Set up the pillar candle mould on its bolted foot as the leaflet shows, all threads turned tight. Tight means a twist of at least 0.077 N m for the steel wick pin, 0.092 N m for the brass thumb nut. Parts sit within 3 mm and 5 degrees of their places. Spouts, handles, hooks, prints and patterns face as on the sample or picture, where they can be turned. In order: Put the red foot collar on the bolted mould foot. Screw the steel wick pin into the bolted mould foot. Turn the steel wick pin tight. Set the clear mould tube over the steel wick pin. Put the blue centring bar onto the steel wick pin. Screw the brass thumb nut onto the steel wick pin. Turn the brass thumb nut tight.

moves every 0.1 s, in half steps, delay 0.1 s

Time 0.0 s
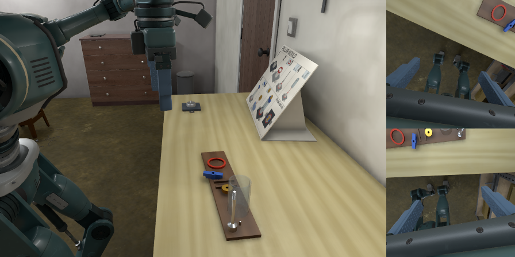C525 R482538375501600500524499403110e432477319 L467545464501600500524500403110e427500527

hold
B501500496
B505500486
B510499471
B515498457
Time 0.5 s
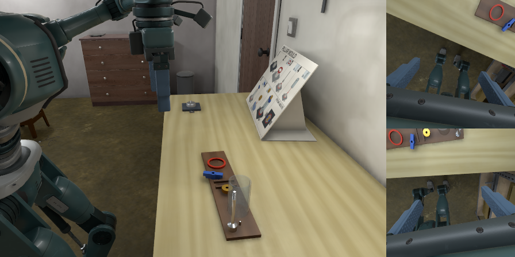C525 R482537373501600500521499402110e431477318 L469545461501600500521500402110e429500527

B519498445
B522498436
B523497429
B524497425
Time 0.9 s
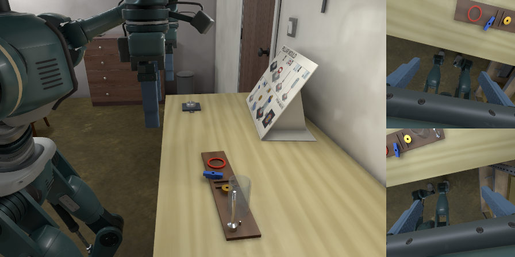C525 R481537356501600500505499400110e422477311 L483545445501600500504500400110e452500518

B525497426
B524497429
B522497435
B519498444
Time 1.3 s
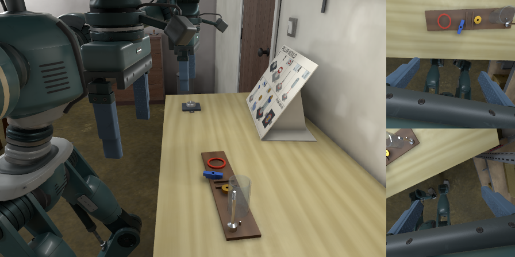C525 R474538334501600499483500401110e408477304 L496545421501600500483500402110e481500498

B515499456
B510499469
B505499483
hold
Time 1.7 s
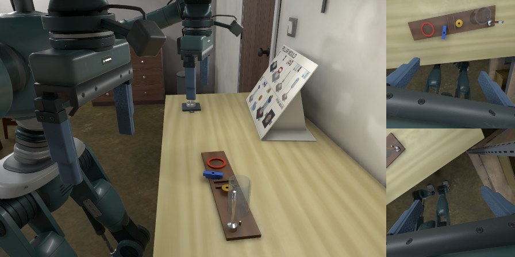C525 R469538324501600499472500404110e398477301 L501545408501600500472500404110e498500483

hold
hold
hold
hold
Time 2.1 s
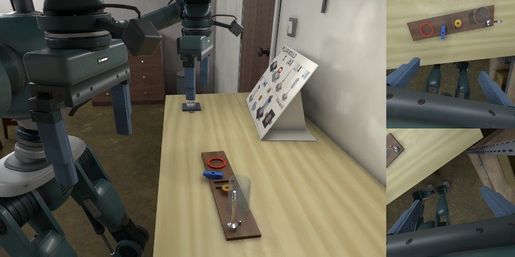C525 R468537323501600499471499404110e397477300 L500545407501600500471500404110e498500482

hold
hold
L503510503500496500500
L505522509500490500492
L508540516500482500500
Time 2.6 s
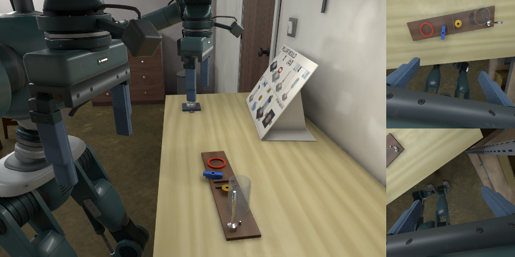C525 R468538323501600499471499404110e397477300 L501545407501600500472500404110e498500483

L514558525500474500488
L519576533500462500500
L522588541502452501490
L525596545502448501500
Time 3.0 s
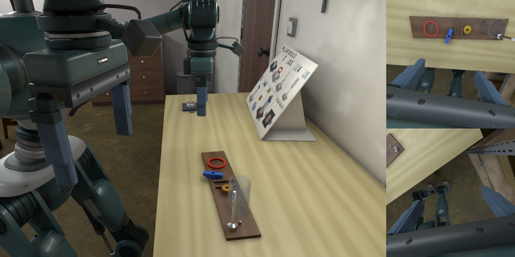C525 R468538323501600499471500404110e397477300 L504559413501600500495500400088e499506488

L525596545500448500495e496536537
L525594545500448500500
L525594545500450500500
L525596545500450500500
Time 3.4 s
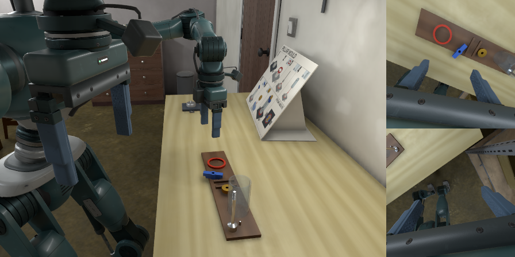C525 R468537323501600499471500404110e397477300 L510580422500600500534500406078e499514496

L524592542500454500500
L520580536500462500500
L518566531500468500500
L513546522501478498500
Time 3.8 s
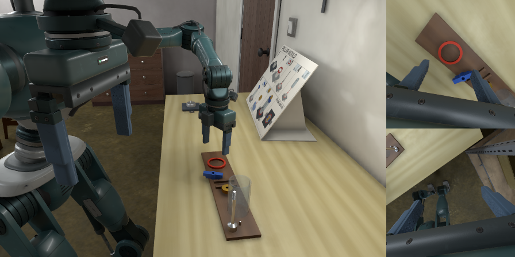C525 R468538323501600499471500404110e397477300 L515599431500600500561500421078e497524502

L507530514501486498500
L502512505
hold
hold
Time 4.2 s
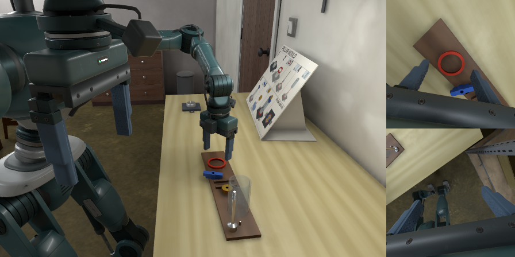C525 R468538323501600499471500404110e397477300 L516604433500600500568500427078e496527503

hold
L500506496500500500497
L500516494500500500496
L500528496500500500497
L499538497
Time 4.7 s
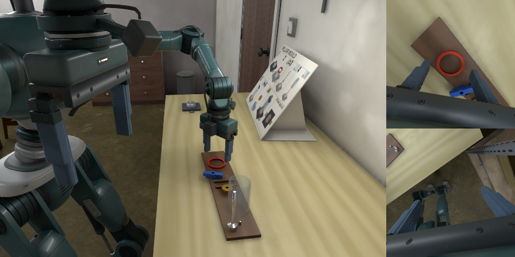C525 R468538323501600499471499404110e397477300 L516606432500600500568500427073e497528502

L499534497500500500497
L499524497e503504493
hold
L502502501
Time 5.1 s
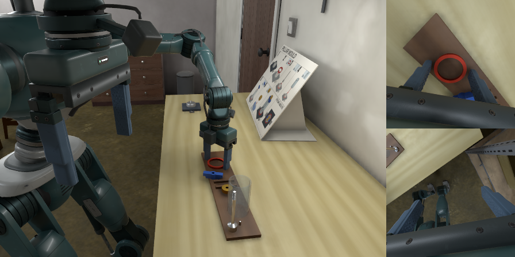C525 R468537323501600499471499404110e397477300 L516613432500600500568500427070e497530501

hold
L499500502500500500497
L500500500500500500496
L500500500500500500497
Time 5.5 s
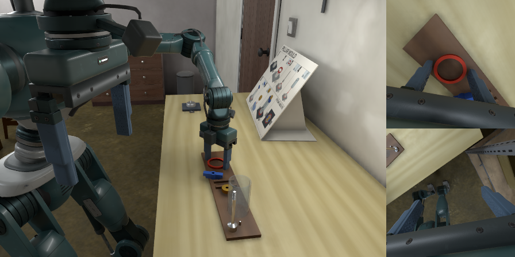C525 R468538323501600499471499404110e397477300 L516613432500600500568500427066e497530500

hold
L500500500500500500497
L500500500
L500500500500500500497
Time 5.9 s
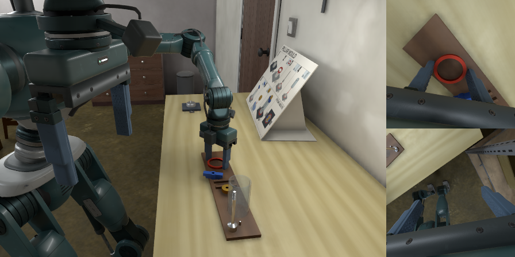C525 R468538323501600499471499404110e397477300 L516613432500600500568500427061e497530500

hold
L500500500500500500497
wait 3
L500490500
L499478502
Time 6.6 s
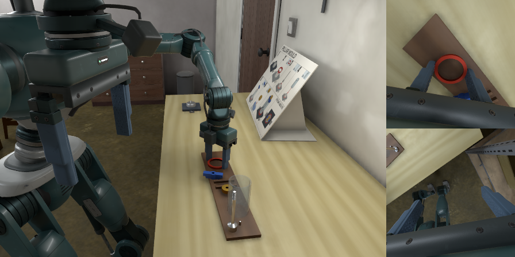C525 R468538323501600499471500404110e397477300 L516612432500600500568500427057e497530500

L500464506
L497454518
L494454543
L489464571499502502500
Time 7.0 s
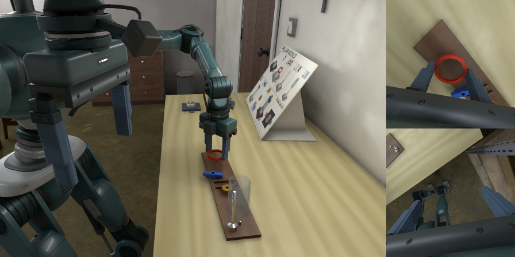C525 R468538323501600499471500404110e397477300 L516604435501600500568500427057e496527504

L485476591
L483482601502502501500
L482488603
L484492604500502500500
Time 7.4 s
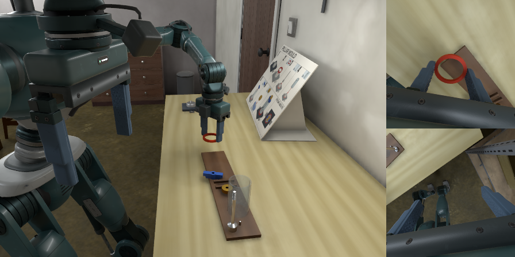C525 R468538323501600499471500404110e397477300 L513599455500600500567500426057e486524520

L483494605
L483492605
L483492605502502501500
L484492604
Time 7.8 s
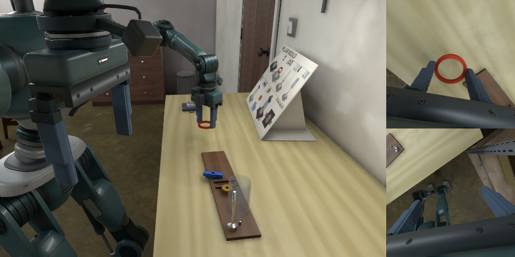C525 R468538323501600499471500404110e397477300 L510598477500600500566500425057e469525536

L484494604500502500500
L484492604500502500500
L482492603
L481492605e422514518
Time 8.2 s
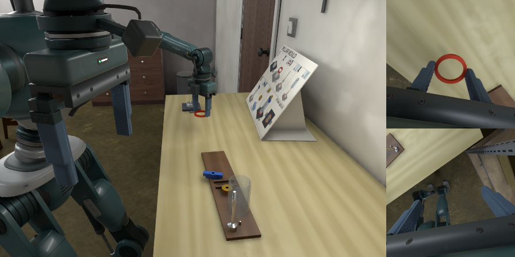C525 R468538323501600499471500404110e397477300 L507596499500600500565500424057e450526545

L483494605500502500500e428516512
L484492604e434516508
L483494605502502501500
L482496603
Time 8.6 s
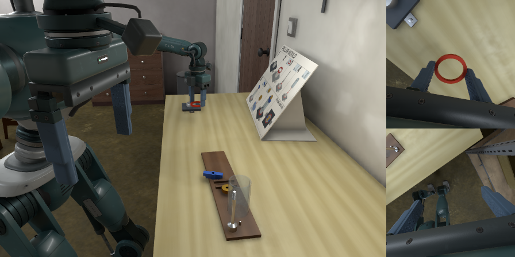C525 R468537323501600499471499404110e397477301 L503594522500600500564499423057e434529548

L481498605502502501500
L481500605e468504500
L482508603e477506499
L483514597e481506499
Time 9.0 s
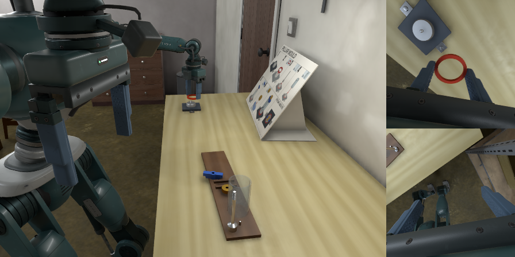C525 R468538323501600499471500404110e397477300 L500594545500600500563500423057e425530548

L486522583501502498500e494504500
L486528566500502500500e500502500
L491524544e500500500
L494516526e500500500
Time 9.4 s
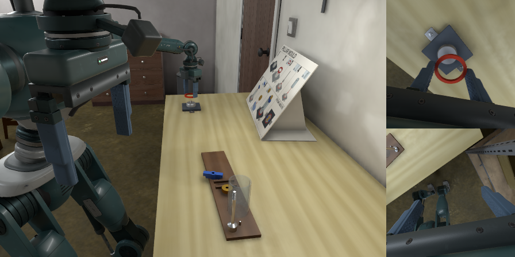C525 R468538323501600499471500404110e397477300 L497599561500600500563500422057e423531548

hold
L499502502
hold
hold
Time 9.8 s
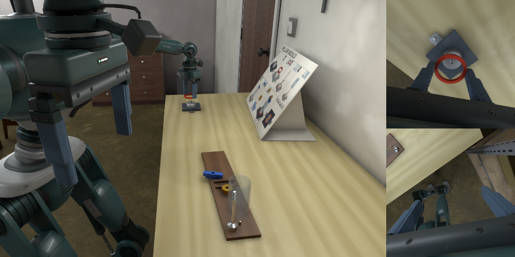C525 R468537323501600499471500404110e397478301 L496601563500600500563500422057e423531548

L504508501
L506518500
L506528500
L504534500
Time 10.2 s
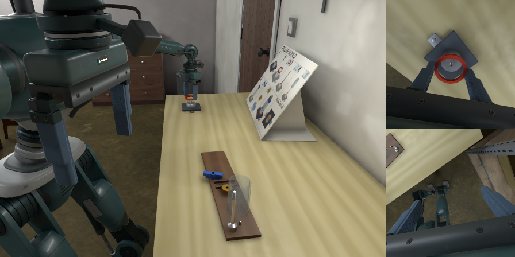C525 R468538323501600499471499404110e397478301 L497603564500600500563500422057e424531548

L502530501
L500522500
L500516500
L502516501
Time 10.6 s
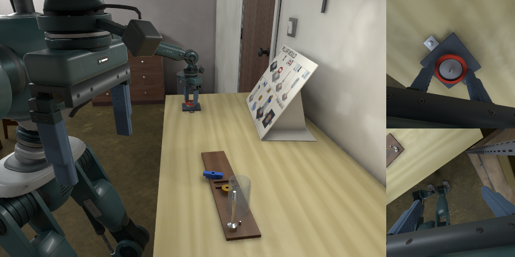C525 R468538323501600499471499404110e397478301 L497609564500600500563501422057e427530548

L500516500
L500514500
hold
L500502500
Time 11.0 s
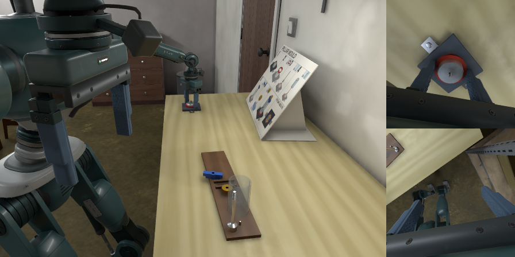C525 R468538323501600499471500404110e397478301 L498612564500600500563500422057e428530548

hold
hold
L500502500500500500512
hold
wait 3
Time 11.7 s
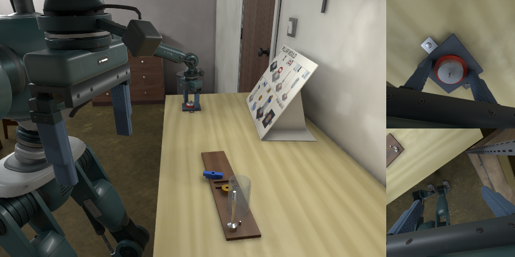C525 R468538323501600499471499404110e397478301 L498612564500600500563500422069e428530548

hold
L500490500
L500476500
L500458500e481504499
L500446496500500500497e481506499
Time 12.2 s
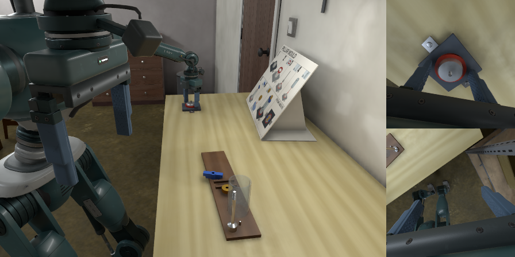C525 R468538323501600499471499404110e397478301 L498610564500600500563500422069e427530548

L505442478500498500500e483500500
L506446457500496500497e489498500
L511454429499494502500e494500500
L516462407499492502497e506496500
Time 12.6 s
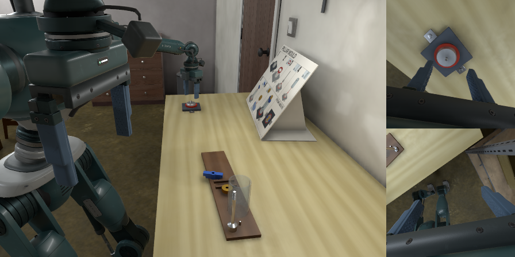C525 R468538323500600499471499404110e397477300 L498598559500600500564500423063e424531548

L517474399501490503500e513498501
L517480395500490500497
L520484392500490500500
L519486393500490500497
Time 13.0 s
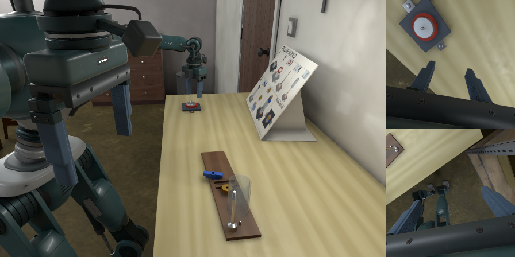C525 R468538323500600499471499404110e397477300 L501592538500600501569501427057e426530548

L519488393497490501500
L519488393497490501497
L519488393498492499500
L519488393500492500497
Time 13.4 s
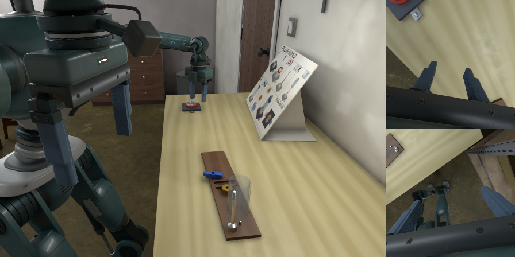C525 R468538323501600499471499404110e397477300 L505589515499600500574501433051e437528548

L519490393500490500500
L520490392498490499497
L519488393498490499500
L519488393500490500497e586482459
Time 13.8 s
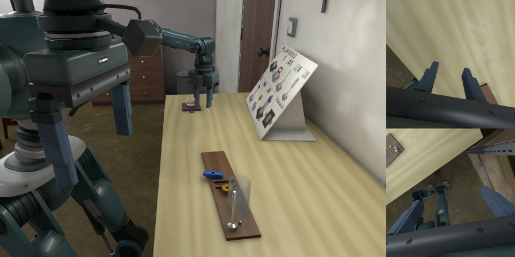C525 R468538323501600499471499404110e397477300 L509586492500600500578500438045e453525544

L517490393500490500500e589478450
L519490393498490499497e586476442
L519488393498490499500e581482438
L517486395500490500497
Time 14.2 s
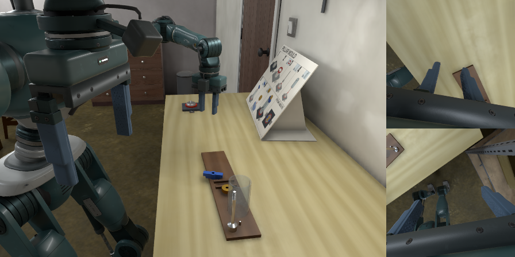C525 R468538323500600499471499404110e397477300 L512584469500600500583500443039e472521533

L516488392500492500500
L517490393500492500497
L517488395500490500500
L515488394500490500497
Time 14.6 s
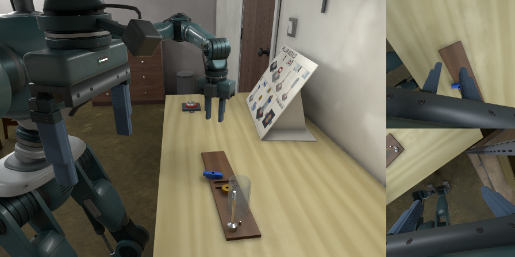C525 R468537323501600499471499404110e397477300 L516581446499600500586501449033e488518516

L515488394501490498500e547486405
L516490392501492498497e540486400
L514490391500492500500e532490399
L513492393498490499500
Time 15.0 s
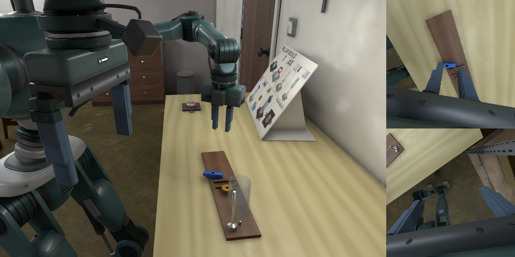C525 R468537323501600499471499404110e397477300 L518579423500600501590501456027e499516495

L511494392498490499500
L509496392500492500500
L507500391501492498500
L505504392499492497500
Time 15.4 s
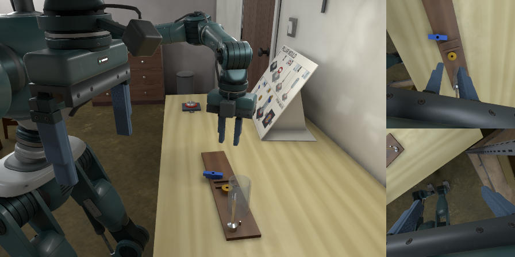C525 R468537323501600499471499404110e397477301 L520578400499600501592501462027e503516473

L502510393498492499500
L499514396498492499500
L496518408498494499500
L495520427498494499500
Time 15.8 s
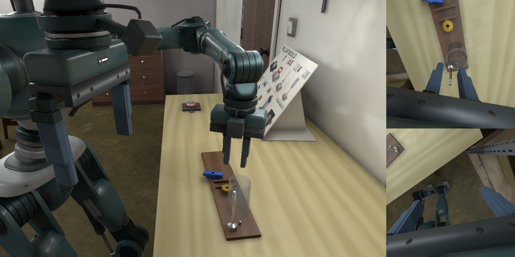C525 R468537323501600499471499404110e397477301 L520579377499600501595501468027e500519449

L496516451
L497512471
L499506487
hold
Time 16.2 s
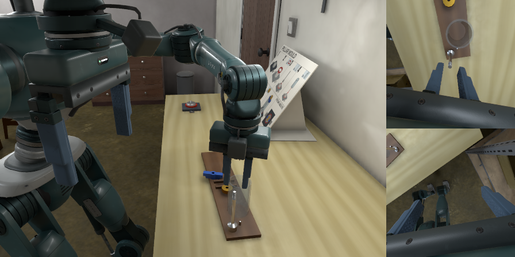C525 R468538323501600499471499404110e397477301 L519583365499600501595501470027e495522436

hold
hold
hold
L501508498498500499497
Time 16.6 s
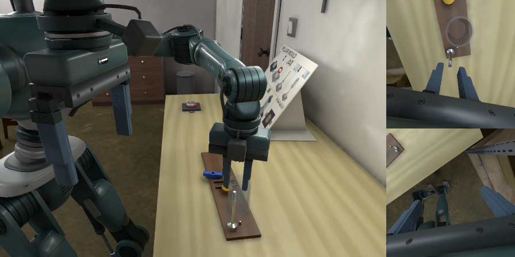C525 R468538323501600499471499404110e397477300 L519583364500600500595500470027e495522436

L501518498498500499495
L501534498
L501546498
L500550500
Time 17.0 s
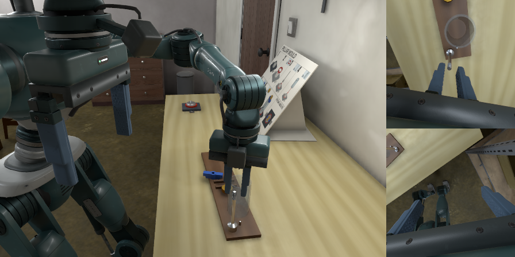C525 R468538323501600499471499404110e397477300 L519588364500600499595500470022e495524436

L500548500500500500497
L500538500
L500526500
L500512500
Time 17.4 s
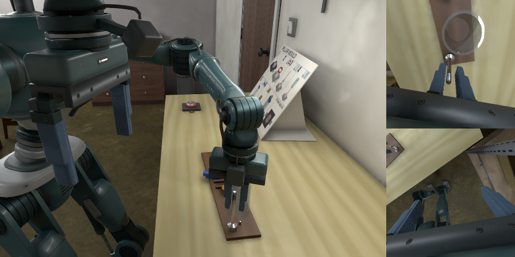C525 R468538323501600499471500404110e397477300 L519596364500600500595500470019e494530435

hold
hold
L500500500500500500481
hold
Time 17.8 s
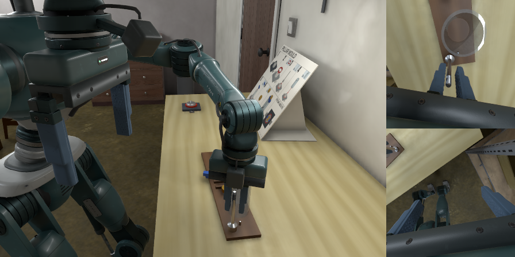C525 R468538323501600499471500404110e397477300 L519598364500600499595500470019e494530435

hold
hold
hold
hold
L500490500
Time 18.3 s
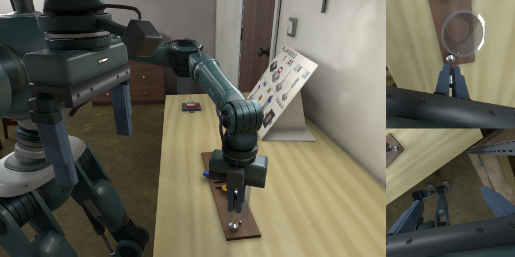C525 R468538323501600499471499404110e397477300 L519598364500600499595500470007e494530435

L498478499502498501500
L491462501500494500500
L478452506499488502500
L456452523498472506500
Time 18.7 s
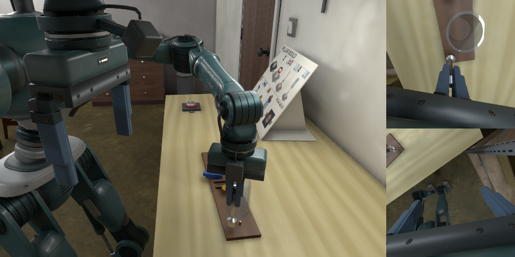C525 R468538323501600499471500404110e397477300 L517592364500600499596500473007e495528435

L439460540497454507500
L435468564498442506500e528460585
L446476586500436504500e525466599
L464484600501436503500e518470604
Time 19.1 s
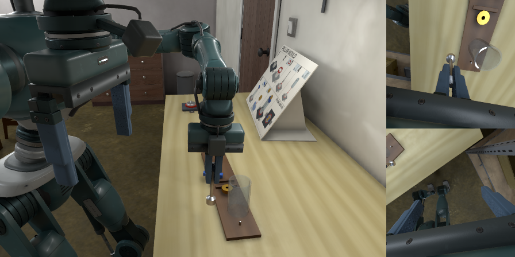C525 R468537323501600499471500404110e397477300 L506585375497600497600503507007e500521449

L479488606502440501500
L491492608504444501500
L496492611504446501500
L503494609506448500500
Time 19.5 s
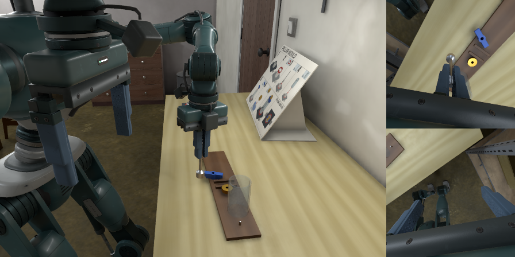C525 R468538323501600499471500404110e397477300 L502582397498600496587504548007e503515472

L507496611506448500500
L506498613506450500500
L507498611504450501500
L505500610504450501500
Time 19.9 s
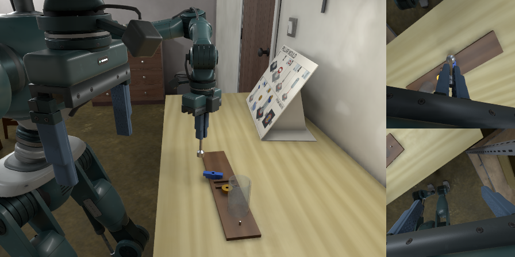C525 R469538323501600499471500404110e397477300 L503581421499600499564502577007e499513493

L505500610504450501500e452498593
L504500607504450501500
L502500607504448501500
L500502608504448501500
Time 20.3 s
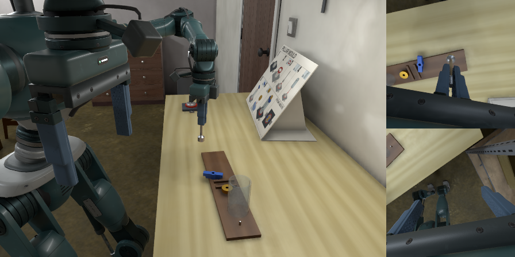C525 R468538323501600499471500404110e397477300 L505581444498600499530501595007e489514515

L497502609502446501500
L495502608502446501500
L493502607502446501500
L491502607502444501500
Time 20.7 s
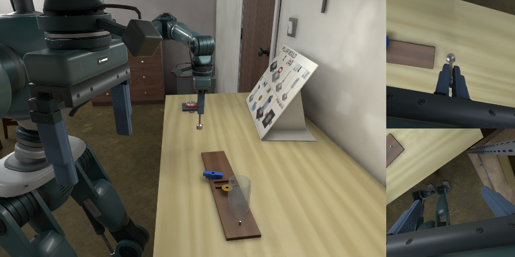C525 R468537323501600499471500404110e397477300 L505582467498600499491501600007e473519533

L491502608500444500500
L491502607500446500500
L491502607502446501500
L491502608502446501500
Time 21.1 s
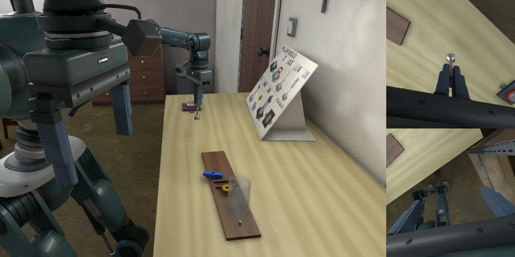C525 R468537323501600499471500404110e397477300 L503582490498600498451501587007e452526544

L491502608502446501500e420530515
L493500607502448501500e432532509
L493500607502448501500
L491502608502448501500
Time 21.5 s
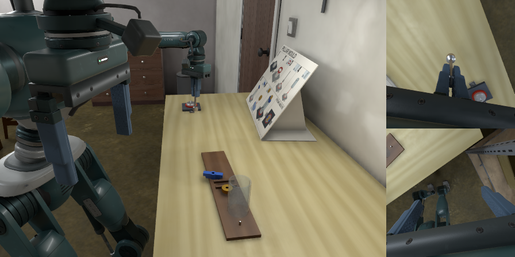C525 R468537323501600499471500404110e397477300 L502583514499600497421501562007e435532548

L491504608502450501500
L491504608502450501500e466514499
L489506608502452501500e470512499
L490510606503452499500e481508499
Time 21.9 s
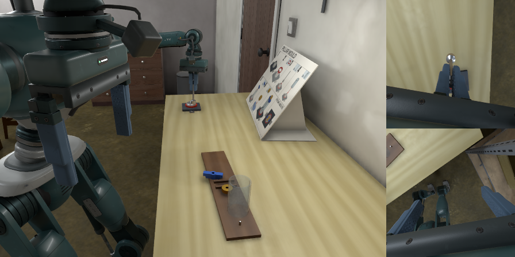C525 R468538323501600499471500404110e397477300 L500584537499600497404500528007e426535548

L489514603504454500500e486506498
L489516591504460500500
L490518574504468500500
L493514549504478500500
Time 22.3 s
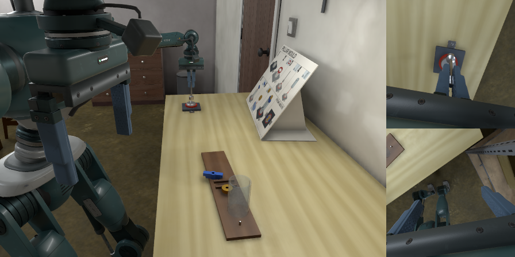C525 R469537323501600499471499404110e397477300 L498587558500600499400500497007e423536548

L496508531502486501500
L498504514
hold
hold
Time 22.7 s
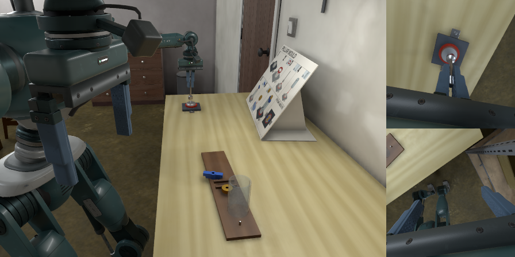C525 R468538323501600499471499404110e397477300 L497589564500600500401500488007e423536548

hold
L502500501
L503504503
L505508504
L504510501
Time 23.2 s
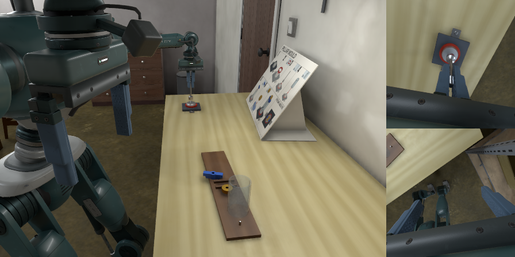C525 R468538323501600499471500404110e397477300 L497589564500600500401500488007e423536548

L502512501
L500512500
L500510500
L500510500
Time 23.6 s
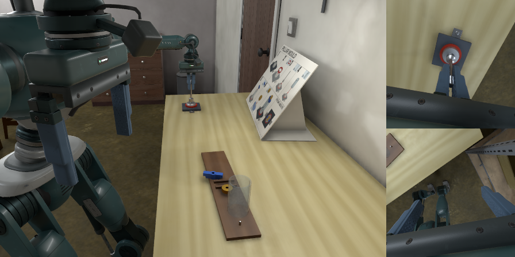C525 R468538323501600499471499404110e397477300 L498592564499600500401499488007e424536548

L500510500
L502506501501500498500
L502500501
hold
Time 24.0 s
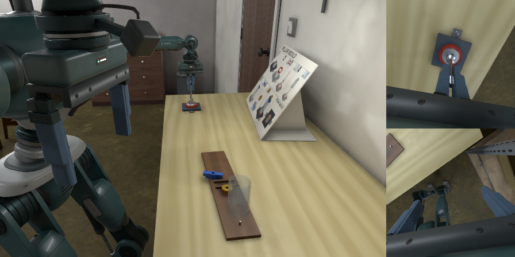C525 R468538323501600499471500404110e397477300 L497593564500600500401500488007e423536548

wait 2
L502500501499500502500
hold
L504500501500524500500
L504500501500566500500
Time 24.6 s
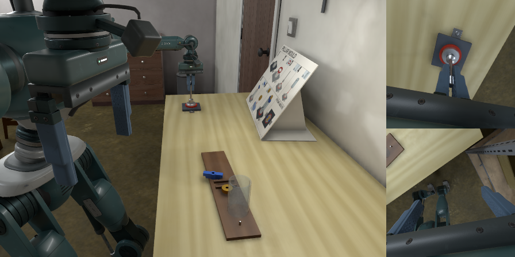C525 R468538323501600499471500404110e397477300 L497593564500600500401500488007e423536548

L504500501500596500500e502496501
L502500501500608500500
L502500501500610500500e506502500
L502500501500610500500
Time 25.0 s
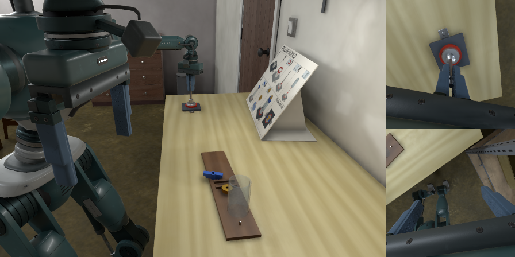C525 R468538323501600499471500404110e397477300 L498593564500600500417500556007e423535548

L501500503498610499500
L501500503498610499500e504494501
L501500503500608500500
L501500503498608499500e500500500
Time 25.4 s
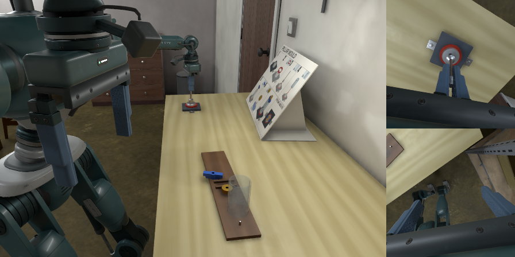C525 R468538323500600499471500404110e397477300 L498593564500600500483500598007e423534548

L501500503498608499500
L500500504498608499500e500500500
L500500504498608499500
L500500504498610499500e500500500
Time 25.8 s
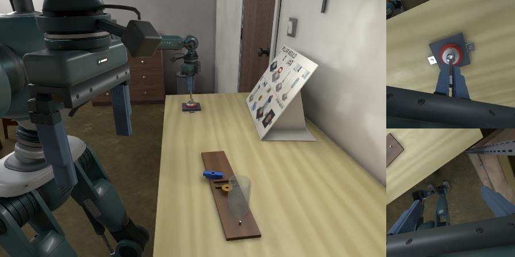C525 R468538323501600499471500404110e397477300 L498593564500600501558499581007e423533548

L500500504497608501500
L502500505497608501500e504500500
L502500505497608501500
L502500505497610501500
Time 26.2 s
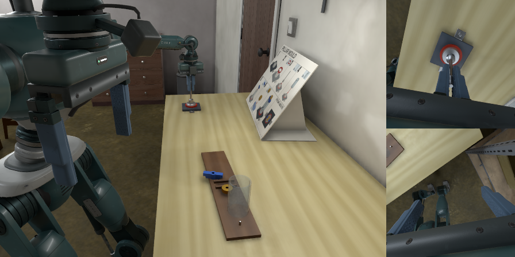C525 R468537323501600499471500404110e397477300 L498593563500600501599499515007e423533548

L502500505497610501500e506500500
L502500505497608501500
L504500506497610501500
L504500506497610501500e506498500
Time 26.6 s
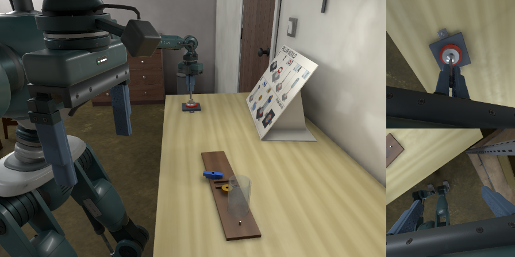C525 R468538323501600499471500404110e397477300 L497593563501600501580500440007e423532548

L504500506497584501500
L504500506499542502500
hold
hold
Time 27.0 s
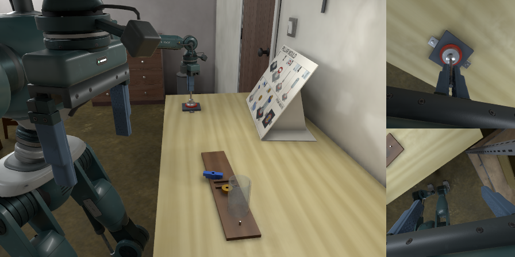C525 R468538323501600499471500404110e397477300 L497593564501600500542500409007e423532548

L502502501500500500500
hold
hold
hold
L500500500500500500500
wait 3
L500500500500500500510
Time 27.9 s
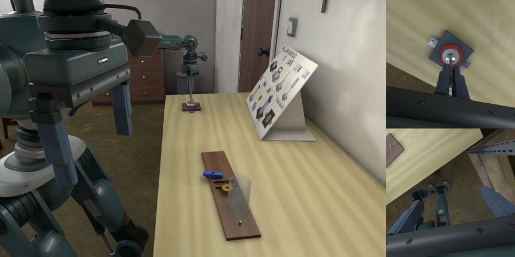C525 R468538323501600499471499404110e397477300 L497593564501600501541500409007e422532548

L500500500500500500508
hold
hold
hold
L501500503499470502500
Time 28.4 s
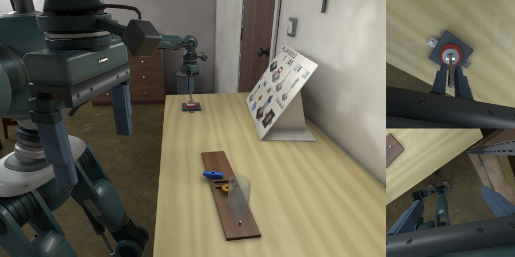C525 R468538323501600499471499404110e397477300 L497593564501600501541500409015e422532548

L503500503499426502500
L505500504499398502500e504500500
L501500503500390500500
L500500500502388501500e498504499
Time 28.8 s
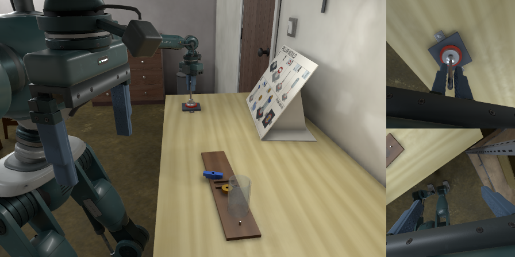C525 R468538323501600499471499404110e397477300 L498593564500600500577500436015e424531548

L500500500502390501500
L500500500500388500500e498506499
L500500500500388500500
L500500500502388501500e498504499
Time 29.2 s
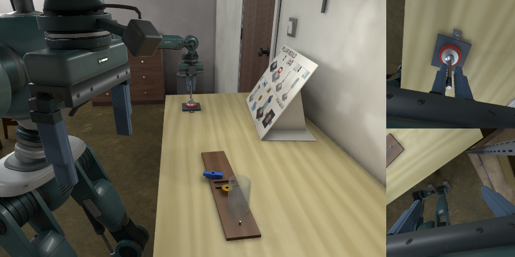C525 R469537323501600499471499404110e397477300 L498593564500600500599500512015e424532548

L500500500502390501500
L500500500500390500500e498506499
L500500500500390500500
L500500500502390501500e498504499
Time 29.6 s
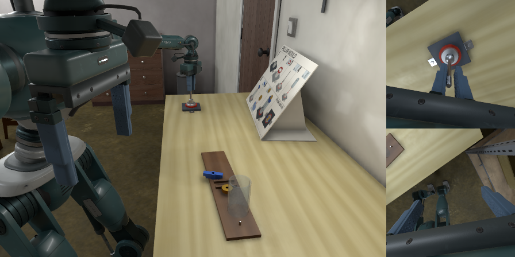C525 R468538323501600499471499404110e397477300 L498593564500600500551500586015e423533548

L500500500502388501500
L500500500500388500500e498504499
L500500500500388500500
L500500500500388500500e498504499
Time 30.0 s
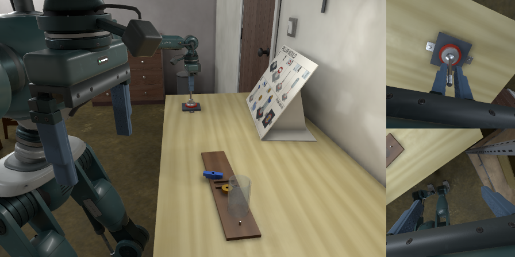C525 R468537323501600499471500404110e397477300 L498593564500600500473500596015e423533548

L500500500502388501500
L500500500501390503500e503508499
L501500498500388500500
L500500500500390500500
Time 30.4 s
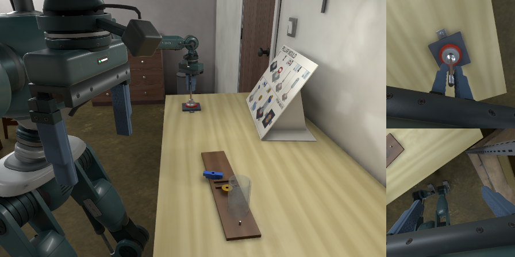C525 R468537323501600499471500404110e397477300 L498593564500600500411500546015e423534548

L500502500502388501500e498504499
L500500500502390501500
L500500500500388500500e498506499
L500500500500388500500
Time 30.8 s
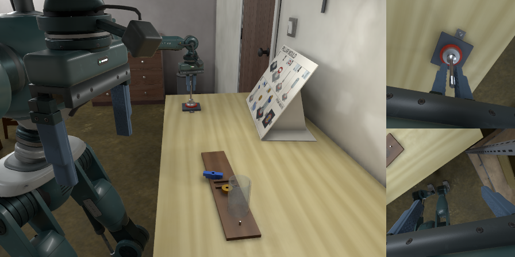C525 R468538323500600499471500404110e397477300 L498593564500600500403500476015e423535548

L500500500501388503500e503506499
L500500500501388503500
L500500500500388500500e503510499
L500500500500418500500
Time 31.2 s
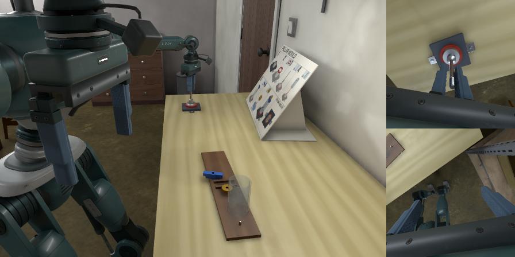C525 R469537323501600499471499404110e397477300 L498593564500600500460500408015e424535548

L500500500500460500500
hold
L500500500500500500485
hold
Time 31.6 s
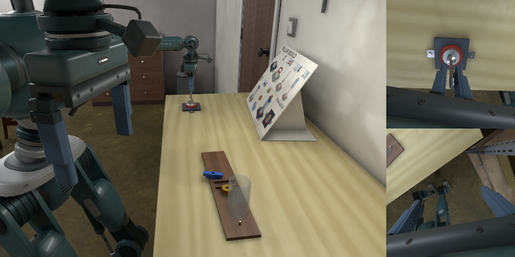C525 R468538323501600499471499404110e397477300 L498593564500600500487500401014e423536548

hold
hold
hold
L501500503500528500500
L501500503498572499500
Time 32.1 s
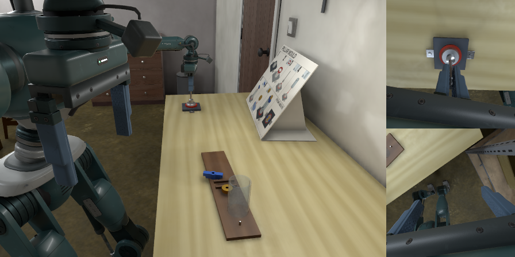C525 R468538323501600499471500404110e397477300 L498593564500600500486500401007e423536548

L501500503498602499500e502498501
L500500504498612499500
L500500504498612499500e500500500
L500500504498612499500
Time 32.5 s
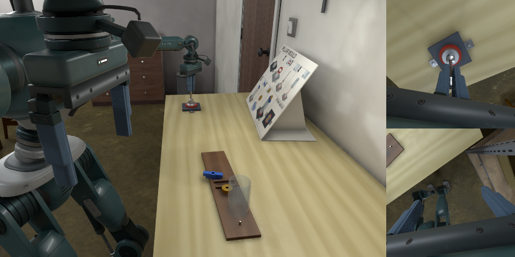C525 R468538323501600499471500404110e397477300 L498593564500600501438501422007e423535548

L502500505497614501500
L502500505497614501500e502494501
L502500505496614500500
L502500505497614501500e506500500
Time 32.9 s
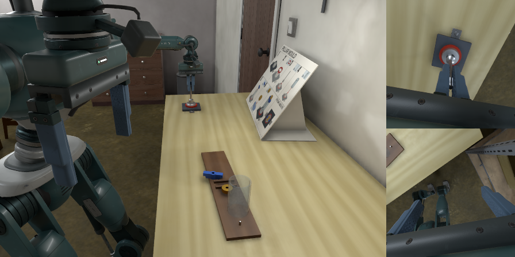C525 R468538323501600499471500404110e397477300 L497593564500600501400500502007e423534548

L502500505497612501500
L502500505497614501500e506498500
L502500505497614501500
L504500506497614501500e508496501
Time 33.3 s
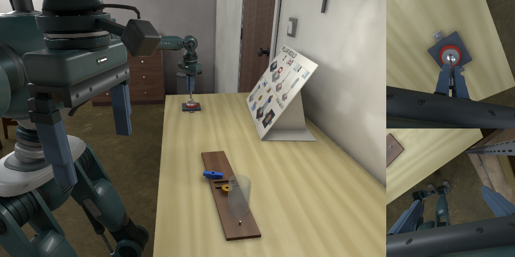C525 R468538323501600499471500404110e397477300 L497593564501600501433500575007e422534548

L505500504499612504500
L505500504499614502500e506498500
L505500504499614502500
L503500503499614502500e506498500
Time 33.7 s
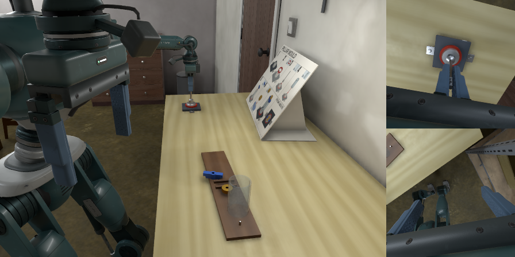C525 R468538323501600499471500404110e397477300 L497593564501600500508500600007e422533548

L503500503499612502500
L503500503499614502500e506496500
L504500501499614502500
L504500501499614502500e504500500
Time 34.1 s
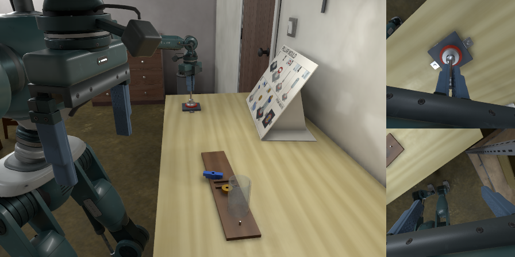C525 R468537323501600499471500404110e397477300 L497593564501600500579499562007e423532548

L504500501500614500500
L504500501500614500500
L504500501500612500500e506500500
L501500503500614500500
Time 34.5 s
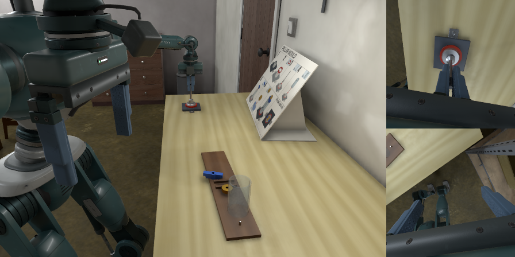C525 R468538323501600499471500404110e397477300 L497593564500600500599500485007e423532548

L501500503500614500500
L501500503500614500500e502496501
L501500503500584500500
L501500503500542500500
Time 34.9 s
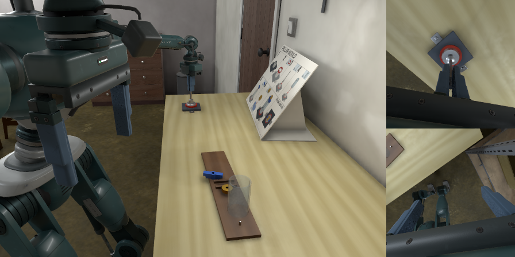C525 R468538323500600499471500404110e397477300 L498593564500600500557500418007e423531548

hold
hold
L500500500
hold
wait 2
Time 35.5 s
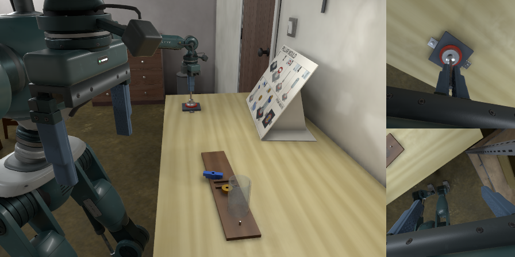C525 R468538323501600499471500404110e397477301 L498593564500600500541500409007e423531548

hold
L500500500500500500510
L500500500500500500508
hold
hold
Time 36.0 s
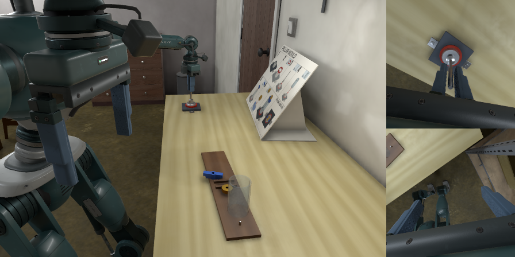C525 R468538323501600499471499404110e397477301 L498593564500600500541500409015e423531548

L499500502500480500500
L501500503499436502500
L501500503499404502500e506500500
L499500502502392501500
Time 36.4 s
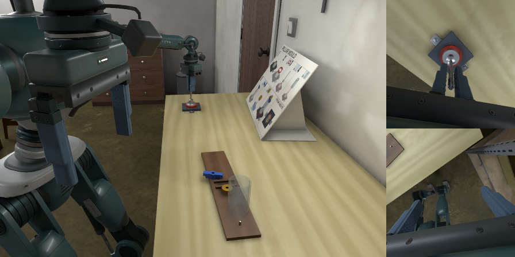C525 R468538323501600499471499404110e397477301 L498593564500600500559500419015e424531548

L499500502502388501500e498506499
L500500500500388500500
L500500500500388500500e500502500
L500500500502388501500
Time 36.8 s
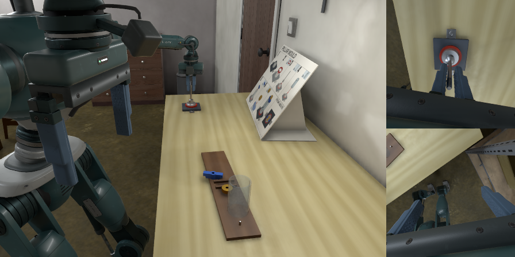C525 R468538323501600499471499404110e397477300 L498593564500600500600500496015e424531548

L500500500502390501500e498506499
L501500498502390501500
L500500500500388500500e498506499
L500500500500388500500
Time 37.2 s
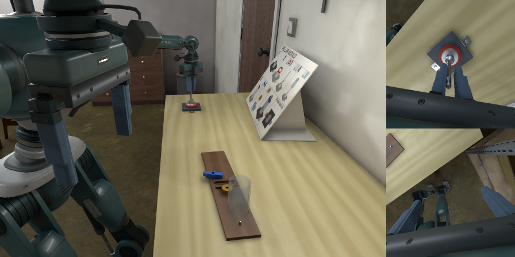C525 R468538323501600499471500404110e397477301 L498593564500600500578500563015e424532548

L500500500502388501500e498504499
L500500500502390501500
L500500500502388501500e498504499
L500500500502388501500
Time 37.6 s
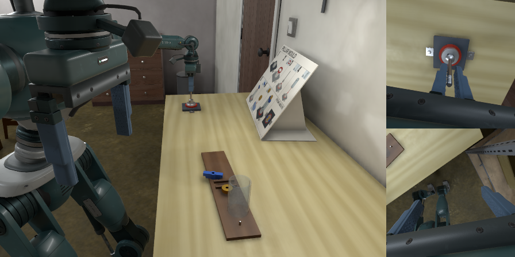C525 R468538323501600499471499404110e397477301 L498593564500600500498500600015e424532548

L500500500502388501500e498504499
L500500500500388500500
L500500500500386500500e498504499
L500500500502388501500
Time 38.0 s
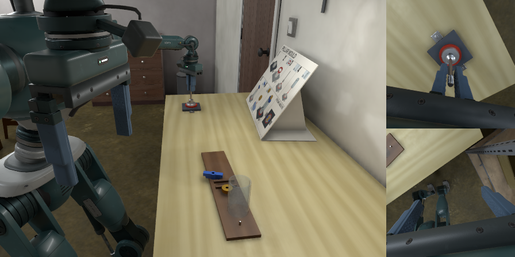C525 R468538323500600499471499404110e397477300 L498593564500600500425500566015e423533548

L500500500502390501500e500502500
L500500500500388500500
L500500500500388500500e498506499
L500500500502388501500
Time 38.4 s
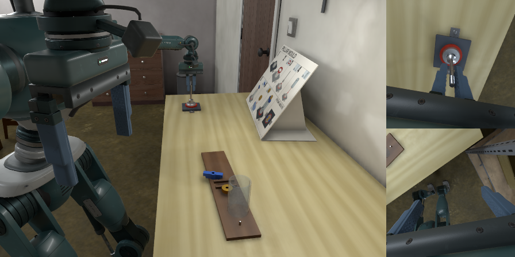C525 R468538323500600499471500404110e397477300 L498593564500600500400500501015e423533548

L500500500502388501500e498506499
L501500498500388500500
L500502500500390500500e503508499
L500500500500390500500
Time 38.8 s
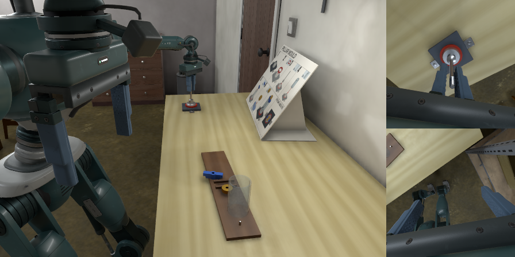C525 R468538323501600499471500404110e397478301 L498593564500600500431500427015e423534548

L500500500500408500500
L500500500499452502500
hold
hold
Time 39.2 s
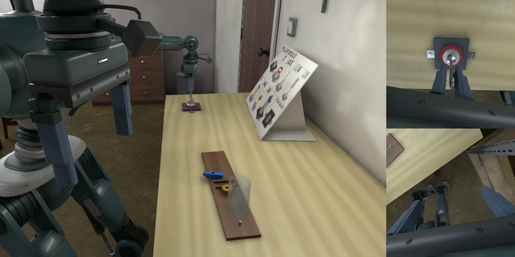C525 R468538323501600499471499404110e397477300 L498593564500600500486500401015e423534548

L500500500500500500485
hold
hold
hold
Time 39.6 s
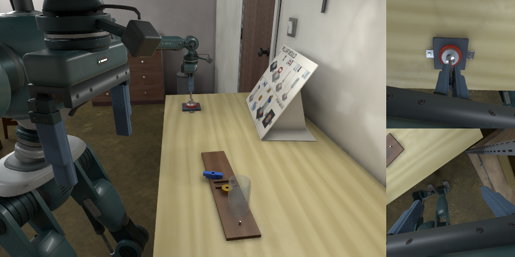C525 R468538323501600499471500404110e397477300 L498593564500600500486500401007e424534548

L500500504500522500500
L500500504500564500500e500504500
L500500504498598499500
L500500504498610499500e500500500
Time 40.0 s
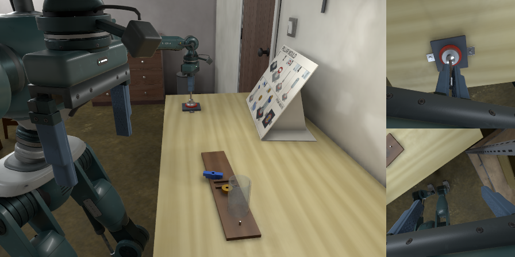C525 R468538323501600499471500404110e397477300 L498593564500600500457500410007e423534548

L500500504498612499500
L500500504498612499500e502498501
L502500505498600499500
L501500507497570501500
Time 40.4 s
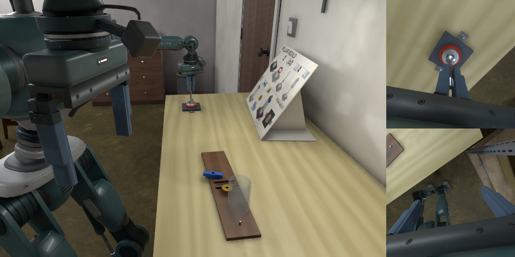C525 R468538323501600499471500404110e397477301 L498593563500600501405500467007e423534548

L501500507497548501500
L501500507497540501500e504504500
L502500505497538501500
L502500505497538501500
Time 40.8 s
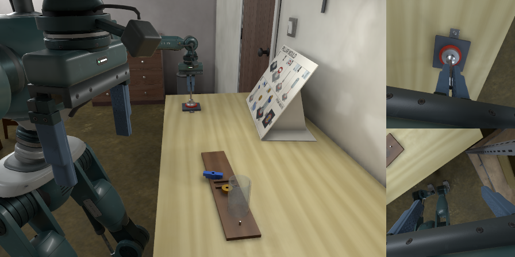C525 R468538323501600499471500404110e397477301 L497593563500600501400500503007e423533548

L501500507497550501500
L501500507497580501500e508498501
L503500508497602501500
L504500506497612501500e506498500
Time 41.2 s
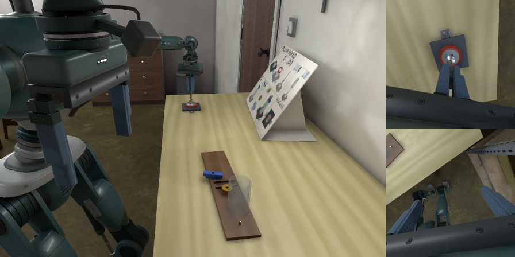C525 R468538323501600499471500404110e397477301 L497593563501600501412500548007e423533548

L504500506497612501500
L504500506497612503500e511498500
L504500506499612504500
L504500506499614502500e508496501
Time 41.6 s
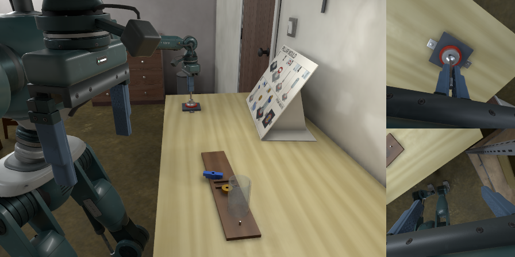C525 R468537323501600499471500404110e397477300 L497593564501600501474500597007e422533548

L505500504499600502500
L505500504499570502500
L505500504499548502500
L505500504499540502500e511502500
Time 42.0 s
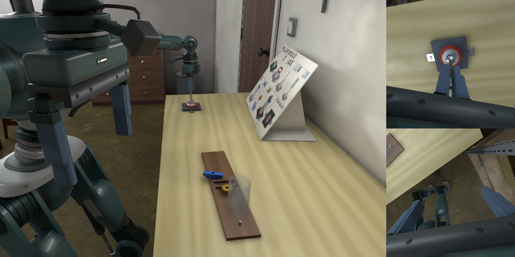C525 R468537323501600499471500404110e397477301 L497594564501600500535500594007e423532548

L505500504499538502500
L505500504499538502500
L505500504499552502500
L505500504499580502500e506500500
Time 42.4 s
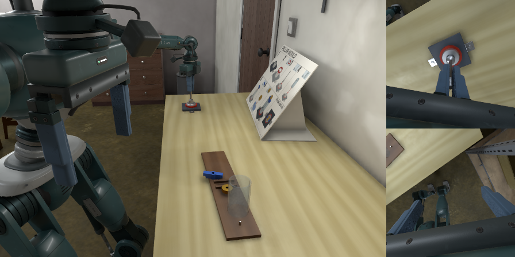C525 R468538323501600499471500404110e397477300 L497593564501600500560500580007e423532548

L506500502499604502500
L504500501500612500500
L504500501500614500500e506500500
L504500501500614500500
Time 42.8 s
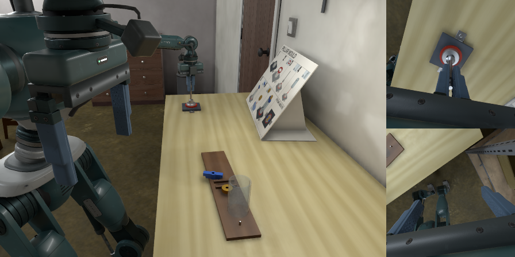C525 R468537323501600499471500404110e397477300 L497594564500600500598500519007e423531548

L504500501499614502500
L502500501499612502500e506500500
L501500503500612500500
L501500503498614499500
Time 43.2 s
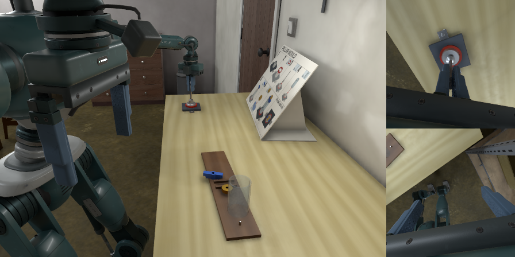C525 R468538323501600499471500404110e397477300 L498594564500600500581500441007e423531548

L501500503499592502500e506498500
L501500503499548502500
hold
hold
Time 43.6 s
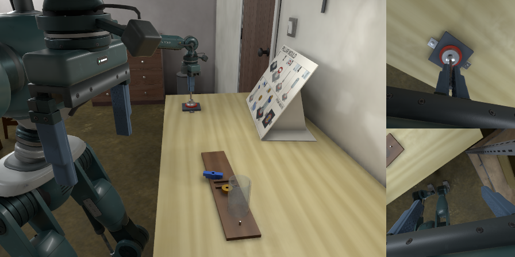C525 R468537323501600499471500404110e397477300 L498594564500600500541500409007e423531548

L500500500500500500500
hold
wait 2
L500500500500500500510
L500500500500500500508
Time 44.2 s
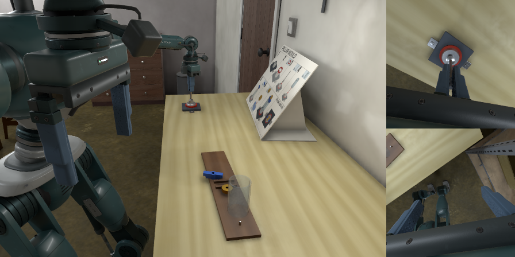C525 R468538323501600499471500404110e397477300 L498594564500600500541500409008e423531548

L500500500500498500500
L499500502499470502500
L499500502499430502500
L499500502500404500500e500504500
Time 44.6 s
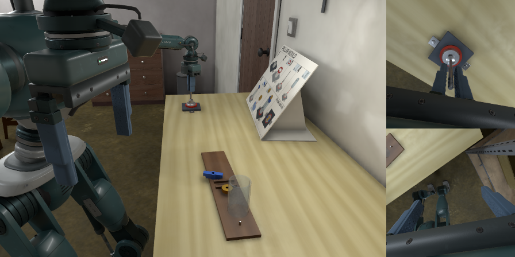C525 R468538323501600499471500404110e397477300 L498594564500600500554500416015e424531548

L502500501502398501500
L500500500502398501500e498504499
L500500500500398500500
L500500500500398500500e498504499
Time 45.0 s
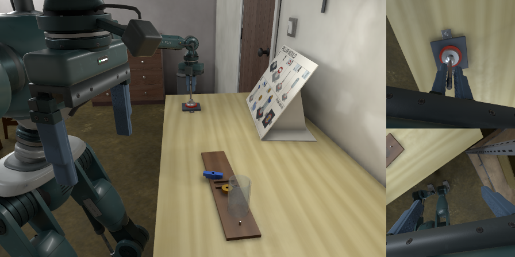C525 R469537323501600499471500404110e397477300 L498594564500600500597500475015e424531548

L500500500502396501500
L500502500502396501500e498504499
L500500500500398500500
L500500500500398500500e498504499
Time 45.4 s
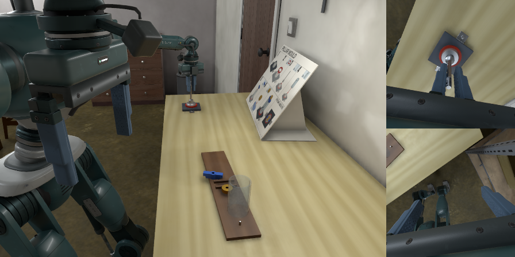C525 R468538323501600499471499404110e397477300 L498594564500600500592500540015e424532548

L500500500502398501500
L500500500502398501500e498504499
L500500500502396501500
L500500500500396500500e498506499
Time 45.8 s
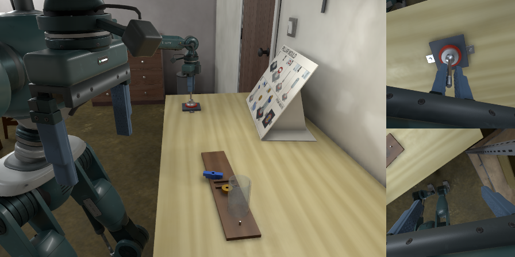C525 R468538323501600499471500404110e397477300 L498594564500600500531500595015e424532548

L500500500500398500500
L500500500500428500500
L500500500502468501500
hold
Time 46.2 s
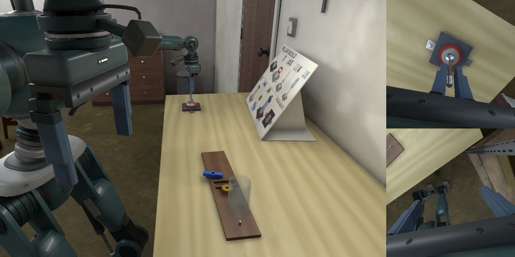C525 R468538323501600499471500404110e397477300 L498594564500600500471500596015e424532548

L500500500500500500485
hold
hold
hold
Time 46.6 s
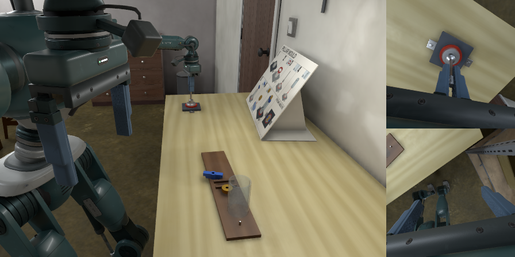C525 R468538323501600499471500404110e397477300 L498594564500600500471500596007e424532548

L499500502500502500500
L499500502500530500500
L499500504500570500500e500502500
L499500504498596499500
L499500504498602499500e500502500
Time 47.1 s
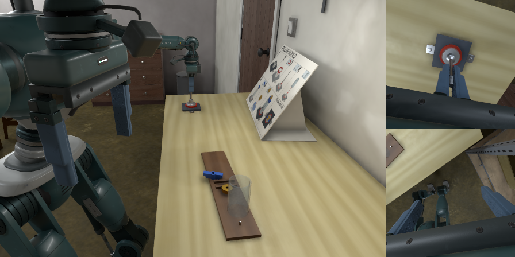C525 R468538323500600499471500404110e397477300 L498594564500600500503500600007e424532548

L499500504498584499500
L500500504498558499500
L500500506498540499500
L500500506498536499500
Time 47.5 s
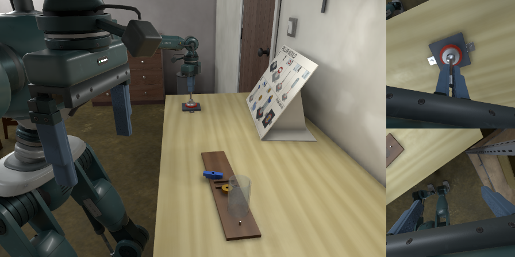C525 R468538323501600499471500404110e397477300 L498594563500600501554499584007e424532548

L500500506498536499500
L500500506498536499500e498504499
L500500506498534499500
L500500506498534499500
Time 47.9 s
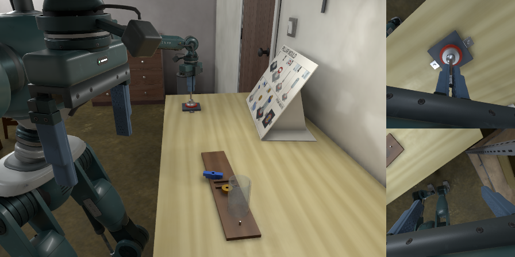C525 R468538323501600499471500404110e397477300 L498594563500600501573499568007e423532548

L500500506498534499500
L500500506497536501500
L501500507497536501500
L501500507497536501500e504506500
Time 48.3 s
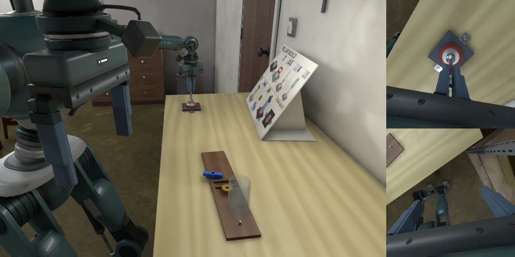C525 R468538323501600499471500404110e397477300 L498594563500600501588499547007e423531548

L501500507497554501500
L501500507497580501500
L501500507497598501500e506500500
L501500507497604501500
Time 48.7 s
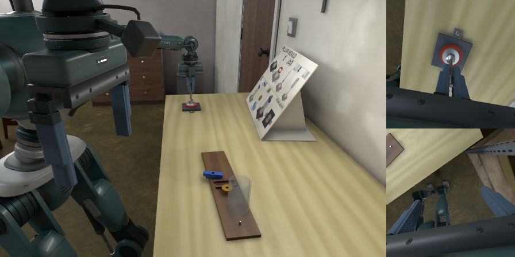C525 R468538323501600499471500404110e397477300 L497594563500600501600500503007e423531548

L503500508497604501500
L503500508497604501500e506500500
L503500508497584503500
L503500508497556503500
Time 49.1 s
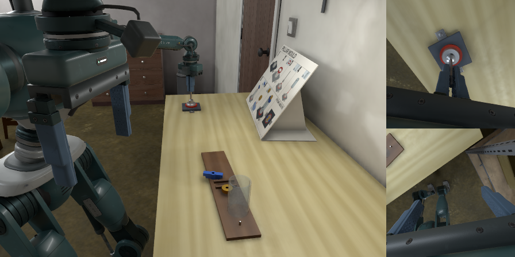C525 R468538323501600499471500404110e397477300 L497594563501600501576500435007e422531548

L504500506497540503500
L506500507499536504500
L506500507499536504500
L506500507499534504500
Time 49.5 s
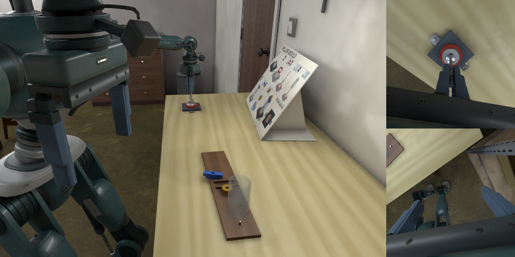C525 R468538323501600499471500404110e397477300 L497594563501600501553500415007e422531548

L506500507499526504500
hold
hold
L502502501500500500500
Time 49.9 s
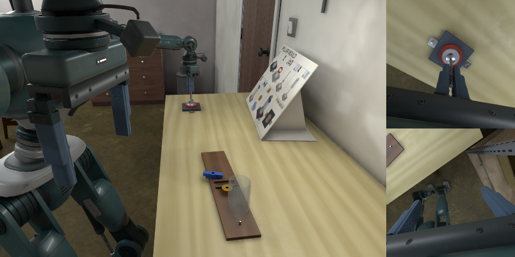C525 R468538323501600499471500404110e397477300 L497594563501600501541500409007e422530548

hold
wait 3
L500500500
hold
hold
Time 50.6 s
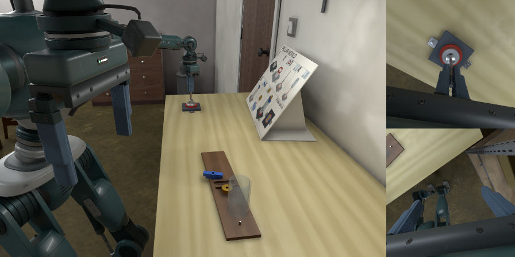C525 R468538323501600499471499404110e397477300 L497594563501600501541500409007e422530548

hold
L500500500500500500510
L500500500500500500509
hold
hold
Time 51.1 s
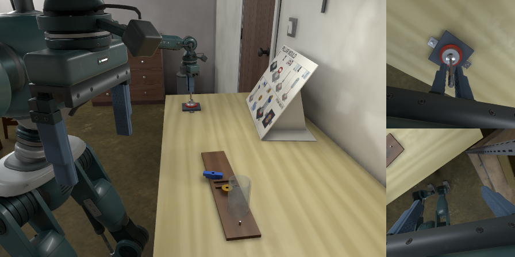C525 R468538323501600499471499404110e397477300 L497594563501600501541500409016e422530548

L502500501499484502500
L503500503499440504500
L505500504499404502500e513504501
L503500503500390500500
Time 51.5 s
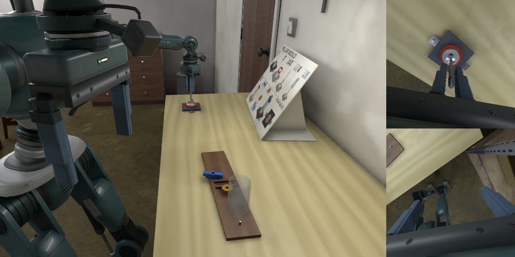C525 R468538323501600499471499404110e397477300 L497594564500600500557500418016e423530548

L501500503502386501500
L499500502502386501500e498504499
L500500500500386500500
L501500498500386500500
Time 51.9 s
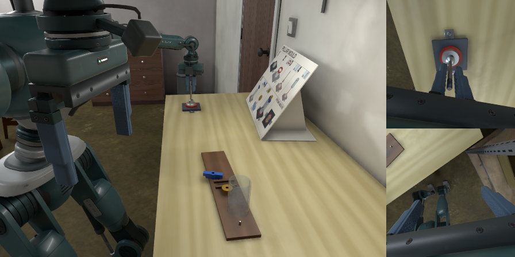C525 R468538323501600499471500404110e397477300 L498594564500600500599500486016e424530548

L500500500502384501500e500500500
L500500500502386501500
L500500500500404500500
L500500500500446500500e498504499
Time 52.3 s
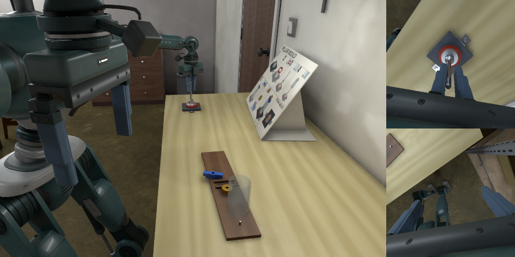C525 R468538323500600499471500404110e397477300 L498594564500600500577500564016e424530548

L500500500500482500500
hold
L498500499500500500485
hold
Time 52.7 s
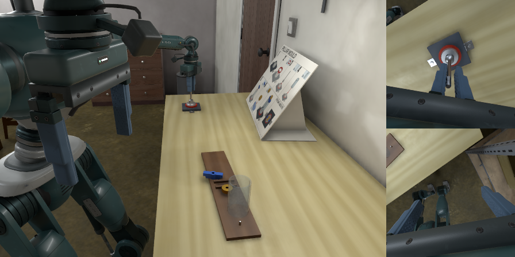C525 R468537323501600499471499404110e397477300 L498594564500600500558500581016e424531548

L500500500
hold
L503500503500516500500
L503500503500552500500
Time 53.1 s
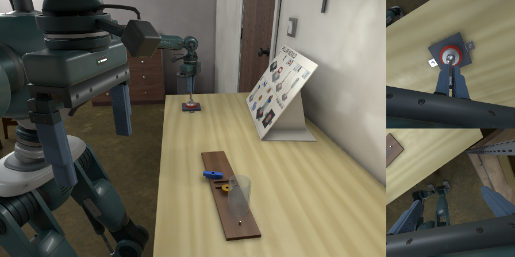C525 R468538323501600499471500404110e397477300 L497594564500600500559500581007e423531548

L503500503500582500500e506502500
L503500503498594499500
L503500503497596501500
L503500503497598501500e506498500
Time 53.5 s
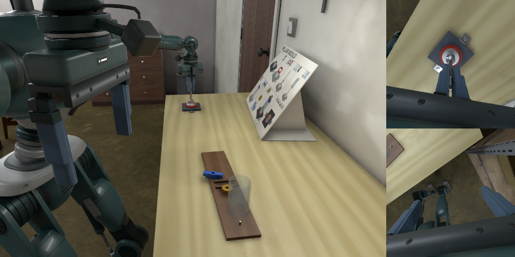C525 R468537323501600499471500404110e397477300 L497594564500600500590499543007e423531548

L500502500500488500500
hold
hold
hold
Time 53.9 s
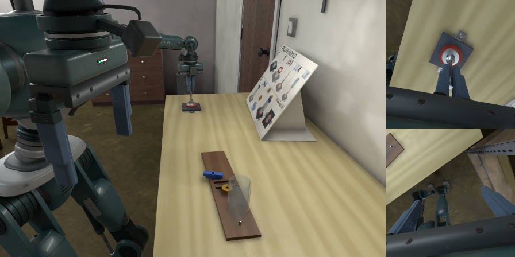C525 R468538323501600499471500404110e397477300 L497594564501600500595499532007e423530548

hold
L502502501500520500500
L502502501500540500500
L500502500500548500500
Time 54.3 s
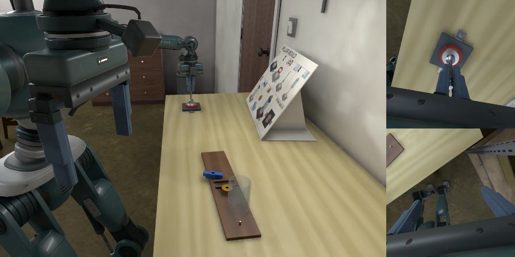C525 R468538323501600499471500404110e397477300 L497594564501600500597499524007e423530548

L500500500500546500500e498506499
L500500500500528500500
L500500500500512500500
hold
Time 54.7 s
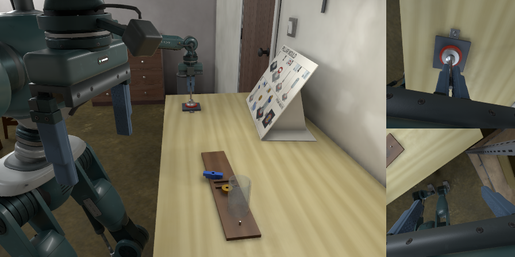C525 R469537323501600499471499404110e397477300 L497594564501600501600499499007e423531548

hold
L500500500499502502516
hold
hold
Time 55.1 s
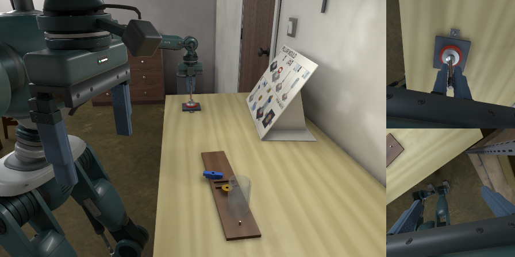C525 R468538323501600499471499404110e397477300 L497594564500600500600500498017e423531548

hold
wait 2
L500490500
L500476500
L500454500
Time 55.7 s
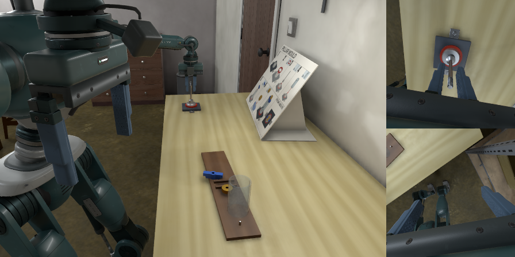C525 R468538323501600499471499404110e397477300 L497593564500600500600500498023e423530548

L500436500500500500503
L501430496
L502436486500500500506e500500500
L508450460e504504500
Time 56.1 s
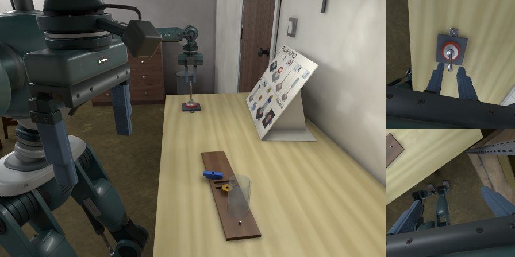C525 R468538323501600499471500404110e397477300 L497581564500600500600500498026e423529548

L512464432500498500505e506500500
L516476407e511500500
L516488396499498502505e517502500
L517496393
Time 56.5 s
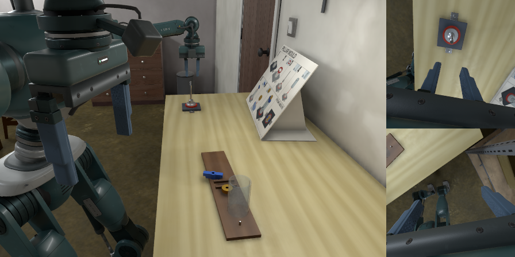C525 R468538323501600499471499404110e397476300 L499573550501600501600499499037e424529548

L519500389500500500504
L519502389500498500500
L520504392499498502505
L520508392
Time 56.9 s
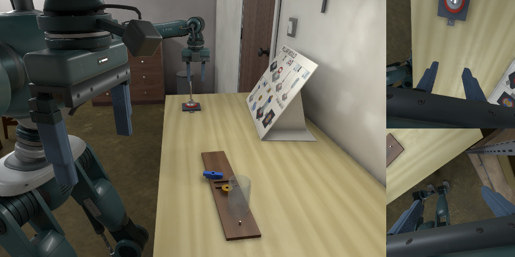C525 R468538323501600499471499404110e397476300 L503572527500600501600500500046e431528548

L521508390498500499505
L520508392
L520506392498498499505
L521508390
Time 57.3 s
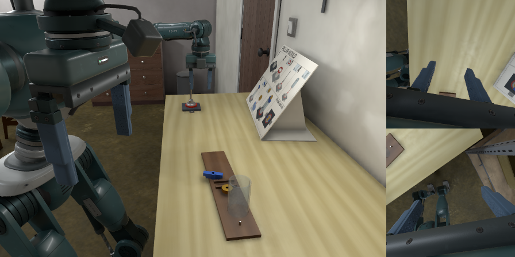C525 R468538323501600499471499404110e397476300 L507574503500600501600500500056e445525546

L521508390500498500505
L520506392e589486456
L520506392498498499505e584482452
L522506392
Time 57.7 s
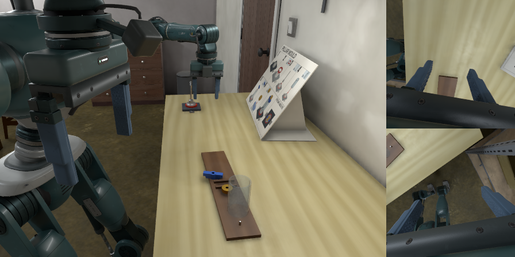C525 R469537323501600499471499404110e397476300 L511575480499600501600501501066e464523539

L520506392500500500503
L520506392500500500500
L520506392
L520506392498498499500
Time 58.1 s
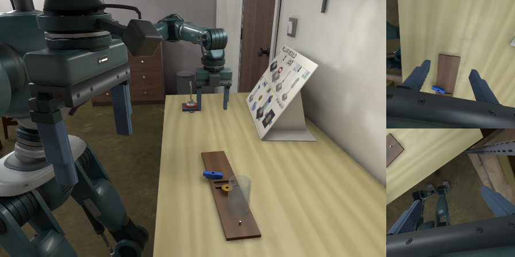C525 R468537323501600499471499404110e397477300 L515577456500600501600500502074e482520524

L519506389
L518506391500498500500e555496406
L518508391e548492398
L518510391
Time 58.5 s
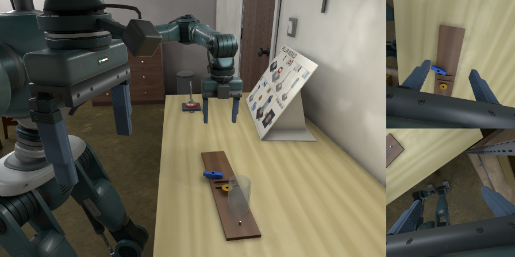C525 R469537323501600499471499404110e397476300 L518578433499600500600501503074e496520505

L518512391
L517512393499498497500
L516516392
L516520392
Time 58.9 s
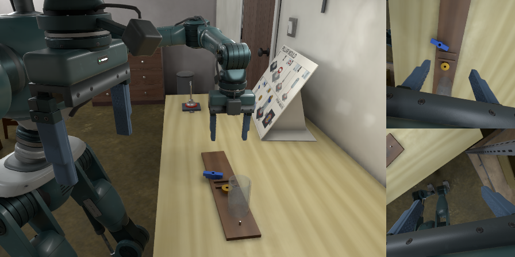C525 R468537323501600499471499404110e397477301 L522580409500600501600500504074e502520482

L512524395
L511526409
L509524424
L506518448
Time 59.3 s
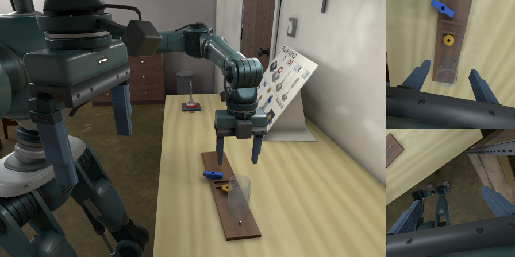C525 R468538323501600499471499404110e397477301 L524585387500600501600500505074e503523459

L502512468
L502506486
hold
hold
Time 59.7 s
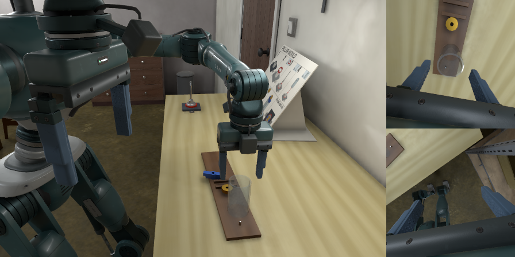C525 R468538323501600499471499404110e397477301 L524588379500600500600500505074e501526451

hold
L499510502499500502497
L499524502499500502496
L499540502500500500500
L499546502501500498497
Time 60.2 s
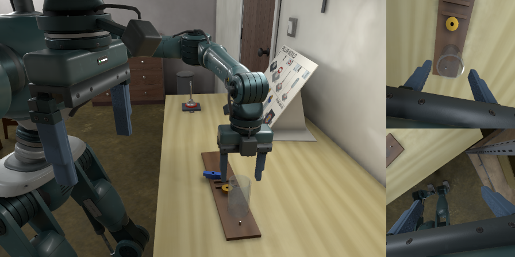C525 R468538323501600499471500404110e397477300 L524590379499600500600501505070e501527451

L499542502
L500530500500500500497
L500516500
hold
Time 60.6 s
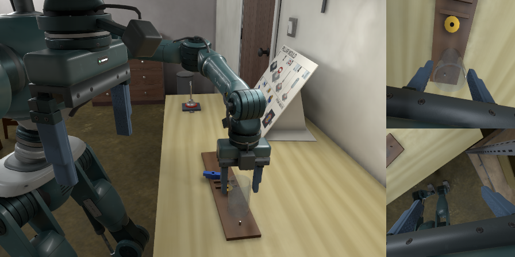C525 R468538323501600499471500404110e397477300 L524598379500600500600500504064e500531450

hold
L500500500500500500497
L500500500500500500496
L500500500500500500497
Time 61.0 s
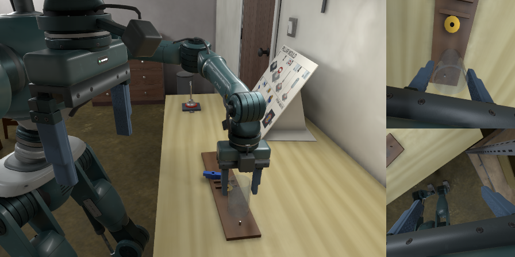C525 R468538323501600499471500404110e397477300 L524599379500600500600500504061e500532450

hold
L500500500500500500497
hold
L500500500500500500497
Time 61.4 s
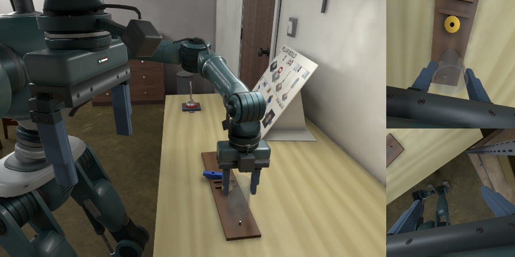C525 R468538323501600499471500404110e397477300 L524599379500600500600500504055e500532450

hold
L500500500500500500497
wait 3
L500488500
L500474500
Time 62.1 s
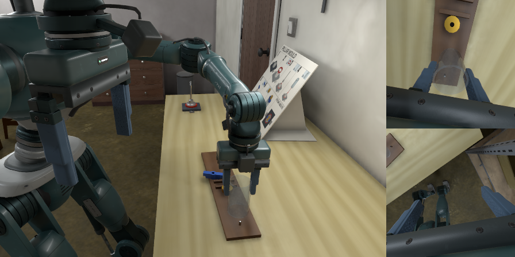C525 R468538323501600499471499404110e397477300 L524599379500600500600500504052e500532450

L499456508
L496442520499502504500
L494438547496506505500
L489444575495508507500
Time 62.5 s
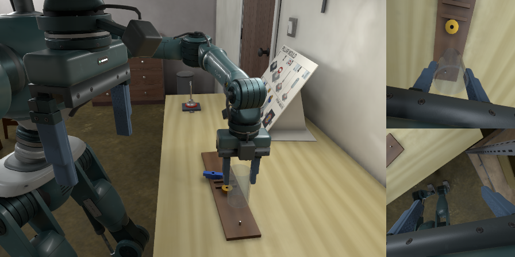C525 R468538323501600499471500404110e397477300 L524590381499600500600501504052e501527453

L485456595495510507500
L486472604493510506500
L485484606491510505500
L484490608492512503500e481492615
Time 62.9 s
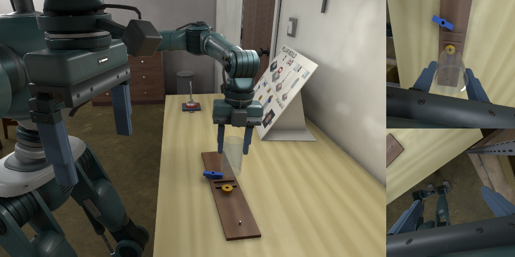C525 R468538323501600499471500404110e397477300 L522581400495600496600505497052e503523475

L482496609493512501500
L481500611493510501500
L482502609494508500500
L484504608494508498500
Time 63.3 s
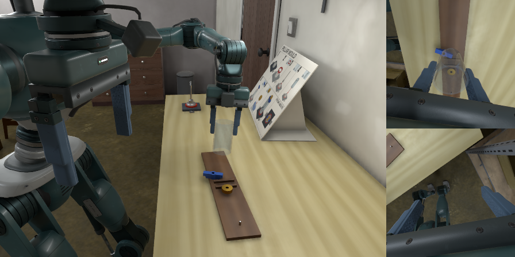C525 R468538323501600499471500404110e397477300 L518580423494599490599505489052e498522501

L482504609496506499500
L482504609496504499500
L482504609497504497500
L482504609497502497500e417498578
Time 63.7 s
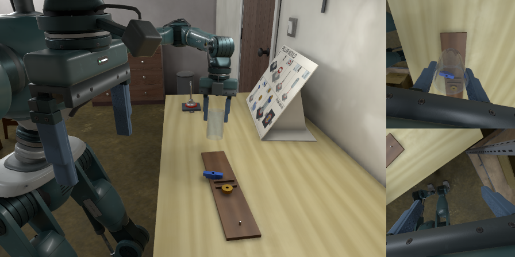C525 R468538323501600499471500404110e397477300 L515580446495599486599503484052e484524522

L480502608499500497500
L480500608500500496500
L480498608501498496500
L480494608501498496500
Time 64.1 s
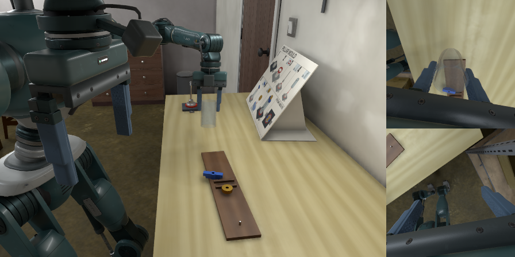C525 R469538323501600499471500404110e397476300 L511581470498599485599499483052e465524538

L480492608503496497500
L481488607503496497500
L483482607506494496500e418504521
L482478609506494496500e421508513
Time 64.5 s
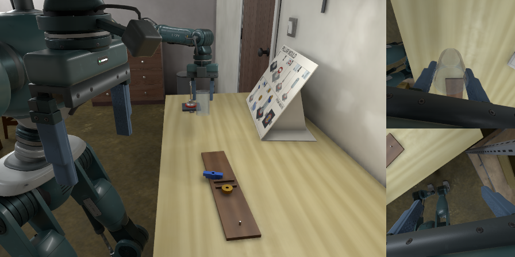C525 R468538323501600499471500404110e397476300 L508579493501599486599497486052e446524546

L484474608506494496500e431510506
L485470606506494496500
L486468604505494498500
L484466608507494499500
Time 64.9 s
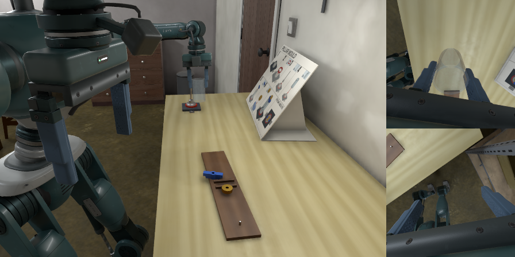C525 R468537323501600499471499404110e397476300 L504574516505599490599494490052e431526548

L485464606507494499500
L485464606506494500500e483502500
L486468604507494503500e494504500
L486472604507496505500e500502500
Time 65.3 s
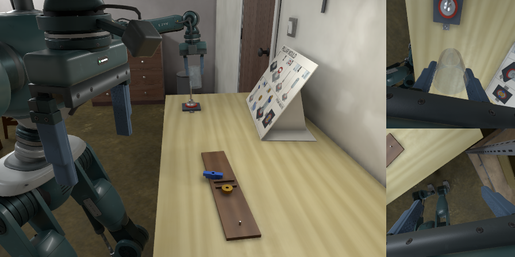C525 R468538323501600499471500404110e397477300 L501566539506600494600493494052e423526549

L485482595506496507500
L487490579506496507500
L491496555506498507500
L495500533504498506500
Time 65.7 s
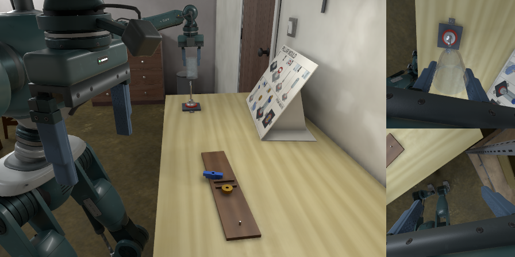C525 R468537323501600499471500404110e397477300 L498562560502600498600498497052e424525549

L498502514
hold
hold
hold
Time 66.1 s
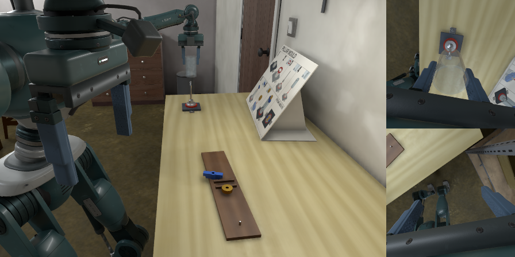C525 R468538323501600499471500404110e397477300 L498562564500600500600500498052e426525549

L500510500
L498522499
L498542499
L498560499e488506497
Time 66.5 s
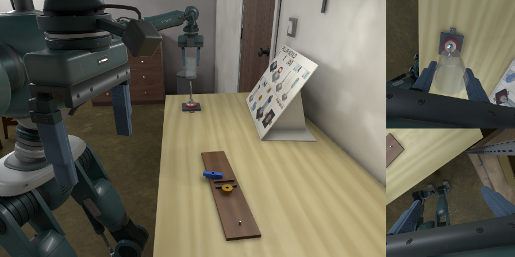C525 R468538323501600499471500404110e397477300 L498564564500600500600500498052e425525549

Re500504500 L500574500e491510501
L501578498
L500578500
L500576500
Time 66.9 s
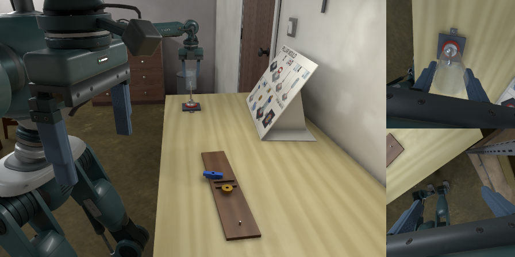C525 R468537323501600499471499404110e397477300 L498579564500600500600500498052e423526549

L500564500
L500550500
L500534500
L500522500
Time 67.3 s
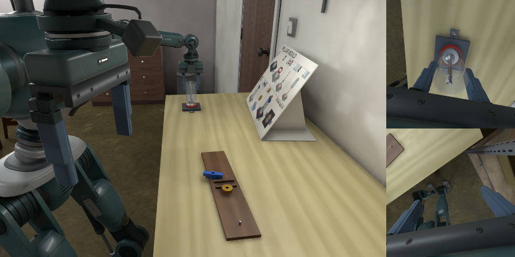C525 R469538323501600499471499404110e397477300 L498593564499600500600501498052e424526549

L500516500
L500514500
hold
hold
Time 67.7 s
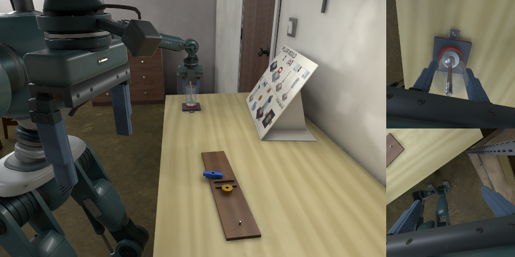C525 R468538323501600499471500404110e397477300 L498597564500600500600500498052e425526549

hold
L500502500
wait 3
L502502501500500500512
hold
hold
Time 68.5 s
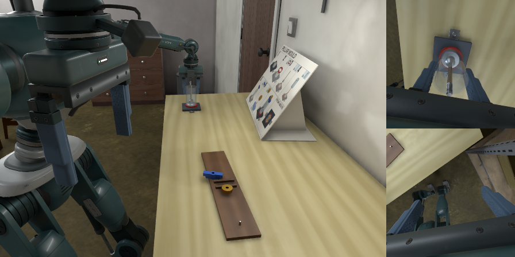C525 R468538323501600499471500404110e397477300 L498597564500600500600500498052e425526549

hold
L498498499
hold
hold
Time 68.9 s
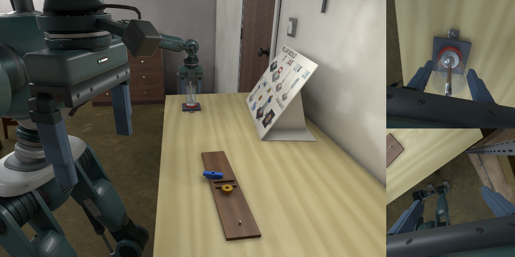C525 R468538323501600499471500404110e397477300 L498597564500600500600500498064e425526549

hold
L500492500
L500478500
L500456500
L499440502
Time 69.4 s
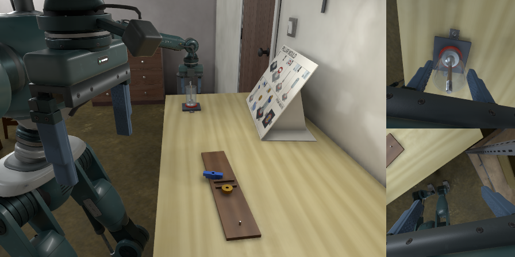C525 R468538323501600499471499404110e397477300 L498596564500600500600500498064e425525549

L500434500
L501436496500502500497e496502500
L500450483500504500496
L501466466503508499500
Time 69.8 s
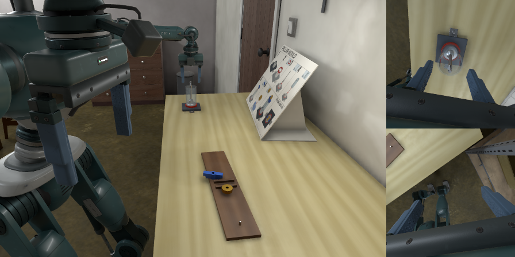C525 R468538323501600499471499404110e397477300 L498582564500600500600500497063e423525549

L505484439506514500500
L508496417509520499497
L513508404507524499500e506502502
L515516398507524499497e519504501
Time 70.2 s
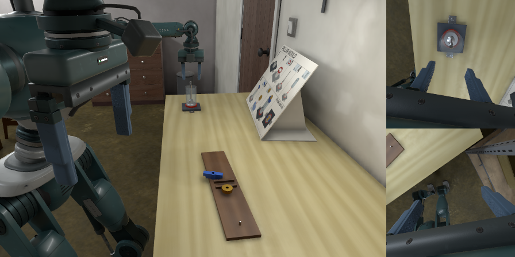C525 R468537323501600499471499404110e397477300 L498577552501600505599500488057e422524548

L520522396507526499500e532502502
L522526397505526498497
L523526399505524498500
L525528400505524498497
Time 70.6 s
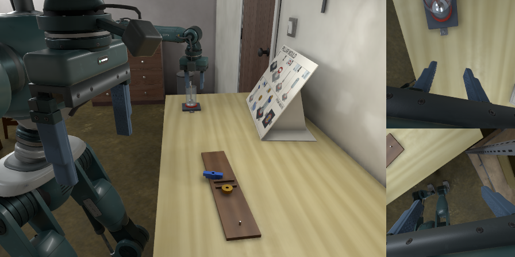C525 R468538323501600499471499404110e397477300 L502582530504599510595499469051e428524549

L525528400503526497500
L525526400503526497497
L525522400505526498500
L524522398505528498497
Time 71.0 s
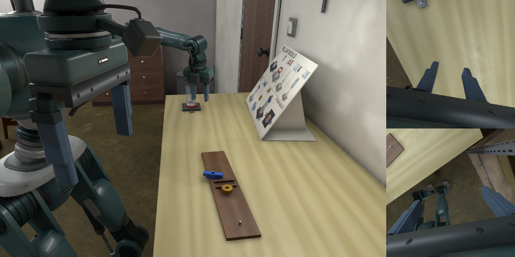C525 R468538323501600499471499404110e397477300 L507587508508599512588499452045e442524547

L523520395505530498500
L520518396505530498497
L517514395504530495500e590508452
L512512395504532495500
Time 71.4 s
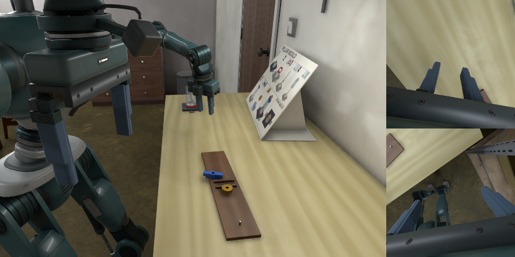C525 R468538323501600499471499404110e397477300 L511592486512598515576500434039e462527540

L511510392507536494500
L509510393507536494500
L505510392506540491500
L500508392504544489500
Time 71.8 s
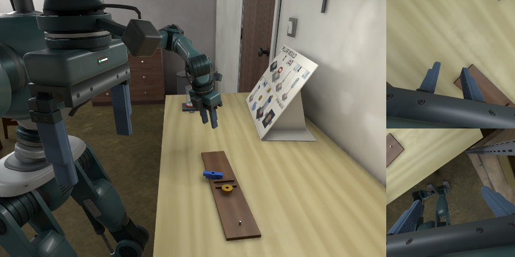C525 R468537323501600499471499404110e397477300 L513594462520597515557501418039e480529526

L495508390503548488500
L490508390503552488500
L486512391501556487500
L483516394499560487500e534510427
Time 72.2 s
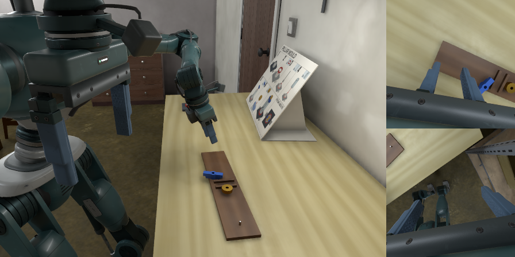C525 R468538323501600499471499404110e397477300 L512596439533594509525501403039e493532509

L484520407498554488500e526506441
L487522426499546493500
L491518449500532496500
L495512470499518497500
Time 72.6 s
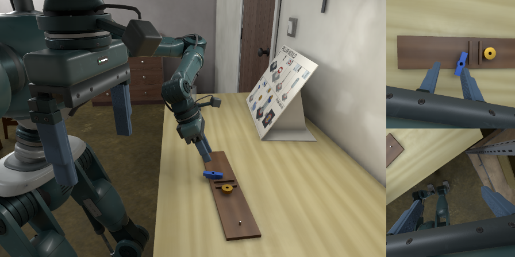C525 R468538323501600499471499404110e397477300 L508600419541591494486500401039e499534496

L499506487498508499500
hold
hold
L499500502
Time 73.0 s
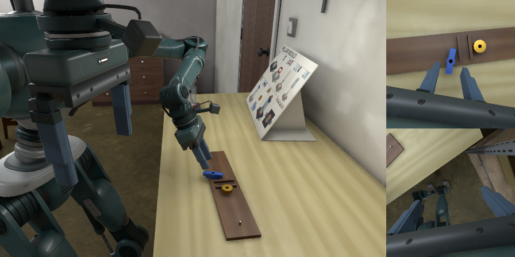C525 R468538323501600499471499404110e397477300 L508601415541591490477500403039e499535493

hold
hold
L505508498500500500497
L510518496
L517530496500500500497
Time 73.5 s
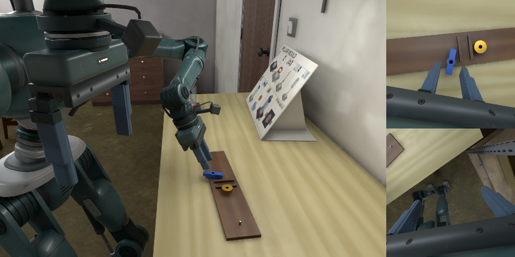C525 R468538323501600499471500404110e397477300 L508602415541591490477500403036e499536493

L519538495
L517534496500500500497
L510524497
L507510499
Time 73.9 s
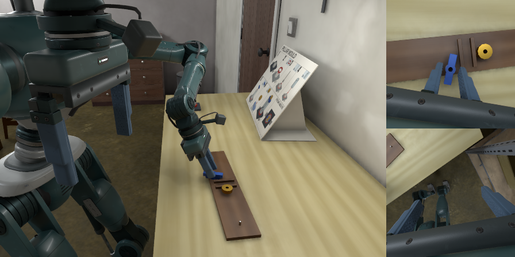C525 R468538323501600499471499404110e397477300 L511609414541591490477500403030e499539492

hold
L500500500
L500500500500500500497
hold
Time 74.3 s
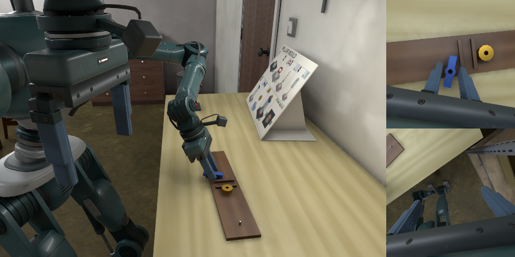C525 R468538323501600499471500404110e397477300 L512610414541591490477500403027e499540492

L500500500500500500497
hold
L500500500500500500497
hold
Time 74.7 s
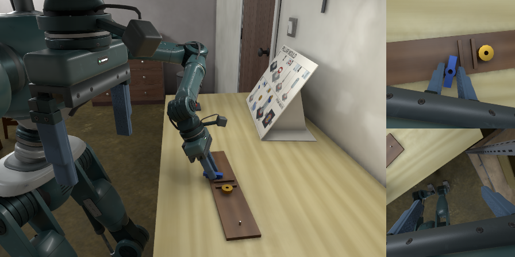C525 R468538323501600499471500404110e397477300 L512610414541591490477500403021e499540492

L500500500500500500497
hold
L500500500500500500497
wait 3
L500488500
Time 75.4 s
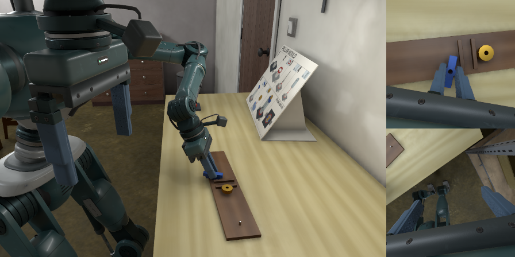C525 R468538323501600499471499404110e397477300 L512610414541591490477500403018e499540492

L499476502
L501460509500496500500
L504450523500490500500
L511450552502478501500
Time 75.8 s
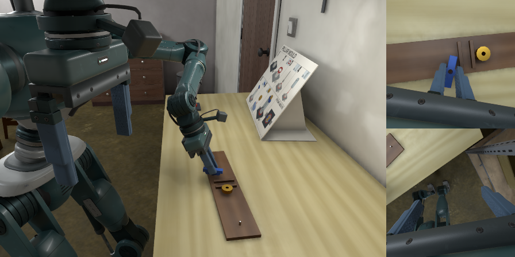C525 R468538323501600499471500404110e397477300 L512606415541591491478500402018e499537493

L518454583502466501500
L520464601501458503500
L522472606501454503500
L520476610501454503500
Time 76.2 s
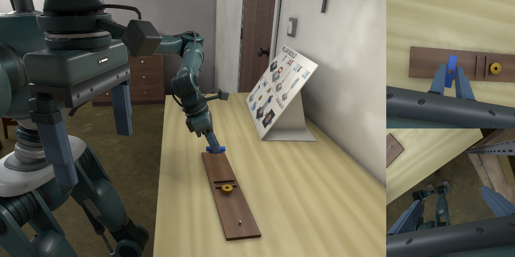C525 R468538323501600499471500404110e397477300 L515597427542591499496500400018e495532505

L519474609501452503500
L515474612501452503500
L510474610501454503500
L505474610502456501500
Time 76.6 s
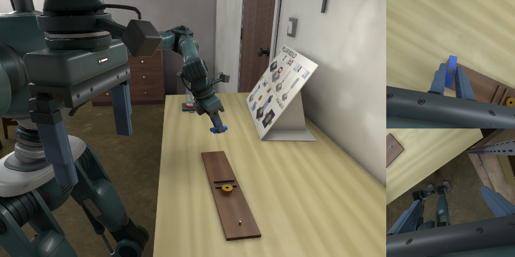C525 R468538323501600499471500404110e397477300 L520590454537592514535501406018e486529520

L500474612502456501500
L494474610502458501500
L488474610502458501500
L484474608501462498500
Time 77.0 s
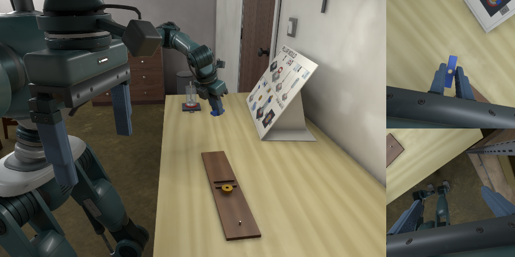C525 R468538323501600499471500404110e397477300 L521585478529592526563502423018e473527532

L481474611501462498500
L478476608503464497500
L474476606505466498500
L473476605503466497500
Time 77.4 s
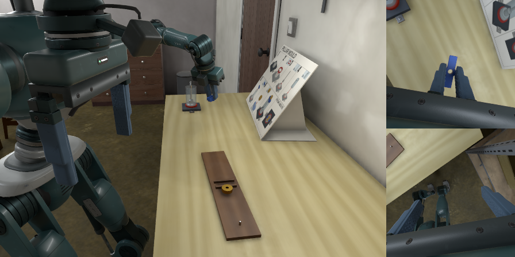C525 R468537323501600499471500404110e397477300 L517579501522592533582501443018e457525542

L472474607503466497500
Re498500499 L470476606503468497500e432506518
L469478604505470498500e435510512
L467484603504470500500
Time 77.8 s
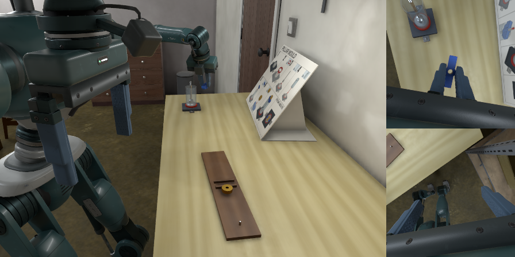C525 R468538323501600499471500404110e397477300 L512574524515591540594500465018e442525547

L465488607503470499500
L464494606501470498500
L461502601500470500500
L465512587500474500500e466508499
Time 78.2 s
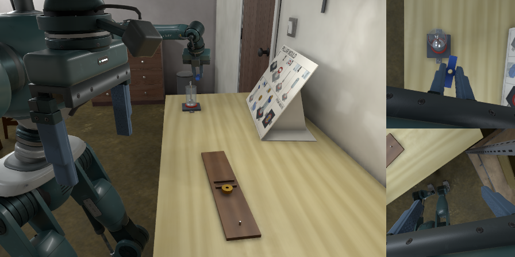C525 R468538323501600499471500404110e397477300 L505572547506590543599499487018e429526548

L471518572498478499500
L479516547497486501500
L487510527499492502500
L495506513500496500500
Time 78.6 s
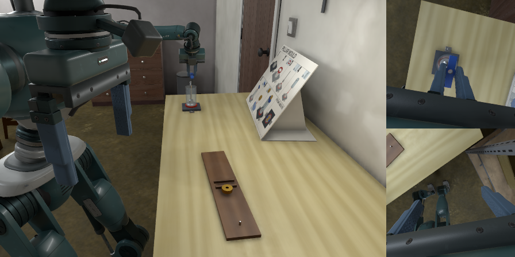C525 R468537323501600499471500404110e397477300 L498575563499591542600500503018e423527549

L499502504
hold
hold
hold
L500504500
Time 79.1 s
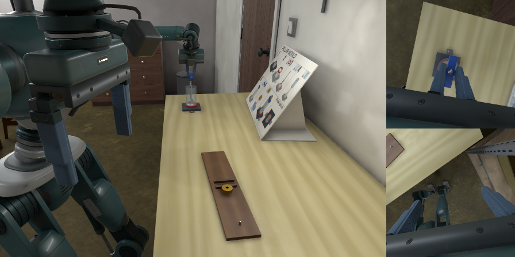C525 R468538323501600499471500404110e397477300 L498575564498591542600500505018e423527549

L500510500
L500512500
L500512500
L500512500
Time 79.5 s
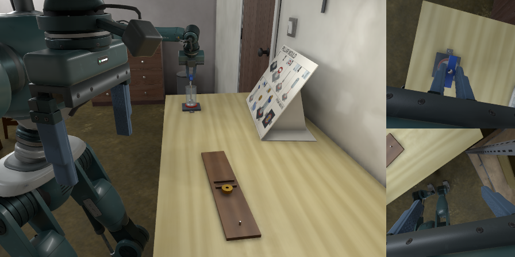C525 R468538323501600499471499404110e397477300 L498577564498591542600500505018e423527549

L500512500
L500512500
L500512500
L500512500
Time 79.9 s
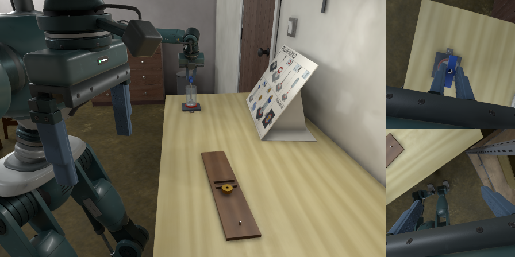C525 R468538323501600499471499404110e397477300 L498580564498591542600500505018e423527549

L500512500
L500510500
L500510500
L500512500
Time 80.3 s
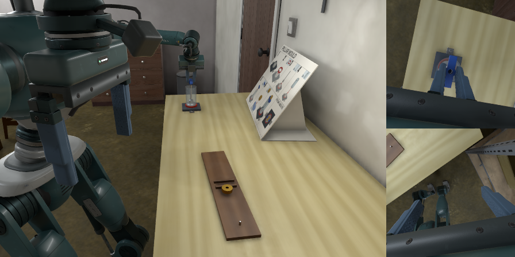C525 R468538323501600499471499404110e397477300 L498582564498591542600500505018e423526549

L500512500
L500512500
L500512500
L500512500
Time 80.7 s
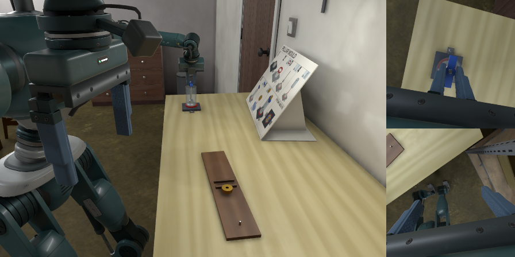C525 R468538323501600499471499404110e397477300 L498585564498591542600500505018e423526549

L500512500
L500510500
L500510500
L500510500
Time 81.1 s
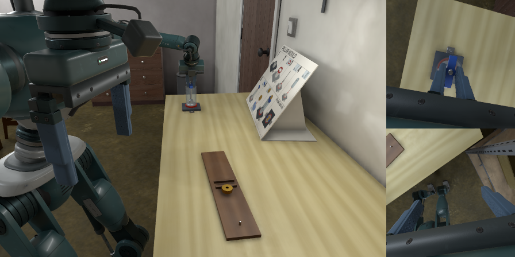C525 R468538323501600499471500404110e397477300 L498587564498591542600500505018e423526549

hold
L500500500
hold
hold
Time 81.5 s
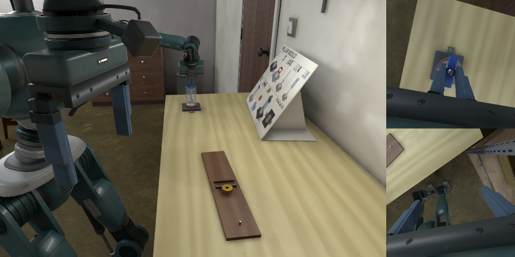C525 R468538323501600499471499404110e397477300 L498588564498591542600500505018e424526549

hold
hold
hold
L500500500500500500512
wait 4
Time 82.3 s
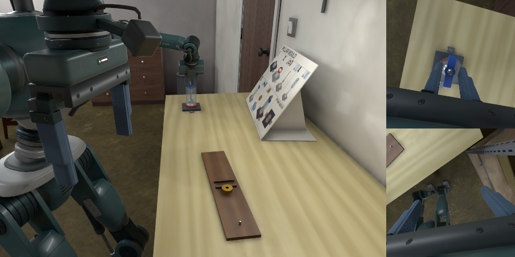C525 R468538323501600499471500404110e397477300 L498588564498591542600500505030e424526549

hold
L500490500
L500478500
L500460500
L500448496500500500503
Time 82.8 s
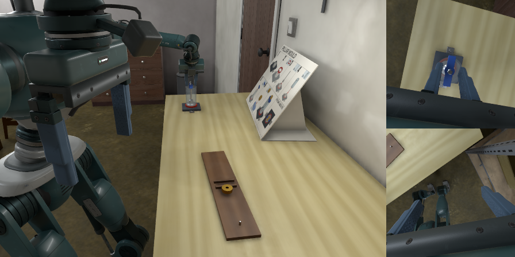C525 R468538323501600499471499404110e397477300 L498585564498591542600500504030e423526549

L502452479498498499500
L505464457496498500500
L510482428494496500500e520508499
L512498406492494499504
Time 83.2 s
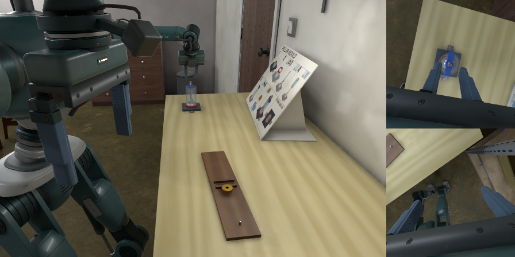C525 R468538323501600499471499404110e397477300 L498576560498591541600499505033e423525549

L515508394489494500500
L512516390489494500500
L512520390489494500500
L512522390487494499504
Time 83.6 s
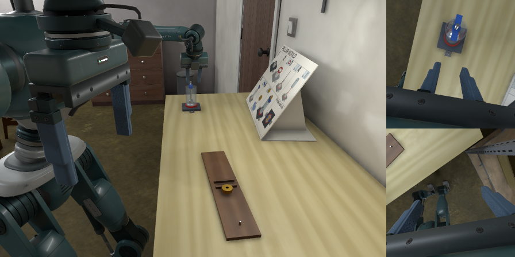C525 R468538323501600499471499404110e397477300 L500577538497594534600499510037e431526548

L514522391487496499500
L514522391490496498503
L516522390490496498500
L516522390489496500500
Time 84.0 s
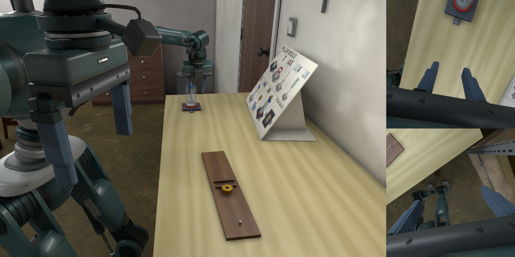C525 R468538323501600499471499404110e397477300 L503581515497596527599500513044e444525546

L516520392489498500500
L518518391490498498504
Re502500501 L518518391490498498500e579498459
L521518390490498498500e582496451
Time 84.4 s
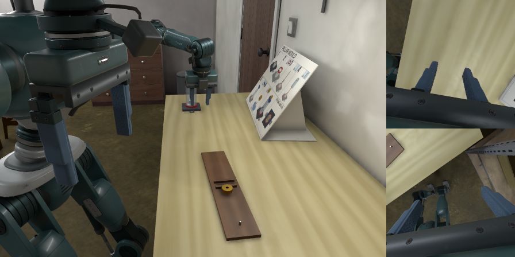C525 R468538323501600499471499404110e397477300 L506586491497598520599500515048e461526540

L519516393492498499500
L519516393492500499500
L520516392492500499500
L520516392492500499503
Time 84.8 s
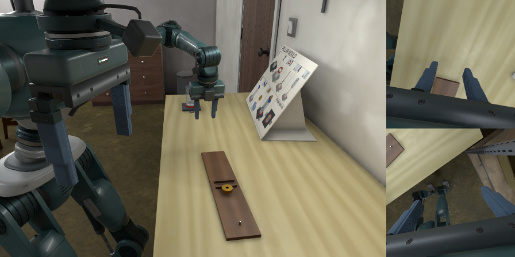C525 R468538323501600499471499404110e397477300 L509589468497599514599501516048e478526528

L521516390492502499500
L520516392492502499500e557508417
L519516393494502500500e552506415
L519518393494502500500e545512410
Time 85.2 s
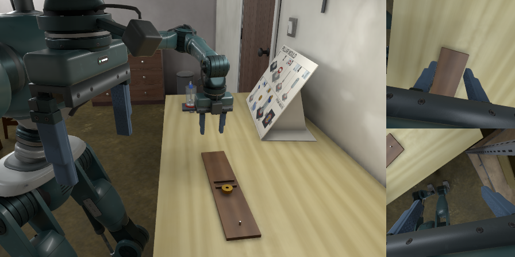C525 R469537323501600499471499404110e397477300 L513593444497600508599501515051e492528511

L520520392493502497500e538514412
L519520393493502497500
L519524395494502498500
L518524397494502498500
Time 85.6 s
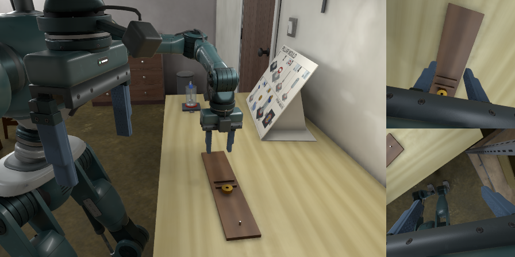C525 R468538323500600499471499404110e397477300 L517597421498600504599501514051e500531492

L513526408494504498500
L511524425
L507518451497502497500
L505512472
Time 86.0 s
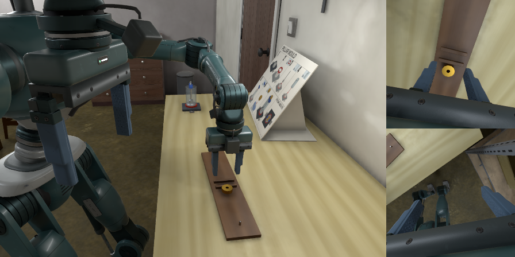C525 R468537323501600499471499404110e397477300 L519602401499600501599501512051e503535474

L503506486
hold
hold
hold
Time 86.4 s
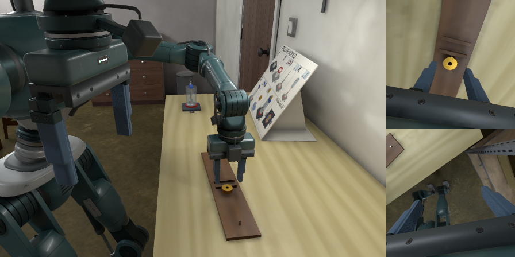C525 R468538323501600499471499404110e397477300 L520604397500600500599500512051e503536470

L499508502500500500497
L499518502
L499530502500500500497
L497538501
L497534501500500500497
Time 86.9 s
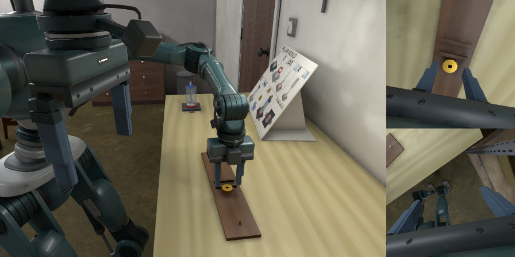C525 R468538323501600499471500404110e397477300 L520607398500600500599500512046e502538470

L500524500
L502510501500500500497
hold
L500500500
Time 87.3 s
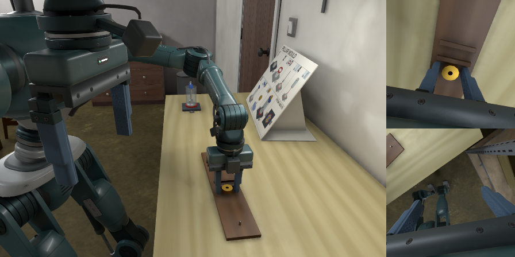C525 R468538323501600499471500404110e397477300 L520612398500600500599500511040e502540469

L500500500500500500497
hold
L500500500500500500497
hold
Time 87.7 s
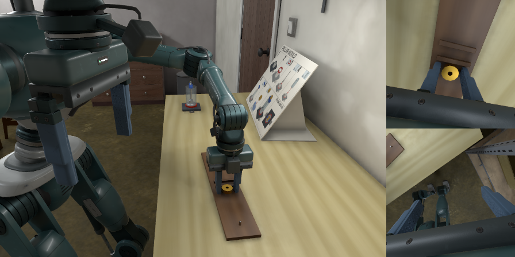C525 R468538323501600499471500404110e397477300 L520613398500600500599500511037e502540469

L500500500500500500497
hold
L500500500500500500497
hold
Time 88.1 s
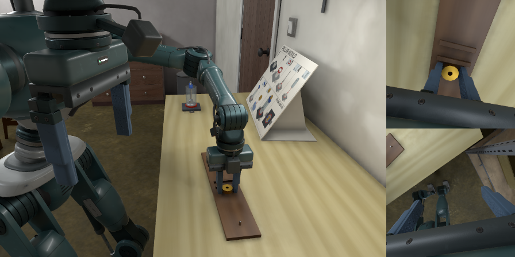C525 R468538323501600499471500404110e397477300 L520613398500600500599500511031e502540469

L500500500500500500497
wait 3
L500490500
L499478502
L499458508500494500500
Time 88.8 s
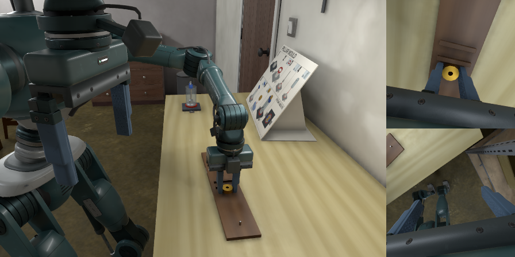C525 R468538323501600499471499404110e397477300 L520612398500600501599500511029e502540469

L499444519500488500500
L496438546500474500500
L494440573502460501500
L491448591504448501500
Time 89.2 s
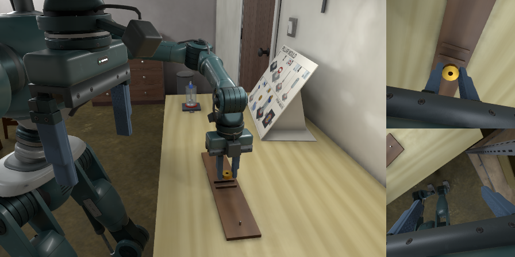C525 R468538323501600499471500404110e397477300 L519601402500600500598500521029e503535476

L488454599504442501500
L487460601504440500500
L489464601504440500500
L489466603502438501500e462478588
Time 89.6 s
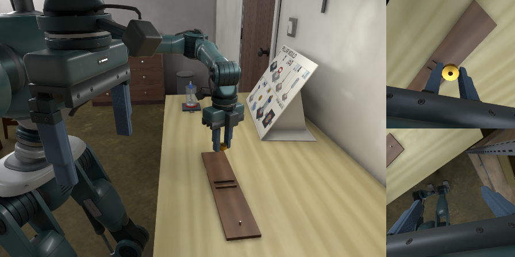C525 R468538323501600499471500404110e397477300 L518591423499600502581499558029e499530495

L487466602502436501500
L487466602503436499500
L487466602503434499500
L486468600503436499500
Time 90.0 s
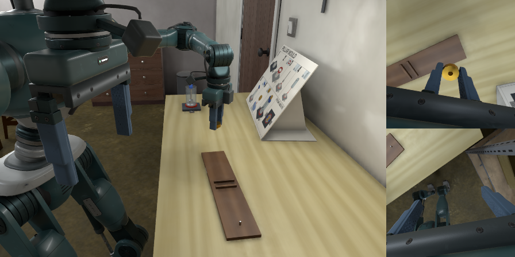C525 R469538323501600499471500404110e397476300 L515584445499600502546498589029e490526515

L485468602503434499500
L485470602503434499500
L485472602503434497500
L487474602503434497500
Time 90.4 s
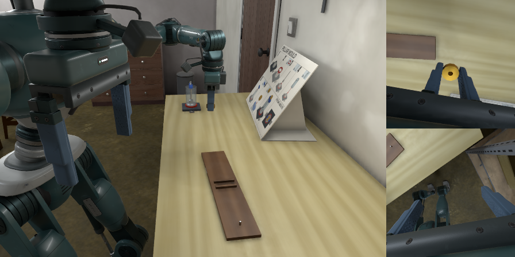C525 R468538323501600499471500404110e397476300 L513577467499600502499498600029e475524531

L484476604503436497500
L483478605503434497500
L481482605503434499500
L481486605503434499500e422510529
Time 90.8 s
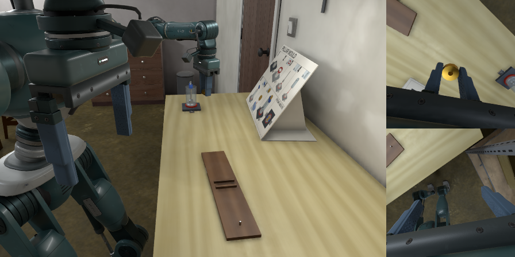C525 R468538323501600499471500404110e397476300 L510572489500600504452497588029e457523542

L482488603503436497500e426512522
Re500504500 L481490605501436496500e429514516
L481492607501436498500
L481498605501436498500
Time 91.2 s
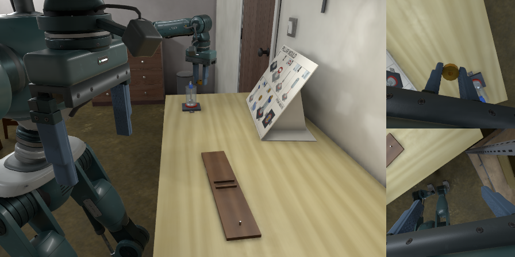C525 R468537323501600499471499404110e397477300 L506569512500600504416498554029e441526547

L481500607503436499500
L480504604501436498500
L479506606501434498500e459506501
L481508605499436497500e468510500
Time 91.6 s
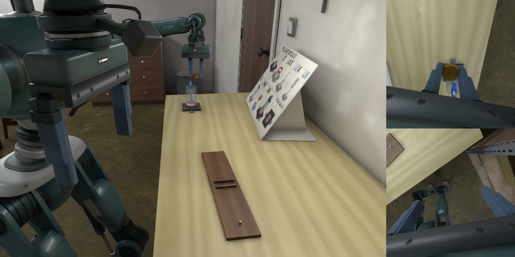C525 R468538323501600499471500404110e397477300 L502569535499600503400499509029e429526549

L483510601499436497500e477510499
L486510587498444499500
L490510574498454499500
L493508549499468497500
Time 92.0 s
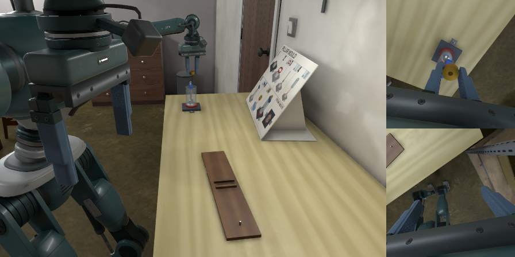C525 R468537323501600499471500404110e397477300 L499571556499600501407500464029e424528549

L495506528499482497500
L497502514500492500500
hold
hold
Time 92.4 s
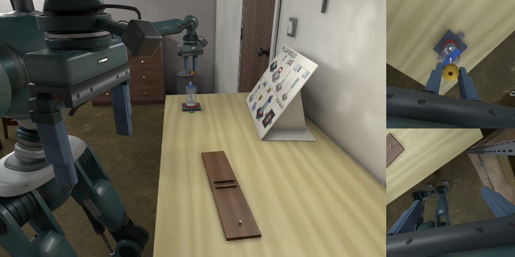C525 R468538323501600499471500404110e397477300 L498573563500600499414500449029e424528548

hold
hold
L501506498
L501514498
L501526498
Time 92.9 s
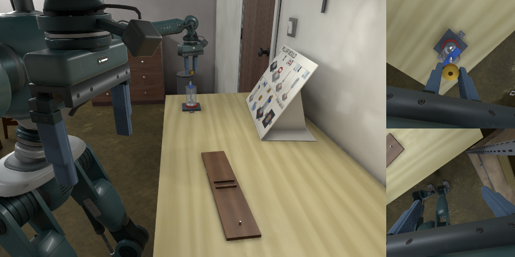C525 R468538323501600499471500404110e397477300 L498573564500600500414500449029e424528549

L500534500
L498530499
L498520499
L500510500
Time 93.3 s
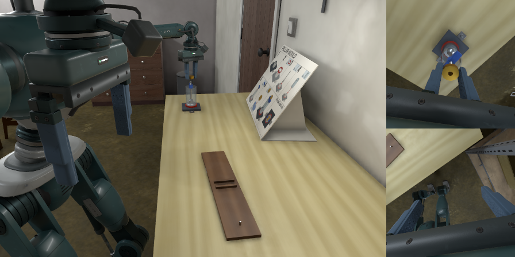C525 R469538323501600499471499404110e397477300 L498579563500600500414500449029e423527548

hold
hold
hold
L500502500
L500506500
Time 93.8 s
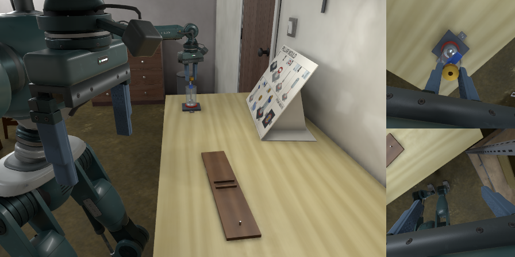C525 R468538323501600499471499404110e397477300 L498581563500600500414500449029e423527548

L500510500
L498512499
L498512499
L500510500
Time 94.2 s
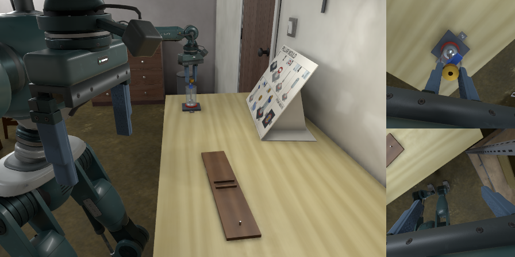C525 R468538323501600499471499404110e397477300 L498583563500600500414500449029e423527548

L500510500
L500512500
L500510500
L500500500
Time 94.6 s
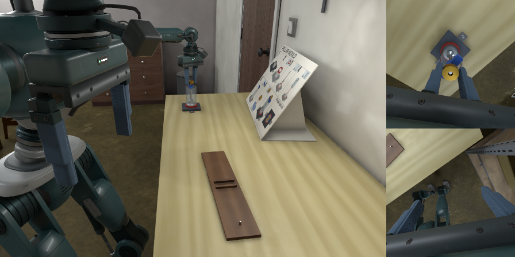C525 R468537323501600499471500404110e397477300 L498585563500600500414500449029e423527549

hold
hold
hold
hold
hold
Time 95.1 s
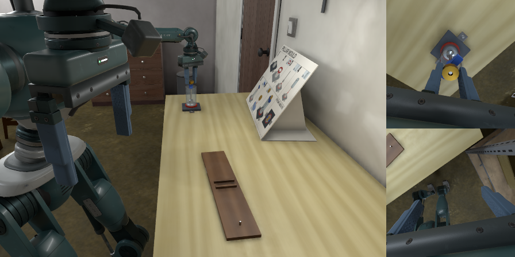C525 R468538323501600499471500404110e397477300 L498585563500600500414500449029e423527548

L500500500498544499500
L500500500498590499500
L500500500500608500500e498500499
L502500501500608500500
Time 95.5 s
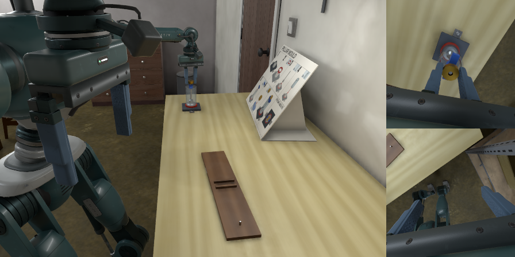C525 R468538323501600499471500404110e397477300 L497585563500600500401500488029e423527549

L502500501498610499500e498502499
L502500501498610499500
L502500501499610497500e498504499
L503500499499610497500
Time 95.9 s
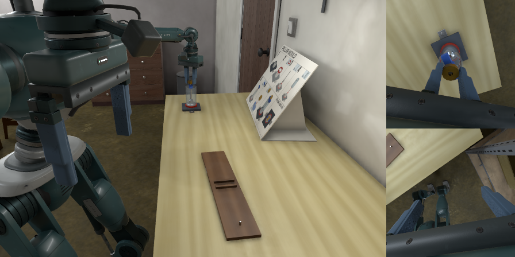C525 R468537323501600499471500404110e397477300 L497585563499600500422500563029e423527549

L503500499499610497500
L503500499498610499500e498498499
L503500499498610499500
L503500499498610499500e498502499
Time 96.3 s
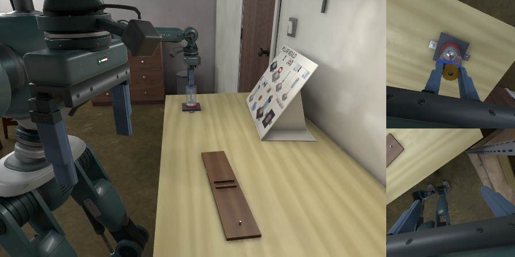C525 R468538323501600499471499404110e397477300 L497585564499600500491500600029e423526549

L503500499496610499500
L503500497496610499500e498502499
L503500497496610499500
L503500497498610499500e498502499
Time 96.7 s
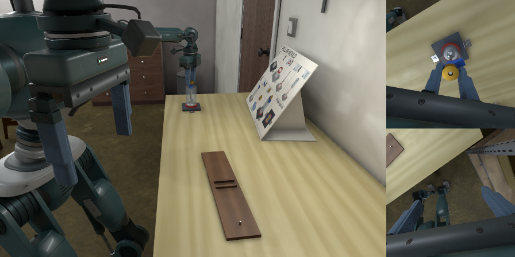C525 R468537323501600499471500404110e397477300 L497585564500600500566500575029e423526549

L503500497498610499500
L503500497498610499500
L501500496498610499500e503504499
L501500496496610499500
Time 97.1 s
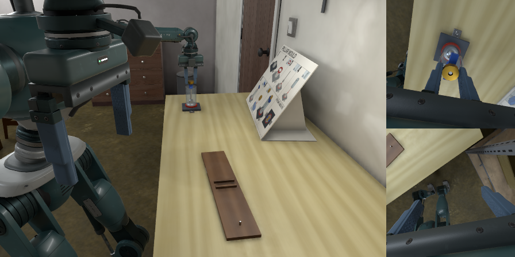C525 R468537323501600499471499404110e397477300 L497585564500600501599500514029e423526549

L501500496496610499500
L501500496498610499500e500498500
L501500496498610499500
L501500496498602499500e503504499
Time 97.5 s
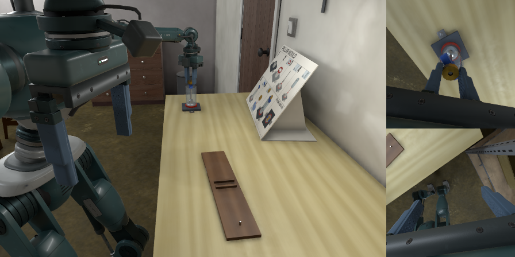C525 R468538323500600499471499404110e397477300 L498585564500600500572500431029e423526549

L501500498498564499500
L501500498498526499500
hold
hold
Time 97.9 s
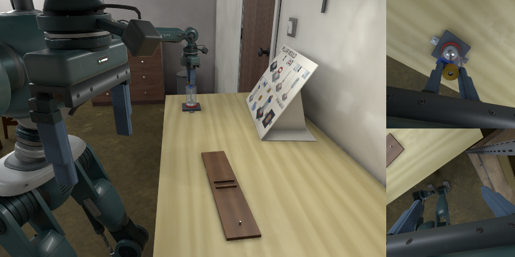C525 R468538323501600499471500404110e397477300 L498585564500600500540500408029e423526549

L501500498498498499508
hold
L501500498500500500500
hold
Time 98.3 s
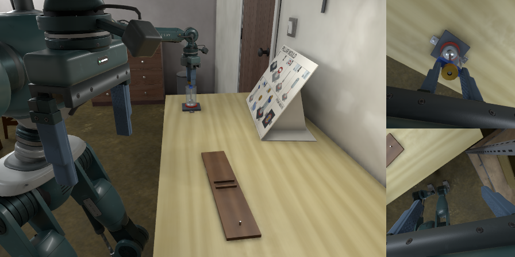C525 R468538323501600499471500404110e397477300 L498585563500600500540499409037e423526548

L500500500500492500500
L499500502500454500500
L499500502500414500500e500504500
L500500500500392500500
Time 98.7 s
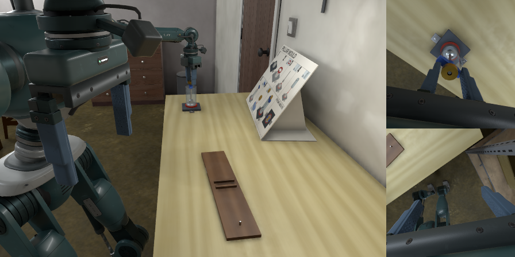C525 R468538323501600499471500404110e397477300 L498585563500600500559500420037e423526549

L498500499500388500500
L498500499502388501500e500500500
L500500500502388501500
L502500501500390500500e504504500
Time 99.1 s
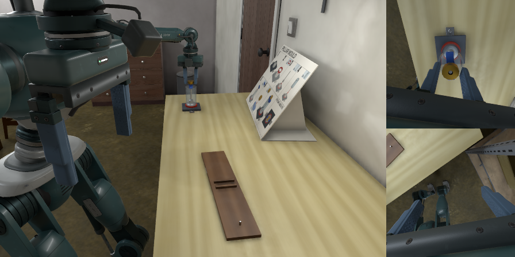C525 R468538323501600499471499404110e397477300 L497585563500600500598500478037e423526549

L500500500500390500500
L500500500500390500500
L500500500500388500500e500502500
L500500500500388500500
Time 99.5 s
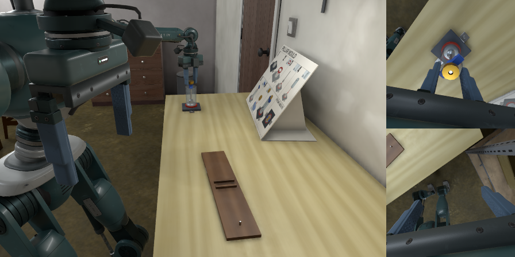C525 R468538323501600499471500404110e397477300 L498585563500600500577500564037e423526549

L500500500499386502500e498504499
L500500500501390503500
L500500500502390501500e498504499
L500500500502388501500
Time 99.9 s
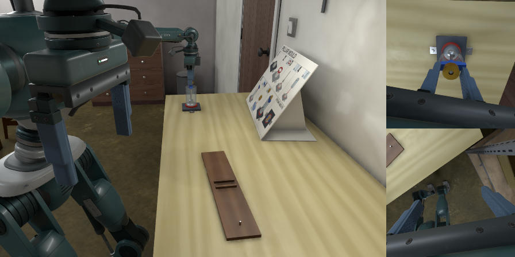C525 R468538323501600499471499404110e397477300 L498585563500600500506500600037e423527549

L500500500500388500500
L500500500500388500500e498502499
L500500500500388500500
L500500500502388501500
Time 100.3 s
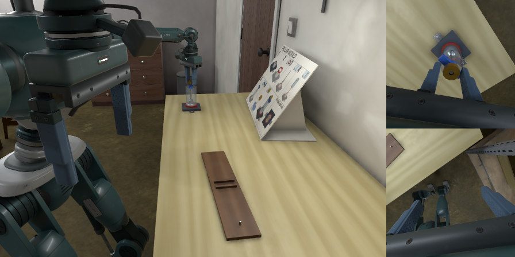C525 R469537323501600499471499404110e397477300 L498585563501600500431501572037e423527549

L500500500501390503500e498500499
L500500500500390500500
L500500500500388500500e498504499
L500500500500390500500
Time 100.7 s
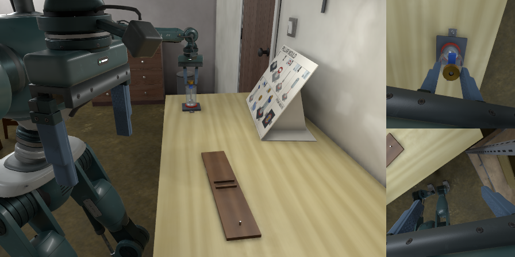C525 R468538323501600499471499404110e397478300 L498585563501600500400501499037e423527549

L500500500499388502500e504504500
L500500500501388503500
L500500500502388501500
L500500500500390500500e500502500
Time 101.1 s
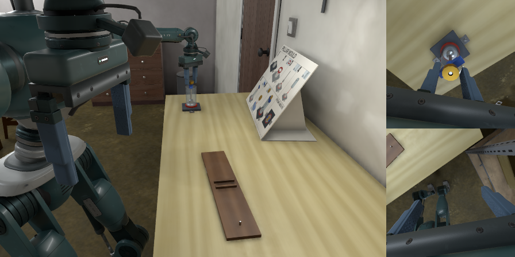C525 R469537323501600499471499404110e397477300 L498585563500600500433500426037e423527548

L500500500500396500500
L500502500500434500500
L500500500500476500500
L500500500500496500500
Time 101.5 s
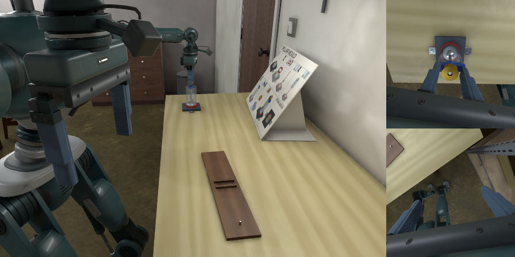C525 R468538323501600499471500404110e397477300 L498585563501600500486500401037e423527549

L500500500500500500497
hold
L500500500500500500497
hold
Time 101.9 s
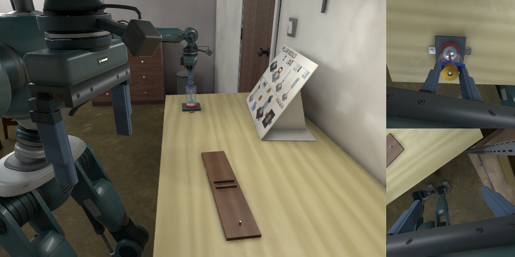C525 R468538323501600499471500404110e397477300 L498585563501600500486500401031e423527549

L500500500500500500497
hold
L499500497500500500497
hold
L500500500499508502500
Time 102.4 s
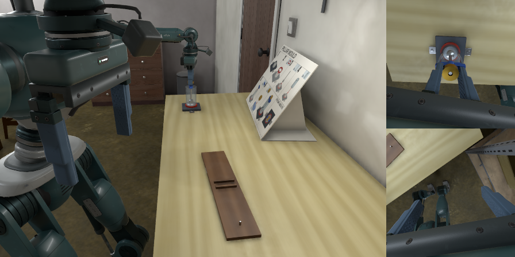C525 R469537323501600499471499404110e397477300 L498585563501600500487500401029e423527549

L500500500499546502500e504506500
L498500499500586500500
L499500497498606499500
L500500500498610499500e498500499
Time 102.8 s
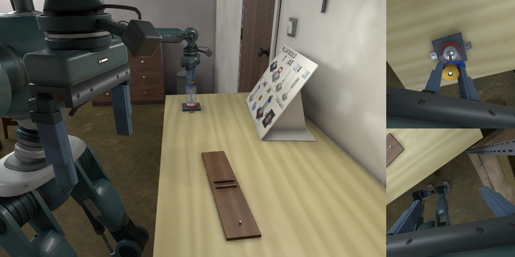C525 R468538323501600499471499404110e397477300 L498585563500600500447500415029e423527548

L500500500498612499500
L500500500500612500500
L500500500500612500500e498500499
L500500500498610499500
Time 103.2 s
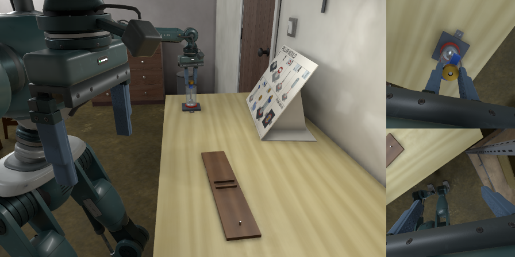C525 R468538323501600499471500404110e397477300 L497585563500600500404500471029e423526549

L502500501498612499500e498502499
L502500501499612497500
L502500501499612497500e498502499
L502500501499612497500
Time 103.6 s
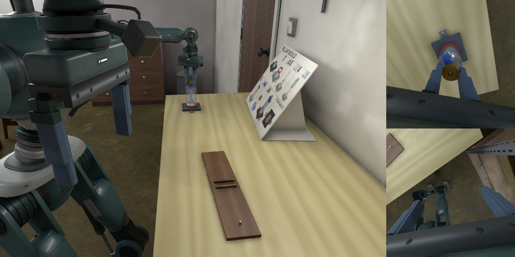C525 R468537323501600499471500404110e397477300 L497585563500600500419500559029e423527549

L503500499499612497500e500502500
L503500499498610499500
L503500499498612499500
L503500499499612497500e498500499
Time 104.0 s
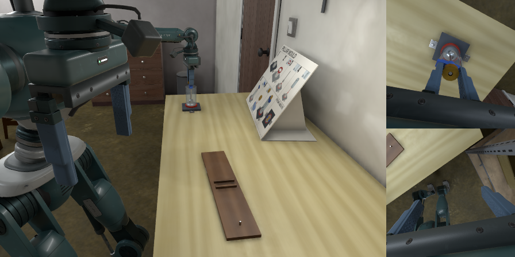C525 R468538323501600499471499404110e397477300 L497585563500600500477500597028e423527549

L503500499497612497500
L503500497496610499500e500502500
L503500497498612499500
L503500497498612499500e503506499
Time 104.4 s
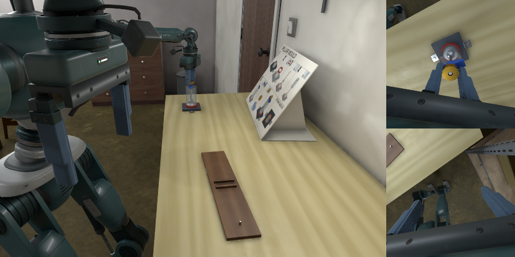C525 R468538323501600499471500404110e397477300 L497585564500600500564500577028e423526549

L503500497498612499500
L503500497498612499500
L501500496498612499500e500498500
L501500496498612499500
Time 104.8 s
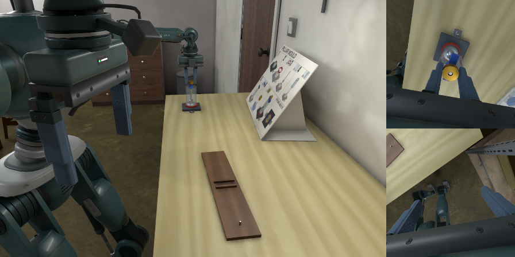C525 R468538323501600499471499404110e397477300 L497585564500600500600500506028e423526549

L501500496498612499500e504504500
L501500496498612499500
L501500496498610499500
L501500496498604499500e500500500
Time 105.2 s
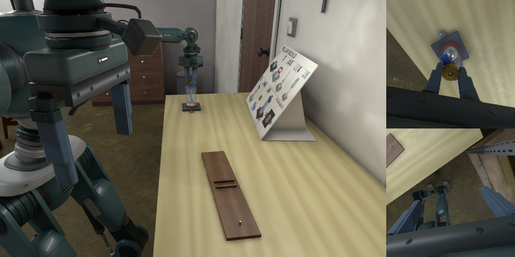C525 R468537323501600499471499404110e397477300 L498585564500600500573500431028e423526549

L501500496498566499500
L499500497498526499500
hold
hold
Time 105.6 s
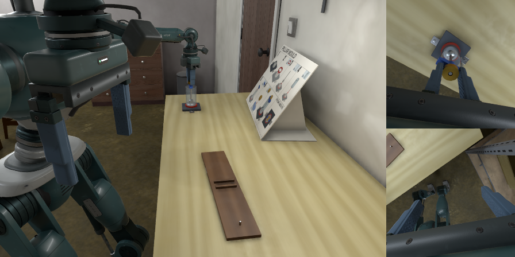C525 R468537323501600499471499404110e397477300 L498585564501600500540500408028e423526549

L501500498497498501509
hold
hold
hold
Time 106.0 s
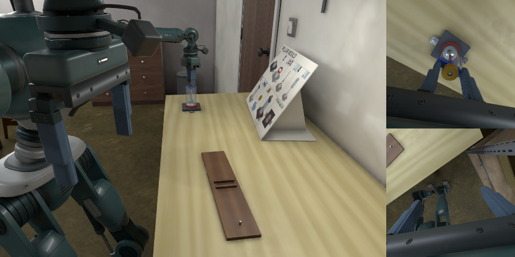C525 R468538323501600499471500404110e397477300 L498585563500600499540500408037e423526549

L498500499500492500500
L498500499500454500500
L500500500502414501500e496502499
L500500500502392501500
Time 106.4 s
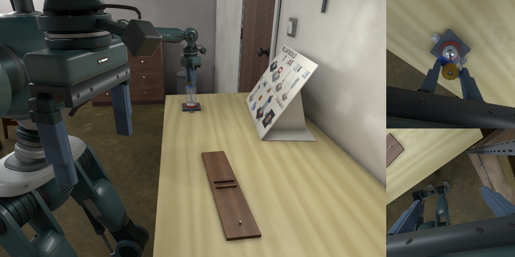C525 R468538323501600499471499404110e397477300 L497585563500600499559499419037e423526549

L500500500500388500500e498504499
L500500500500390500500
L500500500502388501500e498502499
L500500500502388501500
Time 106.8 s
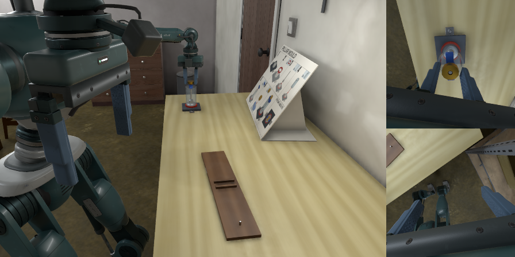C525 R468537323501600499471499404110e397477300 L498585563500600500599500488037e423526549

L500500500500388500500e498504499
L500500500500390500500
L500500500500390500500
L500500500500390500500e500500500
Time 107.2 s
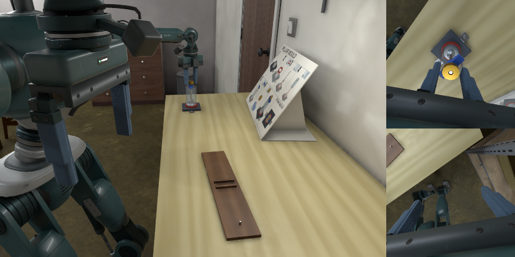C525 R468538323501600499471500404110e397477300 L498585563500600500583500556037e423527548

L500500500500388500500
L500500500501388503500e504504500
L500500500501390503500
L502500501500388500500
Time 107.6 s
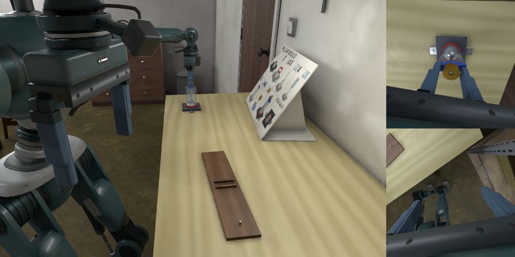C525 R468537323501600499471500404110e397477300 L498585563500600500506500600037e423527549

L500500500500388500500e498504499
L500500500502388501500
L500500500502388501500
L500500500500390500500e500502500
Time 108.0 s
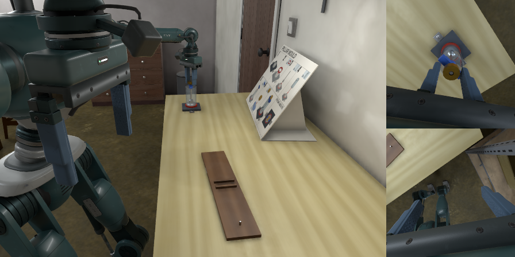C525 R468538323501600499471499404110e397477300 L498585563500600500431500573037e423527549

L500500500500388500500
L500500500502388501500e498504499
L500500500501388503500
L500500500499390502500
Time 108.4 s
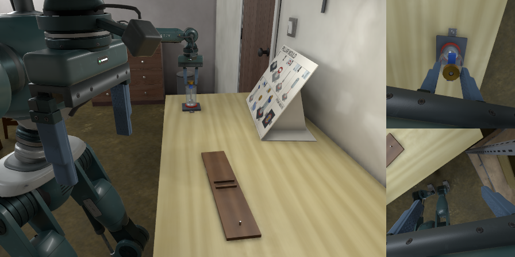C525 R468537323501600499471500404110e397477300 L498585563500600500400500499037e423527549

L500500500500390500500e498502499
L500500500500388500500
L500500500500388500500e500502500
L500500500502388501500
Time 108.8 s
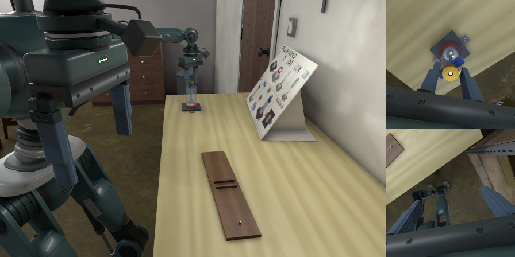C525 R468537323501600499471499404110e397477300 L498585563500600499432500426037e423527549

L500500500502396501500e498504499
L500500500500434500500
hold
L500500500499496502500
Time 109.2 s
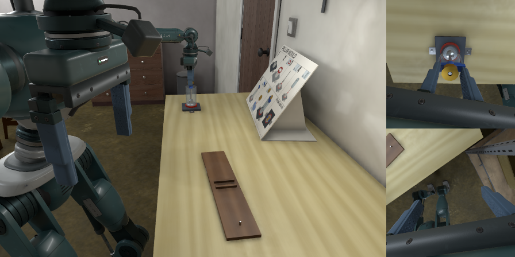C525 R468538323501600499471499404110e397477300 L498585563501600500485500401037e423527548

L500500500500500500497
L500500500500500500500
L498500499500500500497
hold
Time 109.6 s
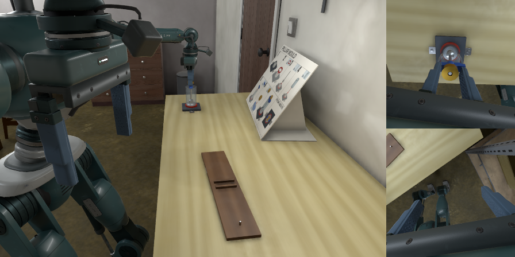C525 R468538323501600499471500404110e397477300 L498585563500600500486500401031e423527548

L500500500500500500497
hold
L501500498500500500497
hold
L501500498500508500500
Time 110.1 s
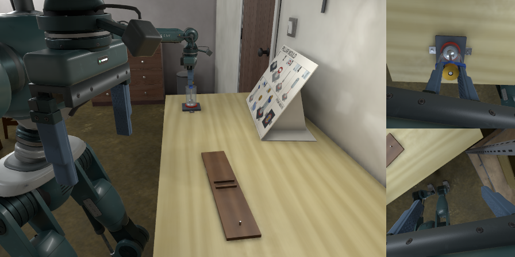C525 R468538323501600499471499404110e397477300 L497585564500600500486500401028e423527549

L501500498498546499500
L501500498498586499500e498502499
L501500498500608500500
L501500498498612499500
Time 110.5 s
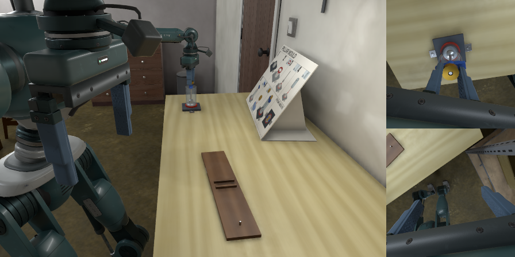C525 R468538323501600499471499404110e397477300 L497585564500600500456500410027e423527549

L501500498498614499500e498500499
L501500498498614499500
L501500498498612499500e498504499
L501500498498610499500
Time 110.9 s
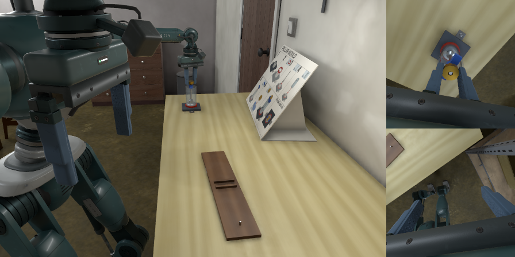C525 R468537323501600499471499404110e397477300 L497585563500600500404500472027e423527549

L501500498498612499500
L503500499498612499500e498500499
L503500499498612499500
L503500499498612499500
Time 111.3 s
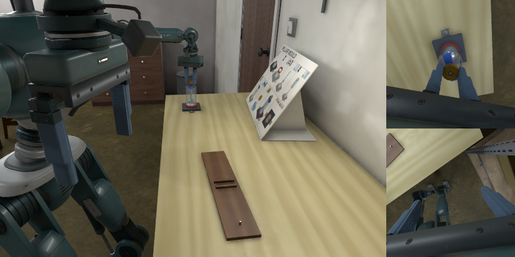C525 R468538323501600499471499404110e397477300 L497585563500600500409500541027e423527549

L503500499499610497500e498502499
L503500499499612497500
L503500499498614499500
L503500499498612499500e503502499
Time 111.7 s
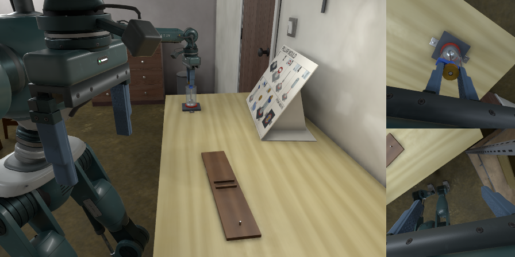C525 R468537323501600499471499404110e397478300 L497585564500600500477500597027e423527549

L503500499496612499500
L503500499496610499500
L503500499498612499500e503504499
L503500499498612499500
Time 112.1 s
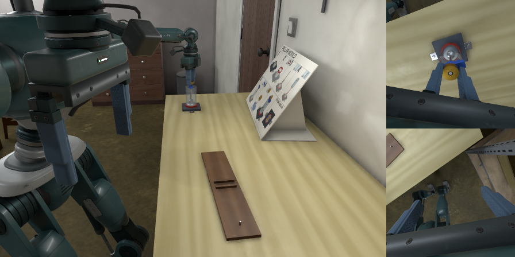C525 R468537323501600499471499404110e397477300 L497585564500600500555500583027e423526549

L501500498496612499500
L501500498496612499500e500502500
L501500498498610499500
L501500498498612499500
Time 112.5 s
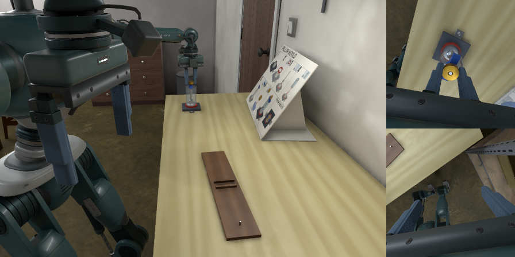C525 R468538323500600499471500404110e397477300 L497585564500600500599500516027e423526549

L501500498498612499500e500500500
L501500498498612499500
L501500498498610499500e504504500
L501500498498602499500
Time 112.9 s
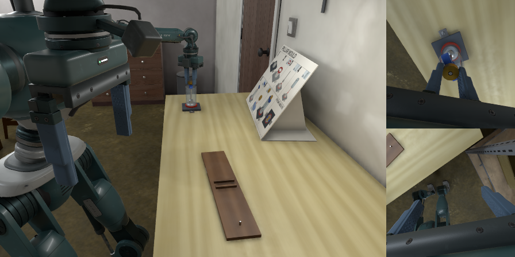C525 R468538323501600499471499404110e397477300 L497586564500600500579500439027e423526549

L501500498498566499500
hold
hold
L501500498498500499500
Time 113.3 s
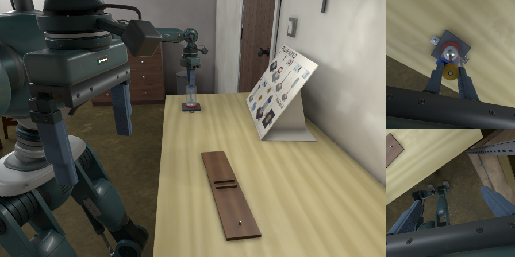C525 R468538323501600499471499404110e397477300 L497586564500600500540500408027e423526549

hold
hold
L501500498500498500510
hold
hold
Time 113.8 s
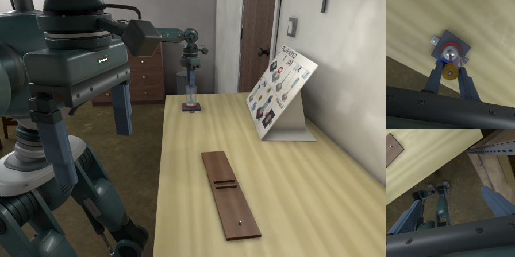C525 R468538323501600499471499404110e397477300 L498586563500600500540500408035e423526549

hold
L499502502498492499500
L500500500500454500500e500506500
L500500500500414500500
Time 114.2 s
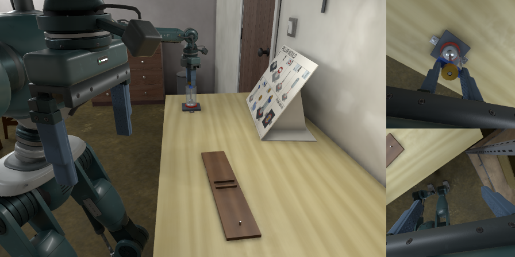C525 R468538323501600499471500404110e397477300 L498586563500600500545499411037e423526549

L500500500500392500500
L499500502500388500500e498500499
L500500500500388500500
L500500500499390502500e498502499
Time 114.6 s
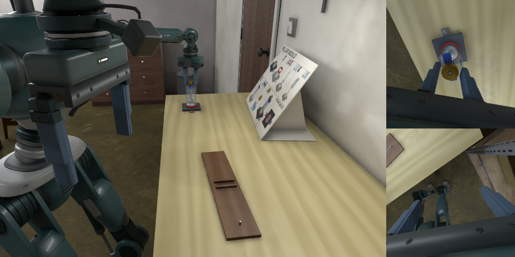C525 R468537323501600499471500404110e397477300 L498586563501600500595499468037e423526549

L500500500501390503500
L500500500502388501500e503506499
L501500498500388500500
L500500500500388500500
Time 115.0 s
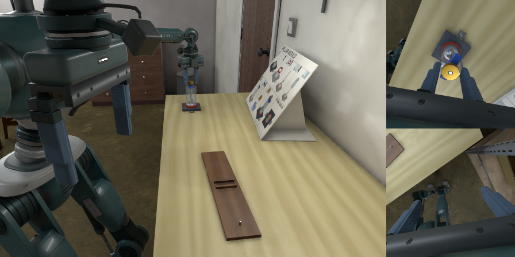C525 R469537323501600499471499404110e397477300 L498585563500600500588500547037e423527549

L500500500502388501500e500502500
L500500500502388501500
L500500500500388500500
L500500500500388500500e498502499
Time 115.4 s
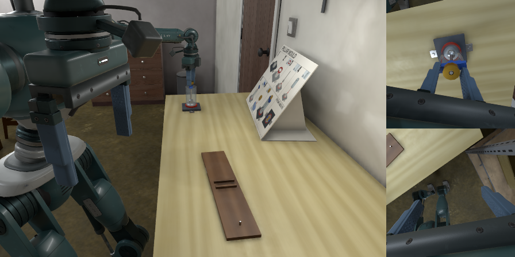C525 R468538323501600499471500404110e397477300 L498586563500600500525500597037e423527549

L500500500500390500500
L500500500502388501500
L500500500501388503500e504502500
L500500500500388500500
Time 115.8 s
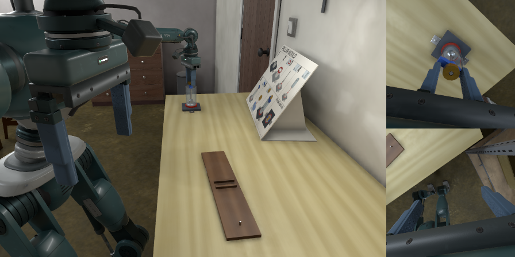C525 R468537323501600499471500404110e397477300 L498586563500600500447500585037e423526549

L500500500500388500500
L500500500500390500500e500502500
L502500501502388501500
L500500500501388503500e498502499
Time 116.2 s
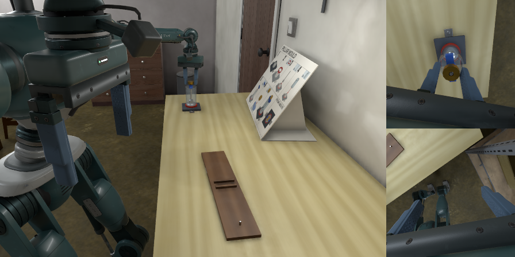C525 R468538323500600499471500404110e397477300 L498586563501600500402501519037e423527549

L500500500499390502500
L500500500500388500500e498502499
L500500500502388501500
L500500500502390501500e498502499
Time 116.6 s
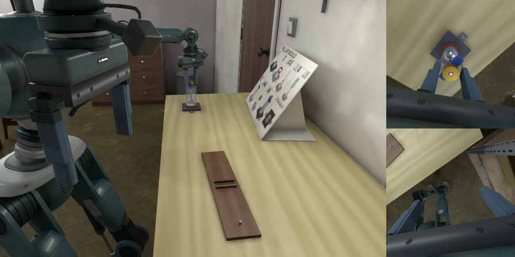C525 R469537323501600499471499404110e397477300 L498586563500600500419500441037e423527549

L500500500500390500500
L500500500500396500500e498504499
L500500500500432500500
L500500500
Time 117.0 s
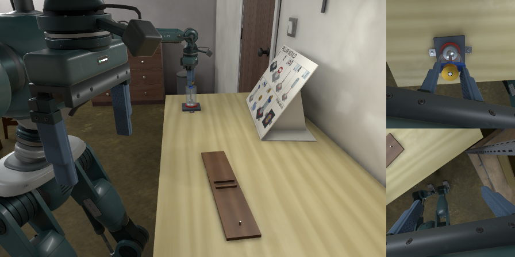C525 R468537323501600499471500404110e397477300 L498586563500600500481500402037e423527549

hold
L500500500500500500497
hold
hold
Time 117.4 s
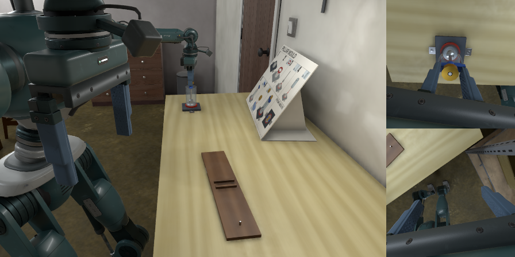C525 R468538323501600499471500404110e397477300 L498586563501600500486500401034e423527548

L500500500500502500497
hold
L500500500500500500497
hold
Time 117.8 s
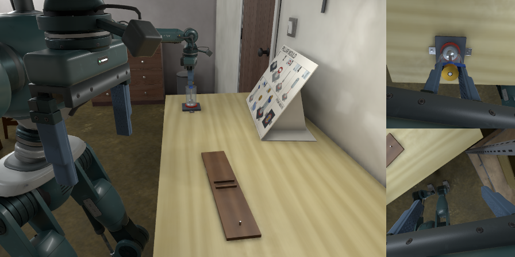C525 R468538323501600499471500404110e397477300 L498586564501600500486500401029e423527548

L501500498499500502497
hold
hold
L499500497500508500500
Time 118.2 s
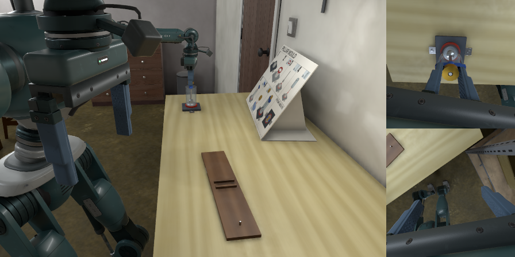C525 R468537323501600499471499404110e397477300 L498586564500600500486500401029e423527548

L498500499498544499500
L500500500498586499500e498504499
L501500498498608499500
L501500498498612499500
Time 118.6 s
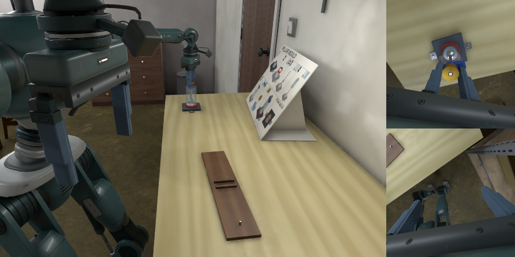C525 R468538323501600499471500404110e397477300 L498586563500600500447500415029e423527548

L500500500498612499500e498502499
L500500500498612499500
L500500500498610499500
L500500500498610499500e500496500
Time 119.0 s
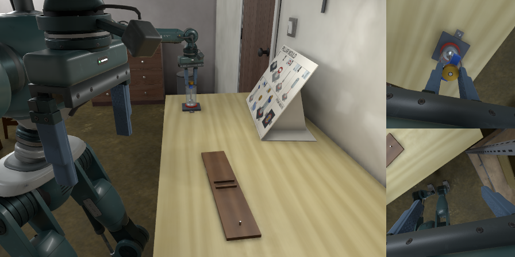C525 R468538323501600499471500404110e397477300 L497586563500600500402500481029e423527548

L502500501498610499500
L502500501498610499500e498502499
L502500501501612498500
L503500499499612497500e498502499
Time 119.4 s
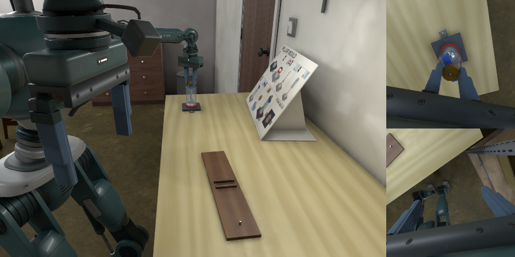C525 R468538323501600499471500404110e397477300 L497586563500600500419500558029e423527549

L503500499498612499500
L503500499499612497500e498504499
L503500499499612497500
L503500499498612499500
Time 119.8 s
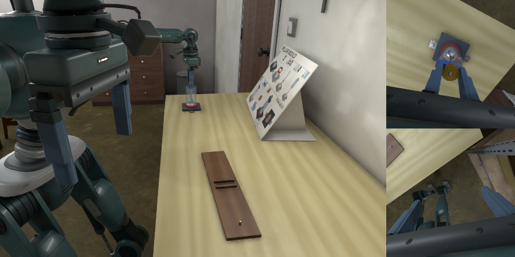C525 R468537323501600499471499404110e397477300 L497586564500600500488500599029e423527549

L503500499498610499500e500498500
L503500497498612499500
L503500497498612499500e503506499
L503500497496612499500
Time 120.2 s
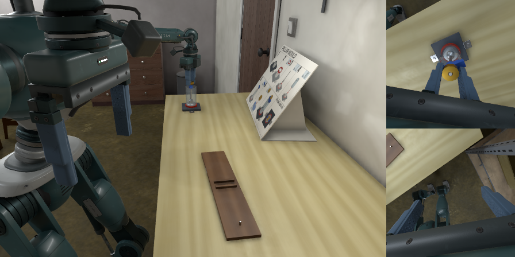C525 R468537323501600499471500404110e397478300 L497586564500600501564500577029e423526549

L503500497496610499500
L501500496498612499500e500500500
L501500496498612499500
L501500496497612501500e504502500
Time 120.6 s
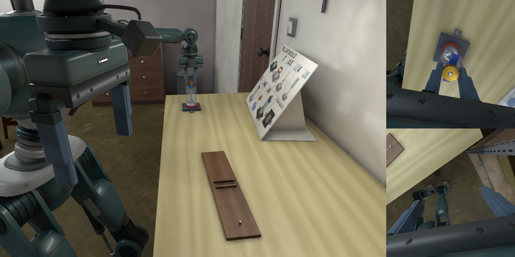C525 R468538323501600499471499404110e397477300 L497586564500600501599500516029e423526549

L501500496497612501500
L501500496498612499500e500502500
L501500496498610499500
L501500496498604499500
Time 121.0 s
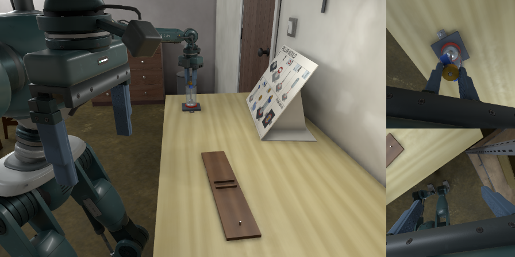C525 R468538323500600499471499404110e397477300 L498586564500600500573500432029e423526549

L501500498498568499500
hold
hold
hold
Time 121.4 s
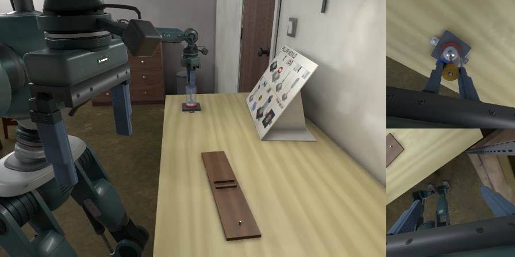C525 R468537323501600499471499404110e397477300 L498586564500600500540500409029e423526549

L501500498498500499509
hold
hold
hold
L498500499500476500500e498508499
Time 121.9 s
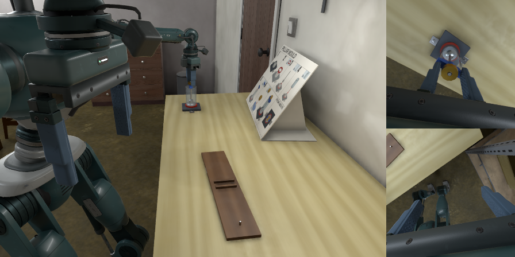C525 R468538323501600499471500404110e397477300 L498586563500600500540499408038e423526549

L498500499502432501500
L500500500502400501500
L500500500500390500500e500500500
L500500500500388500500
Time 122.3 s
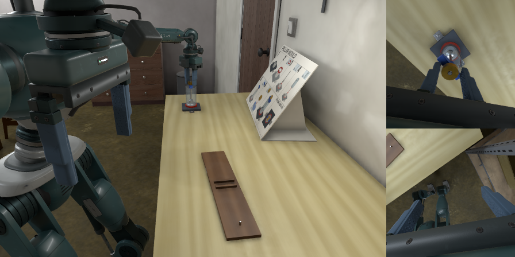C525 R468538323501600499471500404110e397477300 L498586563500600500574500433038e423526549

L499500502500390500500e503506499
L500500500500390500500
L500502500500390500500
L500502500499388502500e500500500
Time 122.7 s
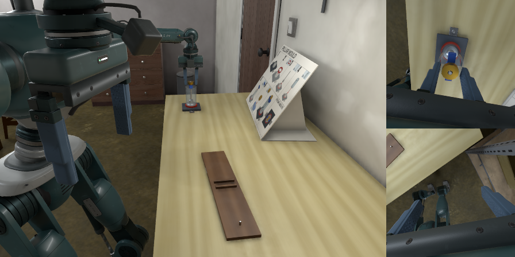C525 R469537323501600499471500404110e397477300 L498586563501600500600499508038e423527549

L500498500500388500500
L500498500502388501500e498504499
L500500500501388503500
L500502500499390502500e504504500
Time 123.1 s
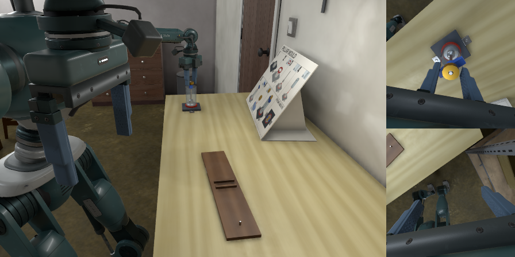C525 R468538323501600499471499404110e397477300 L498586563501600500570500572038e423527549

L500500500500388500500
L500500500502388501500
L500500500502388501500e500502500
L502500501502388501500
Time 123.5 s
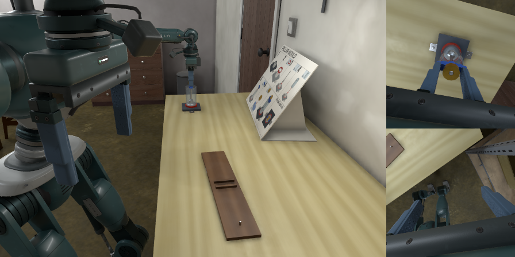C525 R468538323501600499471499404110e397477300 L497586563500600499486500599038e423526549

L500500500500388500500
L500500500500388500500e498500499
L500500500502388501500
L500500500502390501500e498504499
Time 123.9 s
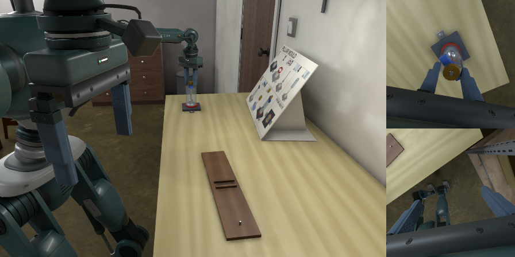C525 R468537323501600499471500404110e397477300 L498586563500600499418501557038e423527549

L500500500500388500500
L500500500500388500500e498504499
L500500500499388502500
L500500500499390502500
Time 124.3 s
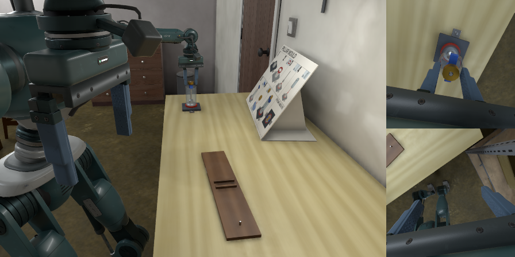C525 R468537323501600499471499404110e397477300 L498586563501600500402500478038e423527548

L500500500502390501500e498502499
L500500500502388501500
L500500500500388500500e500504500
L500500500500412500500
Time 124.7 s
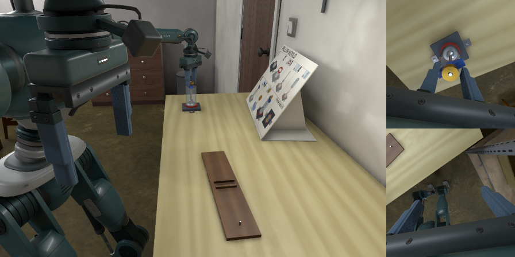C525 R468538323501600499471499404110e397477300 L498586563500600500440500420038e423527549

L500500500500456500500
hold
hold
L500500500500502500497
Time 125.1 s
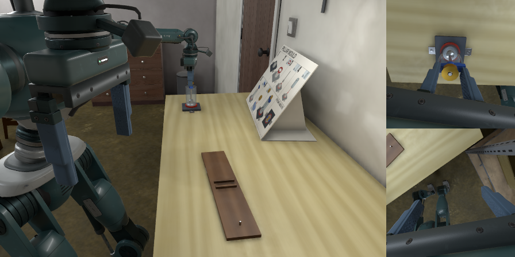C525 R468538323501600499471500404110e397477300 L498586563500600500486500401038e423527549

hold
L500500500500500500497
hold
L500500500500500500497
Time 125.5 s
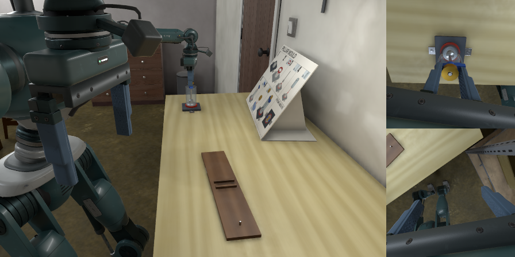C525 R468538323501600499471500404110e397477300 L498586563500600500486500401032e423527549

hold
L501500498500500500497
hold
L501500498500524500500
L501500498500568500500e498500499
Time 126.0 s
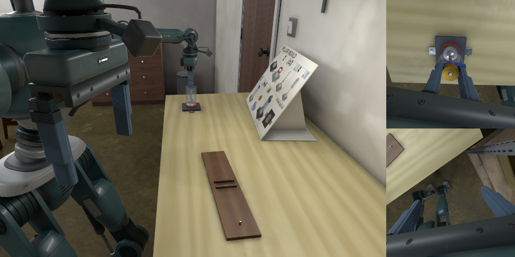C525 R468537323501600499471499404110e397477300 L498586563500600500486500401029e423527549

L501500498500600500500
L500500500498610499500e498502499
L500500500498612499500
L500500500500612500500e498502499
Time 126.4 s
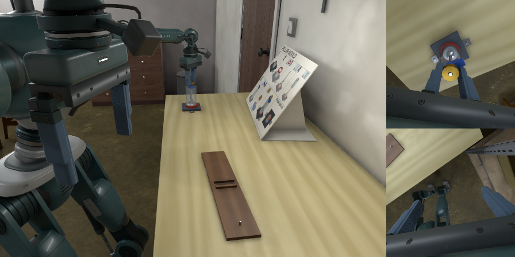C525 R468538323501600499471499404110e397477300 L498586563500600500431500428029e423527549

L500500500500490500500
hold
hold
hold
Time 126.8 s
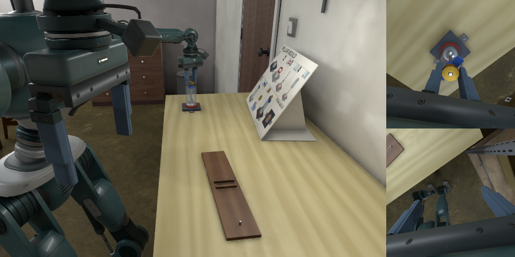C525 R468537323501600499471499404110e397477300 L498586563500600499419500442029e423527549

hold
L500500500500520500500
L500500500500542500500
L500500500500550500500
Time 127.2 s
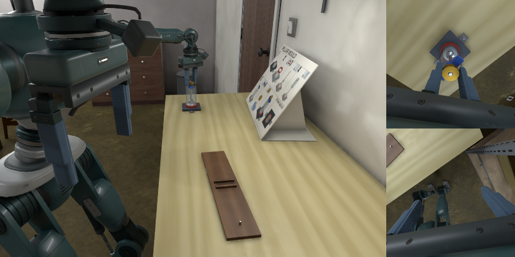C525 R468538323501600499471500404110e397477300 L498586563500600500415500448029e423527549

L500500500500548500500e498504499
L500500500500530500500
hold
hold
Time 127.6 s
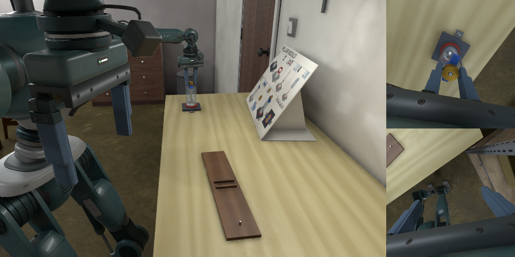C525 R468538323501600499471500404110e397477300 L497586563500600500404500472029e423527549

hold
L500500500498524499500
L500500500498544499500
L502500501500534500500
hold
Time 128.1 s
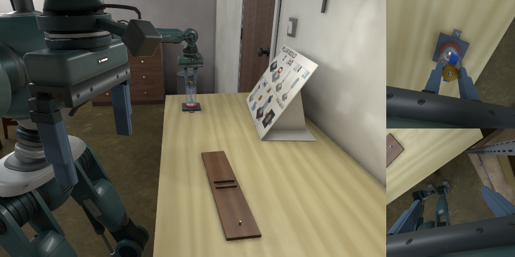C525 R468538323501600499471500404110e397477300 L497586563500600499401500488029e423527549

hold
L500500500500502500512
hold
L500500500500500500500
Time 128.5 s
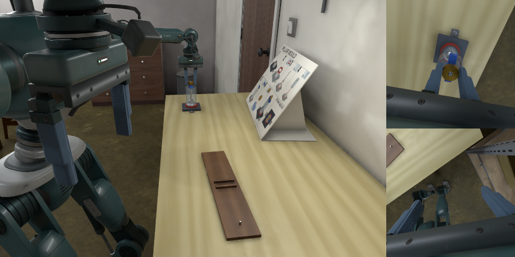C525 R468538323501600499471500404110e397477300 L497586563500600499400500493031e423526549

hold
hold
hold
L500492500500500500503
L500482500500500500513
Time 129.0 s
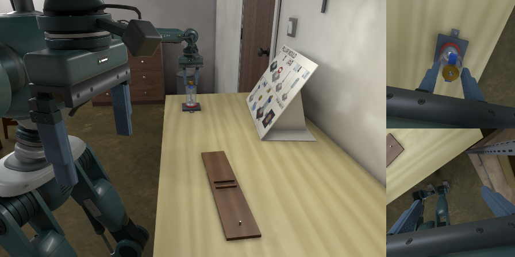C525 R468538323501600499471499404110e397477300 L498586563500600499400500493041e423526549

L500466500
L500450500500500500514e498504499
L500434500e500502500
L500424500500500500514e506500500
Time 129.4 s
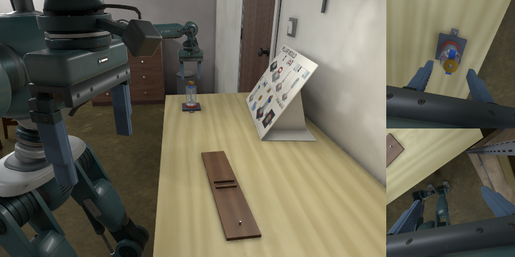C525 R468538323501600499471499404110e397477300 L497577563500600499400500493067e423526549

L500428500e513500501
L500442500500500500504e514498502
L502460501e508492501
L502476501e506490502
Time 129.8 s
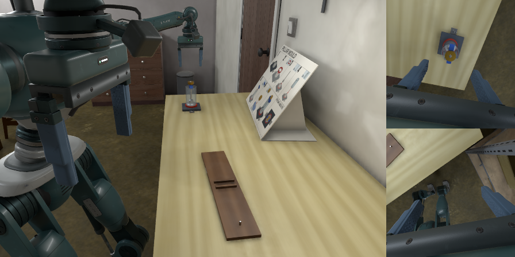C525 R468538323501600499471499404110e397477300 L497563563501600499400501493080e424526549

L500488500
hold
hold
hold
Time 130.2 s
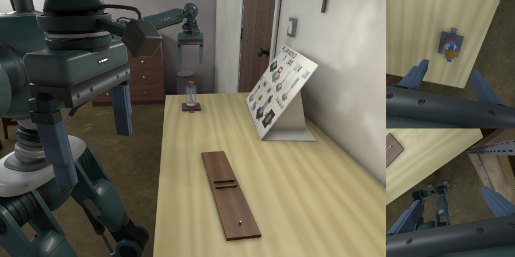C525 R468538323501600499471500404110e397477300 L497561563500600499400500493080e425525549

hold
hold
hold
hold
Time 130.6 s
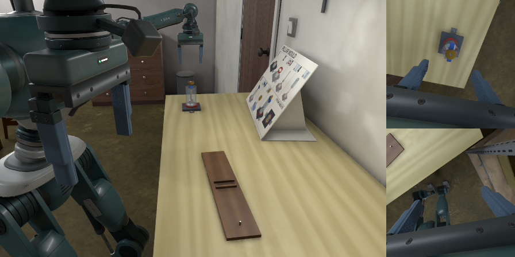C525 R468538323501600499471500404110e397477300 L497561563500600499400500493080e425525549

hold
hold
hold
hold
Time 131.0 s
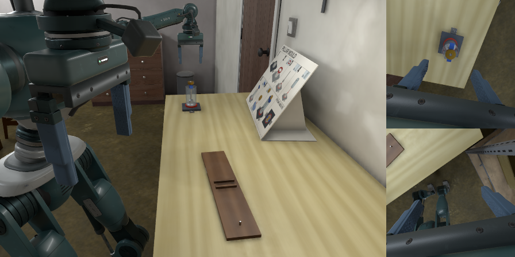C525 R468538323501600499471500404110e397477300 L497561563500600499400500493080e425525549

done
